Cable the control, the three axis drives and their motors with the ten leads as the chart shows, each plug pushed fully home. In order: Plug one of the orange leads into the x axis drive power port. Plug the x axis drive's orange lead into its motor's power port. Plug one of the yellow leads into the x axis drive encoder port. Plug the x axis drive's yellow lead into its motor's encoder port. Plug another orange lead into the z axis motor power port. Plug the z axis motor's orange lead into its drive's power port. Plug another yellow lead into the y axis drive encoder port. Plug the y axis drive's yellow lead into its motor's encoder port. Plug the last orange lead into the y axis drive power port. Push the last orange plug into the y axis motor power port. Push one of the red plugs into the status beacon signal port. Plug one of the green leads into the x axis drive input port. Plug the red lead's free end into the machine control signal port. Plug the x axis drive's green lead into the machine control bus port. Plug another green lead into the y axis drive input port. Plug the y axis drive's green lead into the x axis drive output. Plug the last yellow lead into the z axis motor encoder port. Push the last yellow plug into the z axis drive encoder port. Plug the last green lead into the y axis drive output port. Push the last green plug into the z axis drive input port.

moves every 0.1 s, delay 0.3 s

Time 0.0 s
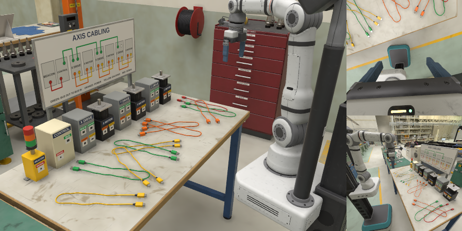C526 R571604618500600501571500571110e610545533

hold
B502500501
B509500503
B517500506
B525500509
B532501514
B538501518
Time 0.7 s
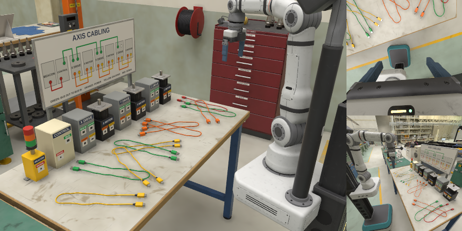C526 R569604619500600501571500571110e609545534

B544501519
B547501520
B548501522
B547502523
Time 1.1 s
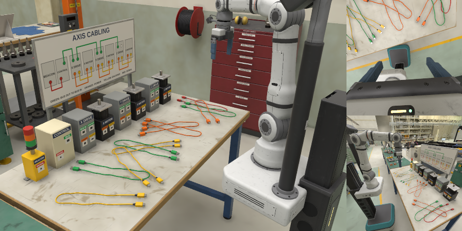C526 R556604628500600501569500572110e599545543

B546502521
B542502517
B536503515
B530503511
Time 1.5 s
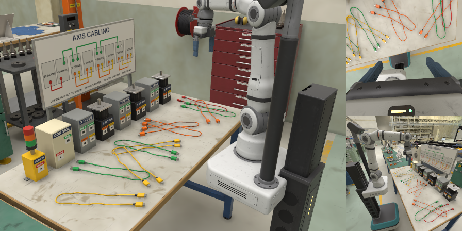C526 R538604639500600501566500575110e583545557

B523504504
B514504499
hold
hold
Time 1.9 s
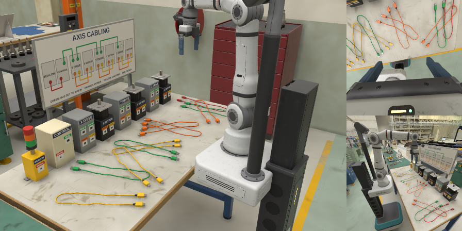C526 R520604647500600501562500579110e570545567

hold
hold
B500500500
R501502499e500503500
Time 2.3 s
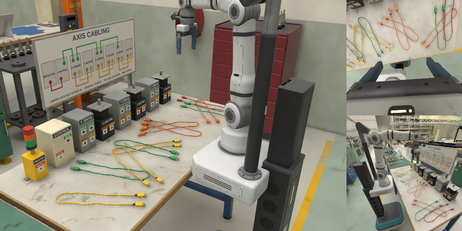C526 R518604648500600501561500579110e567545569

R500508500e500508500
R500514500e500514500
R500518500e500519500
R500522500e500521500
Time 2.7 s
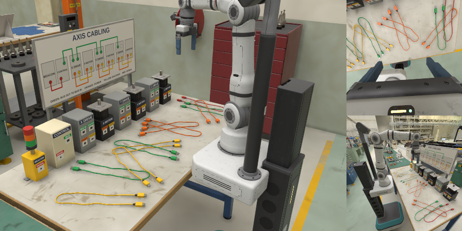C526 R518605648500600501562500579110e567545569

R500525500e500521500
R500525500e500521500
R500522500e500521500
R500520500e500521500
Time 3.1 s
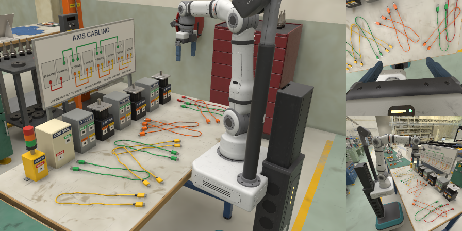C526 R518614648500600501562500579110e567553569

R500520500e500521500
R500521500e500521500
R500521500e500521500
R500520500e500521500
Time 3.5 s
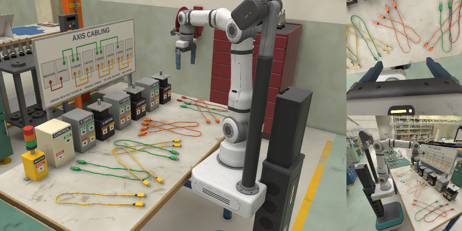C526 R518624648500600501562500579110e567562569

R500520500e500521500
R500520500e500521500
R500520500e500521500
R500520500e500521500
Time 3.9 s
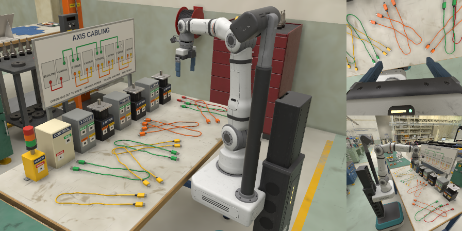C526 R518633648500600501562500579110e567571569

R500521500e500521500
R500520500e500521500
R500521499e500521500
R500521499e500521500
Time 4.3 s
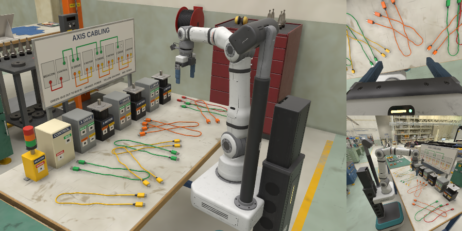C526 R518641648500600501562500579110e567580569

R500519500e500521500
R500515500e500521500
R500510500e500515500
hold
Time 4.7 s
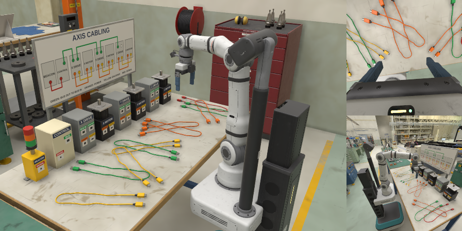C526 R518651648500600501562500579110e567589569

hold
hold
R501501500
hold
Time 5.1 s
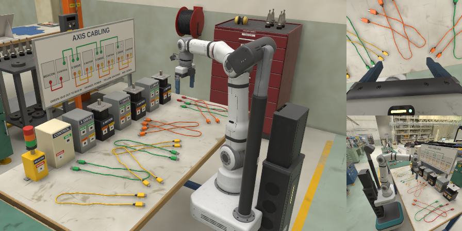C526 R518655648500600501562500579110e567596569

R499501500500500500460
R492507500501497501460
R484514501502493503460
R475523501503486505460
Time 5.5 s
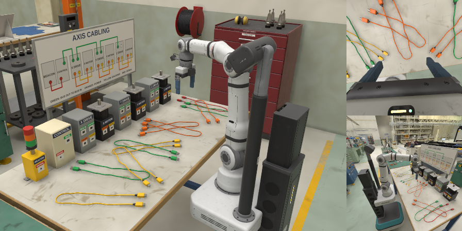C526 R518655648500600501562500579110e567595569

R466531501504479508460
R459537501504471512460
R456539501504466515460
R457538501503464516460
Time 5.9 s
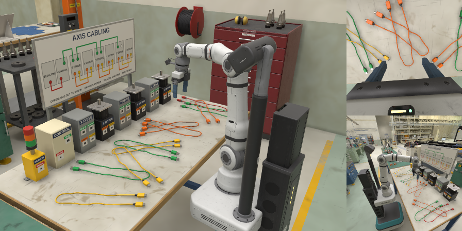C526 R509662648494600504548500588085e566596570

R458536501501465516500
R459537502498466516500
R458538502497467515500
R461537502497472513500
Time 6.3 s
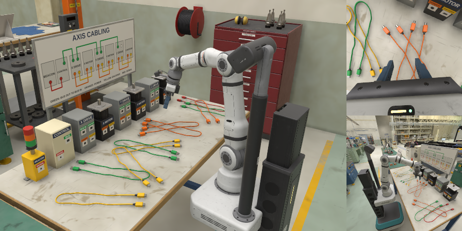C526 R491679649472596500500500600049e561597576

R465534500496479510500
R475527499497487506500
R484521499499493503500
R493511499500497502500
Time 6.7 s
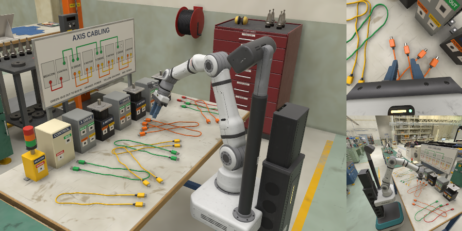C526 R474695650459589480457500590031e549603592

hold
R500500500
hold
hold
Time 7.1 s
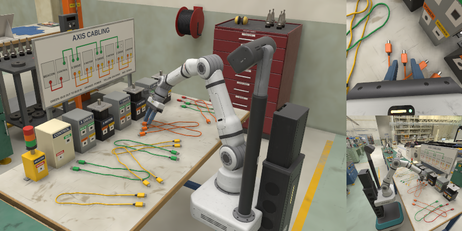C526 R467703650457587474448500585031e542608599

hold
R493506495500501500496
R486513491500502500500
R486517492
R491516495
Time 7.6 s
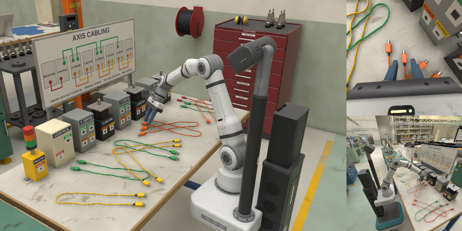C526 R467703650457587474448500586031e542608600

R496511497
R499506499
R507502504
R513501508
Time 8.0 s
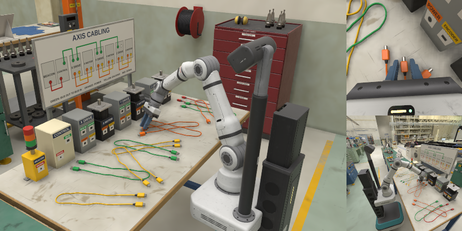C526 R462709647457587475449500586027e539610600

R510499506
hold
R500500500
hold
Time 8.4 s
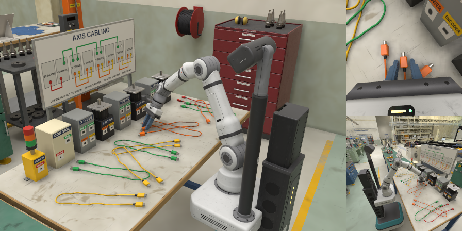C526 R465711648457587475450500586027e539610601

hold
R499500499
R498500498499501500481
hold
hold
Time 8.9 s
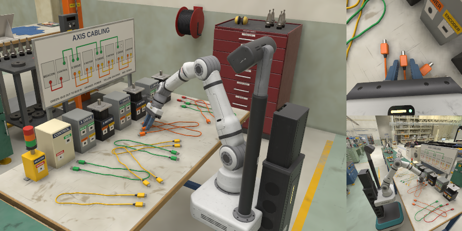C526 R465711649457587475449500586027e540610602

hold
hold
hold
hold
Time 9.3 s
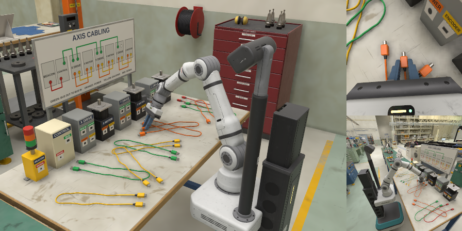C526 R465711648456586475450500587017e539610602

hold
R497490497
R493480492500502500500
R486472482501506499500
R479470473500511499500
R472472464500516500500
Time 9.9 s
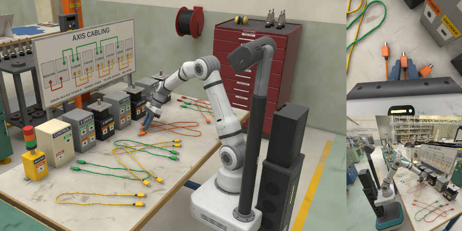C526 R464708647456586475451500587017e540610601

R467477459500520500500
R465483456500522500500
R466488457500523500500
R469493461500522501500
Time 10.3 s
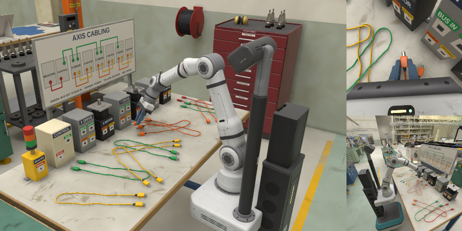C526 R453696635453587484469500595017e542604590

R471496464500521501500
R473499467500519500500
R475501469500517500500
R476502470500516500500
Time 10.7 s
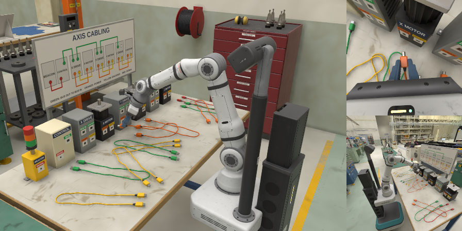C526 R439691617450587501501500600017e542601577

R476504470500516500500
R474506468500516500500
R473508467500516501500
R472512467500515501500
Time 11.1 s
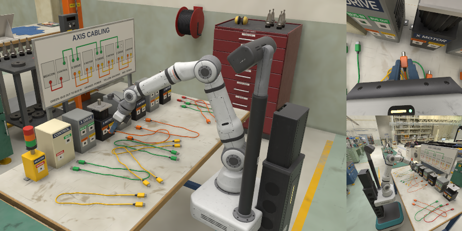C526 R427692603452587513526500596017e537602571

R472514469500512501500
R477514477500508500500
R483511487
R491506495499501500500
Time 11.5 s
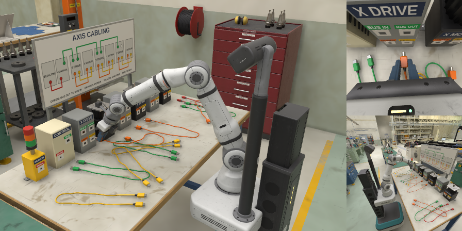C526 R415696589456586524547500588017e527606566

R497502498
hold
hold
hold
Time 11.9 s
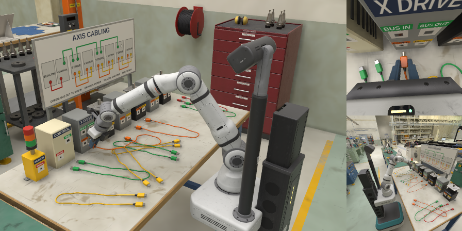C526 R409701584457587526552500586017e518611563

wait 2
R497500501500501501500
R494500501500502502500
R493500502
R494500503500500501500
R494500504
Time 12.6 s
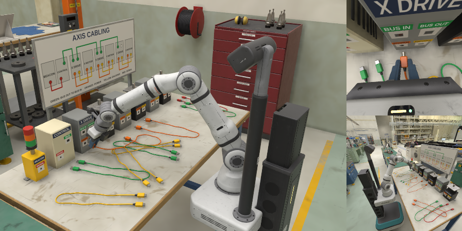C526 R408700584457586526552500585017e518611563

R494499503
R494499503
R494500504
R493500504
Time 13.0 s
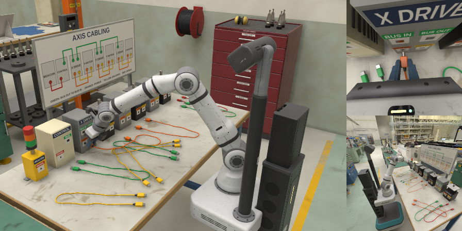C526 R405701585456586526553501585017e516612564

R492500505
R492500505
R491501506
R491501506
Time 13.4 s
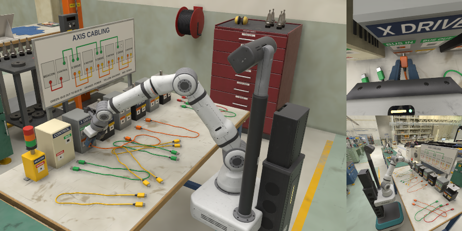C526 R403700586456586526553501585017e514614564

hold
hold
R496500503
R498500502500500501510
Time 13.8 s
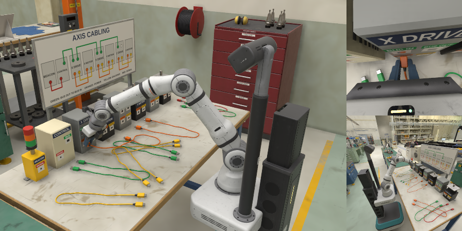C526 R402700587457586526553501585017e513615565

R499500501500500501507
hold
R499500501501501501500
R500498500
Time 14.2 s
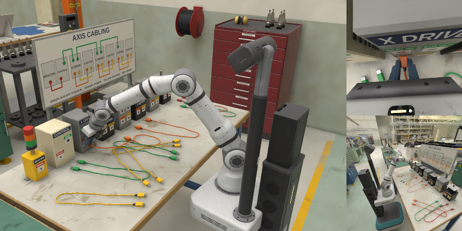C526 R402700587456586525552501585017e513615565

R503491498500500500505
R507483498
R513483501
R518489507
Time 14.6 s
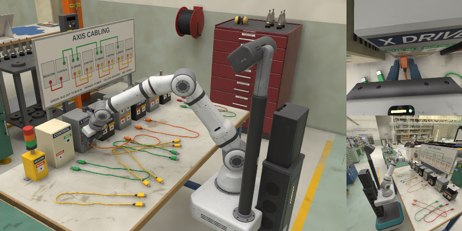C526 R402700587456586527553501585024e513615565

R527496517
R536502525
R544505530
R547507533500501499503
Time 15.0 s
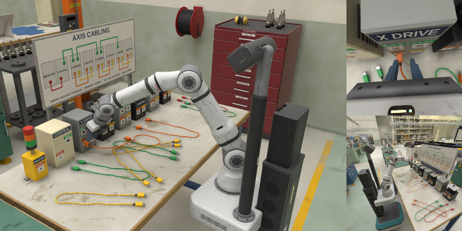C526 R408694589456586526553501585029e519611565

R549507535
R548507534500501499500
R544507531500502499500
R537508527
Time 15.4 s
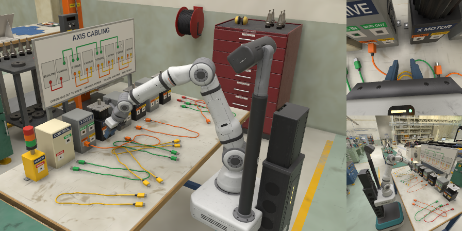C526 R427696602456586526553501585029e532604568

R526511521501501498500
R515512514
R505508507
R501502502500500500500
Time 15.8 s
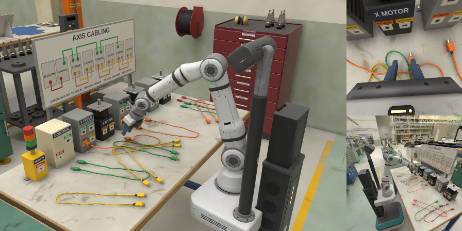C526 R445700615457586527555501584032e543600571

hold
hold
R499506501
R497512502500499500500
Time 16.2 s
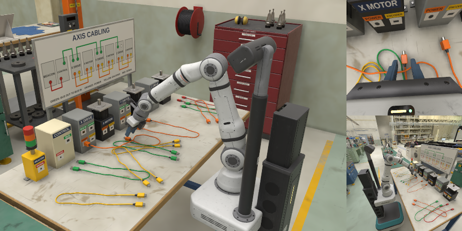C526 R448703618458586528555500584032e544600572

R496517503
R496516503
R497512502
R498506501
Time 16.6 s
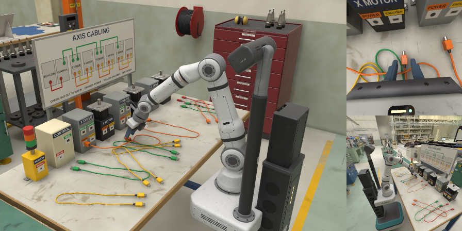C526 R447705618458587527554500584032e542601573

R500502501
R500500500
R500500500
R500500500500499500477
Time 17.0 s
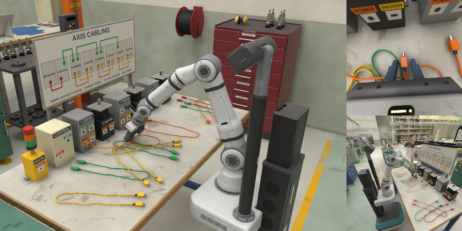C526 R446711619458586527554500584032e538602575

hold
hold
hold
hold
hold
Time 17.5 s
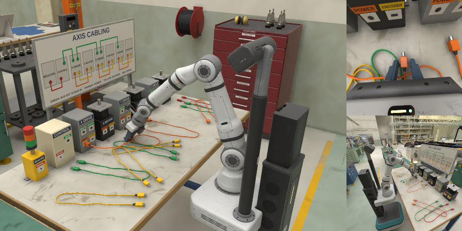C526 R446711619458586527553500585025e538602575

hold
hold
R499489499499500499500
R496477498
R487468496498499496500
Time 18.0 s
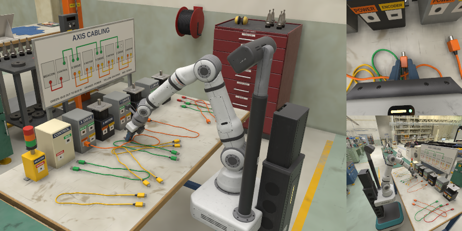C526 R446711619458586527553500585017e538602575

R475467493496499494500
R463480489497499495500
R459496487
R466508491
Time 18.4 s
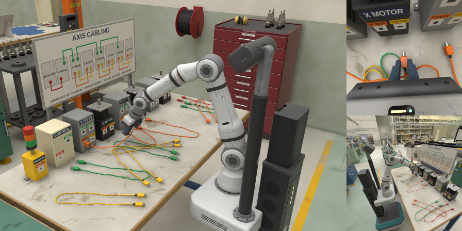C526 R443702618460588525553500585017e540601573

R477511498
R489507501
hold
hold
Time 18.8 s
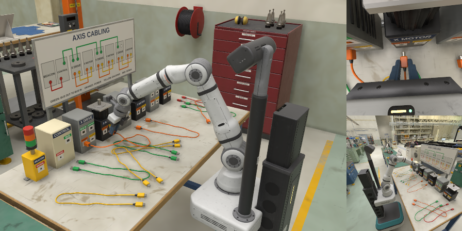C526 R426699614464591523552500585017e529606574

hold
R498500502501500504500
R496500503502500508500
R497500502502500506500
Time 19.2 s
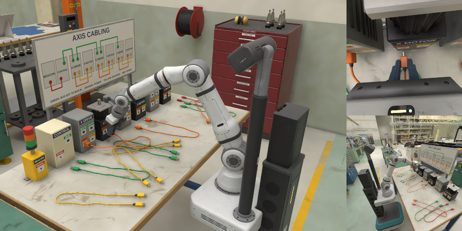C526 R425700614464590523552500585017e526608575

R499500501
R497500502
R494499504
R492500505
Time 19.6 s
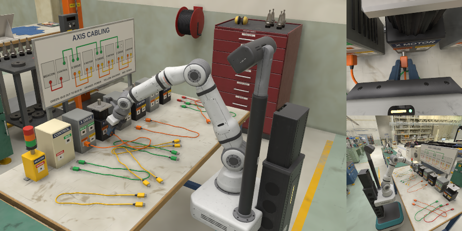C526 R423701615457587525552502585017e527607575

R492500505
R491501506
R490501506
hold
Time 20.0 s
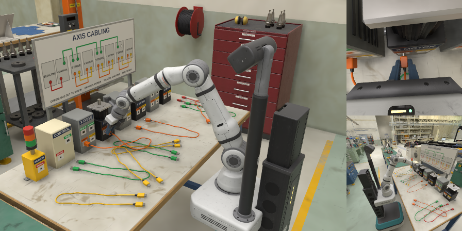C526 R422700616457587524552502585017e526608576

R493501504501500502500
hold
hold
hold
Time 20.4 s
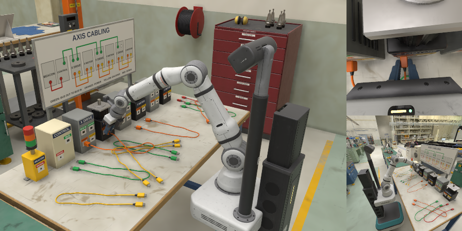C526 R420700617458587524552502585017e524609576

hold
R496500502
R498500501500500501510
R499500501500500501507
hold
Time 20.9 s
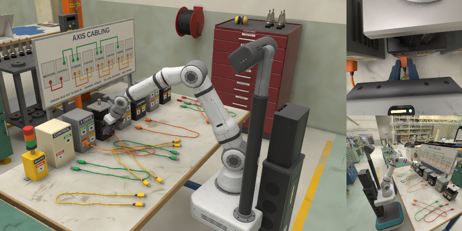C526 R420700617458587524552502585017e524609576

hold
R500498499500500501505
R503491498
R506482496
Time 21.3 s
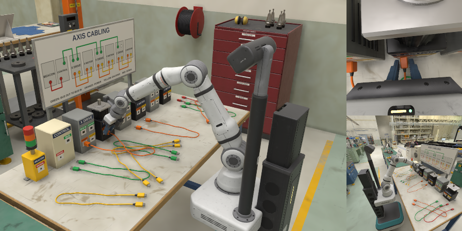C526 R420701618457587524552502585024e524609576

R508479491500498500500
R509479485500494499503
R512477475500486499500
R515474466500478500500
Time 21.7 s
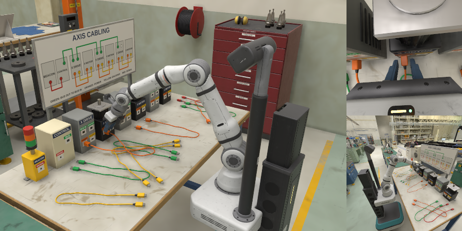C526 R421695616456587524552502586029e527607575

R517474460500472501500
R517478457500468500500
R517482456500464499500
R517485455499462500500
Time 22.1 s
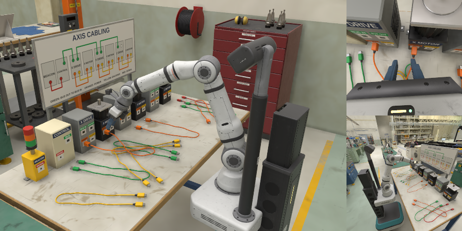C526 R427685604452587513529502596032e537602571

R518488455499459500500
R519490454499457500500
R518493453499455500500
R518495454499455500500
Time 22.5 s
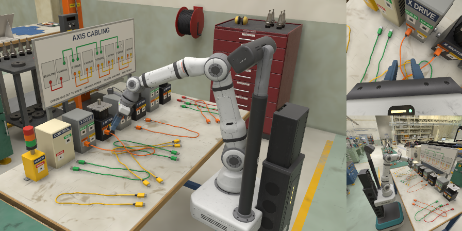C526 R434678585452587487476501597032e547599568

R518497455499455500500
R518499455500454500500
R517501456500454500500
R517502456499455499500
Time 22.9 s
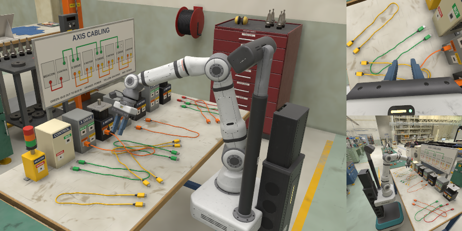C526 R442675565470587460421501562032e547598567

R518504456499455499500
R518507456499455500500
R518509455499455500500
R518512454500456500500
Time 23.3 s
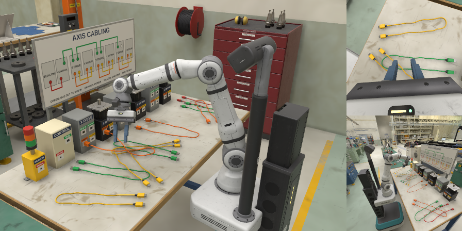C526 R449675545501587450400501498032e539601564

R519516453500456500500
R519520452499456499500
R519526453499458499500
R518530454499462500500
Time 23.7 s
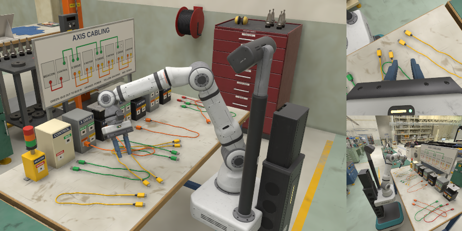C526 R457680525532587463423501436032e529605557

R517531460499468500500
R514531467500475500500
R511527478500484500500
R509521486499492500500
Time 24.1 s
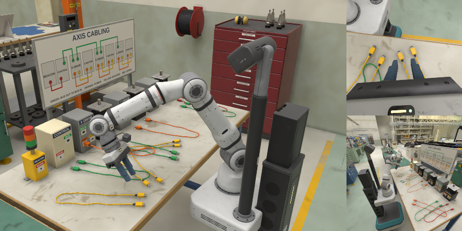C526 R464690507548587485468501405032e520611543

R504512494499497501500
hold
hold
hold
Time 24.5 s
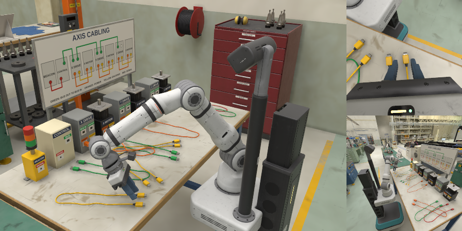C526 R469702496550586498496500400032e517616534

R502508500
R504516499500499499500
R505518499
R505517499
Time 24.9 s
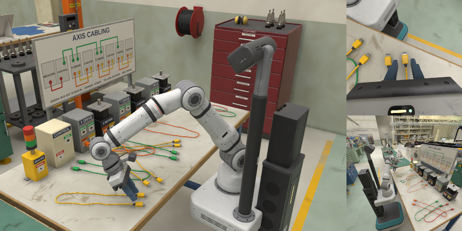C526 R469703496549587498496500400032e517616534

R504512500
R502507500
hold
hold
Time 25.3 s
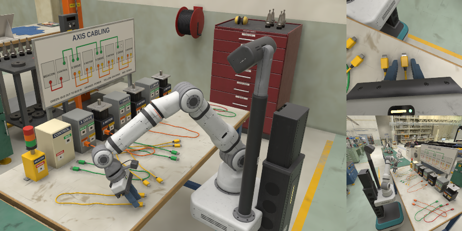C526 R471711495551586498497500400032e516617532

R500500500500500500468
hold
hold
hold
hold
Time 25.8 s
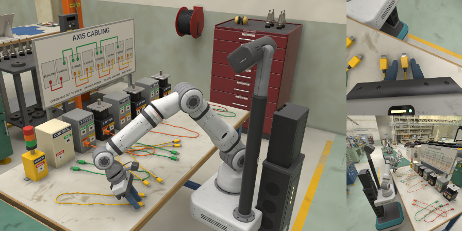C526 R471712495550586498497500400032e516617532

hold
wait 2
R498490503500502500500
R496479507500504500500
R492469514500512500500
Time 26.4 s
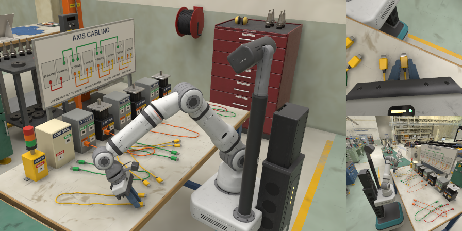C526 R471712495550586498497500400018e516618532

R488463520500521500500
R483460527500530500500
R481460532500536500500
R479464535500540500500
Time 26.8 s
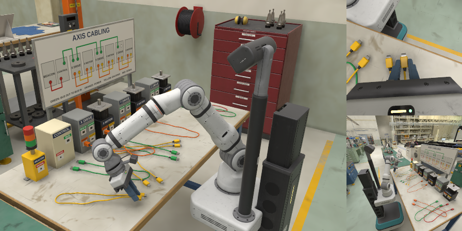C526 R470704499550586494488500401018e518615536

R478469537500542500500
R478475537501543500500
R478480537501542500500
R478485536500542500500
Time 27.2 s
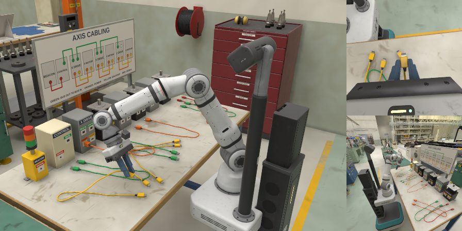C526 R462687512540586469440500420018e525608549

R478489537500543500500
R478492537501543500500
R478494536501542500500
R477497536501542500500
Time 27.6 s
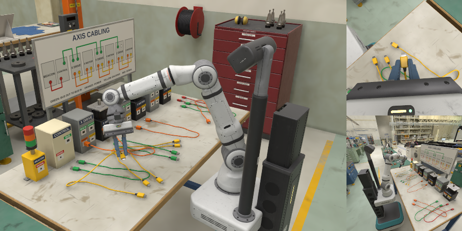C526 R452678528514586451404500473018e534603559

R478499537501543500500
R478502537501543500500
R477504537501543501500
R477507537501542501500
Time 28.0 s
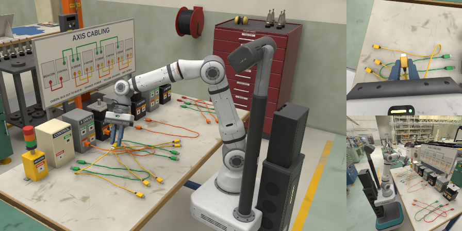C526 R443675545482586453407501536018e542600563

R478509537501540500500
R479513535501538500500
R480515532501535500500
R482516530501532500500
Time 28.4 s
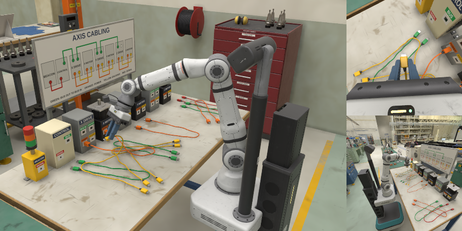C526 R433677561457586473448501585018e546599564

R482518529501530500500
R482521529501529500500
R482524528501527500500
R481527528501525500500
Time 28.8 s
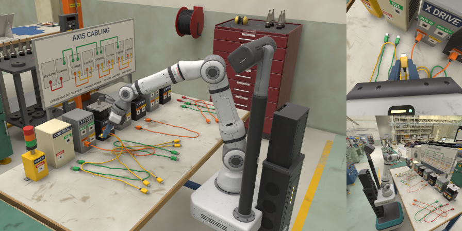C526 R425682576449586498499501600018e541600565

R482529526502522500500
R485525520501515500500
R489518514501507500500
R494509507501503500500
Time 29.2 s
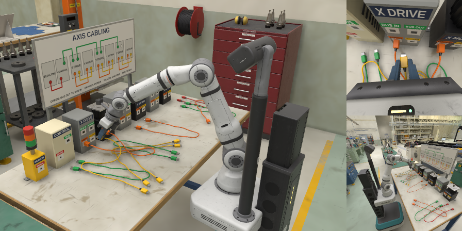C526 R417692589453586519539501592018e529605566

R498503502
hold
hold
R498500501
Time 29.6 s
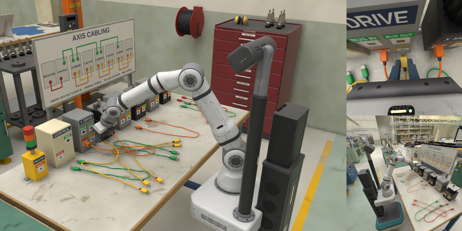C526 R412700596456586526552501585018e521610568

R496499502
R495500504500501500500
R494500504
R493499504
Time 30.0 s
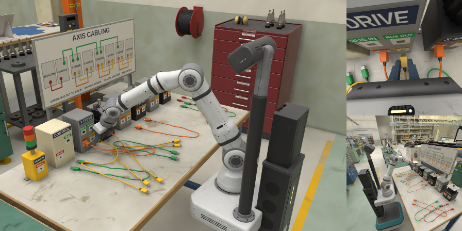C526 R412701596456586527552500585018e521610568

R494500504
R492500505
R491500506
hold
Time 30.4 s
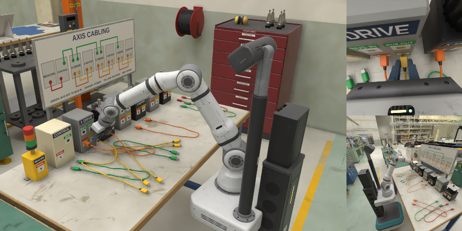C526 R410700597457586527553500585018e519611568

R495501503
hold
hold
R497500502
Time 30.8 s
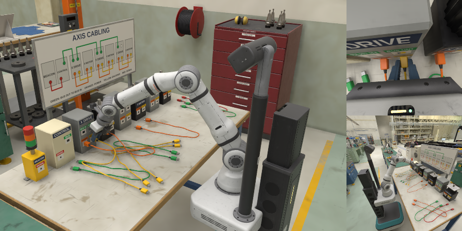C526 R408700598457586526553500585018e517612569

R498500501501500501510
R499500501501500501507
hold
hold
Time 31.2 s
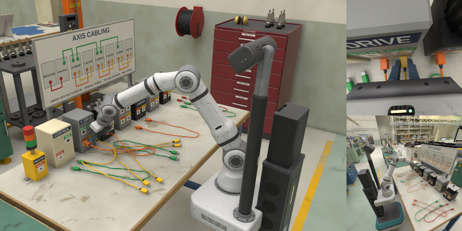C526 R408700598457586527553500585018e517612569

R500498499500500501505
R503491498
R507483496500499500500
R510480491500497500500
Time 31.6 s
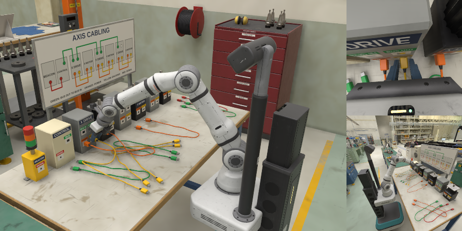C526 R408700598456586527553500585025e517612569

R513481486500494500500
R518483479500486499500
R523483473500478499500
R524486471499474500503
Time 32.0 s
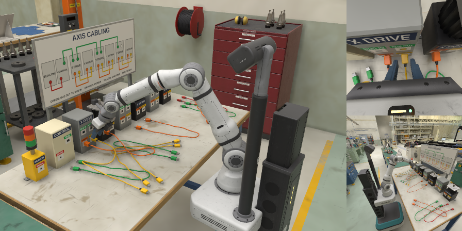C526 R411694595455585526550500587030e522609568

R523490472499472500500
R521493474500472499500
R520494475500471500500
R520495475499470500500
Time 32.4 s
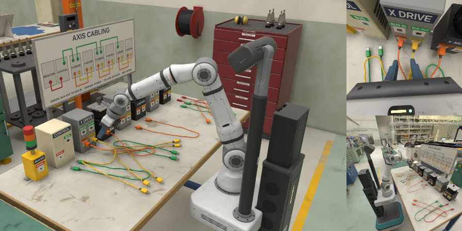C526 R421687584449586510520500598032e534603565

R521496475499468499500
R521497472500464499500
R523498470500461500500
R525498469499458500500
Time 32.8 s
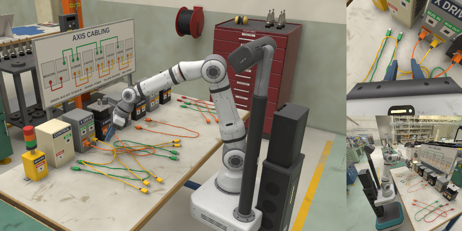C526 R429685573450586488476500597033e543600565

R526499469499456499500
R525501469500456499500
R525503468500456500500
R526504468500455500500
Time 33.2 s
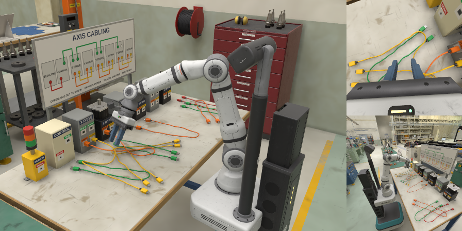C526 R440684560466586462426499567033e545599565

R527505468500455499500
R527508467500456499500
R528511466500456499500
R529515464500456500500
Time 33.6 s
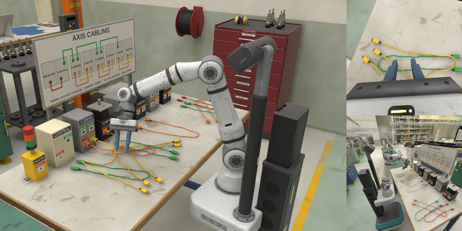C526 R450685546496587450400499506033e540601564

R530519464500458500500
R528523466500463500500
R525525470500470500500
R518523479500481500500
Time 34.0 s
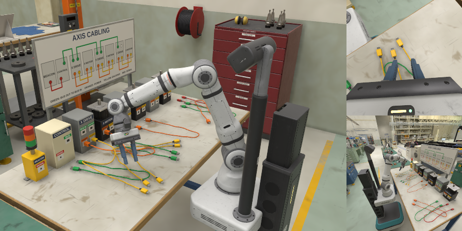C526 R463691530527587459417499444033e533603559

R512518487499490500500
R506510494
R502503498500499500500
hold
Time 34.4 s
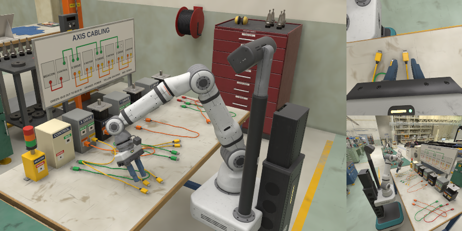C526 R472701518541587473445500417033e528606551

hold
R501508499500502499500
R502516497
R503519497
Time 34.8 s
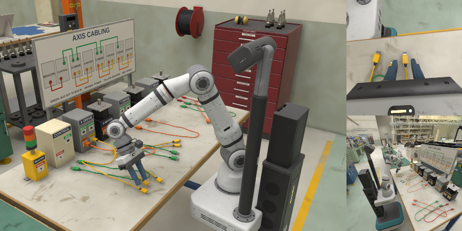C526 R473703517542587474447500415033e528606550

R504517497500501500500
R504512498
R502507499
hold
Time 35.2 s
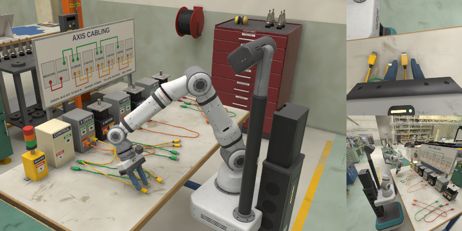C526 R474709516542586473445500416033e525607549

R500501500
R500500500500500500467
hold
hold
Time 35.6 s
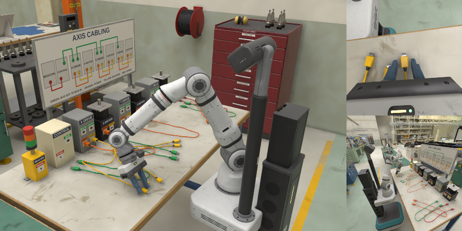C526 R475712516542587472445500417033e524608549

hold
hold
hold
hold
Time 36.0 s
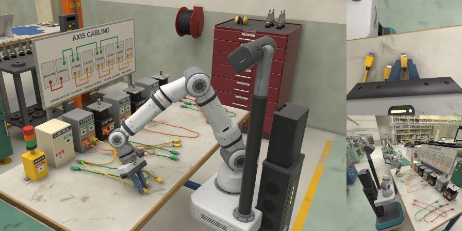C526 R475712516542587472445500417018e524608549

hold
R498490503500501500500
R496478508500504500500
R494468516500511500500
R491462523500518500500
R487459531500526500500
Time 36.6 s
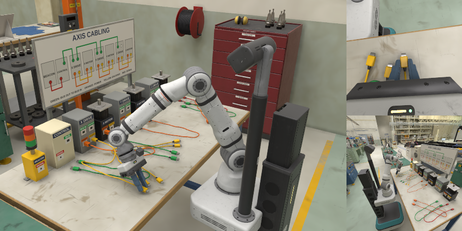C526 R474709517542587472444500417018e525608549

R485459537500533500500
R483462543500538500500
R481467546500540500500
R480474547500542500500
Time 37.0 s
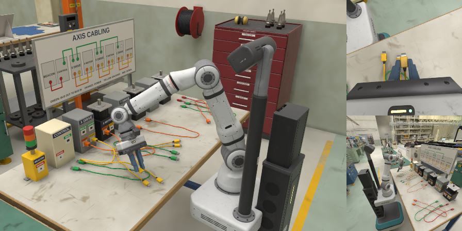C526 R470692528530587460420500440018e534603556

R480480548500543499500
R480486548501543500500
R480491548501543500500
R480495547501544500500
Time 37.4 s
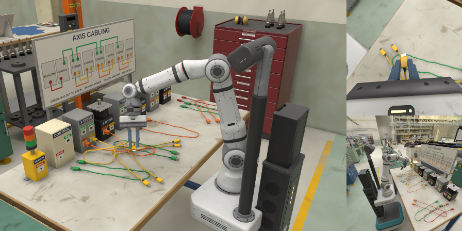C526 R462679549501586449400500497018e546599564

R480498548501544500500
R480501549501543500500
R480505549501543500500
R479510549501543500500
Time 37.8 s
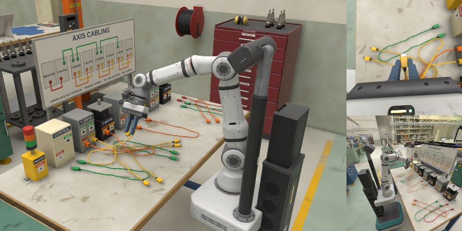C526 R453675570470586459420501559018e554597566

R479514549501543500500
R480518548501540500500
R481521546502537500500
R481525543502534500500
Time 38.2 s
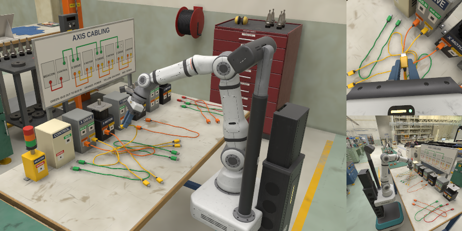C526 R445678592452586485472501596018e555597567

R482529540501531500500
R483532537501526500500
R484531532501521500500
R487526523501514500500
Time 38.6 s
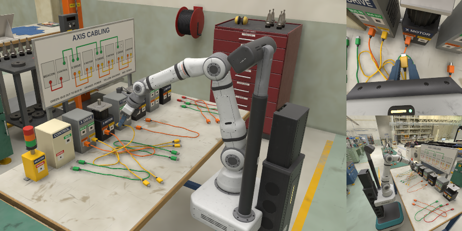C526 R437687612451586513526501597018e547599571

R489519515501507500500
R494511508
hold
hold
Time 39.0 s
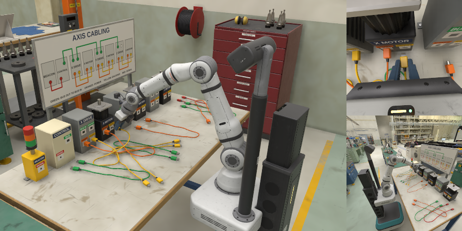C526 R431699624456586526551501586018e534604576

hold
hold
hold
R498499501500501500500
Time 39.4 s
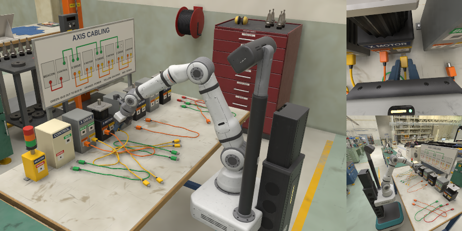C526 R430701626456586526552500585018e531606578

R496499502
R495500503500501501500
R494500504
R493499504
R493500504
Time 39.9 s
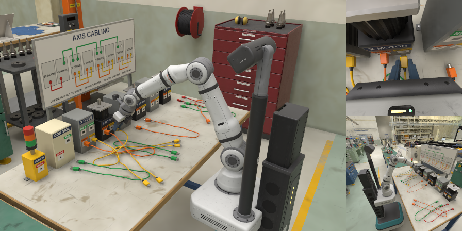C526 R429701626456586527553500585018e530606578

R492500505
R490501506
R491501506501500501500
hold
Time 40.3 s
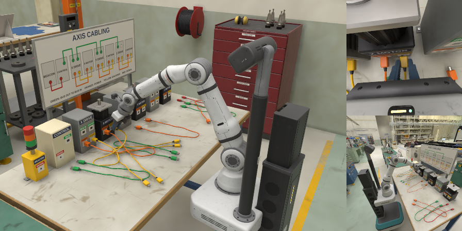C526 R428700627457586527553501585018e529607579

hold
R496500502
R498500501501500501510
R498500501501500501507
hold
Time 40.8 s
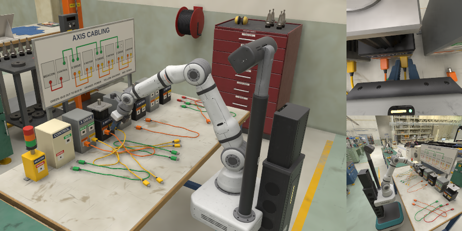C526 R427700628457586526553500585018e527608580

hold
R501498499500500501504
R504491498
R507483498
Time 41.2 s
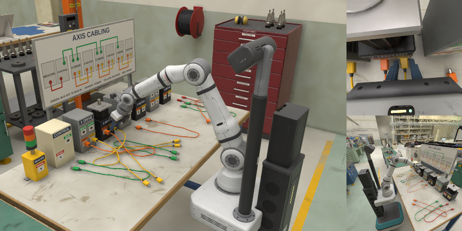C526 R426700628457586527553500585026e528608579

R511483502
R515488509
R521495520500498499500
R528499529500496499500
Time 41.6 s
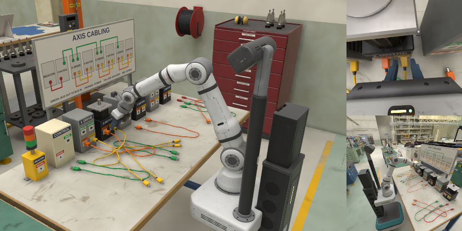C526 R428697628456586527553501585030e530606578

R533502537500495500500
R536503541500494500500
R537503542500493499500
R537503543500492499500
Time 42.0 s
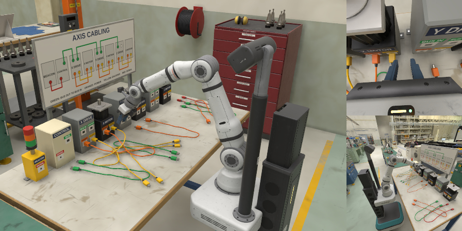C526 R435694634456586526551500586030e536604580

R537505542500492499500
R536507542500493499500
R532508537500494499500
R527510532500496500500
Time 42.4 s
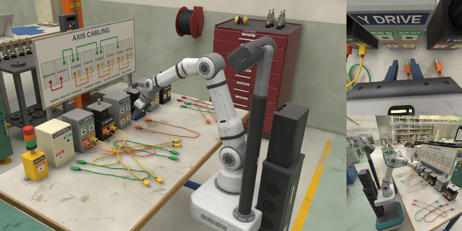C526 R453695653454586521541500591030e543603586

R518513523501498500500
R510514514
R503509506
hold
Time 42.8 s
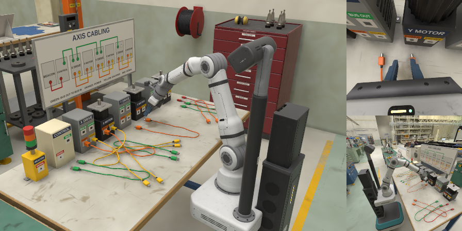C526 R467699670453586516533500594030e546605595

hold
hold
R499507501499498500500
R498515502499496500500
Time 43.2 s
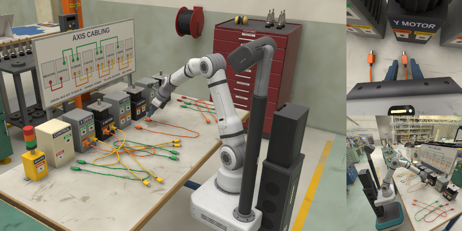C526 R470703674453586517533499595030e545607598

R497519502
R496517501500499500500
R496512500
R498507501
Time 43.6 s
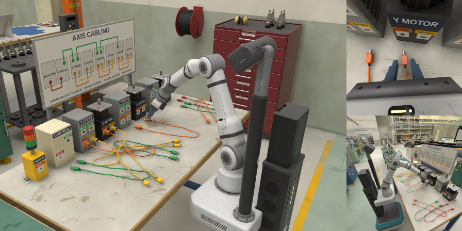C526 R469706674452587515530500595030e544608600

hold
R500500500
R500500500500500500479
hold
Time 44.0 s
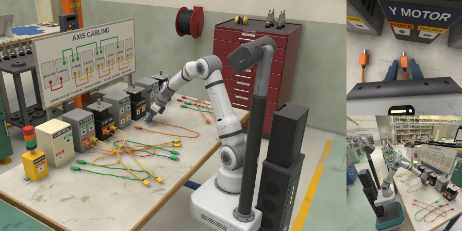C526 R468711674452587514529500596030e542610603

hold
R500499500
hold
hold
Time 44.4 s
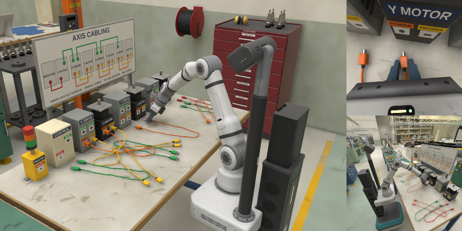C526 R468712674452587514529500596018e542610603

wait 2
R502490504
R505480509
R511474521
R517473533
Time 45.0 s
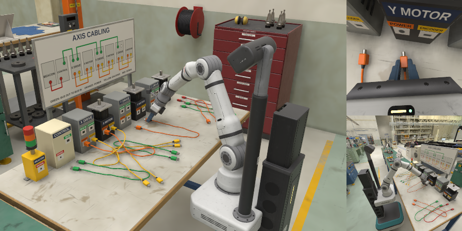C526 R468711675452587514529500596017e542610603

R523477544500504500500
R527483551500508500500
R529490555500511500500
R530495557501513500500
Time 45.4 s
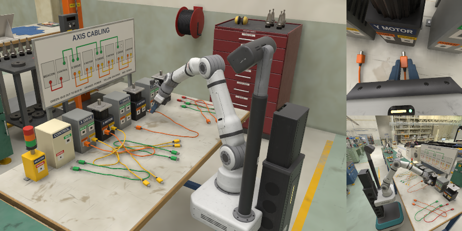C526 R474700686452587514530500596017e545610604

R529499556501512500500
R528503555501510500500
R526507551501506500500
R522509544
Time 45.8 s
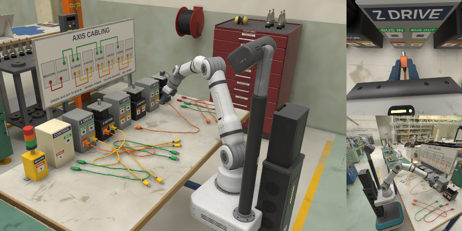C526 R487696709455587522545500589017e548614614

R513510533
R505509523
R501505511
hold
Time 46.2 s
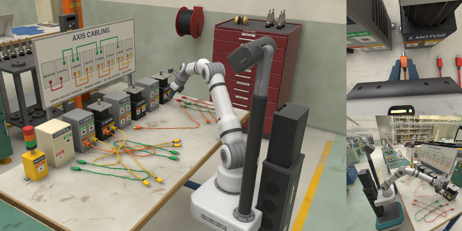C526 R498699730457587525551500586017e550624627

hold
hold
R497500501499500500500
R495500503499501501500
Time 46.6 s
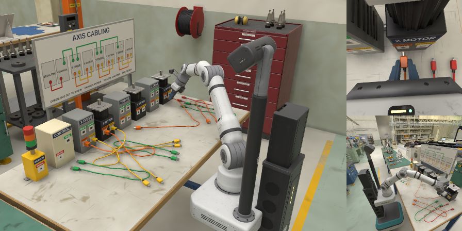C526 R498701734457587526551500586017e550629632

R494501504
R494500503
R494500503
R494500503
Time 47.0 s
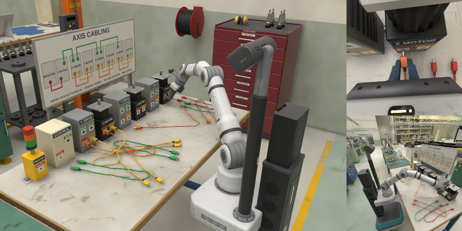C526 R497702735457587525552501585017e550630633

R493501504
R492501505
R491501505
R490501506
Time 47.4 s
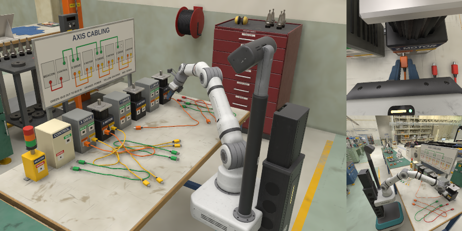C526 R495701736457587525552501585017e548632634

R490501506501500501500
hold
hold
R496501502
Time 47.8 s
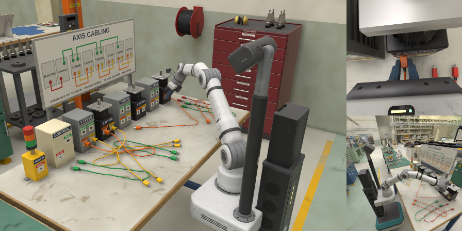C526 R494701737457587525552501585017e547635636

R498500501501500501510
R498500501501500501507
hold
hold
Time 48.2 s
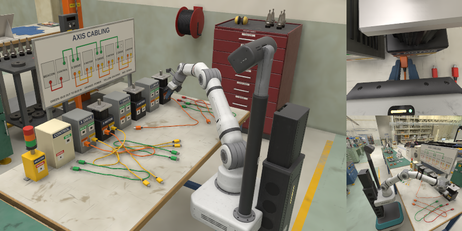C526 R494701737457587525552501586017e547635636

R501498500500500500505
R504490499
R506483496
R503483489
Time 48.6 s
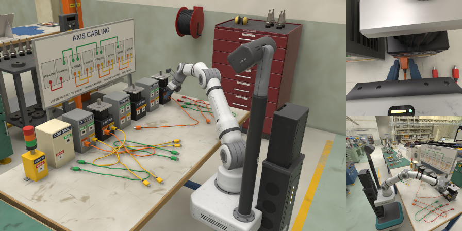C526 R493701737457586525552501586024e547634636

R498488482
R491494471
R486497460500499500500
R481499451500496500500
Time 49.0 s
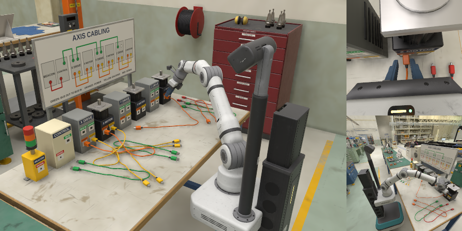C526 R494696734457586525552501586029e548631633

R479501447500492500503
R478502444499484500500
R478501442499477500500
R477501442500473500500
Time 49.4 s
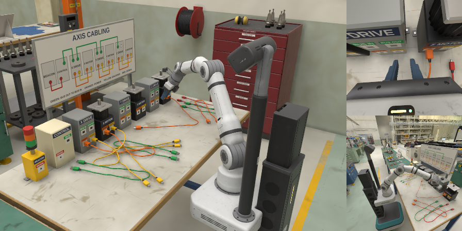C526 R487695716456586524548501588029e548620621

R477501442500471500500
R477502443500471500500
R477503443499474500500
R477504444499481500500
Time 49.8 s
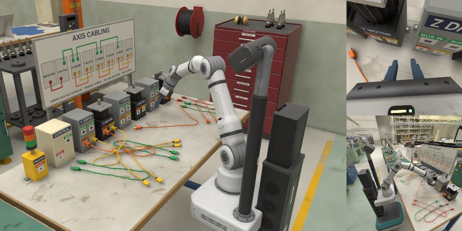C526 R477695691450586508516500599032e547612610

R478505446500489500500
R481507452500494500500
R484509460
R487511472
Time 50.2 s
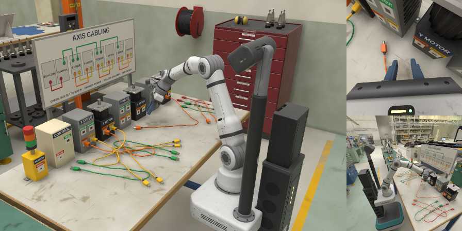C526 R466697667451587492483500599032e544609603

R490511482
R495507492
hold
hold
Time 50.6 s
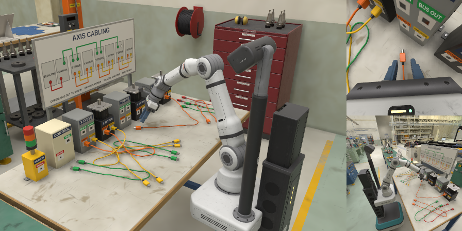C526 R459701652451587490480500598032e542607596

hold
R500500500
R499504500500501500500
R497512500500503500500
R496517501500503500500
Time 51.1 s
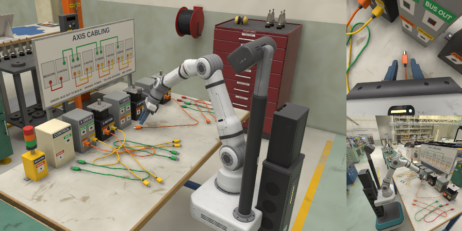C526 R459702650451587490480500598032e541607595

R495518500500502500500
R496515499
R497510499
hold
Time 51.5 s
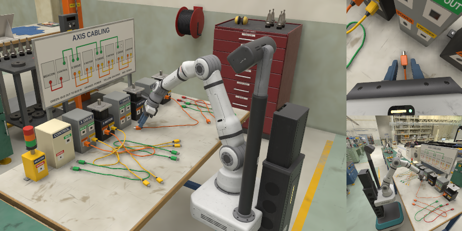C526 R457708651451587491483500599032e540608597

R500501500
R500500500500500500477
hold
hold
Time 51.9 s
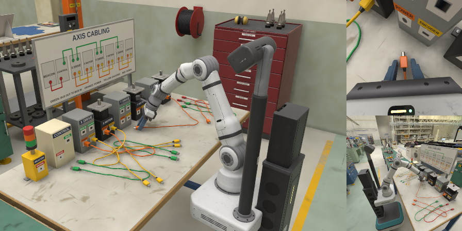C526 R456712650451587492484500599032e537609598

hold
hold
hold
hold
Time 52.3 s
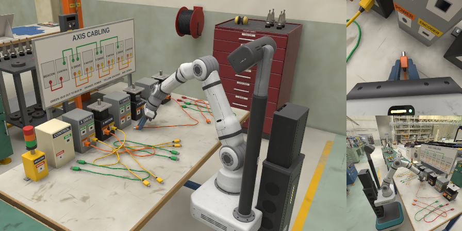C526 R456712650451587492484500599017e537609598

hold
R502489504
R505478510
R511471523
R516471537500501500500
R522477549500509500500
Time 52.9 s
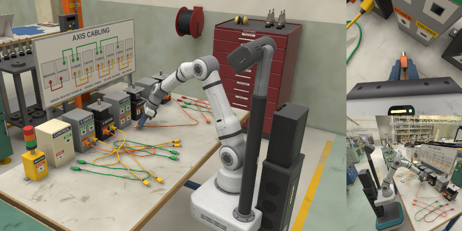C526 R457709652451587492484500599017e538609598

R526484557500519500500
R528492562500529500500
R528499563501537500500
R526506559501536500500
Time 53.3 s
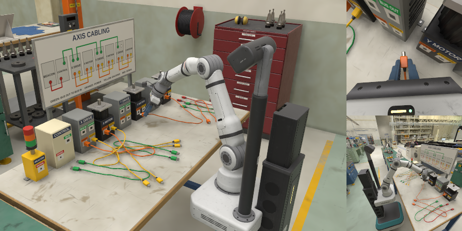C526 R465698669450587496493500600017e542609601

R522510552501529500500
R513512540501518500500
R505511526501509500500
R501507513
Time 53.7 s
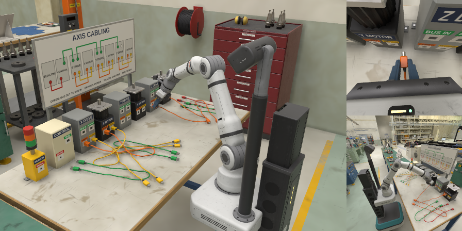C526 R477698695454586520541501591017e546611607

hold
hold
hold
R498500501
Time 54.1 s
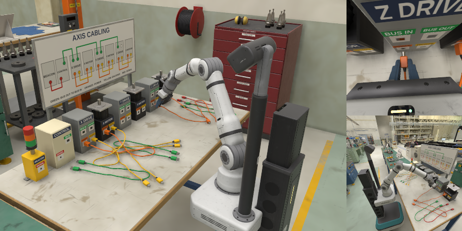C526 R480702705457586526552500585017e545615613

R496499502500500499500
R494500503
R493500504
R492500505
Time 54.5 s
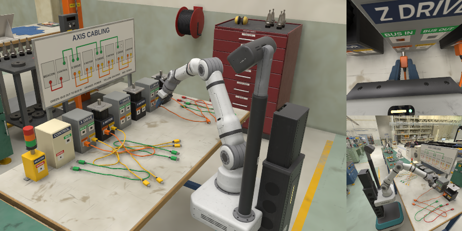C526 R479701705457586526552500585017e545615613

R491500505
R490501506
R490501506
hold
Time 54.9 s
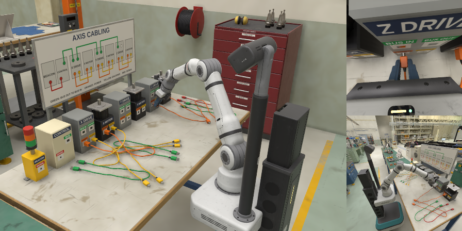C526 R477701706458587526552500586017e543617615

R493501504
hold
hold
R496500502
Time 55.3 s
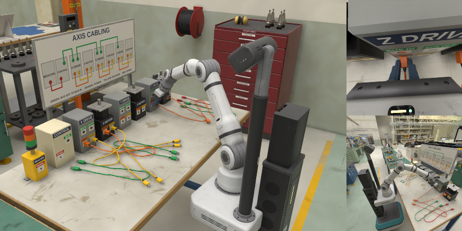C526 R475701707458587526552500585017e542618616

R498500501501500501510
R498500501501500501507
hold
R501500500
R502498499500500500505
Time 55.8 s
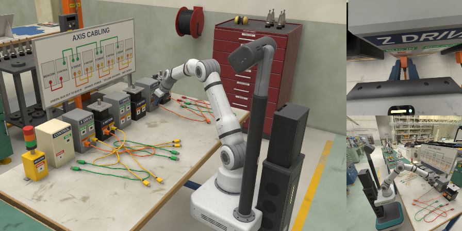C526 R475701707458587526552500585019e542618616

R503490498
R505483495
R506481488500498500500
R506483480500496500503
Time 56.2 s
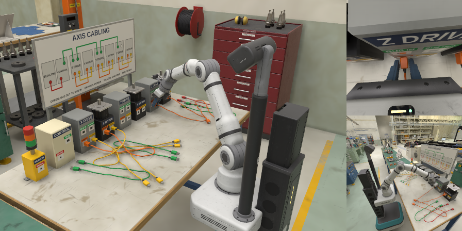C526 R475701707457587526552499585024e542618616

R505484467500491500500
R505485454499486500500
R505485444499480500500
R505487438500476500500
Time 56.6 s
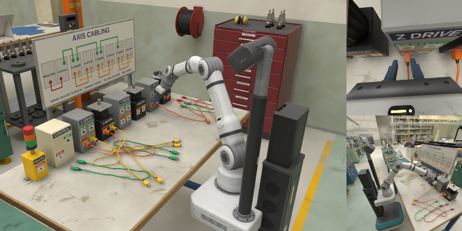C526 R477694702457586525549499587032e545613610

R505489434500472500500
R505491432499469500500
R505493432499466500500
R505495432499464500500
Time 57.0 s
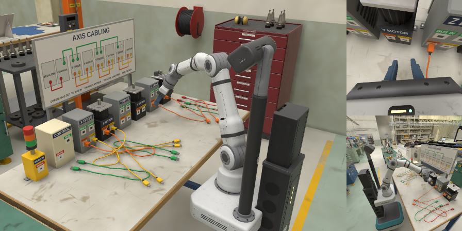C526 R479688679451586513524499597032e551604597

R505496432499462500500
R505497432499461500500
R505498431499460500500
R505499431499460500500
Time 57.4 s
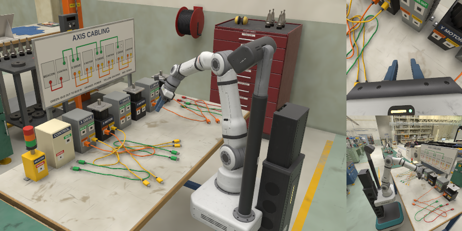C526 R481685650451587488475499597032e556599585

R505501433499461500500
R505502434499461499500
R505503434500462499500
R505505435499463500500
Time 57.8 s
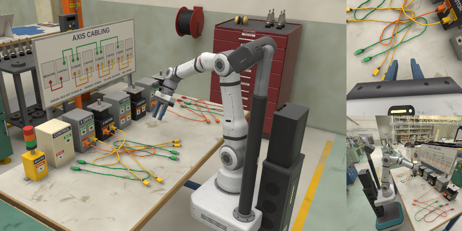C526 R482684620466587464426499567032e558597577

R505506436499464500500
R505508437499466500500
R505510437499469500500
R505512439500471500500
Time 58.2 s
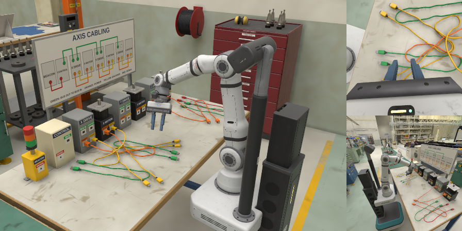C526 R484686592491587451401500517032e558597571

R504516440500473500500
R504518442499476500500
R504519448499480500500
R504520455499485500500
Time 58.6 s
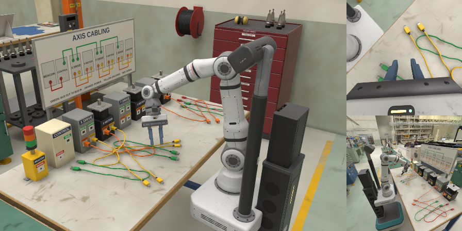C526 R486690565515587453405500470032e555597566

R503519466500490500500
R503516478500495500500
R501509489
hold
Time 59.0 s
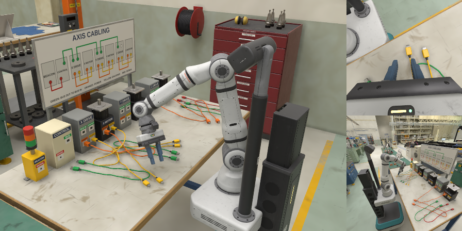C526 R487698542529587460418500442032e549598561

hold
R500500500
R500502500500499500500
R501509499499498500500
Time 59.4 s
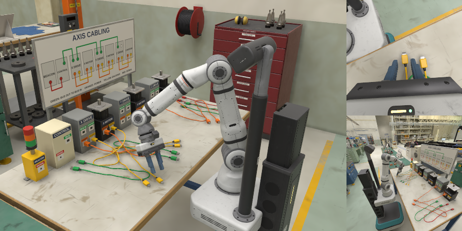C526 R488702536530587461421500439032e546598560

R502516497499498500500
R503518496500498500500
R503517496
R502512497
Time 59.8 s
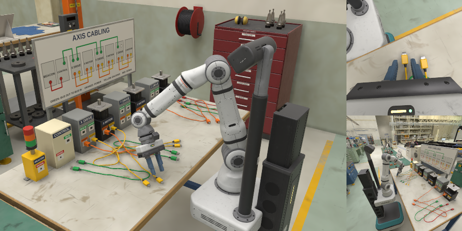C526 R488705536531587461422500437032e545599560

R501506498
hold
R500501500
R500500500500500500468
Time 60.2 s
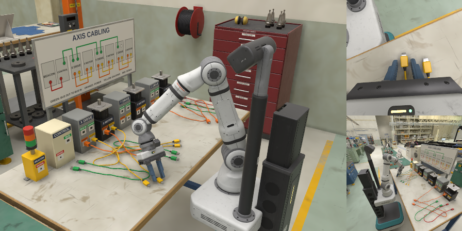C526 R489711534532587461423500436032e541600559

R500500500
hold
hold
hold
hold
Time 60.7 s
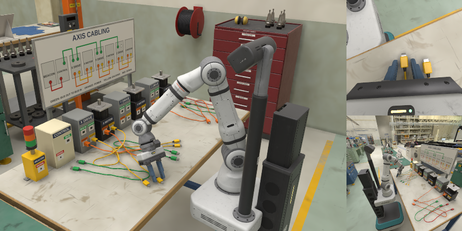C526 R489712534532587461423500436030e541600559

hold
hold
R499490505500501500500
R497480511500504500500
R493472521500510500500
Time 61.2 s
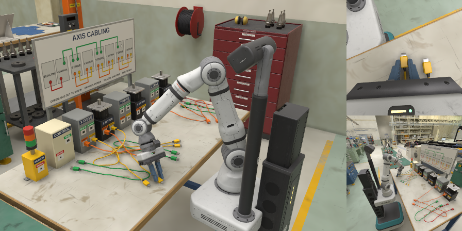C526 R489712534532587461423500436018e541600559

R489468530500517500500
R486467540500524499500
R484469547500530499500
R482474552500535500500
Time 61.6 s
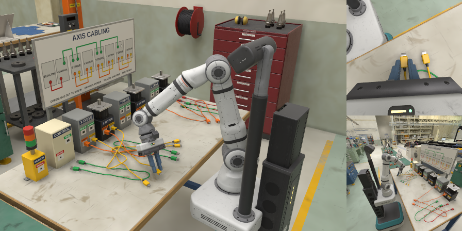C526 R487703541527587458416500445018e546599561

R482478555500539500500
R481483556500541500500
R480488556501543500500
R480492556501544499500
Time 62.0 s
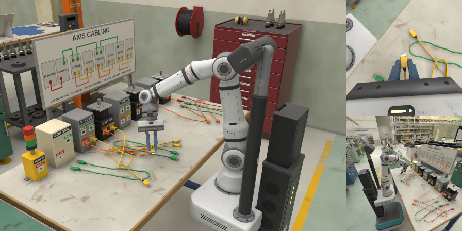C526 R480690562505586449401500490018e555597565

R481495555501544500500
R481499555501544500500
R481501555501544500500
R480503557501544500500
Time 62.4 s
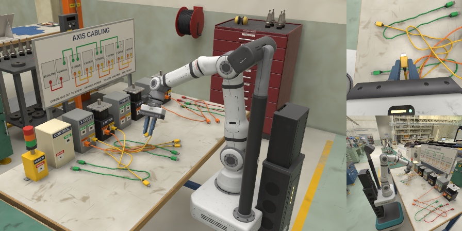C526 R472685587474586456415501552018e559596568

R480506558501544500500
R479509559501544500500
R479513560501543500500
R478517560501540500500
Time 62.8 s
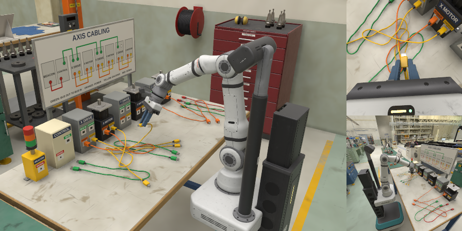C526 R465685611453586481464501593018e560596570

R479520558501536500500
R481523551501529500500
R483523543501522500500
R485519532501514500500
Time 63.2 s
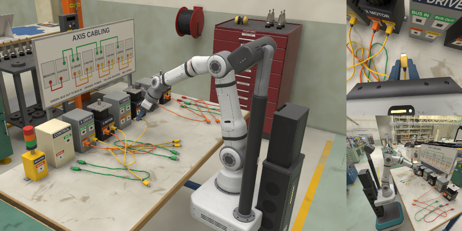C526 R456691637451586512525501597018e552599577

R488515521501507500500
R494508509
R498503502
hold
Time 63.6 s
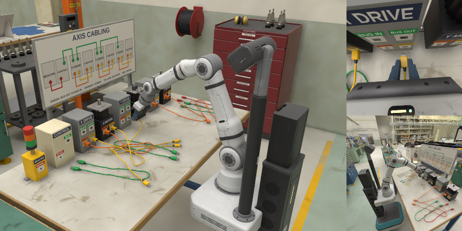C526 R450699654456586525551501586018e540604587

hold
hold
R498499501501501501500
R496499503
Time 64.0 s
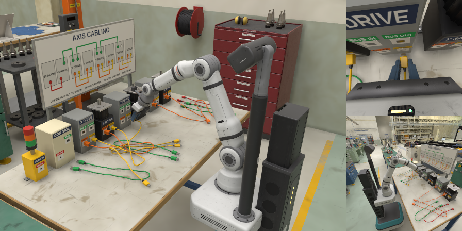C526 R449701656456586526552500585018e538606589

R495499504500501500500
R494500504
R493500503
R492500504
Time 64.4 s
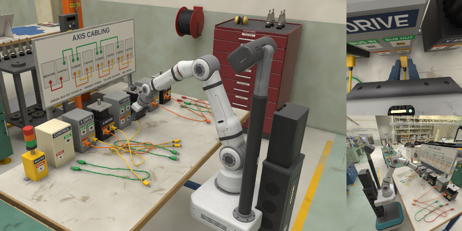C526 R448701656456585527553500585018e537606589

R492501505
R491501506
R491501506
hold
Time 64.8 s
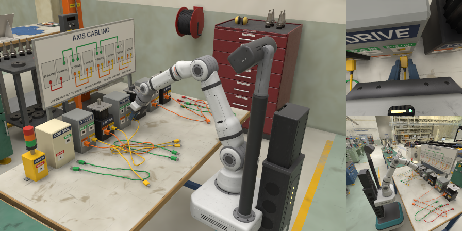C526 R446700657457586527553500585018e535607590

hold
hold
hold
hold
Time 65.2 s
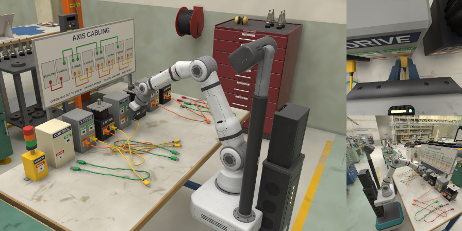C526 R445700658457586527553500585018e534608591

R496500503
R498500502501500501510
R498500501501500501507
hold
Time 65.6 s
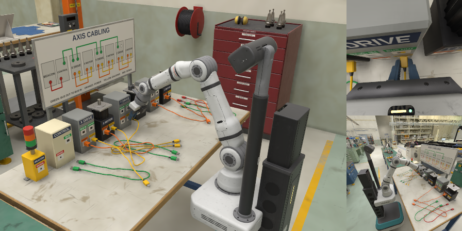C526 R445700658457586527553500585018e534608591

hold
R501498500500500501504
R504491498
R506483496500500500500
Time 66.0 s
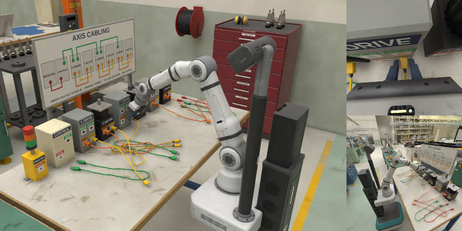C526 R444700658457586527553500585026e534608591

R507480490500499500500
R507483483500496500500
R509484470500489500500
R511484458500482500500
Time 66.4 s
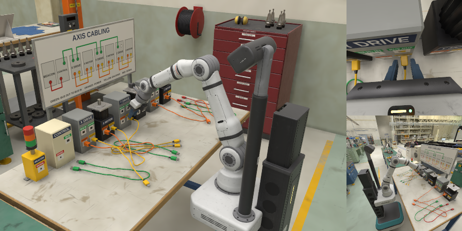C526 R446696657456586527553500585030e537606589

R513484448500474500503
R514487442500468499500
R514490440499463499500
R513492439499460500500
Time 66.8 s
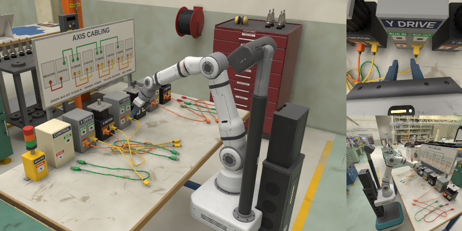C526 R450689642451585518535500594030e545601581

R513495440499458500500
R514497441499457500500
R513498442499456500500
R513499443499456500500
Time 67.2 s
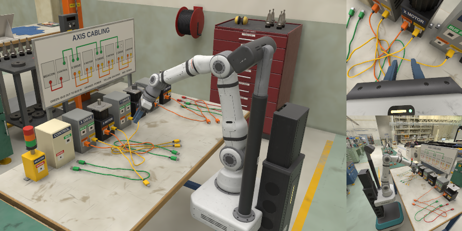C526 R455685620449586494488499599033e554598573

R513501444499457499500
R513503445500457499500
R513505444500456500500
R514507442499457500500
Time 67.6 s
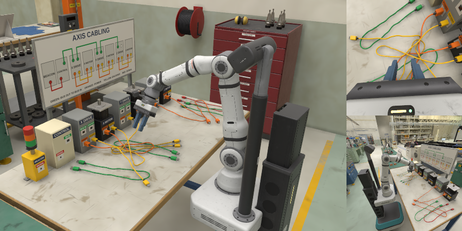C526 R461684591466586462425499566033e555597570

R514510442499459499500
R514513442500460499500
R513517444500463500500
R513520446499468500500
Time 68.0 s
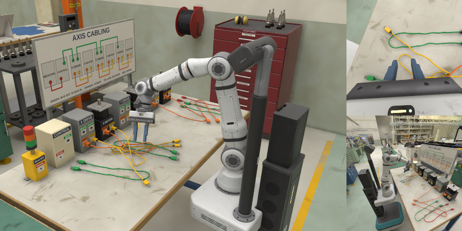C526 R467687566495586450400499508033e550598568

R511522453499474499500
R509523461500480500500
R507521472500488500500
R506516482500494500500
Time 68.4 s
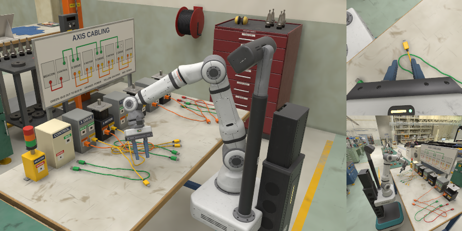C526 R472694542521586454409500458033e542600563

R503509491
R501503497
hold
hold
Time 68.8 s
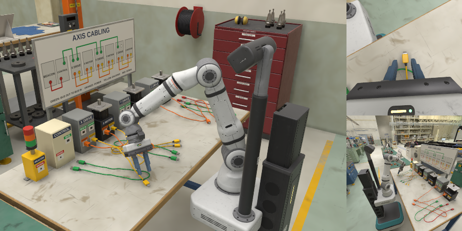C526 R475702531529587459418500443033e537602559

R500508499500499500500
R500516498
R501519496
R503518496
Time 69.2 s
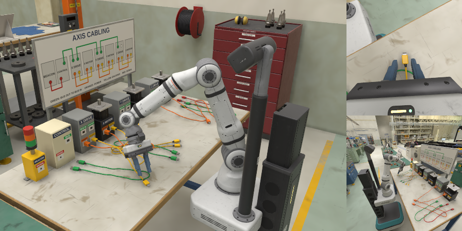C526 R475703531528587459418500443033e536602558

R503512497
R501506498
R501503499
hold
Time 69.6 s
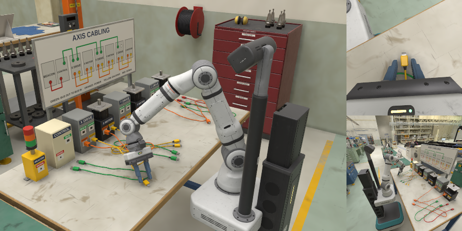C526 R475711530529586459418500443033e532603558

hold
R500499500500500500467
hold
hold
hold
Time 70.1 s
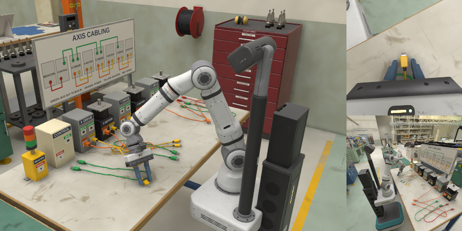C526 R475712529529587459418500443033e532604557

hold
hold
hold
hold
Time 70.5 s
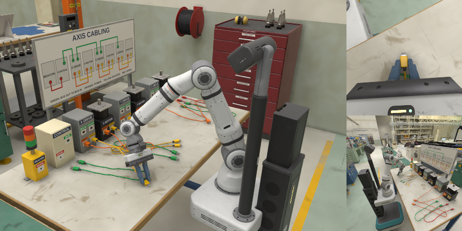C526 R475712529529587459418500443018e532604558

R500491505500501500500
R499482512500502500500
R499475523500507500500
R498472532500512500500
R498471542500517500500
R497472548500521500500
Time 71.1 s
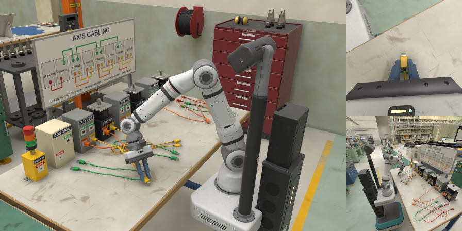C526 R475708532528587459417500444018e534603559

R497475552500525500500
R497479555500528500500
R496483557500530500500
R496486558500532499500
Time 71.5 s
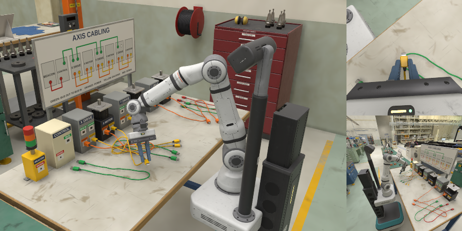C526 R475696549517586452406499466018e545599564

R496489560501534499500
R496491561501535500500
R496494562501537500500
R495497562500538500500
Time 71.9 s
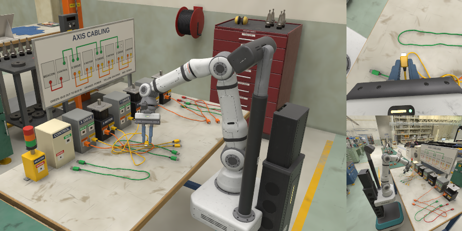C526 R474688574495586449401500510018e553597569

R495499563500539500500
R496500565501539500500
R496502565501539500500
R496504565501539500500
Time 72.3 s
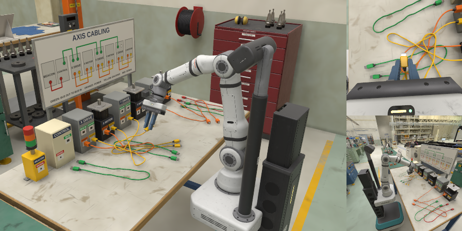C526 R473685601469586459420500561018e557597572

R495507566501538499500
R495508566501537499500
R495511565501535500500
R496514563501532500500
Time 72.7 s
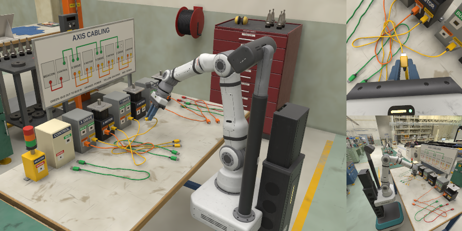C526 R472685629451586483467500594018e558597576

R496517562501529500500
R495519560501526500500
R495519553501521500500
R494519544501516500500
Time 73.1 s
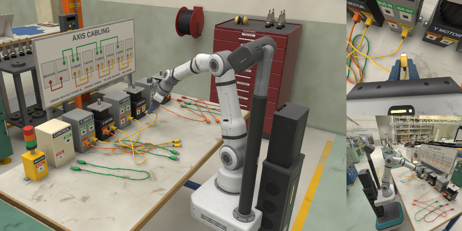C526 R470689657450586509518501598018e552600585

R494516533501510500500
R494513523501505500500
R496507512
hold
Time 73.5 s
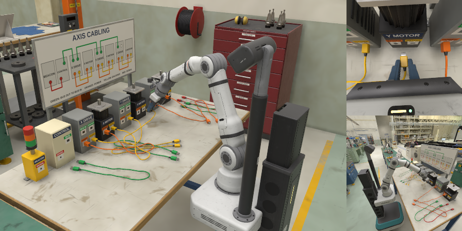C526 R469697679455586524548501588018e545607598

hold
hold
R498500501499501501500
R496499502498501502500
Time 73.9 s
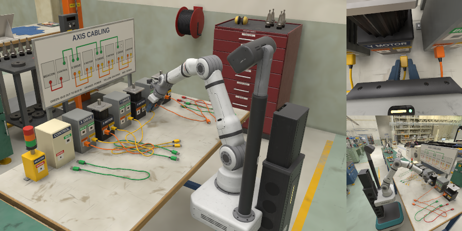C526 R467701686456586527552500585018e542610602

R495499503
R494500503
R494500504
R493500505
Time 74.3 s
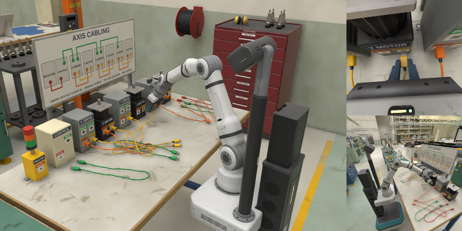C526 R466701686455585526553502585018e542610603

R492501505
R490501506
hold
hold
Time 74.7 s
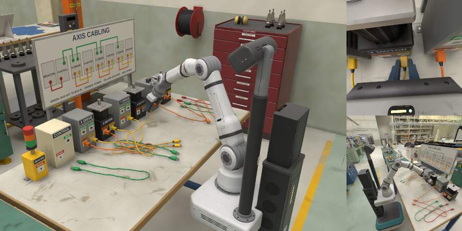C526 R465700687455586525552503585018e540611604

R496501502
R498501501501500501510
R498500501501500501507
hold
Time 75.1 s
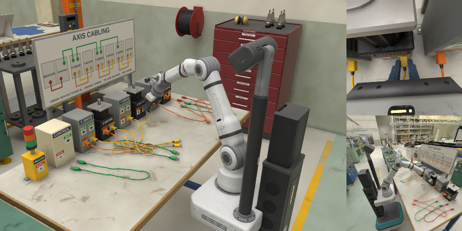C526 R464700688455586525552503585018e539612605

R500500500
R502498500500500500505
R504491499
R507483497500501500500
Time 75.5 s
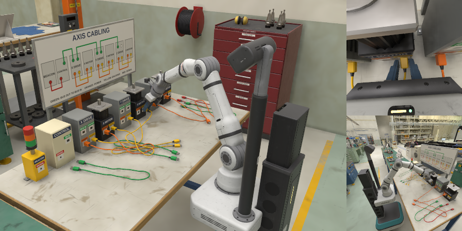C526 R463701688455585526552502585025e540612605

R512480496500503500500
R518482497500507500505
R526484497500515500500
R532485497500523499500
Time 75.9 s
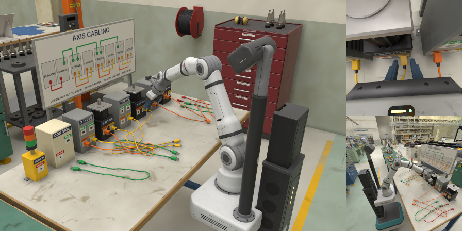C526 R465696687455585526553502585030e541610603

R532487497500527499500
R529490498500528499500
R528493499500528499500
R527494499500528499500
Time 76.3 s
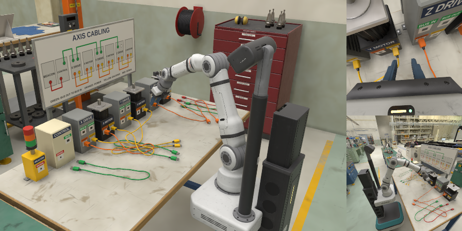C526 R477689686464586537573502568035e548605595

R527495499500529499500
R528495498500532499500
R530496498500535500500
R531497498500538500500
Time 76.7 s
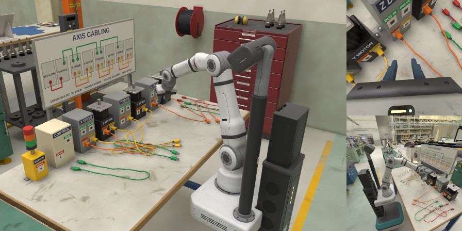C526 R489686685482586548595502532035e551601588

R532498499500541499500
R533498499500543499500
R533499498500544499500
R534500497500544499500
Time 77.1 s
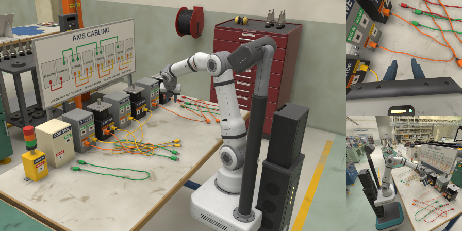C526 R502684684509586550598502479035e552601586

R533501498499544500500
R533502498499544500500
R533503498499544499500
R533504497500544499500
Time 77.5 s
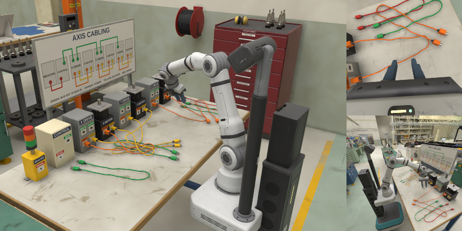C526 R517684683538586534565501424035e548603592

R534505498500543500500
R535506498500543500500
R535508498500543500500
R536510498500543500500
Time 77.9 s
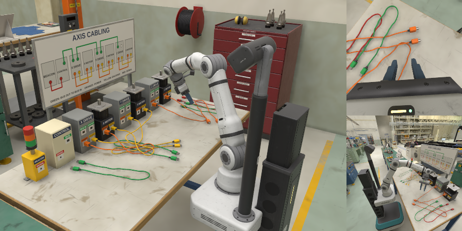C526 R529685682550586507512501401035e547608602

R539513497500543500500
R540517497499542500500
R538521497499538500500
R534524497500532500500
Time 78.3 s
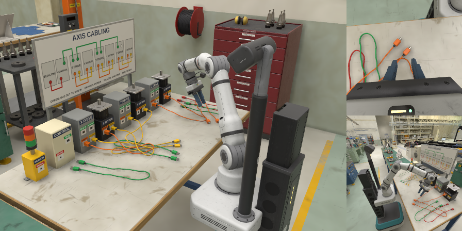C526 R545689681543587475449501414035e552612612

R525522496501521500500
R516518497500510500500
R507511498500504500500
hold
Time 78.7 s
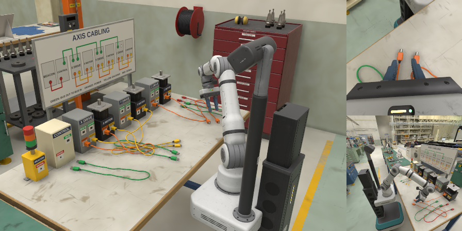C526 R563699679520587454409500459035e563615620

hold
hold
R501508499500498500500
R503516496500497499500
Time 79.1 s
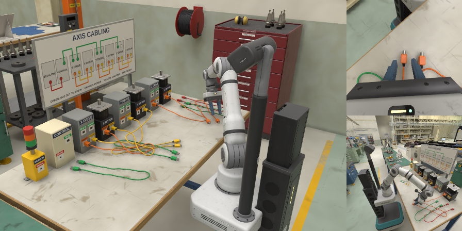C526 R566703678517587453406500465035e565616621

R503519495500497499500
R502517495
R502512497
R502506498
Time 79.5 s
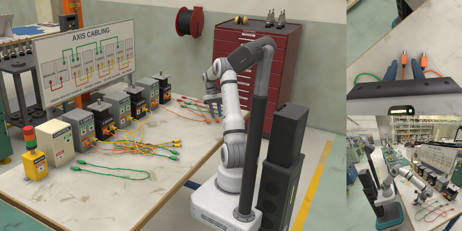C526 R566707677519586453407500462035e565616621

R501502499
hold
hold
R500500500500500500474
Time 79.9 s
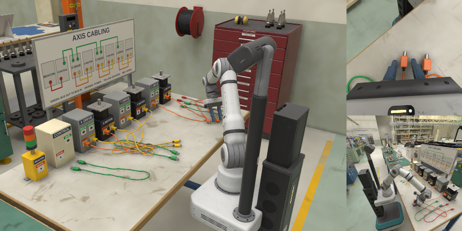C526 R567712676520586454408500462035e565617622

hold
hold
hold
hold
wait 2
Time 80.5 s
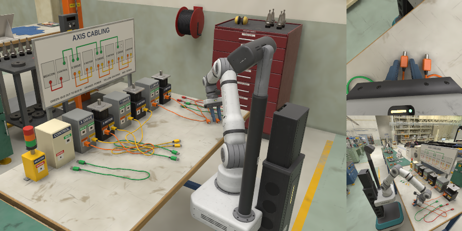C526 R567712676520586454408500462022e565617622

hold
R495490499500499500500
R490480497500496500500
R481473494501488500500
R472470492500479501500
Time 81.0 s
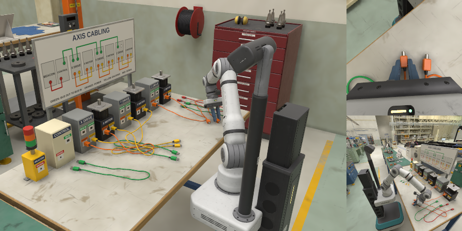C526 R567712676520586454408500461017e565617622

R462469489499471500500
R457471488499465500500
R455475487500460500500
R455479487500458500500
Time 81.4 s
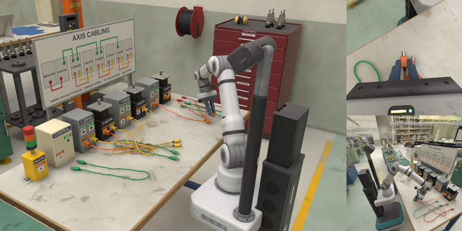C526 R557700673530587460419500441017e561612615

R456483487500458501500
R457487488499458501500
R458490488499458500500
R458493488500458500500
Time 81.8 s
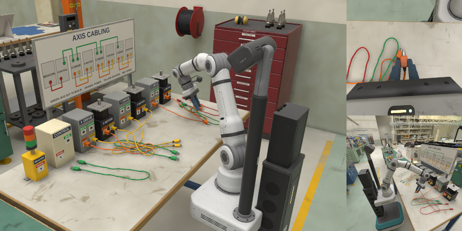C526 R537689668548586484468501405017e551607602

R459495488500458501500
R460496488500458501500
R460498489500458501500
R460499489499458501500
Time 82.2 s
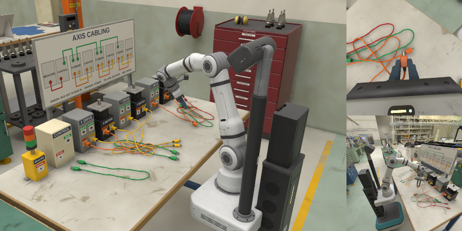C526 R521686664550586512523500403017e547603590

R460500489499458501500
R459501489500458500500
R458503488500457500500
R457505488499457501500
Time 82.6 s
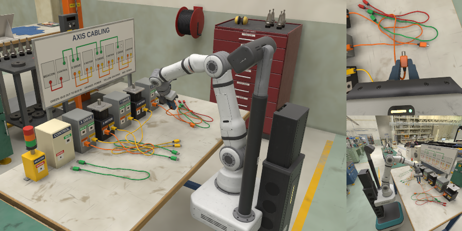C526 R501685658529586541582500442017e549600580

R457507488499458501500
R456508488499459501500
R456510488499460501500
R457512488500463501500
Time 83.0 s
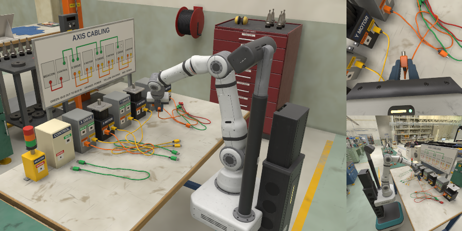C526 R482686653499586551600499503017e552598575

R459515489500467501500
R460517490499470501500
R462519491499474501500
R464519492499478501500
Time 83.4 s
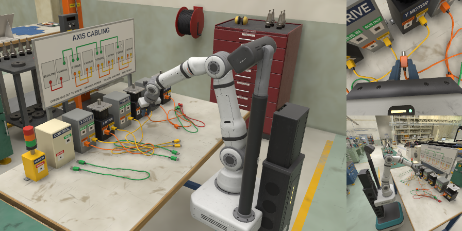C526 R463691648472586542582499557017e549599576

R471517494499485500500
R479513498500492500500
R489507499
R497502500
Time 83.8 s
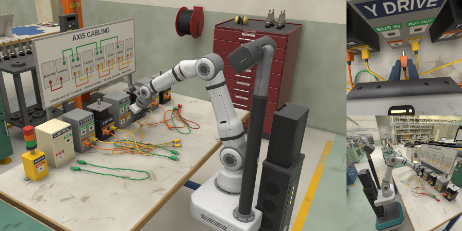C526 R447699645458586529556500583017e540603582

hold
hold
R498500501499499501500
R496499502499499502500
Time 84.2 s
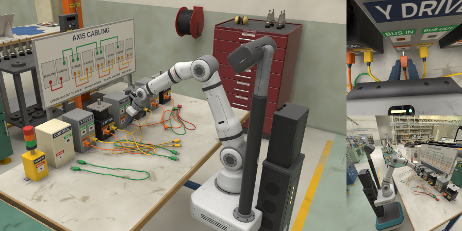C526 R443701645457586527552499585017e536605584

R494499503
R493500504
R493500504
R491500505
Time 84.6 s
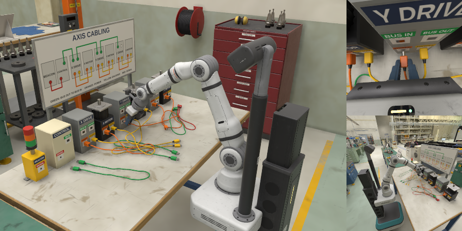C526 R442701645455586526551501586017e535605585

R490501506
R490501506
R490501506500500501500
R493501504
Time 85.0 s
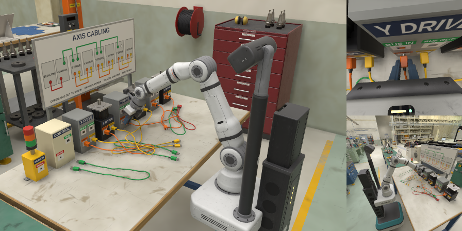C526 R440701647456586525551501586017e533607586

hold
hold
R496501502
R498500501501500501510
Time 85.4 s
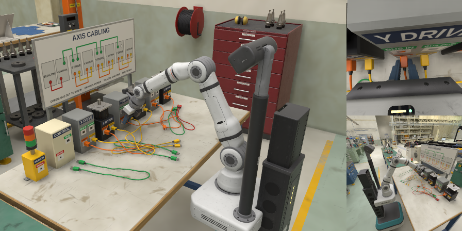C526 R439701647456586525551501586017e532608587

R498500501501500501507
hold
hold
R501498499500500500505
R504491498
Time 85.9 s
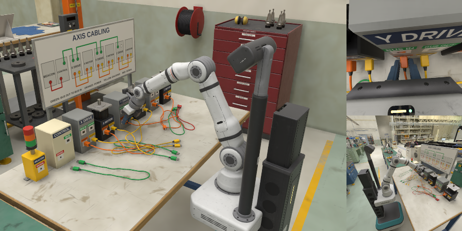C526 R438701647456586526552501586024e533607587

R507483497500499500500
R512482499500497500500
R515486502500495500500
R517492505500489500500
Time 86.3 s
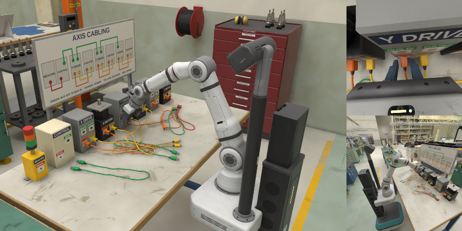C526 R439699647456586526551501586029e533607586

R518495506499483500500
R518497507499478500503
R518498507500475500500
R519498508500472500500
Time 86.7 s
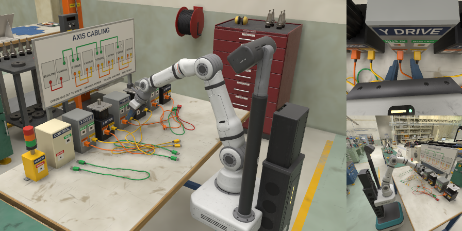C526 R446694648453586520540501592029e539604585

R521498508500468500500
R522498509500463500500
R523498509500460500500
R523499510500459500500
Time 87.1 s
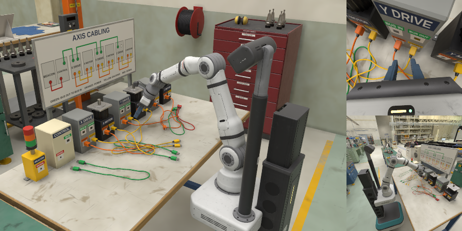C526 R454693651449586500502501600032e543604589

R523499510500458500500
R523498509500458500500
R524498509500458500500
R525498509500458500500
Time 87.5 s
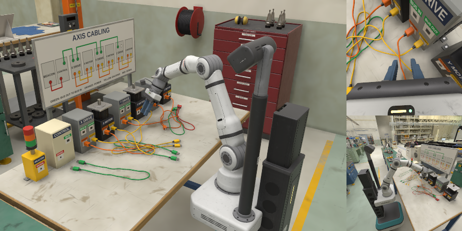C526 R464692655458586472445501584032e542609600

R526498510500459500500
R529499512500459500500
R531500512500462500500
R527504508500473500500
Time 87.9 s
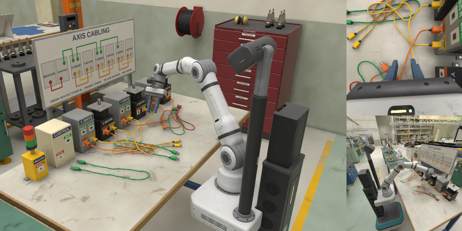C526 R475691659483586453406501535032e537617611

R520507504500485500500
R510505501500494500500
hold
R500500500
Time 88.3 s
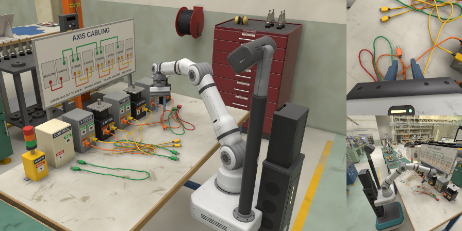C526 R487692663506586450401500488032e534622617

R500500500
R500502499501499500495
R502509493501497500500
R505518486500494500500
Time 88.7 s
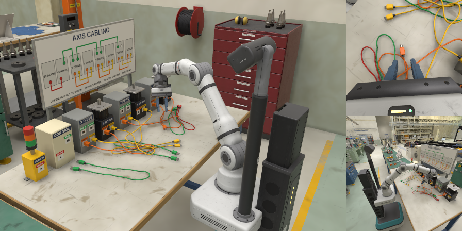C526 R489693663508586450401500485032e534622617

R508529481500492500500
R508536479500493500500
R505531483500496501500
R503521490
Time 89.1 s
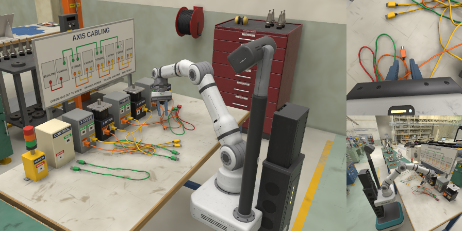C526 R490699659511587451402501479027e534621615

R502512496501499500500
R501506498
R500503499
hold
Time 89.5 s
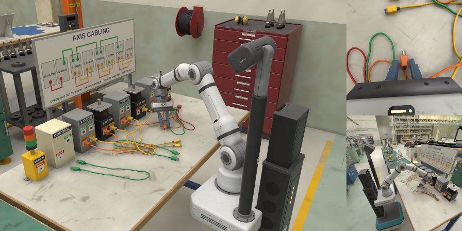C526 R492711653513587452404500474027e534620613

R500503499499500500482
hold
hold
hold
hold
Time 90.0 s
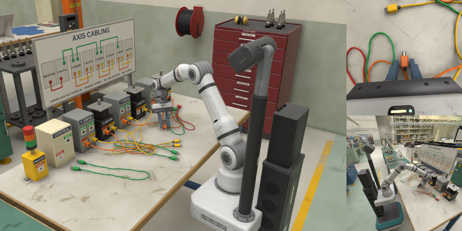C526 R492711653514587452404500473026e533620613

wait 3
R496492501500505501500
R493481503500511501500
R491474507500525500500
R488475509500538499500
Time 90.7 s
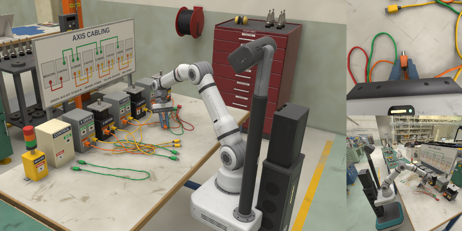C526 R492711653514587452404501473017e533620613

R485480511500544500500
R484485511500545500500
R484489511500545500500
R483492511500545500500
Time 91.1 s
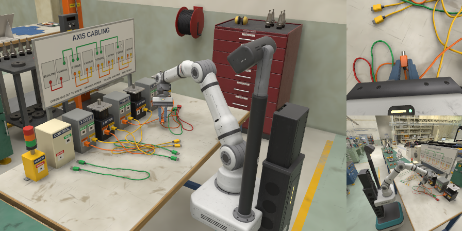C526 R488702656496587451400501508017e538617612

R483495512500545500500
R483497512501545500500
R483498512501545500500
R483499512501544500500
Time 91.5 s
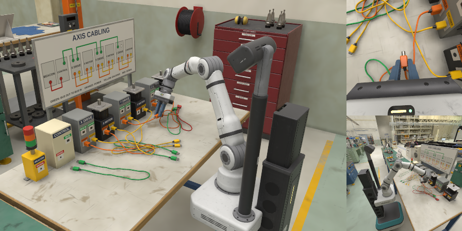C526 R481697660466587463428501569017e545611608

R482502513500543500500
R481504513500542500500
R481505513501537500500
R482506512501531500500
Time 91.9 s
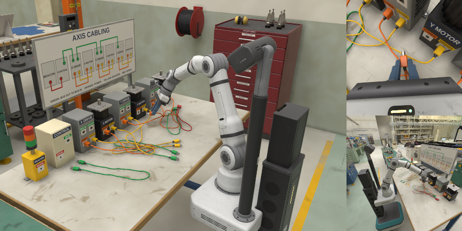C526 R474696666450587493487500599017e548606599

R483508511500522500500
R485508510500512500500
R491506506500505500500
R497502502
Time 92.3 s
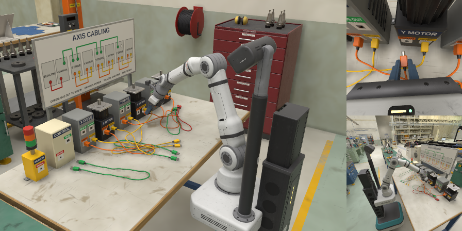C526 R465698672454586521542500591017e544606595

hold
hold
hold
hold
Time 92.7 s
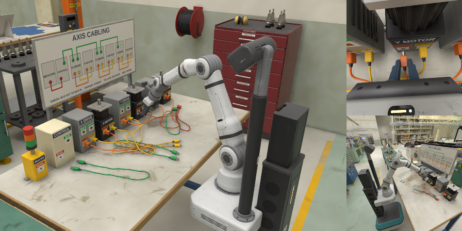C526 R461701675456586526552500586017e541608597

hold
R498500501499501501500
R497500502499502502500
R495500503499502502500
R494500503
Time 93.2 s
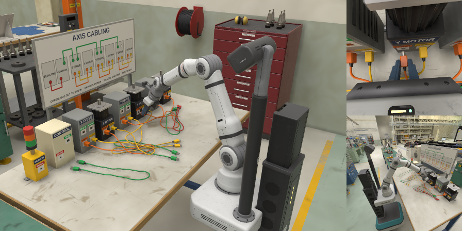C526 R461701675456586526552500586017e541608597

R493500504
R492500505
R490500506
R490500506
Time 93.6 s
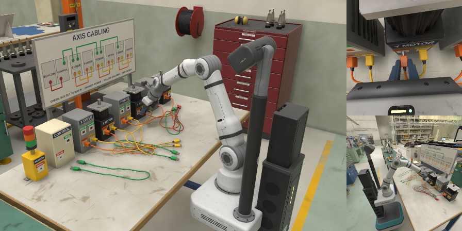C526 R459701676455586526554503584017e540608598

hold
R493501504
hold
hold
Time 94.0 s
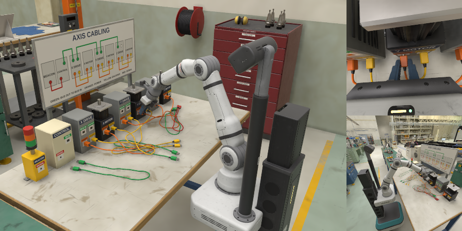C526 R457700677456586525553503584017e538610599

R497500502
R498500501501500501510
R499500501501500501507
hold
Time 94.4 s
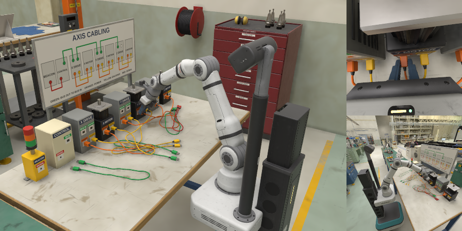C526 R457701677456586525553503585017e538610600

hold
R501498500500500500505
R503491498
R507483497500501500500
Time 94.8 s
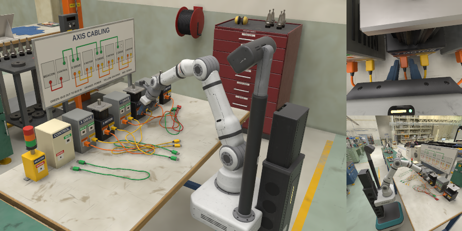C526 R457701677455586526553503585024e538610599

R511478501500502500500
R516478508500504500488
R526478518500511500500
R536478528500519499500
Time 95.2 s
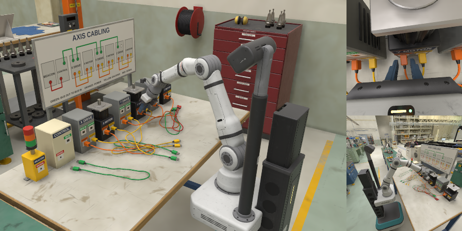C526 R459696677455586526554503584029e540608597

R545482536500527499500
R550488542500533499500
R552495544501537498500
R552503544500538498500
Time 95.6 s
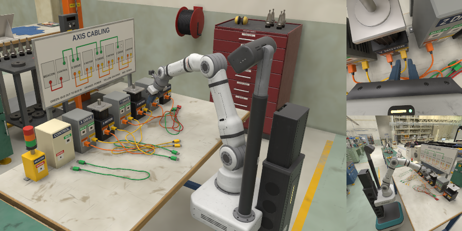C526 R472686686462586535570502571017e546605595

R550514543500538498500
R549522541500536498500
R542529535501530498500
R533532528501522499500
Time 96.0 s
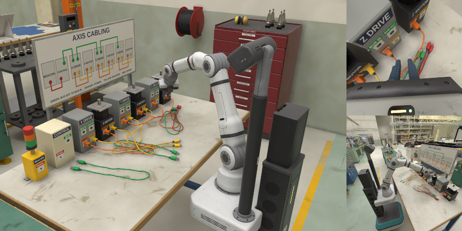C526 R494685704486587548597502524017e548606599

R522530519500514499500
R512524512500507499500
R505513506
hold
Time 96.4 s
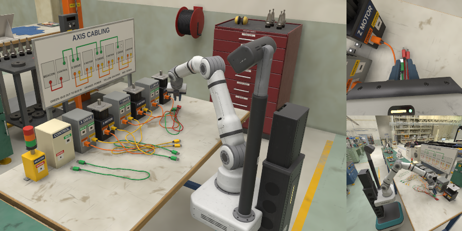C526 R511698718507587549599500485017e546612610

hold
hold
R502502510500501501505
R504505521
R506509528500502500500
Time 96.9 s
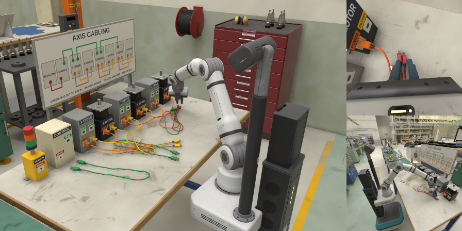C526 R513702720510587549598499481017e545615614

R506512528
R504515520
R502516511
R501511505
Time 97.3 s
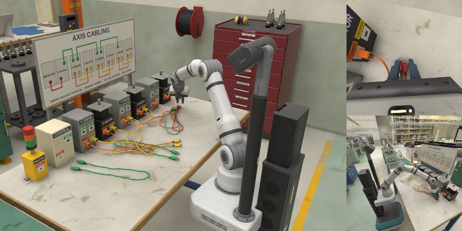C526 R515705727510587549598500479022e545620620

R500506501
R499503493
R497501485
R497499481
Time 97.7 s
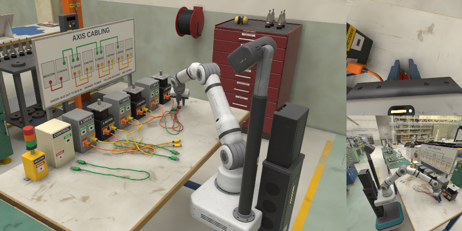C526 R516711734511587549598500479022e544625626

R497499481
R496500481
R496500482
R498500489
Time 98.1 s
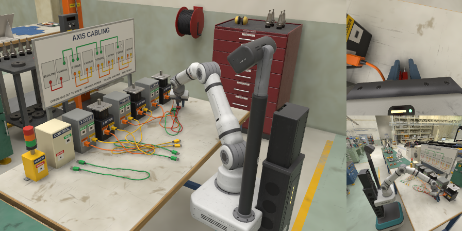C526 R515711728511586549598500479022e544622623

hold
R500500500
hold
R500500499
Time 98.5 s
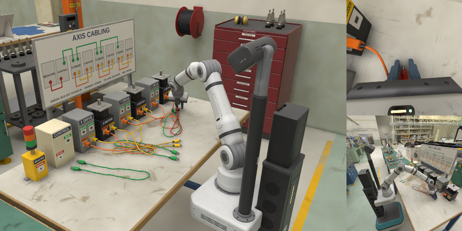C526 R513711722510586549598500479022e544619618

R498500495500497500500
R497500490500494500500
R497500488500493501500
R498500489499493501500
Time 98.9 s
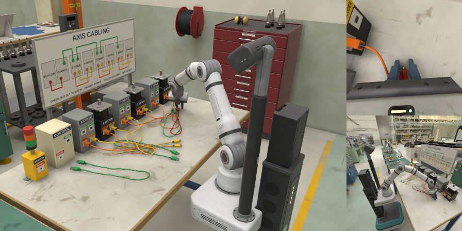C526 R513711722510586549598500479022e544619618

R499500489499493500500
R499500489500493500500
R499500493500495500500
R500500498
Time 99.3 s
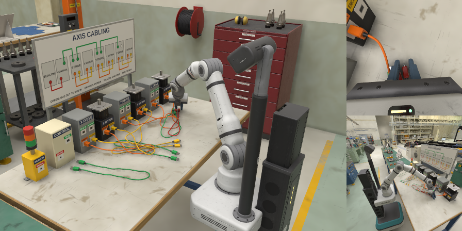C526 R512712717505587550599501489022e545616615

hold
R501500500500500500484
hold
R500500500
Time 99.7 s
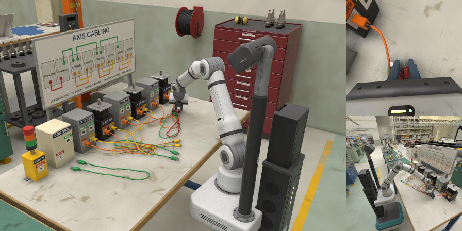C526 R512712714502587550600501496022e546614613

hold
hold
hold
hold
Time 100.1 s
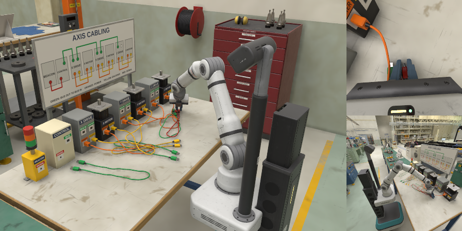C526 R512712714502587550600501496012e546614613

hold
R508494504
R517488508500501500500
R529487512500503500500
R536491515500504500500
R541494516500506500500
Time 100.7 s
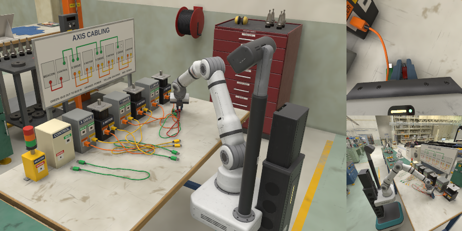C526 R514710715502587550600500496012e547614613

R543496514500507499500
R543498512500507499500
R544499511500507500500
R544499509500507500500
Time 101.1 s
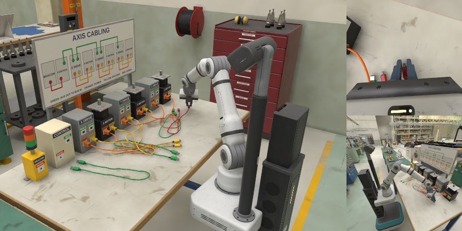C526 R530706721505587549599501488012e553613614

R544500508500508499500
R544501506500507499500
R545503505500507500500
R544504503500506500500
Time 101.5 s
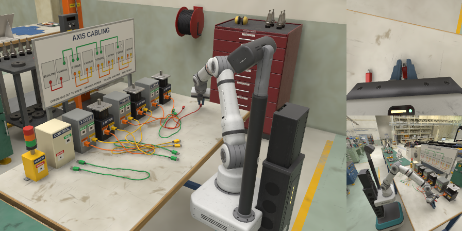C526 R549706726511587548598500478012e560613616

R541507501500505499500
R532510500
R522511499500501500500
R511507499
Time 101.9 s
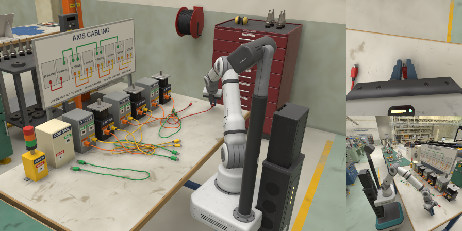C526 R569708727516587547595500469012e566613618

hold
hold
hold
R500500500500500500513
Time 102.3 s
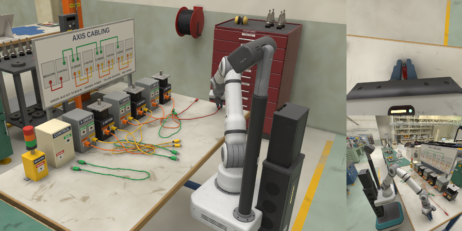C526 R577711727517587547594500467012e570614619

hold
hold
hold
hold
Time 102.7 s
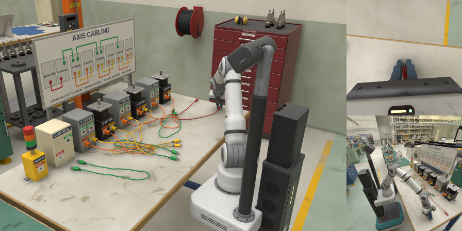C526 R577711727517587547594500467012e570614619

hold
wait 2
R500500496500506500500
R500500493501512500500
R498499492501514500500
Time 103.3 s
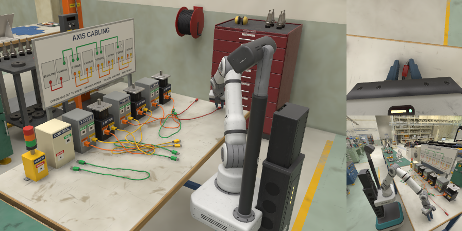C526 R577711727517587547594500467025e570614619

R497499492500515500500
R497500493500515500500
R497500494500513500500
R498500496500508500500
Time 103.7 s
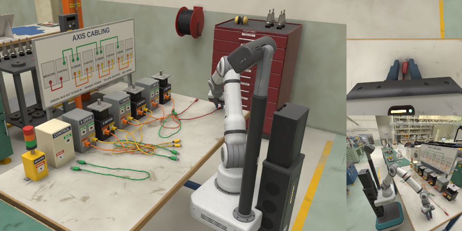C526 R576711724523587545589500454025e568614618

hold
hold
R500500500500500500482
hold
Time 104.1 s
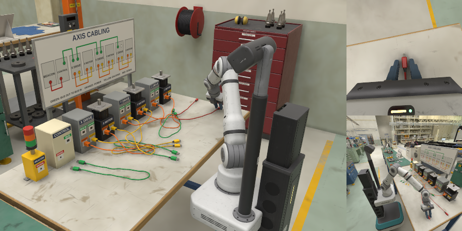C526 R575711722530587540579500438025e566614619

hold
hold
hold
hold
hold
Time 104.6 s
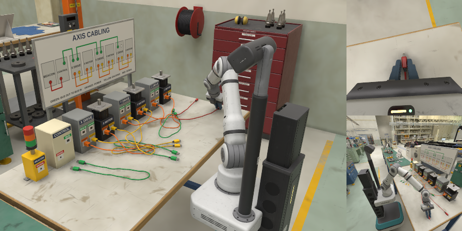C526 R575711722531587540578501438013e566614619

hold
R495490494
R488480488
R480474480
R474474474
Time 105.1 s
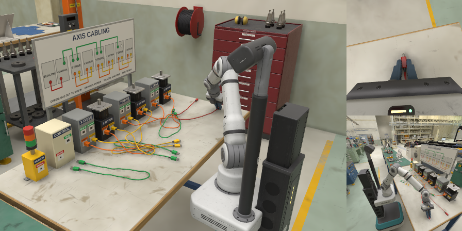C526 R575711722531587540579501438012e566614619

R467473467
R462472462
R459473460
R458476458
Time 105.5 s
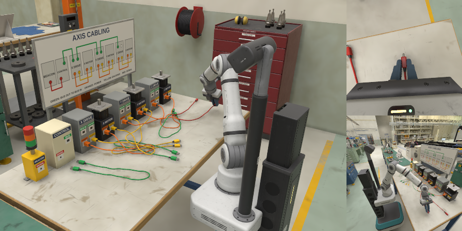C526 R567702714531586540579501438012e564608609

R457479457499500500500
R456481457499499500500
R456482457499496500500
R456484456499492500500
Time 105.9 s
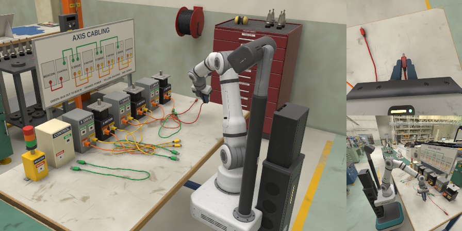C526 R549690697531586540579501438012e560602594

R455487456500488500500
R455489456500486500500
R454490455499484501500
R454491455499482501500
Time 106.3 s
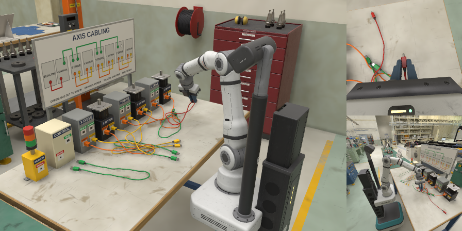C526 R530682678528586542582500443012e559598581

R454493455499480500500
R453494454499479500500
R452496454499478500500
R452497454499477501500
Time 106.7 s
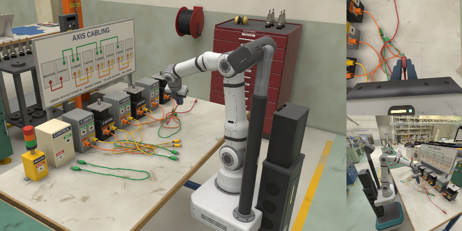C526 R510678659518586547593500464012e562596570

R452498454499477501500
R452498453499476500500
R451499453499475500500
R451500453499475501500
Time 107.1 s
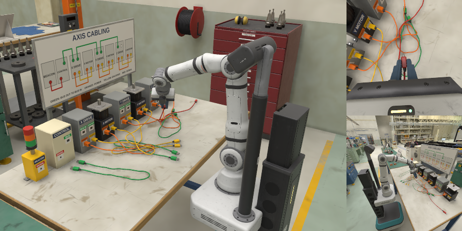C526 R489676639502586550600500496012e564595565

R451502453499476501500
R451502453499476500500
R451503453499477500500
R451504453500478501500
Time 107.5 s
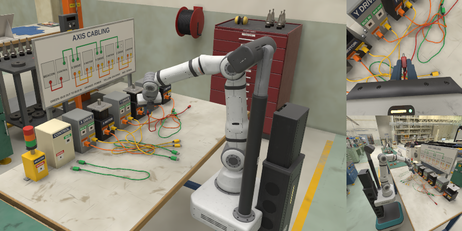C526 R469675619485586548595500531012e561596564

R451506453500479501500
R451507453499480500500
R451508453499482500500
R451509453499484501500
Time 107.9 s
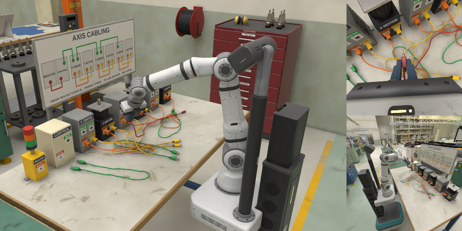C526 R448676599470586540580499561012e553597563

R452510454500486501500
R453512454500489501500
R453514455499493500500
R453515456
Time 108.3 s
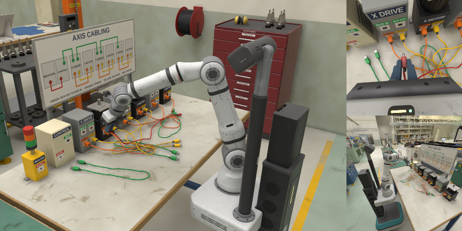C526 R427679579461587531561499579012e538601560

R454516457500499501500
R455518456
R456519457
R457521460
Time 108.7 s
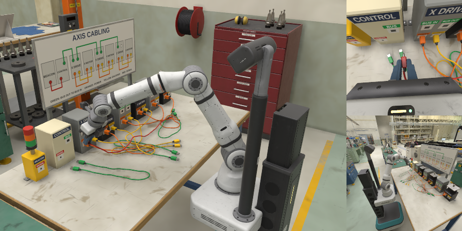C526 R406685560458587526552500585012e520610554

R462520465
R467519470
R472516478
R478513485
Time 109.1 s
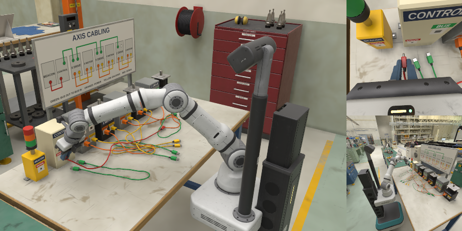C526 R387693542458587526552499585012e501626545

R488507493
hold
R500499500
hold
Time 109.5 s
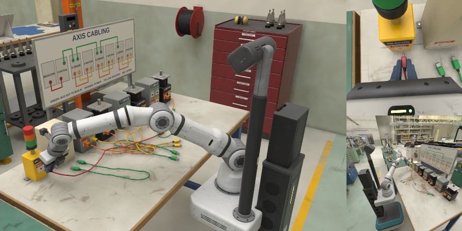C526 R374700532458587526552500586012e490643539

hold
hold
R499500502
R496500503500501500500
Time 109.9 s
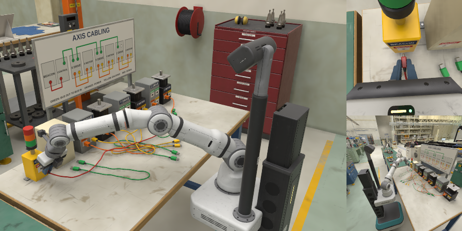C526 R373701531457586526552500586012e489645538

R494499504
R493500504
R493500504
R493500504
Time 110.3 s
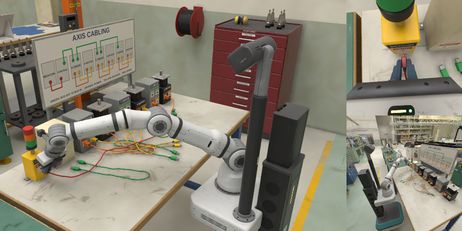C526 R372701532457587526552500585012e488646539

R492501505
R491501506
R491501506
hold
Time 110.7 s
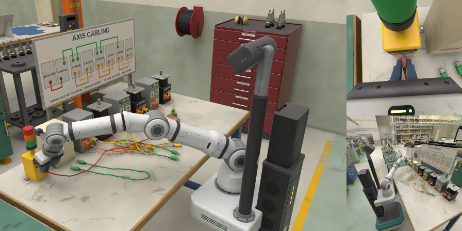C526 R370700533458587526553500585012e485650539

hold
R497501502
R498500501500500501510
R499500501500500501507
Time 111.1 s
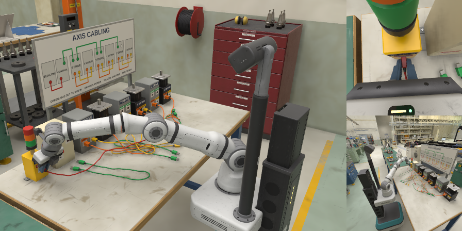C526 R369700534458587526552500585012e484653539

hold
hold
R500499500500500500505
R503491498
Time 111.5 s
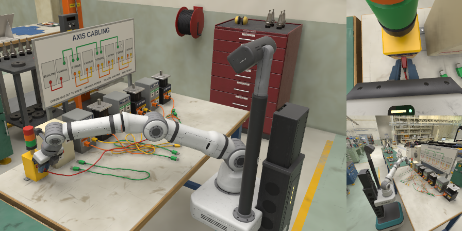C526 R369700534458587526552500585019e485652539

R506483497
R511482500
R517488505500500500505
R526495513
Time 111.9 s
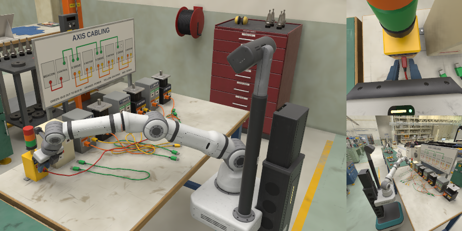C526 R370698534458587526552500585024e485651539

R534500521500499500500
R541504527500493500500
R544506528500487500500
R541509525500481499500
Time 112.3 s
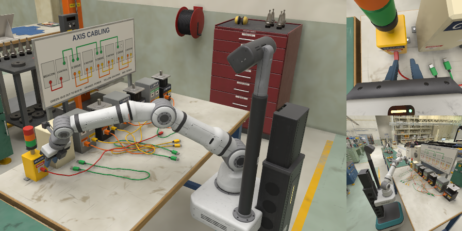C526 R379694537457587526552500585029e492638541

R533513521500479499500
R521516515500485499500
R510515509500493499500
R503511503
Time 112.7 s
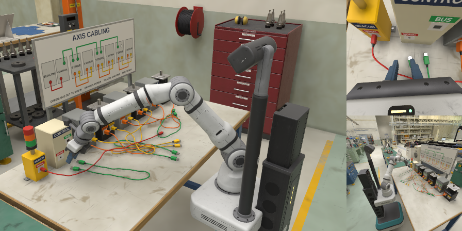C526 R396697548452586516532500595029e510618550

hold
hold
hold
R497507500499499500500
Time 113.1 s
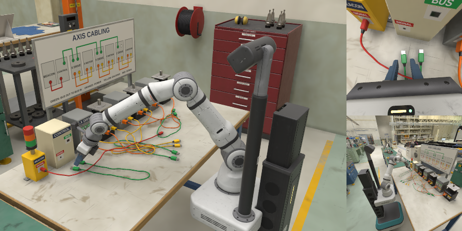C526 R400703551451587511522500598029e514614554

R495514500
R494518501
R495517501
R496512501
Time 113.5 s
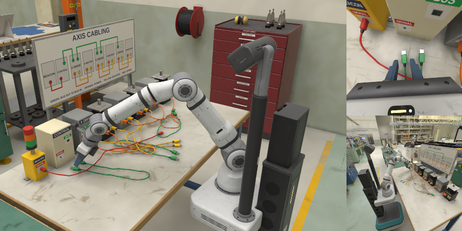C526 R399705551451587510521500598029e513615554

R498507500
R500502500
hold
R500500500
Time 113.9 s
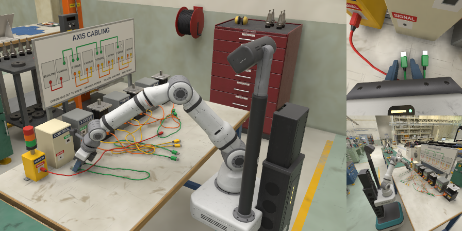C526 R397711552451587510521501598029e509618554

R500500500500500500478
hold
hold
hold
hold
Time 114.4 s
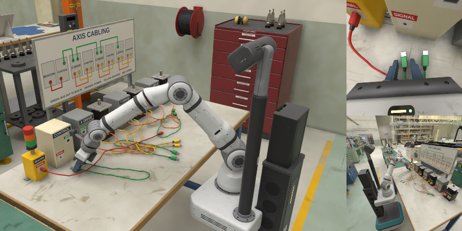C526 R397711552451587510521500598028e509618554

hold
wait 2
R500489502
R502477505
R505465512
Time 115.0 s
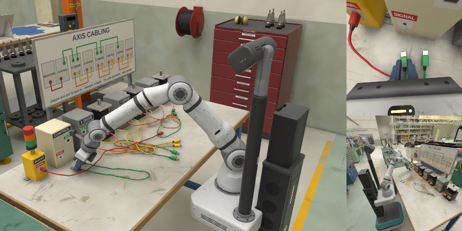C526 R397711552451587510521501598015e509618554

R507459521500502500500
R511461536500510500500
R516468548500518500500
R517478550501520500500
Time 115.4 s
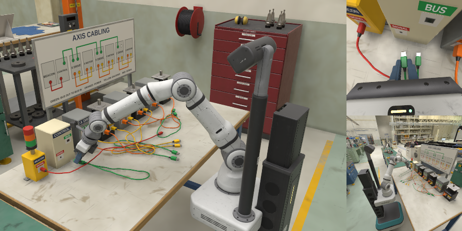C526 R399700555451587510522500598015e512615555

R515485546501518499500
R508491536501512499500
R501495526501506500500
R499498513
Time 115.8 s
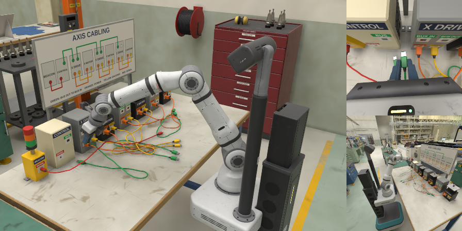C526 R406688575455587522544501590015e520610560

R500499504
hold
hold
hold
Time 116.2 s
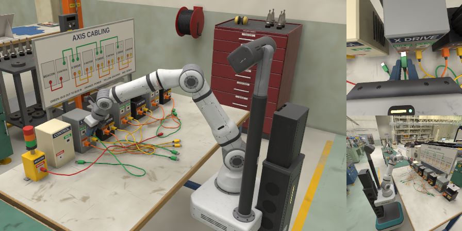C526 R407686584457587526552500586015e521609563

hold
R498500501500500501500
R495500502499500502500
R494500503
R494499504500500501500
R494499503
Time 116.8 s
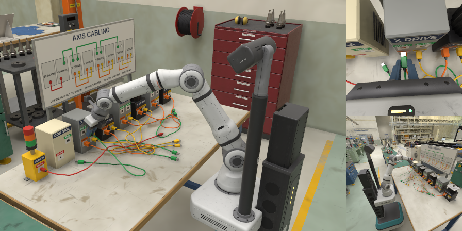C526 R406686584457586526552500586015e521609563

R494500503
R493500504
R492500505
R492500505
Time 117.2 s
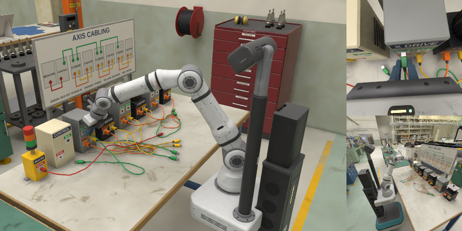C526 R404686586456586526552501586015e519610564

R490501505
R491501505
hold
hold
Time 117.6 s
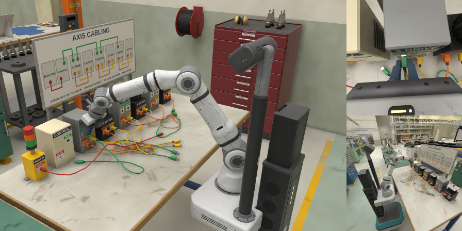C526 R403686587456586525552501585015e517612564

R494501503
R496501502
R498500501501500502510
R498500501501500501507
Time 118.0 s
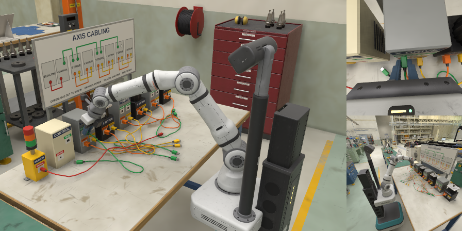C526 R402686587457586525552501585015e517612565

R498500501500500501500
hold
R501498500500500500505
R504490498
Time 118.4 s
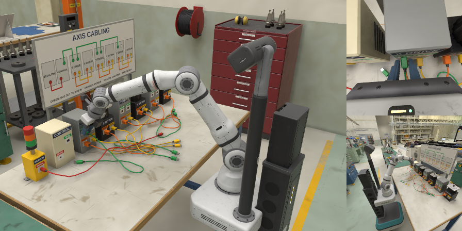C526 R401686587456586526552501585022e517612564

R507483497
R513484501500501501500
R520491506500504500500
R530498514500510500500
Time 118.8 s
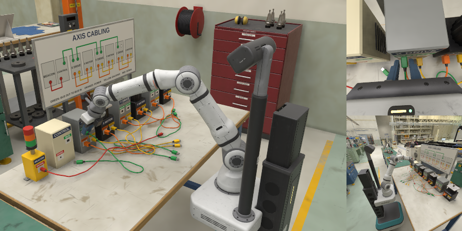C526 R402683587456586526552501585027e518611564

R540501521500517500500
R548504528500525499500
R553505531500532499500
R555505531500537499500
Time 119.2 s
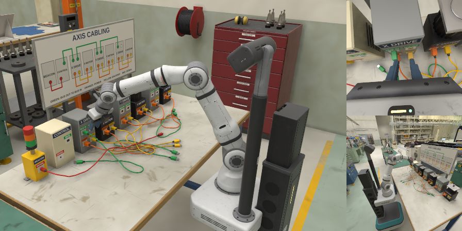C526 R413680591458586530561501579027e525607564

R556504532500541499500
R556505532500542499500
R555507531500542499500
R554509531500542499500
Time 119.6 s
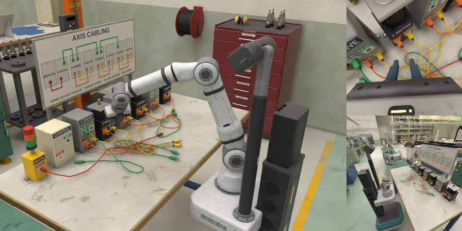C526 R436682604478586545591502541027e535602565

R553513531500541499500
R552518530500538499500
R549523527500533499500
R541526523500527499500
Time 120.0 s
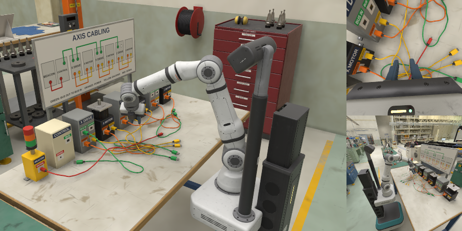C526 R460686617508587549598502480027e539601567

R533526519500520499500
R523523514500512499500
R515518509500506500500
R507510504500502500500
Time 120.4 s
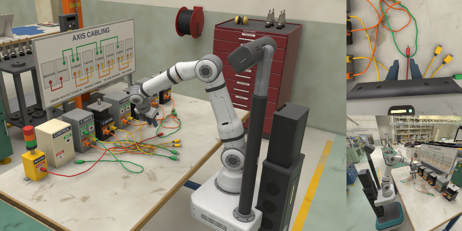C526 R480696628530587540579501439027e539602573

R502503501
hold
hold
R500506501500499500495
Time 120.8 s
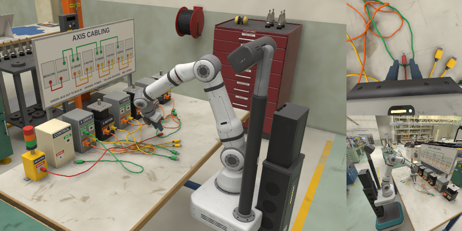C526 R485703631533587537574500433027e537603576

R501513502
R502517504500499499500
R503516504
R502512503
R501506501
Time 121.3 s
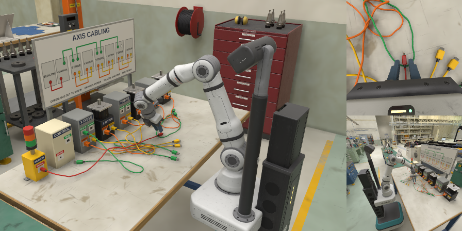C526 R485705632533587537575500433022e536603577

R500502500
hold
hold
R500500500500500500485
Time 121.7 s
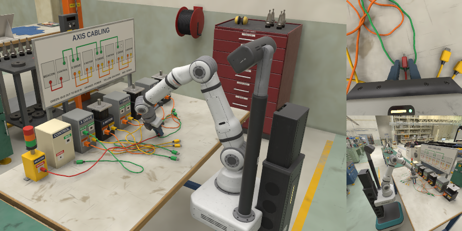C526 R486711633534586537575500434022e534605579

hold
hold
hold
hold
hold
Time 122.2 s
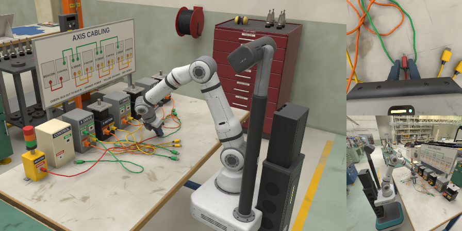C526 R486711633534586537575500434016e534605579

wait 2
R497489497
R493477494
R486468488
R479463482
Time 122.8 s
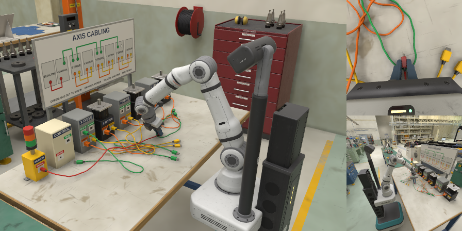C526 R486710633534586537575499434012e534605579

R471460475500500500500
R466460471
R461464468
R458469465500499500500
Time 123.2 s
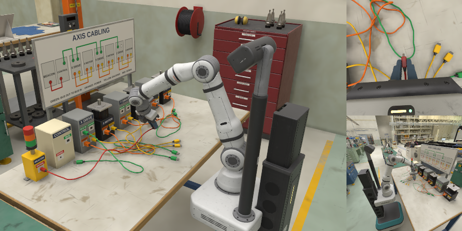C526 R478696627533586538575500434012e536603575

R456475462500492500500
R455481461500484500500
R453487460501476499500
R451491459501470499500
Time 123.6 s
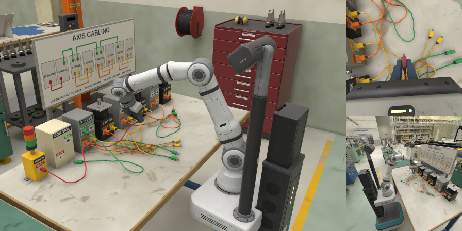C526 R463682614533587538575500434012e531605570

R450496459501465500500
R450500458501462501500
R450505457502459501500
R449510457502457501500
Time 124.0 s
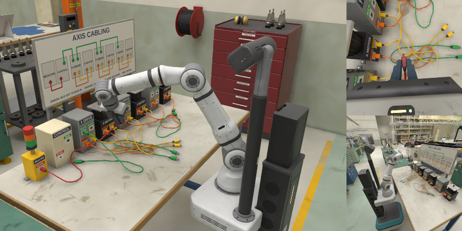C526 R440675595517586549595499469012e522609563

R449515458501457501500
R450520459501458502500
R452527460501461502500
R455531462500465502500
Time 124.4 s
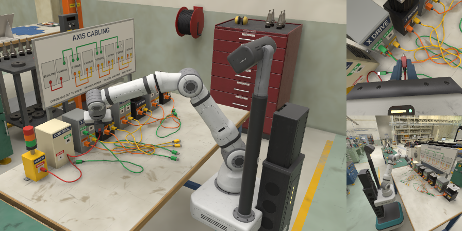C526 R418678576484584552595499530012e518611555

R460533469500471501500
R467532476500478501500
R475527484500487501500
R482520491499494501500
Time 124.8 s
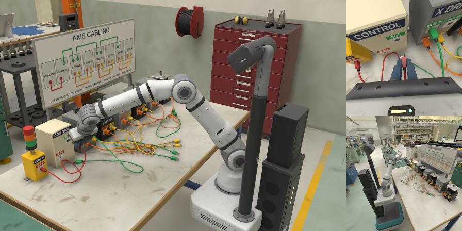C526 R397689560458583537566500575012e512616551

R491511497
R497503500500499501500
hold
hold
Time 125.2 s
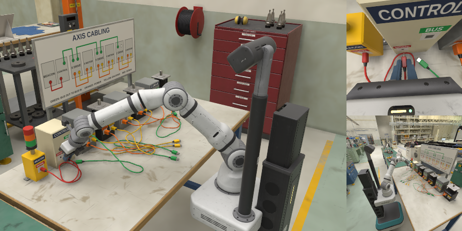C526 R387700553452583529552500585012e504623549

R498500502
R496500503501500500500
R495500504
R494500504
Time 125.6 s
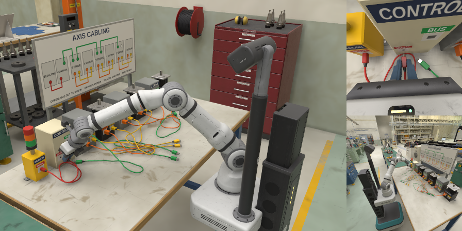C526 R387700553451582529552500586012e503624549

R493499504
R493500505
R492500505
R490501506
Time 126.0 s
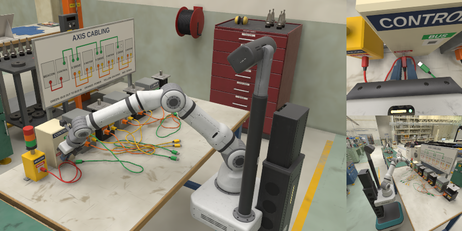C526 R385700555451582530552500586012e502625550

hold
hold
R496500502
R498500501500500501510
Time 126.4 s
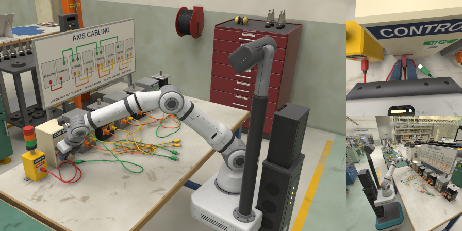C526 R383700556452583530552499585012e500627550

R499500501500500501507
hold
hold
R501498500500500500505
R503491498
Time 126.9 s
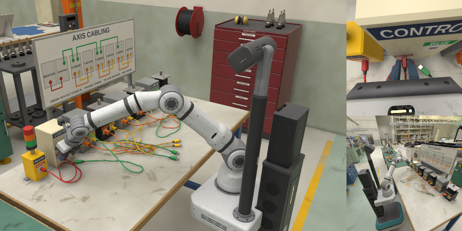C526 R383700556452582530552500586021e500627550

R507483496
R511483498500498500500
R515489503501495499512
R521497510503487496500
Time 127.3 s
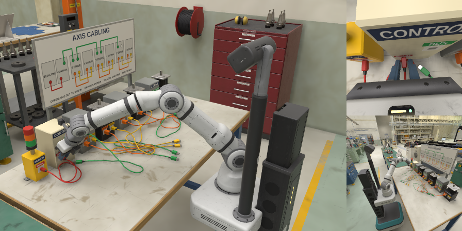C526 R383699556451582530552500585022e501626550

R527504516504479493500
R528509518505476493500
R525513517506476494500
R516516512504484495500
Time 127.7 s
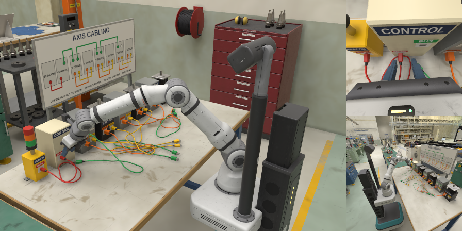C526 R390694557451583527543496590036e507620552

R506516507502493497500
R500511502501497499500
hold
R501499501
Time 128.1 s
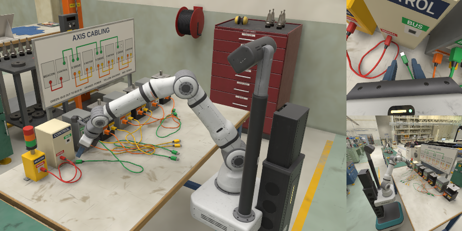C526 R400699564451586517512487598036e514614557

hold
R499501500500500500493
R497505500500499500500
R495511501500497500500
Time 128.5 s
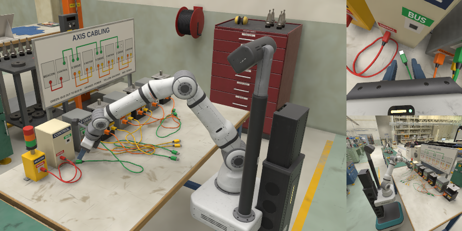C526 R400702565451586517509486599036e514614558

R494515502
R494516502500499500500
R495512501
R498507501
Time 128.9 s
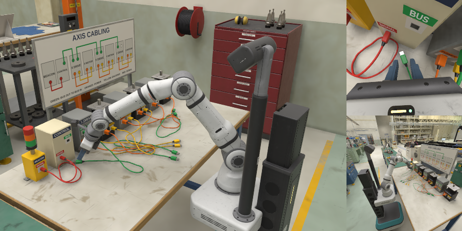C526 R399704565451586516507486599029e512615558

hold
hold
R500499500500499500478
hold
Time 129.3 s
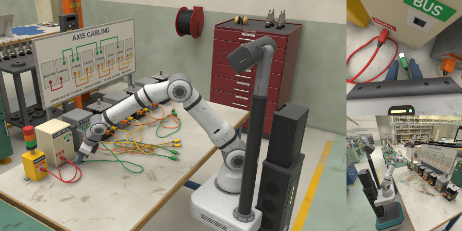C526 R397710566451586515506486599029e509618558

hold
hold
hold
hold
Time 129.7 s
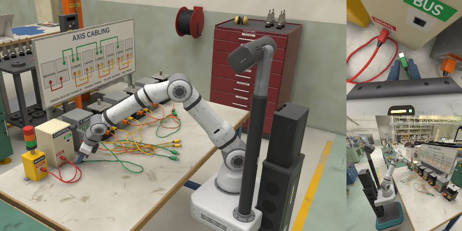C526 R397709566451586515506486599017e509618558

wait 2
R503489498499502500500
R508477495498505500500
R515464489496514501500
R517457486494524501500
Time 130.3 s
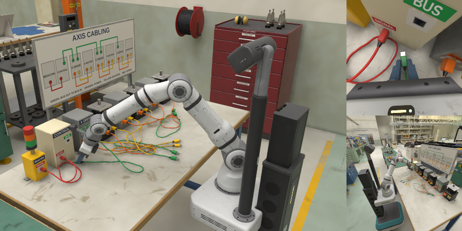C526 R397709566451586515506486599015e509618558

R505455492493529502500
R488459501493527502500
R479476508495518502500
R479491510498509501500
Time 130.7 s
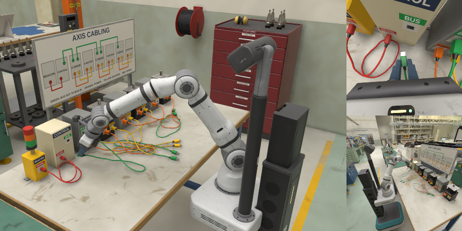C526 R402695561453586520526492596015e516612556

R487498507
hold
hold
hold
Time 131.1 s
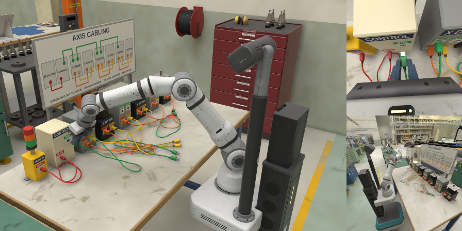C526 R397684563457587526551500586015e511616555

R499500500503501498500
R500500500506502496500
R500500500507503496500
R500499500506503496500
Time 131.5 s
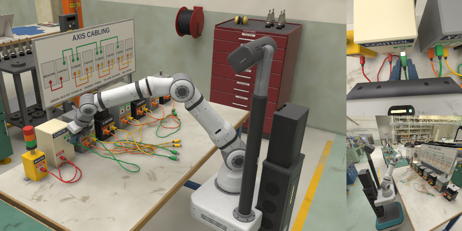C526 R394684564458587526552500585015e511617555

R498499501504502497500
R494500503
R493500504
R494500505
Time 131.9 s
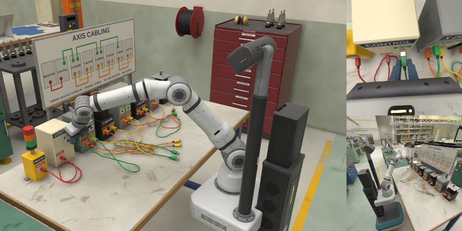C526 R394684564463586534555491583015e507620553

R494500504
R492500505
R491500505500500501500
R490500506
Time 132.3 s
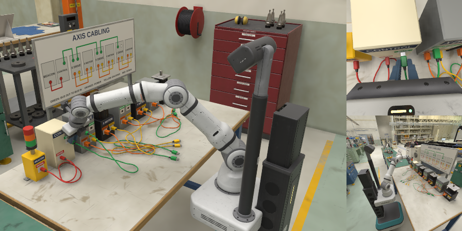C526 R392684566465586537556488582015e504622553

R491501506
hold
hold
R493501505
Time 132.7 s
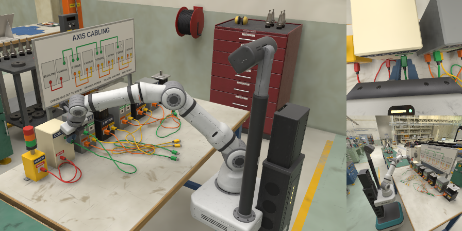C526 R390684566466587536556488582015e502624554

R491501506
R489501507
R487501509
R498502502501500502500
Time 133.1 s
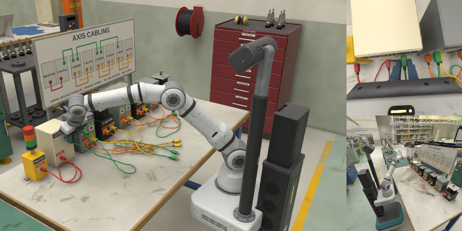C526 R390684567466587536556488582015e502625554

R499502501
hold
hold
hold
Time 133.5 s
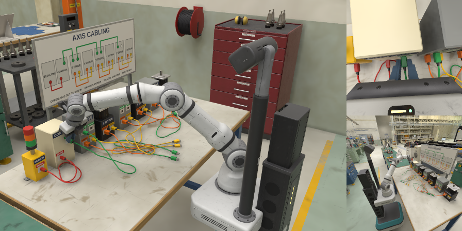C526 R390683567467588535556488582015e501625554

hold
R500500500
hold
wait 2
R500500500500500500510
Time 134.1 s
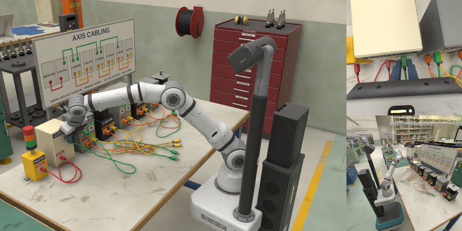C526 R390684567466587536556488582015e502624554

R500500500500500500507
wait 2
R500496499500500500505
R502488497500500501500
R506483499
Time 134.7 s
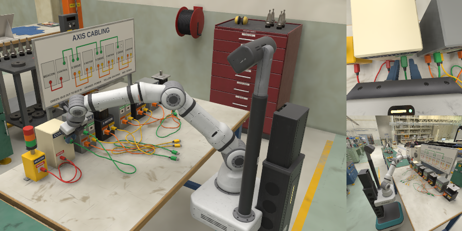C526 R390684567466587536556488582022e502624554

R513484506
R519489516
R526491526
R532492534
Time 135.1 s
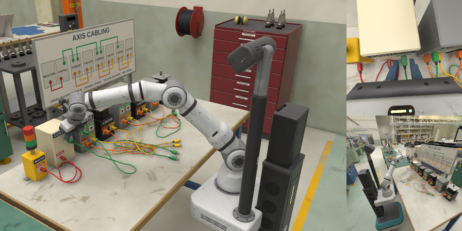C526 R391679566465586536556488582027e504622553

R537494541500500500503
R540496545
R541497546500502500500
R541497546500504500500
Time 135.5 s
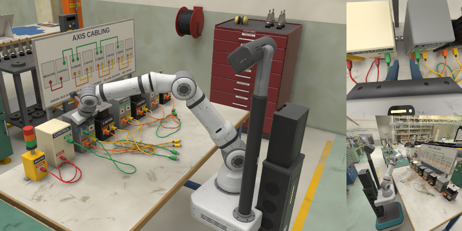C526 R402675576465586536556488582027e515613558

R541498546499507500500
R541498547499510500500
R541499547499512501500
R542500547499513501500
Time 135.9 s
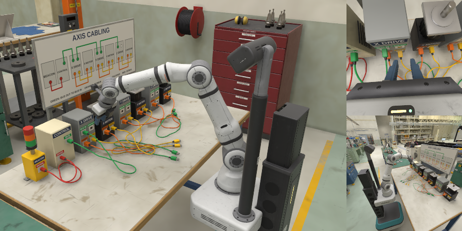C526 R419674596465586537558489581030e530604564

R542500547499515501500
R541501547499516501500
R541502547499516502500
R542503547499516502500
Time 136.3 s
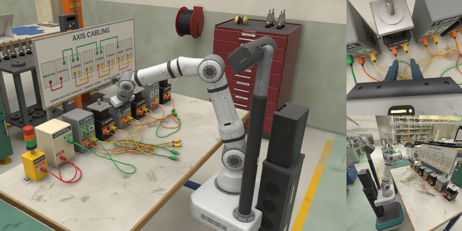C526 R438674616470586541571492570030e542600568

R542505547499516502500
R541507547499515502500
R540508547499514502500
R540510546500513501500
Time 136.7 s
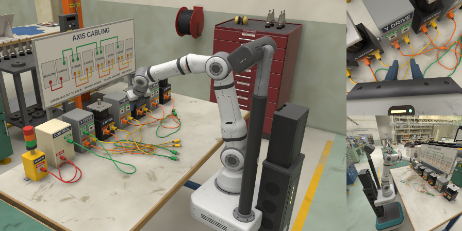C526 R456675637477587545585495552030e550598571

R540513546500512501500
R539515545500509501500
R539518544500506501500
R538522543
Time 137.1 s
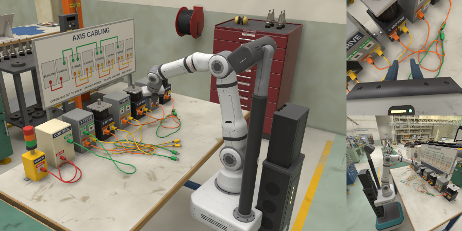C526 R475678657484587547594499533030e553598575

R536526542
R533527539
R528528534
R522526528
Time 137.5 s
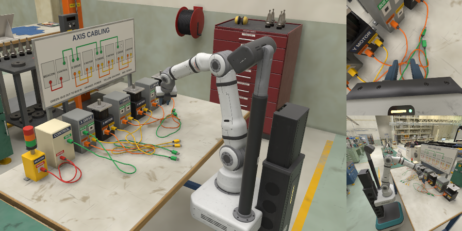C526 R492686676488587548597501523030e554599582

R515522520
R509516512
R504508505
hold
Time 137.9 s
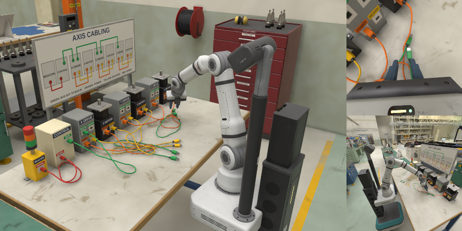C526 R505698691488587548597501524030e553602592

hold
hold
R499506502500500500493
R498512504500499500500
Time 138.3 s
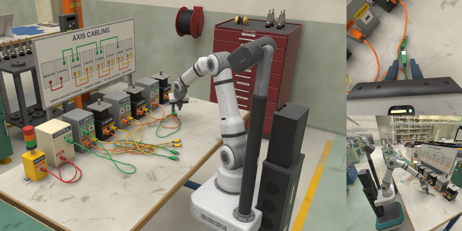C526 R507702694488587549597500524030e553604596

R498516505
R498515505
R499511503
R499506502
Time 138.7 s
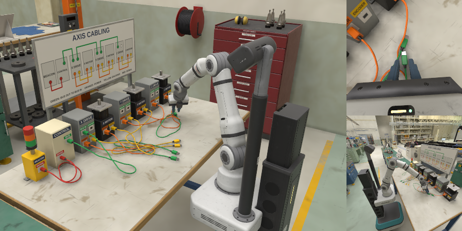C526 R507706695488587548597500524023e552605598

R500502501
hold
hold
R500500500500500500484
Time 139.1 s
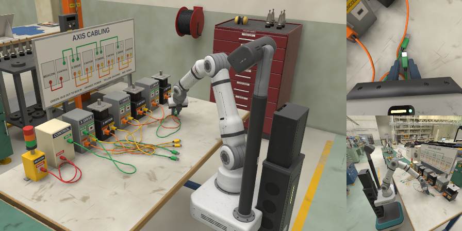C526 R506710697488587548597500524023e550606601

hold
hold
hold
hold
hold
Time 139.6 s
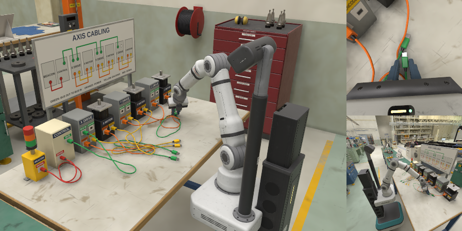C526 R506710697488587548597500524021e550607601

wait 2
R507493504
R516487509
R529487515
R539490521
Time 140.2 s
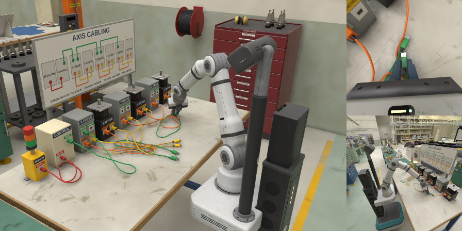C526 R506710697488587548597500524015e550607601

R548492525
R554493525
R557494524
R558493522
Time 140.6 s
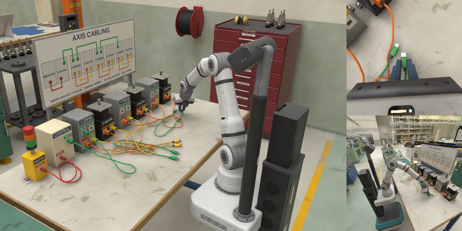C526 R518706703487587548597500524015e555606601

R560492517
R560490512
R559486504
R557483493
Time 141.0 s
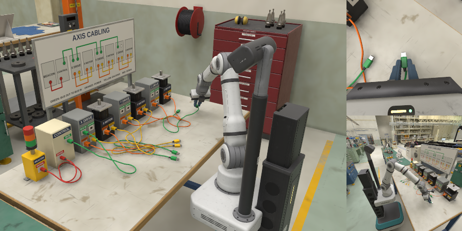C526 R542703713487587548597500524015e564606605

R548476478500499500500
R534471465500497500500
R513468455500496499500
R494469450500494499500
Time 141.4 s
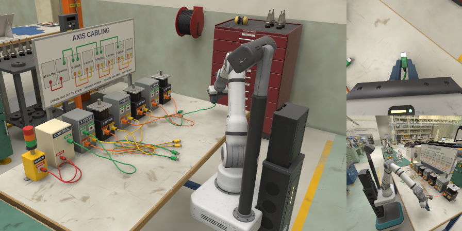C526 R568697714488587549597500524015e574604602

R478471450500493499500
R469473452499492500500
R462476454499491500500
R457480456499490500500
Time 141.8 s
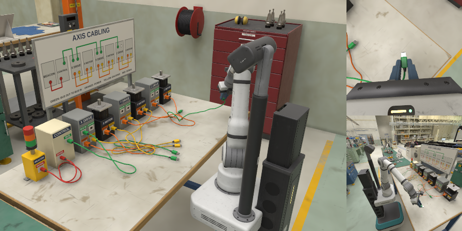C526 R575684696485586549595500530015e575597582

R453483459499489500500
R450486461499489501500
R447489463499489501500
R444492466500488500500
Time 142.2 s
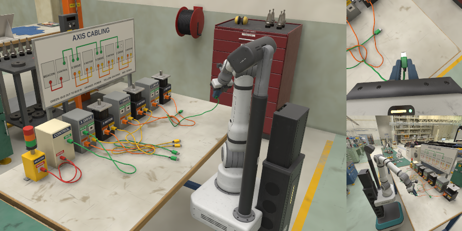C526 R560673676480586546591499542015e573595560

R443495468500488500500
R442497470499488501500
R440499472499489501500
R439502474500489501500
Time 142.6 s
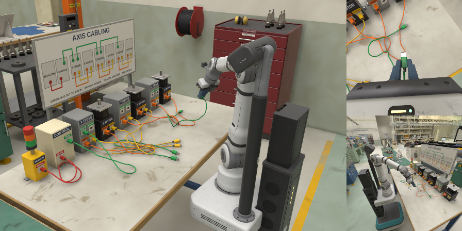C526 R537668661473586542583499556015e576596548

R438503476500489501500
R438504478500489501500
R438508481500489500500
R437510483500490501500
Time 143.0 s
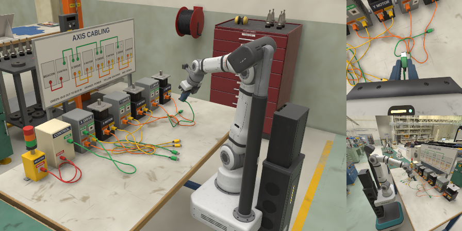C526 R512668649466586537573499569015e579596550

R437512487499491501500
R437515492499492501500
R437518497500493501500
R439520501500494501500
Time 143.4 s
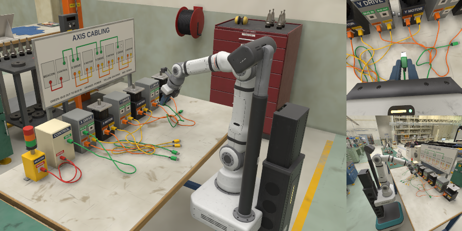C526 R489670642461586533562499578015e573595560

R445520505
R453518508
R464514508
R474511506
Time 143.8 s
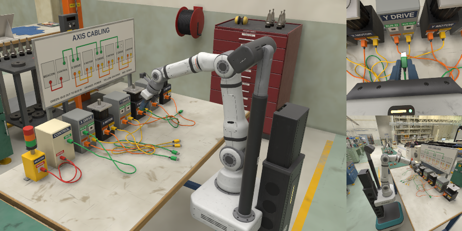C526 R460678640457586527553499585015e556597572

R486506503
hold
R500499500
hold
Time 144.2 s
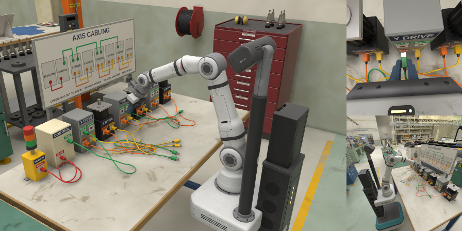C526 R444684644457586526552500585015e542602580

hold
R498500501
R496500502501500500500
R494500503
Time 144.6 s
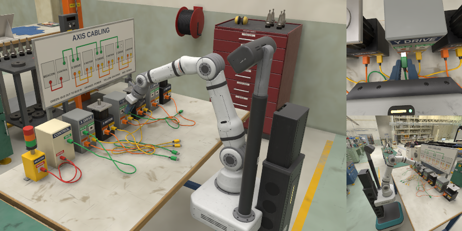C526 R443685645456586527552500585015e541602581

R493500504
R492499505
R492500505
R490500505
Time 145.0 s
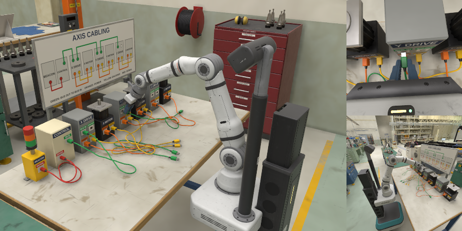C526 R441685646457586527552499585015e540603581

R490500506
R490501505
hold
hold
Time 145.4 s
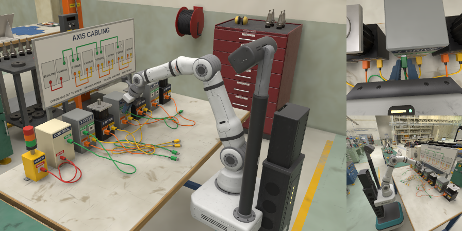C526 R439685647458587527552499585015e537604583

R496500502
R498500501501500501510
R498500501501500501507
hold
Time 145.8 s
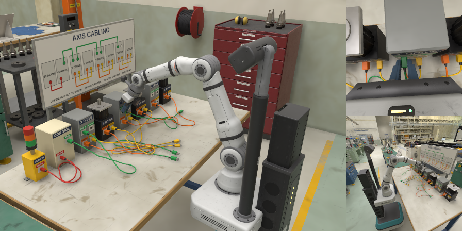C526 R438685647458587527552499585015e536605584

hold
R501498499500500501505
R503490498
R507483498
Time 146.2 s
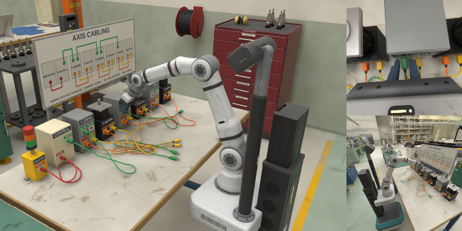C526 R438685648457586527552499585022e537605583

R513484502500501500500
R518491509500503500500
R527498519500508500500
R536503527500515499500
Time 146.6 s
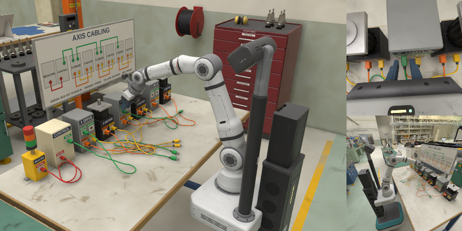C526 R440680647457586527552499585027e539603582

R543505534500522499503
R547507537500527500500
R549506539500532500500
R550505540500535499500
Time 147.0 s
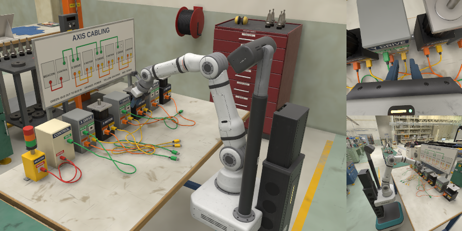C526 R451679654461586532562499578027e544601581

R550506540500537499500
R550508540500537499500
R549510540500537499500
R548514540501535499500
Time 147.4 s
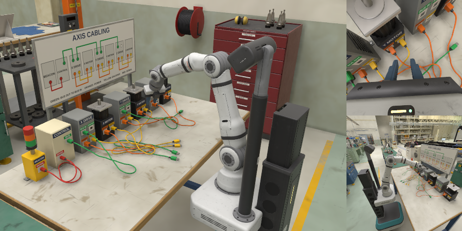C526 R475682673482586547593500537030e548601583

R546519538501532499500
R543523534500529500500
R537526530500524500500
R530527524500517500500
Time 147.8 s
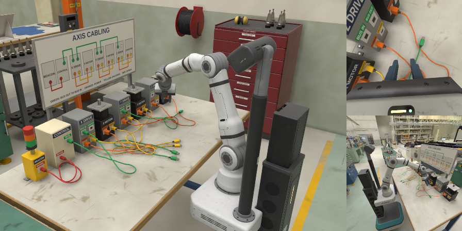C526 R496687689508587549599500485030e546604591

R520524517501510499500
R512518511501505499500
R505510505
hold
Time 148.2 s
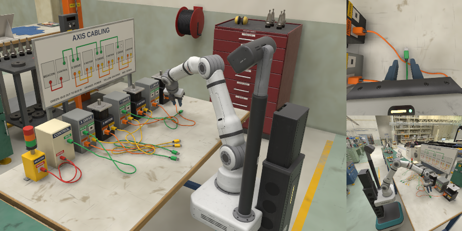C526 R511699701523587544589500455030e544609603

hold
hold
R501506501
R501513503500500501500
R502516504
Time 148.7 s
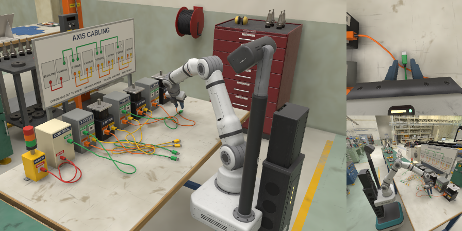C526 R513702703524587544588499452030e543611607

R502515504
R502511503
R501507502
hold
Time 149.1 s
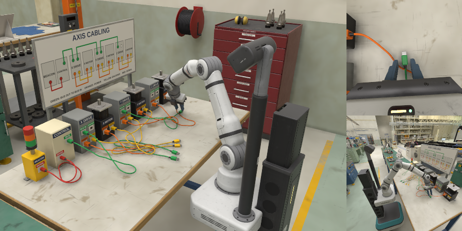C526 R514707704524587544588500452030e543613609

hold
R500500500500500500477
hold
hold
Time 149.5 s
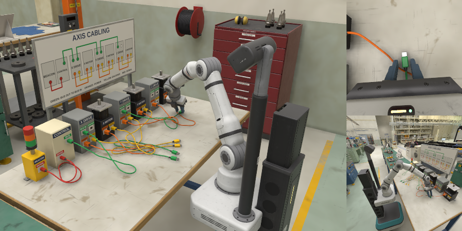C526 R514710705524587544588500452030e542614610

hold
hold
hold
hold
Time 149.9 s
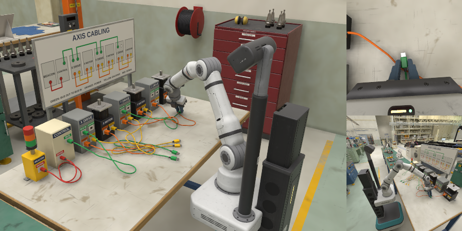C526 R514711705524587544588500452016e542614610

hold
R497489497
R493478492
R486468483
R479464476
R473462469
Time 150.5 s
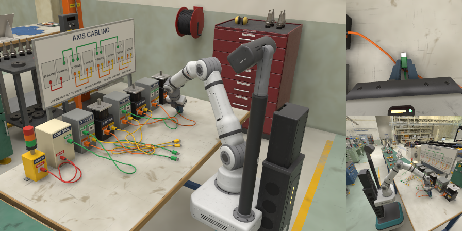C526 R514710705524587544588500452015e542613609

R469463464500499500500
R465466459500494500500
R463470457500488500500
R462475455500480500500
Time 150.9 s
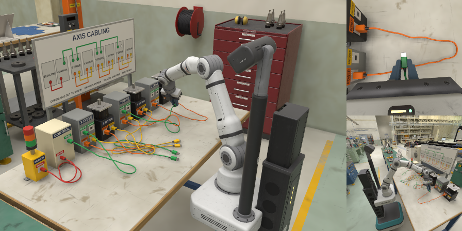C526 R505694695523587544588500452015e542608600

R460480454501474500500
R459484452501469500500
R458488451501465500500
R457492450501462500500
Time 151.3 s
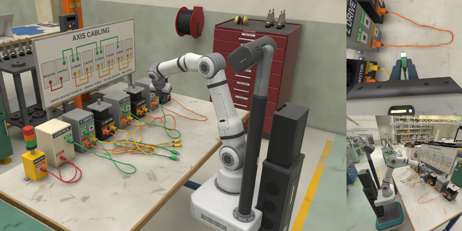C526 R489681677515586548595500469015e544603587

R456494449501461501500
R455497448501461501500
R455500448501462501500
R454502448500465501500
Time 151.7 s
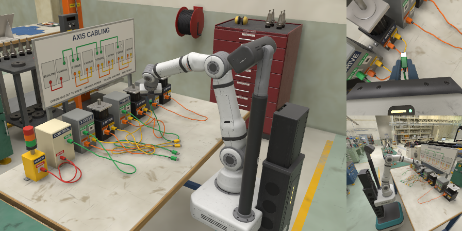C526 R470675656490585552598499519015e550599575

R455504449500469501500
R455506450500475502500
R456508451500482502500
R457511452500491501500
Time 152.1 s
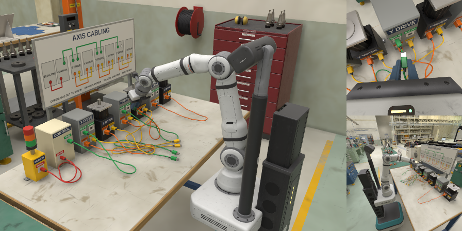C526 R450674633463584541573499568015e551598570

R459513453499497500500
R462514458
R466513465
R473512475
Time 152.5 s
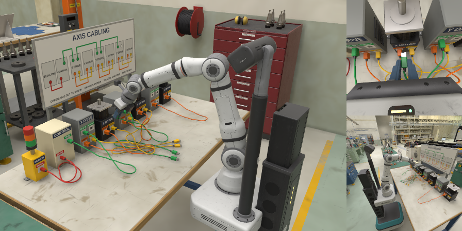C526 R431678612453583530552499585015e543600569

R480511484
R490506493
R497502498
hold
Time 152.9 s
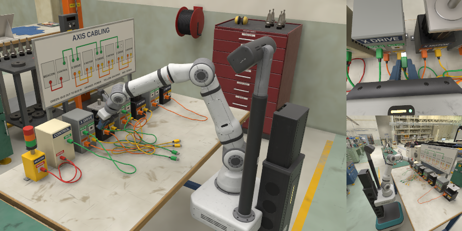C526 R416683597453583529552500585015e531604566

hold
R498499501499500500500
R496499502498500500500
R494499503498500499500
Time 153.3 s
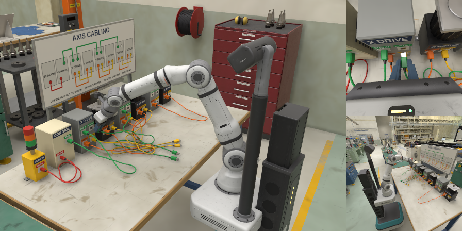C526 R413685595452583529552500586015e528606566

R494499504
R494500504
R494500504
R493500504
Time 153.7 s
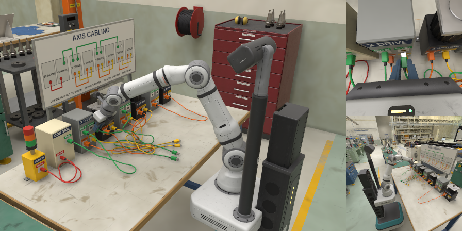C526 R412685596453584527552501586015e527606567

R492500505
R492500505
R490500506
hold
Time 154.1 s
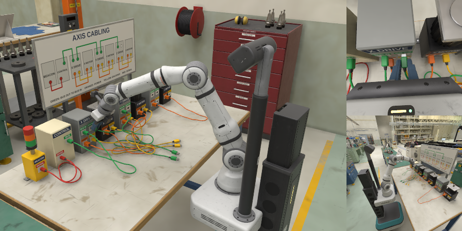C526 R409685597453584527552501586015e524608568

hold
R496500502
R498500501501500502510
R498500501501500502507
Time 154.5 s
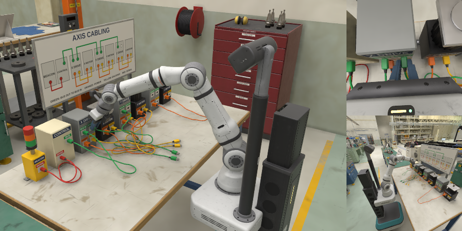C526 R408685598454585526552501586015e523609568

hold
hold
R501498499500500500505
R504490498
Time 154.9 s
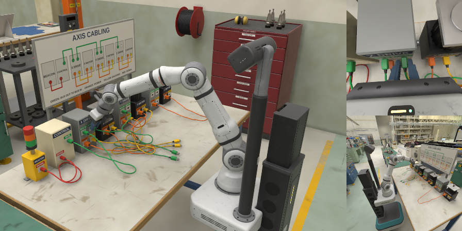C526 R408685598453584527552502586022e523608568

R508483497
R514484498500502501500
R521491501500505500505
R533498504500512499500
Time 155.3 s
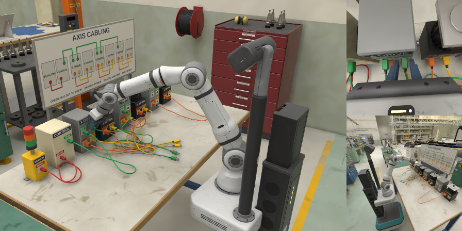C526 R408683598453584527552502586027e524608568

R544502507500520499500
R551503510500528500500
R555505512500534499500
R556505512500538498500
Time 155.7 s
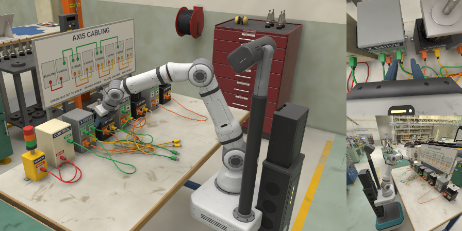C526 R415679598455584529556502583032e532604566

R555504511500541498500
R553504511500543499500
R552505511500543499500
R551506512499543499500
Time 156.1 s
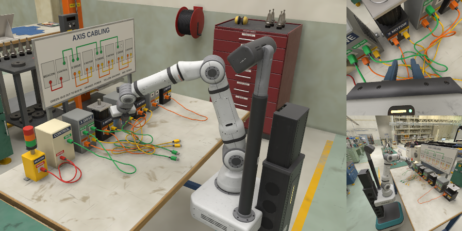C526 R441681602475585547590502544032e542600564

R551506511499543499500
R552509511499543499500
R553512511499542499500
R554518512499541499500
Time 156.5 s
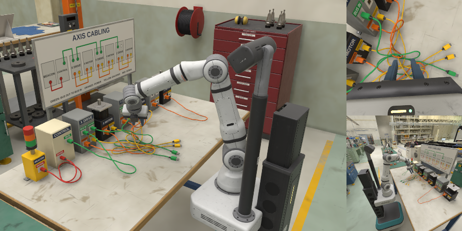C526 R464683607508585551598502482032e544599564

R553523511499538500500
R546525510499531500500
R538525508500524500500
R526523505500515499500
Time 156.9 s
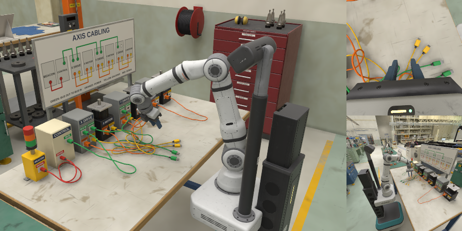C526 R487689612536586536569500428032e546599568

R516518503500507499500
R507510502500502500500
hold
hold
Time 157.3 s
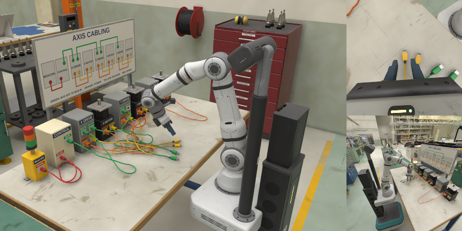C526 R503700615547586519538500408032e547599571

hold
hold
R501508501
R502516502500500501500
R504519503
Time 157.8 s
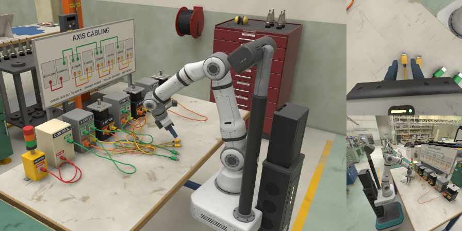C526 R505702615547586518537500407032e547599572

R505517502
R503512501
R502507501
hold
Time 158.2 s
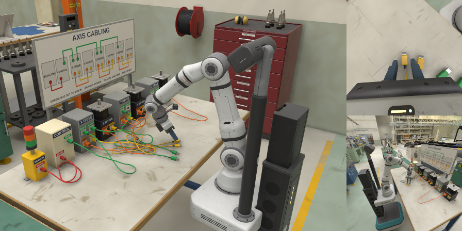C526 R506708616546587518537500407032e545600573

hold
R500500500500500500468
hold
hold
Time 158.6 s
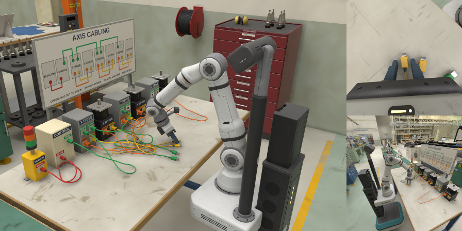C526 R507712617546587518537500407032e543600574

hold
hold
hold
hold
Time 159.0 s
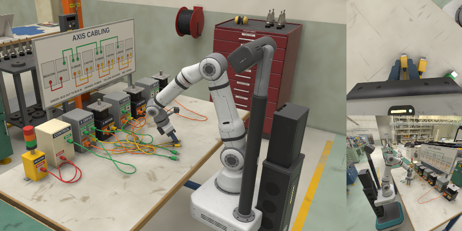C526 R507712617546587518537500407018e543600574

hold
R505492505
R511485511
R522483522
R530485532500499500500
R536487541500494500500
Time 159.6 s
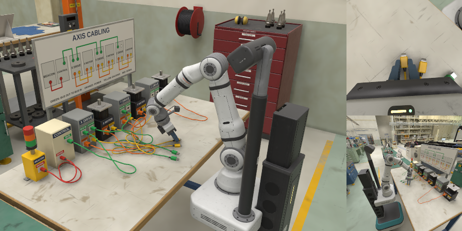C526 R509710618546587518537500407018e544600574

R538489546500487499500
R538491549501480499500
R536492552501475500500
R533493554501471500500
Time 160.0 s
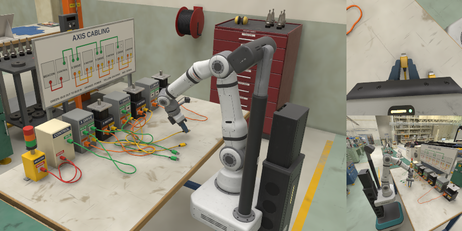C526 R522703633544587520542500409018e554598574

R531493555501468500500
R526493554501467500500
R521493552501467500500
R515495547501470500500
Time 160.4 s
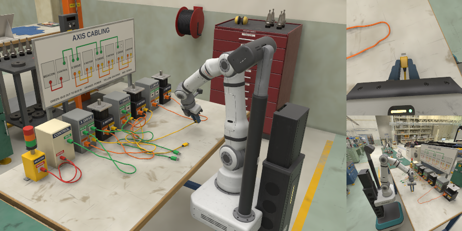C526 R538700655534587536573500432018e562596573

R512495542501473500500
R508495538501476500500
R505496535501479500500
R502496532501481500500
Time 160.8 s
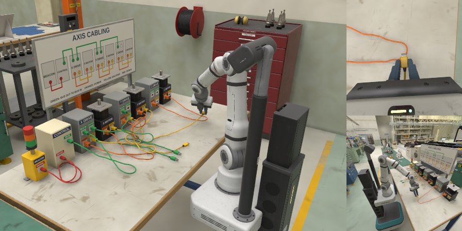C526 R547698676514587547596500472018e566596575

R501497530501481500500
R499497530500481500500
R496497532500480500500
R490497535501478500500
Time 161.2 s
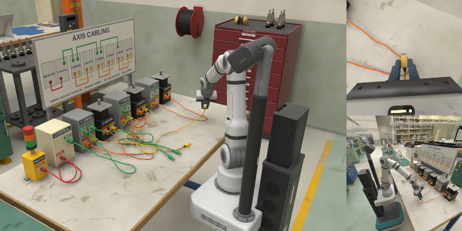C526 R549696691499586550600500502018e567598583

R485497539501475500500
R476498544500472500500
R467499547500469501500
R460500546501469501500
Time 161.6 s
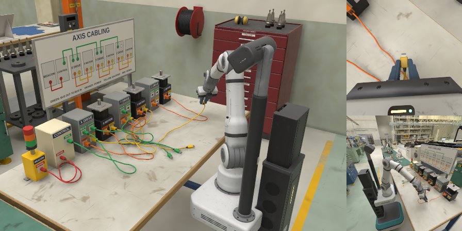C526 R547695706484586548594500533018e568601594

R455501543501472501500
R451503540501476501500
R450506536501480500500
R453509530501488500500
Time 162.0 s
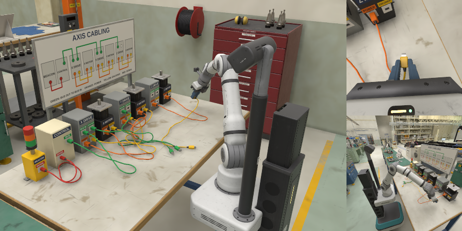C526 R532695726464586536571500570018e565612615

R457510524
R467510518
R478509512
R489505506
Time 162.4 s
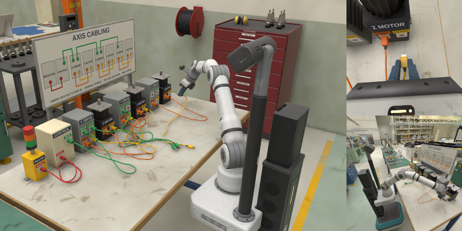C526 R512698741457586526552500585018e557629634

R496501502
hold
R501499500500499500500
hold
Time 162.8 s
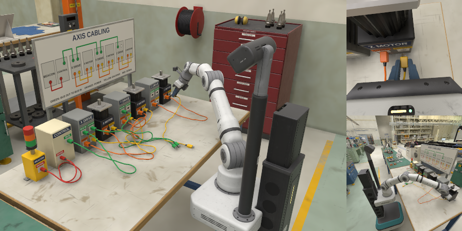C526 R503701745457586527553500585018e552639640

hold
R498499501
R496499503500499500500
R495500504
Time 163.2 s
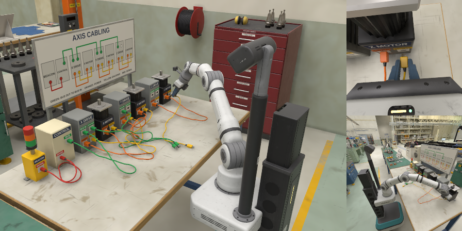C526 R504701745457586527552500585018e552639640

R494500504
R494500504501500500500
R492500504
R491500505
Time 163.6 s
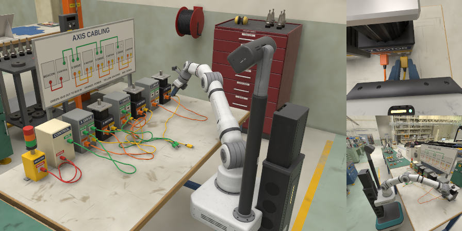C526 R502700747456586526551500586018e551641642

R490501506
R491501506
hold
hold
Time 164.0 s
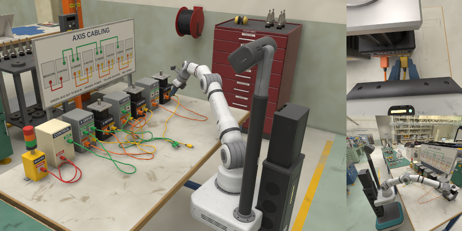C526 R500700748457587526551499586018e550643643

R496500502
R498500501501500501510
R498500501501500501507
hold
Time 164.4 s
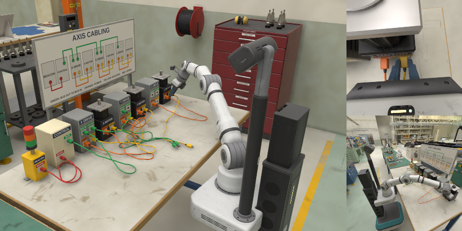C526 R500700748457587526551500586018e549645643

hold
R501497500500500500505
R503490498
R506483495
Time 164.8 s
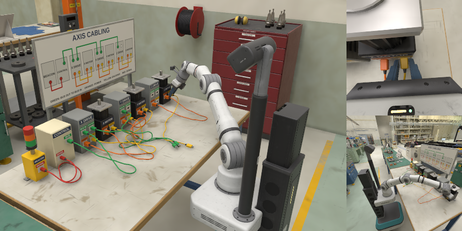C526 R499700748457586526551499586025e549644643

R507482488500502500500
R507487479500505500508
R507490466500511500500
R508492455500517500500
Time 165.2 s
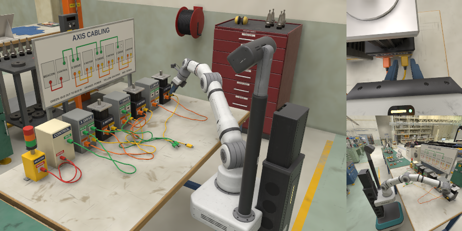C526 R501695747457586527552499586030e550642642

R508495447500523500500
R509497446500527499500
R508498450499527499500
R507499455499525499500
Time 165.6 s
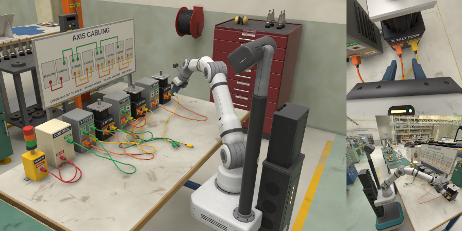C526 R504692731462586535568499574038e552623627

R506501461499524499500
R505500465499523500500
R505500467499523500500
R506499466500524499500
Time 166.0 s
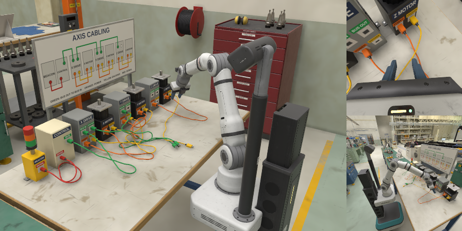C526 R507691710479586547591499542038e554607605

R506499464500526499500
R506500462500529500500
R506501458499532500500
R507500453499535500500
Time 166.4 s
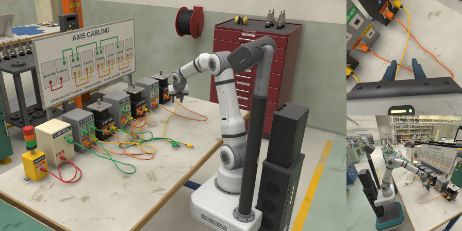C526 R508691697494586551599499513038e554602593

R508500448500539500500
R509501443500543500500
R508502440499545500500
R509504437499545500500
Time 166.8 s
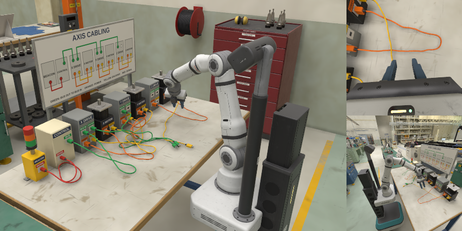C526 R511691675520586547592500460038e553600584

R509505435499545500500
R509506432499544500500
R510509432499542500500
R510511433499538500500
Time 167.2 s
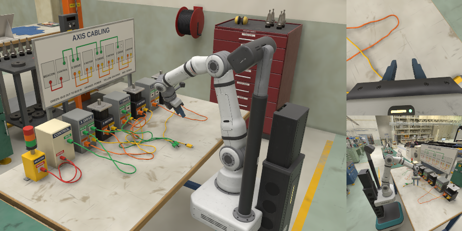C526 R515692649544586525548501412038e551599580

R508513439499531500500
R507515448499524501500
R506515462498515501500
R505514476498508501500
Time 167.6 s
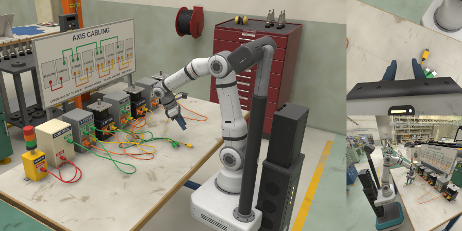C526 R519696620550586497492502400038e553598575

R502509488499504500500
hold
hold
hold
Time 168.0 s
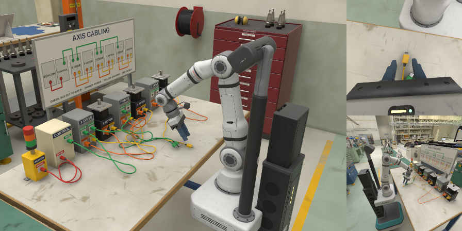C526 R521702606548587487473501404038e555597572

R501508500499504501497
R503516500499508501500
R504519500499507501500
R505518499
R504513499500501500500
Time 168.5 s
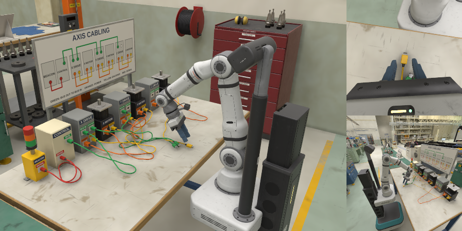C526 R521704606548587485470500405037e554597572

R502506499
R501502499
hold
hold
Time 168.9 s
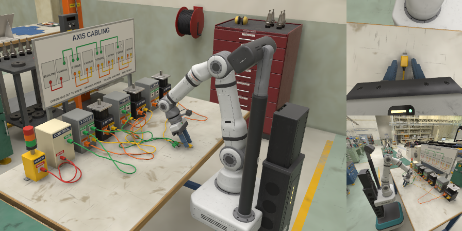C526 R523711606546587481464499407035e552598575

R500500500500500500465
hold
hold
hold
hold
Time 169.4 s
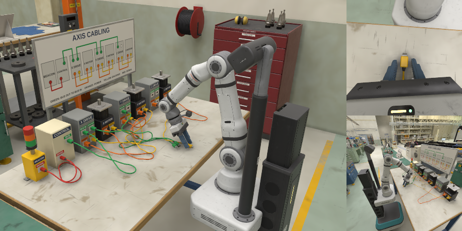C526 R523712605546587481464499407035e551598575

hold
hold
hold
R503492506500499500500
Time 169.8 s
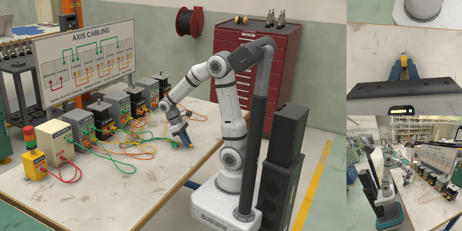C526 R523712605546587481464499407018e551598576

R507485515500496500500
R513484530500487500500
R516486543500477500500
R516488554500468499500
R514490560501461499500
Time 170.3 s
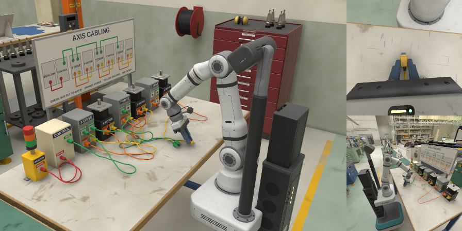C526 R525708610547587484469499405018e553598575

R507492560501457499500
R502492557501455499500
R497492554501455499500
R493493552502456500500
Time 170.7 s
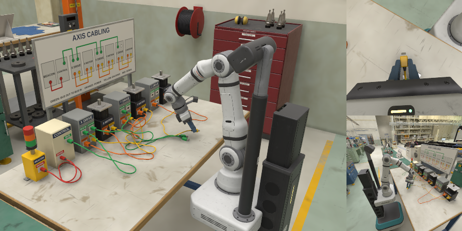C526 R532703633549587508518499402018e556598576

R489493549502456500500
R487492547501456500500
R484492544501458500500
R483493540501461501500
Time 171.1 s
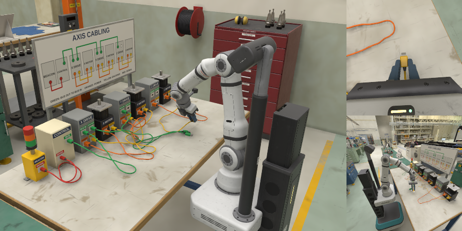C526 R531700656535586538574499433018e559597576

R483495535501465501500
R484495530501470501500
R485495526501474501500
R486496523501478501500
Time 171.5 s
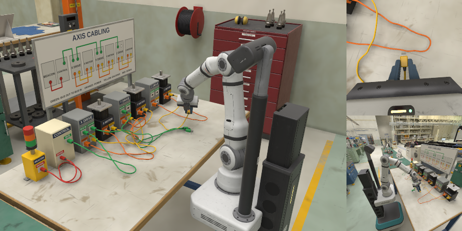C526 R524697675507585552599499487018e562597577

R486497521501480501500
R485497519501481500500
R485498519501481500500
R484498520501480501500
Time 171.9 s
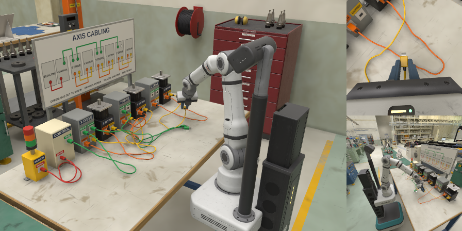C526 R519695685489585552598500520018e561598583

R480498522500478501500
R476499525500476501500
R468502530501473501500
R461505533501471501500
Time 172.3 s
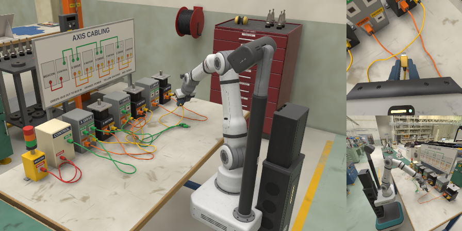C526 R512694695473584547586500551018e560600590

R458510531501477501500
R461513526501485501500
R470512518501492500500
R479510512
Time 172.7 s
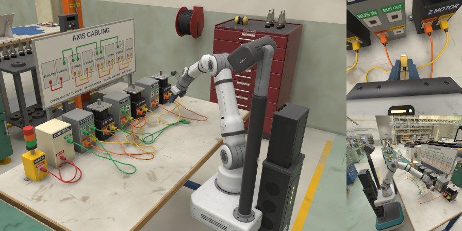C526 R497695708456584533560500580018e555608606

R489506506
hold
hold
hold
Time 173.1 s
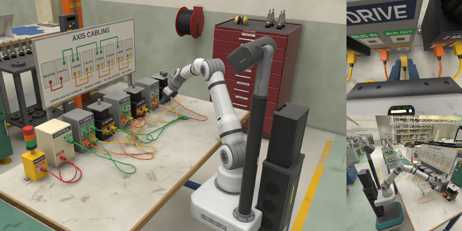C526 R486700715453584528552500586018e548618619

R499499500
R497498501499499500500
R495499502
R494500504
R494500504
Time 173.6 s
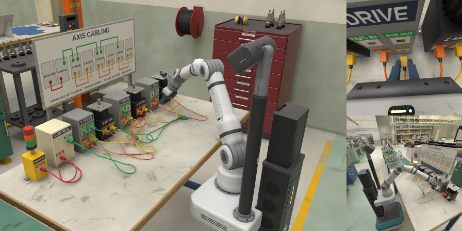C526 R485701716453583529552500585018e547618619

R493500504
R491500505
R490500505
R491500505
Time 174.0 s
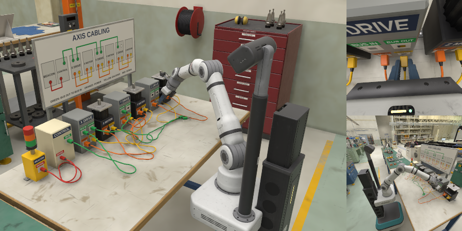C526 R483700717453584527551501586018e546620621

hold
hold
R496500502
R498500501501500501510
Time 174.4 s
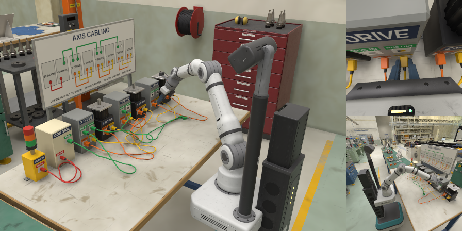C526 R482700718454585527551501586018e545621622

R498500501501500501507
hold
hold
R501498500500500501505
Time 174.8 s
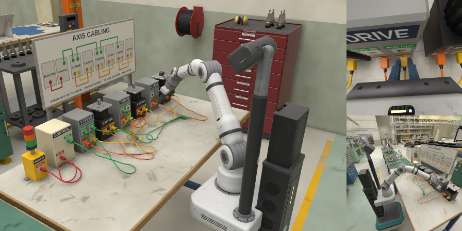C526 R482700718454584527551501586018e545621621

R504490498
R507483496
R509478493501503499500
R511478491500507499490
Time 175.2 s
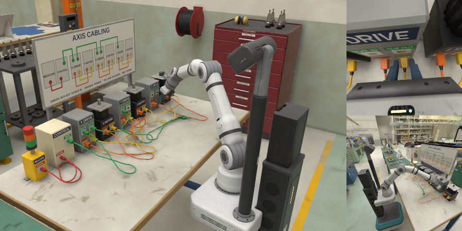C526 R482700718453584527551501586030e545621621

R514478485500516499500
R518479481500524499500
R518483479500527499500
R517490481499527499500
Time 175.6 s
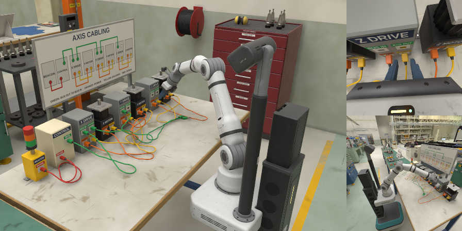C526 R486691714456584531558500582030e548616616

R516495483499526500500
R515496484499526500500
R515498484499527499500
R515501484499527499500
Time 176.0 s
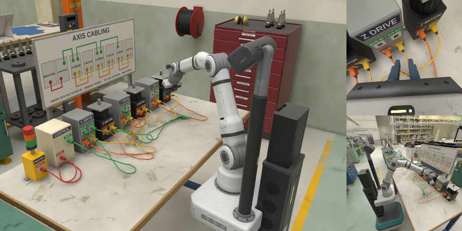C526 R493685706472584546585500553020e551607602

R516503482499529499500
R518506481499532500500
R518511480499535500500
R519517479499537500500
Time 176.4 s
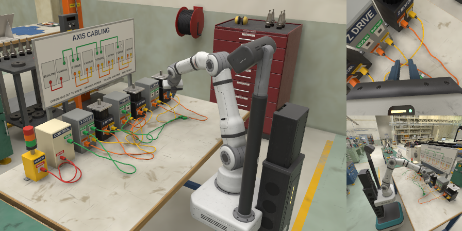C526 R500684698491585552599500516020e551603594

R519526480499538500500
R518532482499536500500
R513530488499525500500
R508524494499513500500
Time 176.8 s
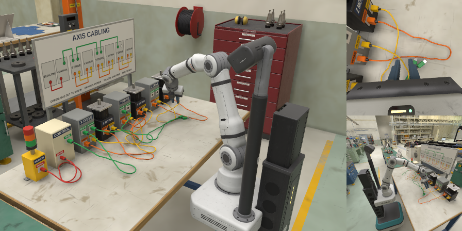C526 R508690689518586548593501464020e549603592

R505513498500505500500
hold
hold
hold
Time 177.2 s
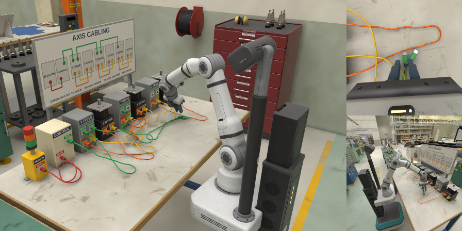C526 R512701685532586539578500437020e544607597

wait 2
R504502505497501502500
R508504511495501504500
R512507515494501505500
R512509514494501505500
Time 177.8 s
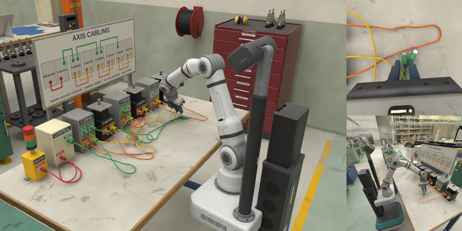C526 R513703685532587539577500436020e544607598

R509513511496501503500
R506516507
R503512504
R502507502500500500514
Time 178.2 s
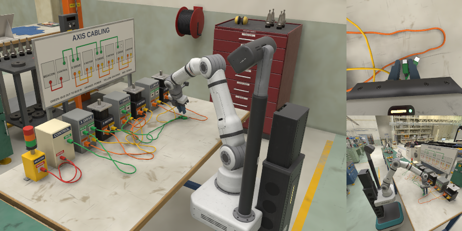C526 R518706691526592530576500435020e546609603

R502502499
R503500497500500500522
R504499496
R505500497
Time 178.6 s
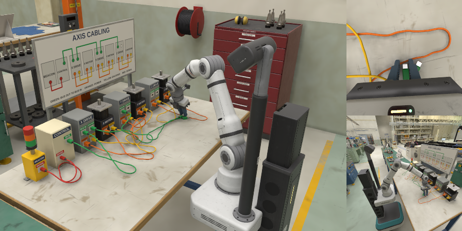C526 R519711693526592530576500435026e545610606

R504501497
R503501498
R501500498
R500500500500500500483
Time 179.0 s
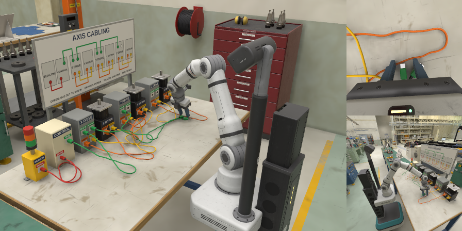C526 R521711691526592530576500435043e546610605

R496500503
R494500505
R495500504
hold
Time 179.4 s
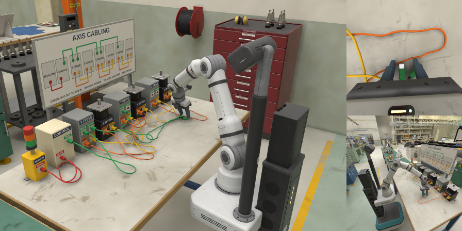C526 R521711691526592530576500435043e546609604

hold
hold
hold
hold
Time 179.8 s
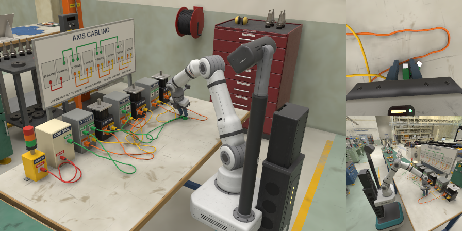C526 R519711692526592530576500435026e545610606

R500500498500503501493
R499501497500505501500
R498501496
R496500495500501500500
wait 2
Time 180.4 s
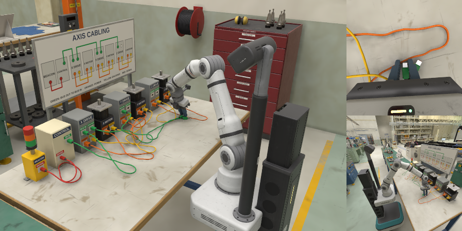C526 R519711692526592529573500432019e545610606

hold
R500500500500500500487
hold
hold
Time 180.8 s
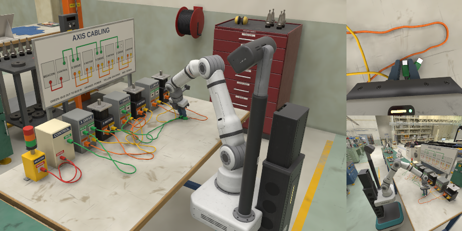C526 R518711691527592529573500431019e545610605

hold
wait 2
R503490495500502500500
R507481488500504500500
R515481476500511500500
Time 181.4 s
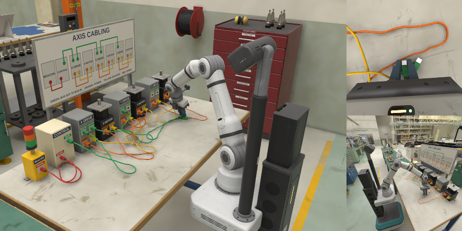C526 R518711691527592529573500431015e545610605

R521488467500519499500
R524498462500523499500
R523507463499522499500
R516515476499515500500
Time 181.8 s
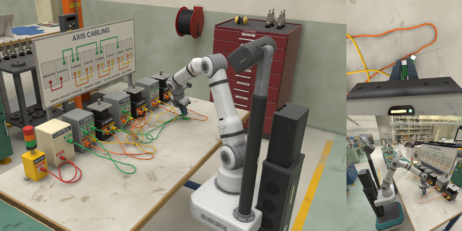C526 R521705685529592527567501425015e548607600

R507520489500508500500
R502514497
hold
hold
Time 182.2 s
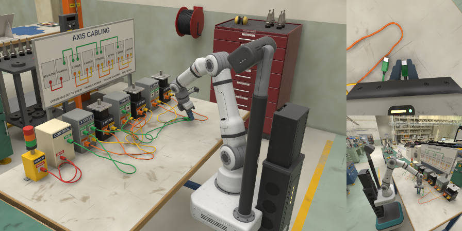C526 R530707671536592517542500409015e551604595

R500500500
hold
R500500500500500500513
hold
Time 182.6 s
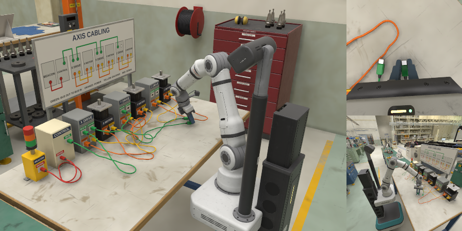C526 R531711670536592516540500408015e550604596

hold
hold
hold
R500500500
hold
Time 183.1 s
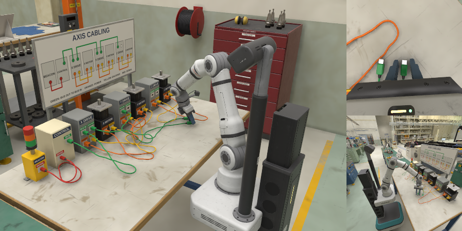C526 R531711670536592516540500408028e550604596

hold
R495500499501504497500
R491501498502508494500
R488502497502510492500
R490501497502509493500
R494500498502506496500
hold
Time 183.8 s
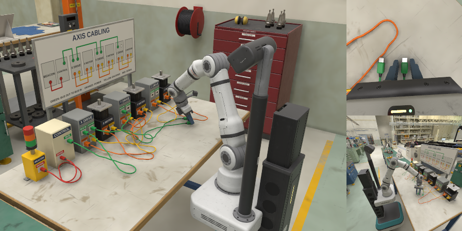C526 R529711670541590515534500406028e547606597

hold
R500500500500500500479
hold
hold
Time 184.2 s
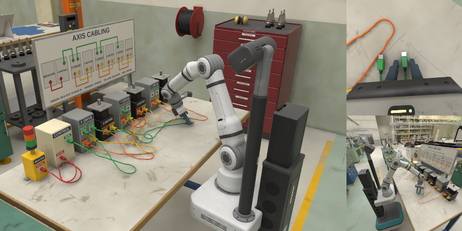C526 R526712669548587513525500403028e543608600

hold
hold
hold
hold
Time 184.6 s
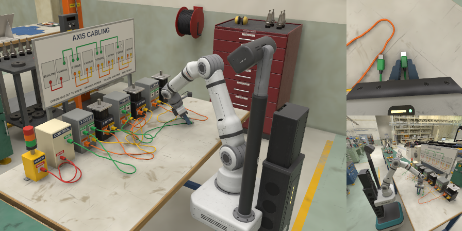C526 R526712669548587513525500403015e543608600

hold
R501490497499498500500
R501477493499495500500
R499465485500488500500
R496458478500479500500
R489455470500469500500
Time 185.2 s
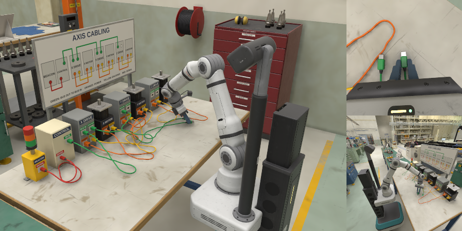C526 R526709668548587513527499404015e544607599

R483456465500462500500
R475461464500458500500
R469467466500456500500
R463474470499456500500
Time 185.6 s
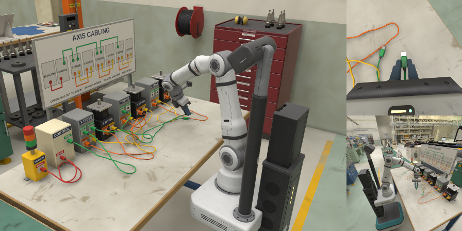C526 R523693659542587527555500416015e553599582

R459479475499456500500
R453485483499455500500
R449490490499456500500
R448495498499458501500
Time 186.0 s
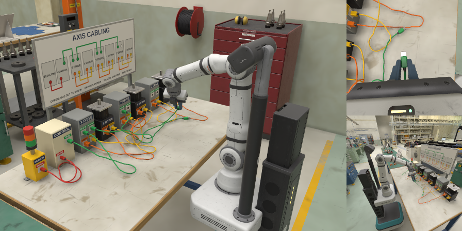C526 R508677643513586549597499475015e569595563

R450499504500461501500
R452503509500464501500
R453507512500467501500
R454512517499470501500
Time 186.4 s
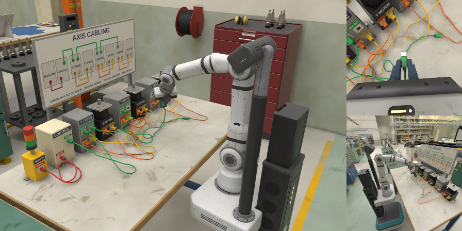C526 R487673640482587547593499538015e571595561

R454516520499473501500
R456520523500481501500
R460522523500489501500
R469519519500495501500
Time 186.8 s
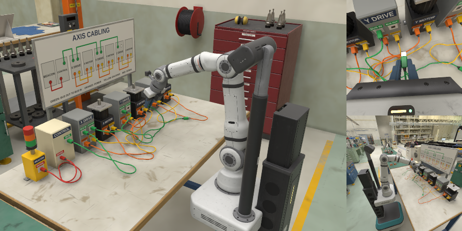C526 R467676645462587533564499577015e560596570

R478515514
R489508507
hold
hold
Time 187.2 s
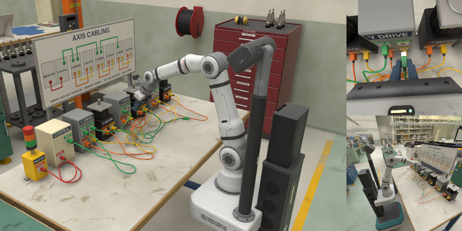C526 R452684654457586527552499586015e545601582

hold
hold
hold
hold
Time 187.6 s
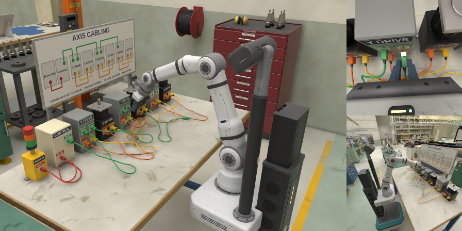C526 R450686655457586527552499585015e543603584

R498500502500499501500
R495499504500499502500
R493499504
R493499504
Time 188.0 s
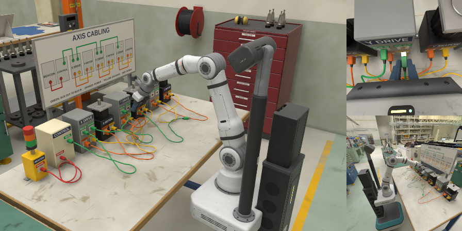C526 R450686655457586527552499586015e543603584

R492499505
R492501505
R491501506
R490501506
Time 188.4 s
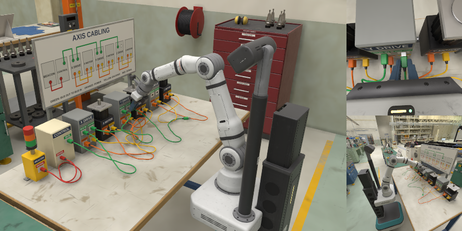C526 R447686657455586526551500586015e541604586

R490501506501500501500
hold
hold
hold
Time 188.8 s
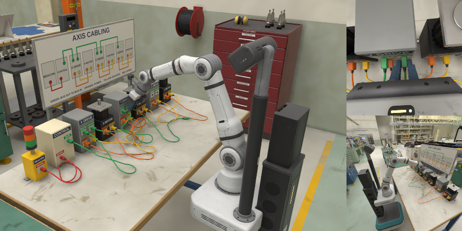C526 R445685658456586526551500586015e539605587

R496501502
R498500501501500502510
R498500501501500501507
hold
R500500500
R501498500
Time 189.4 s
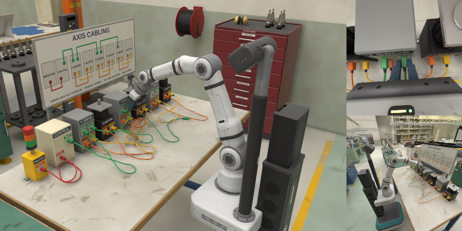C526 R445685658456586526551500586017e539605587

R504491498500500501505
R507483497
R513480499500502500500
R519483503500506499503
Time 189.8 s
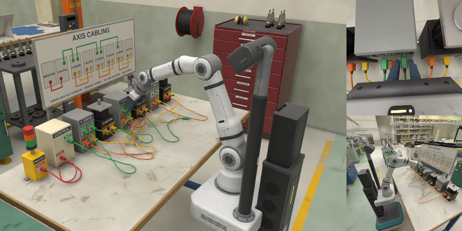C526 R445685658456585527551500586022e539605587

R529486509500515500500
R538488513500524500500
R541491515500530499500
R541494515500533499500
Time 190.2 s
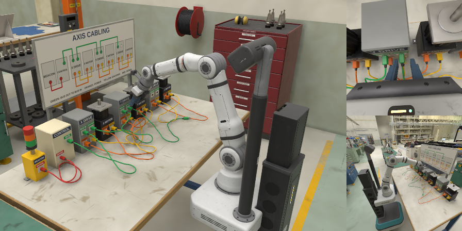C526 R450678658456585529555500584029e544602584

R540497515500536499500
R540499515500539499500
R540501516500541499500
R540503516500543500500
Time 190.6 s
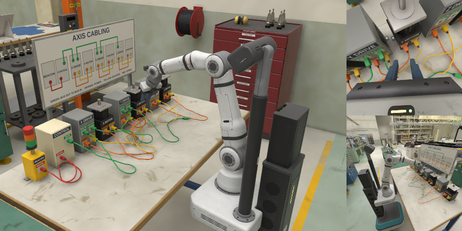C526 R465674663469585542580500560029e551599579

R540506516500544500500
R540510515500544499500
R539515515500544499500
R538521514499544500500
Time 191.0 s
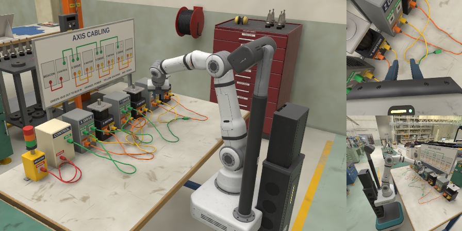C526 R485674670501586551600501497029e551599580

R538528514499543500500
R536533514500542499500
R531537512500537499500
R526538509500530500500
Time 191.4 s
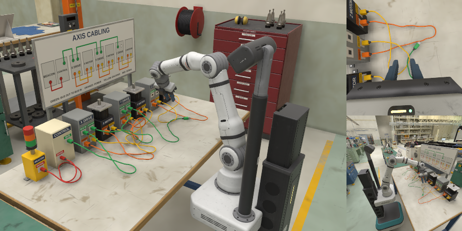C526 R502681676531587539577501437029e545603589

R519531506500519500500
R512522504500509500500
R505512501
hold
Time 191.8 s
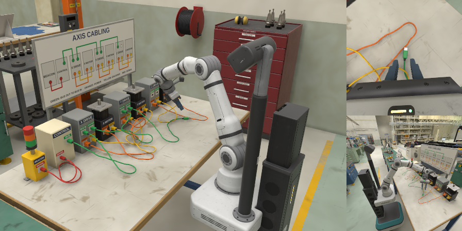C526 R516696681547587516532500405029e540611603

R500500500501500500500
hold
hold
R502505500499502500500
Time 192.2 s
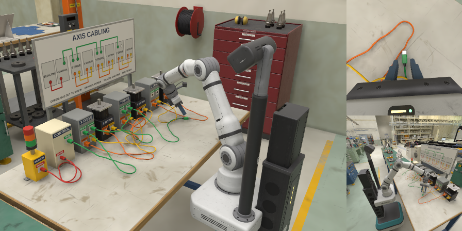C526 R519703682548587512524500403029e539613606

R504512501499504500500
R505516502499504500500
R505516501
R504511501
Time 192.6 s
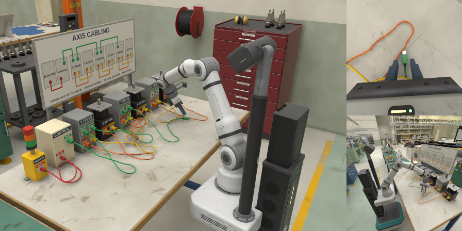C526 R519703682548587512523500403029e539613607

R503507501
hold
hold
R500499500500500500478
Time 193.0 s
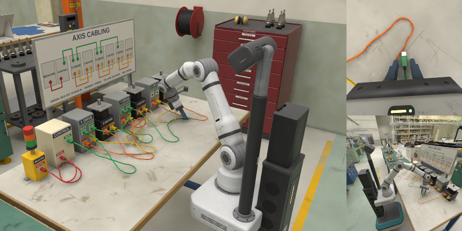C526 R521710683549587509519500402029e538615610

hold
hold
hold
hold
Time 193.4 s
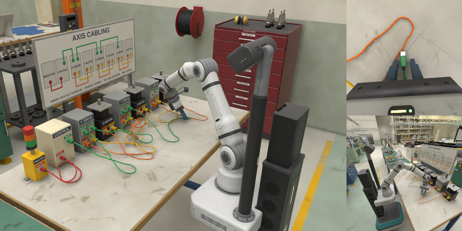C526 R521711683549587509519500402029e539615610

hold
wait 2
R498490500500498500500
R496478501500494500500
R494468503500482500500
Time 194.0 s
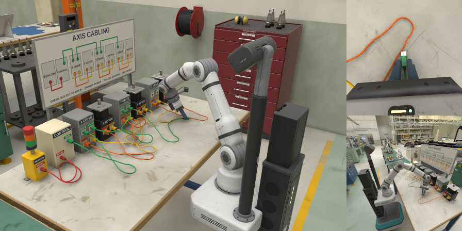C526 R521711683549587509519500402015e539615610

R491464505500469500500
R489464504501461500500
R488466504501459500500
R488470504500458500500
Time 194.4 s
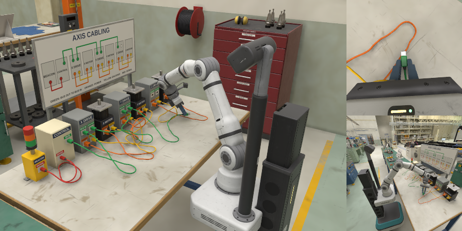C526 R520702684547587515532499405015e540612606

R485475505500458500500
R481484507500459500500
R477492509500460500500
R477498511500462500500
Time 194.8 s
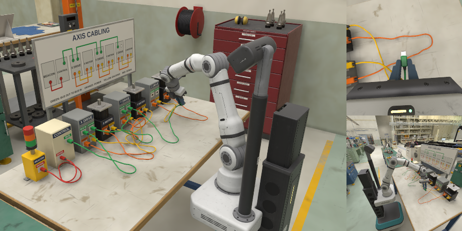C526 R515688686530586540581500441015e548604593

R478499510500465501500
R481500510500469501500
R482500510501471501500
R482501509500472501500
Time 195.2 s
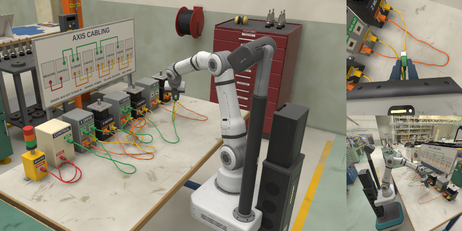C526 R505683690502586551600499497015e553601588

R482501509500473500500
R481501510500474500500
R479500511500473501500
R476501514500471501500
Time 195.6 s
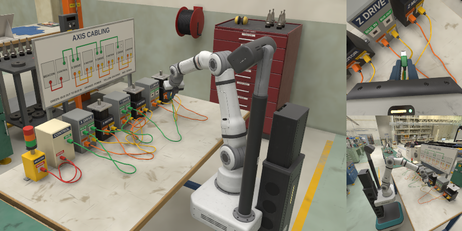C526 R497683694479586547592500540015e554602591

R473502515500472501500
R475503514501480500500
R480502511501489500500
R488501505
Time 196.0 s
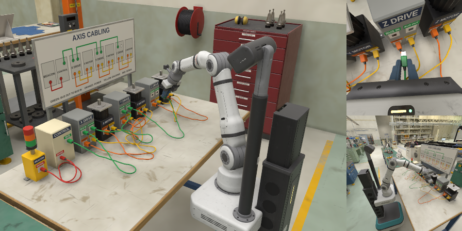C526 R488684699462586535568500573015e552606600

hold
hold
R501500500
hold
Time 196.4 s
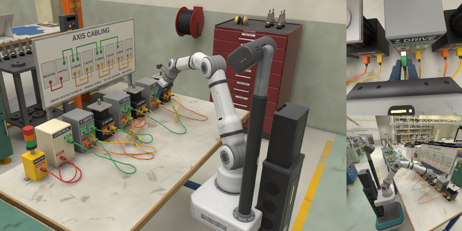C526 R480685704456586527552500585015e547611608

hold
R499499501501499500500
R498499502
R495500503
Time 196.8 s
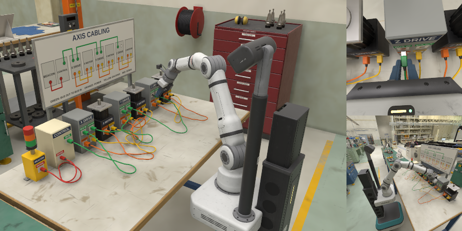C526 R480685704456586527552500585015e547611608

R493500504
R492500504
R492500505
R490500506
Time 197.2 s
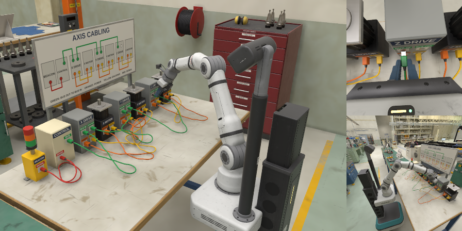C526 R479685705456585528552499586015e547612609

R490500506501500501500
R490500506
R493500504
hold
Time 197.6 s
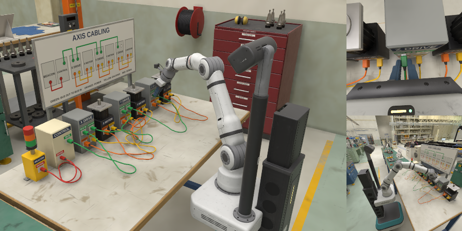C526 R477685706457586527552499586015e545614611

hold
R496500502
R498500501502500502510
R498500501501500502507
hold
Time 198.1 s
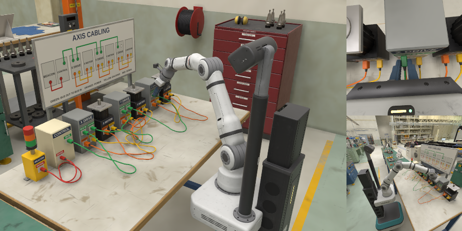C526 R476685707457586527551499586015e544614612

hold
R500498500501500501505
R504490498
R507482496
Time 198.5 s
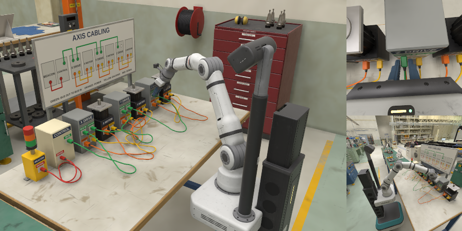C526 R475685707456586527552499586022e544614612

R512481491
R517484486500500500523
R527486476
R536487466499500499500
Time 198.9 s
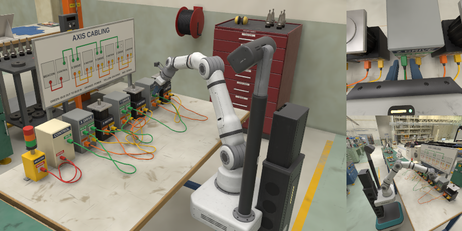C526 R477681706455585528552499586027e546612610

R543486458498500497500
R544486455496500495500
R542487457496500494500
R537488461496500495500
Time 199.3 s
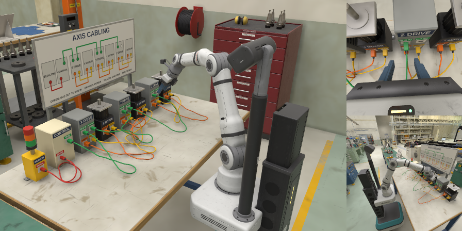C526 R488675696455585528552499586050e554605598

R529491470496500496500
R521494479497500497500
R511497490
hold
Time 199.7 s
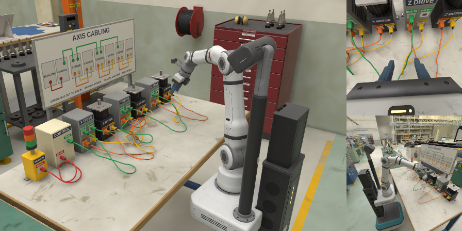C526 R505669678461589524552500585050e564597580

R500500500
hold
hold
hold
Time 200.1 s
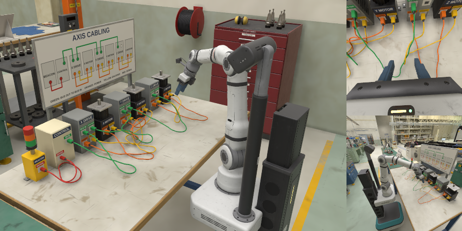C526 R511667672463590522552501585050e567596575

hold
hold
hold
hold
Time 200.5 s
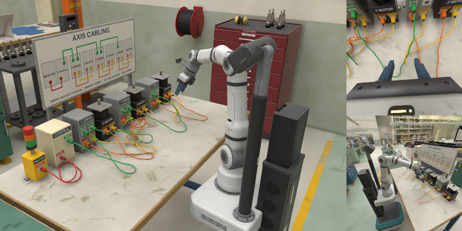C526 R511667672463591522552501585050e567596575

hold
hold
hold
hold
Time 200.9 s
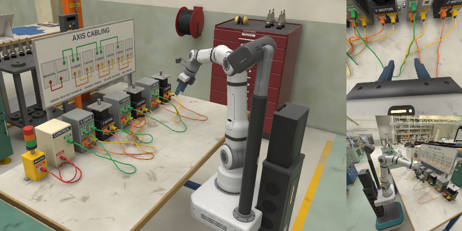C526 R511667672463591522552501585050e567596575

done
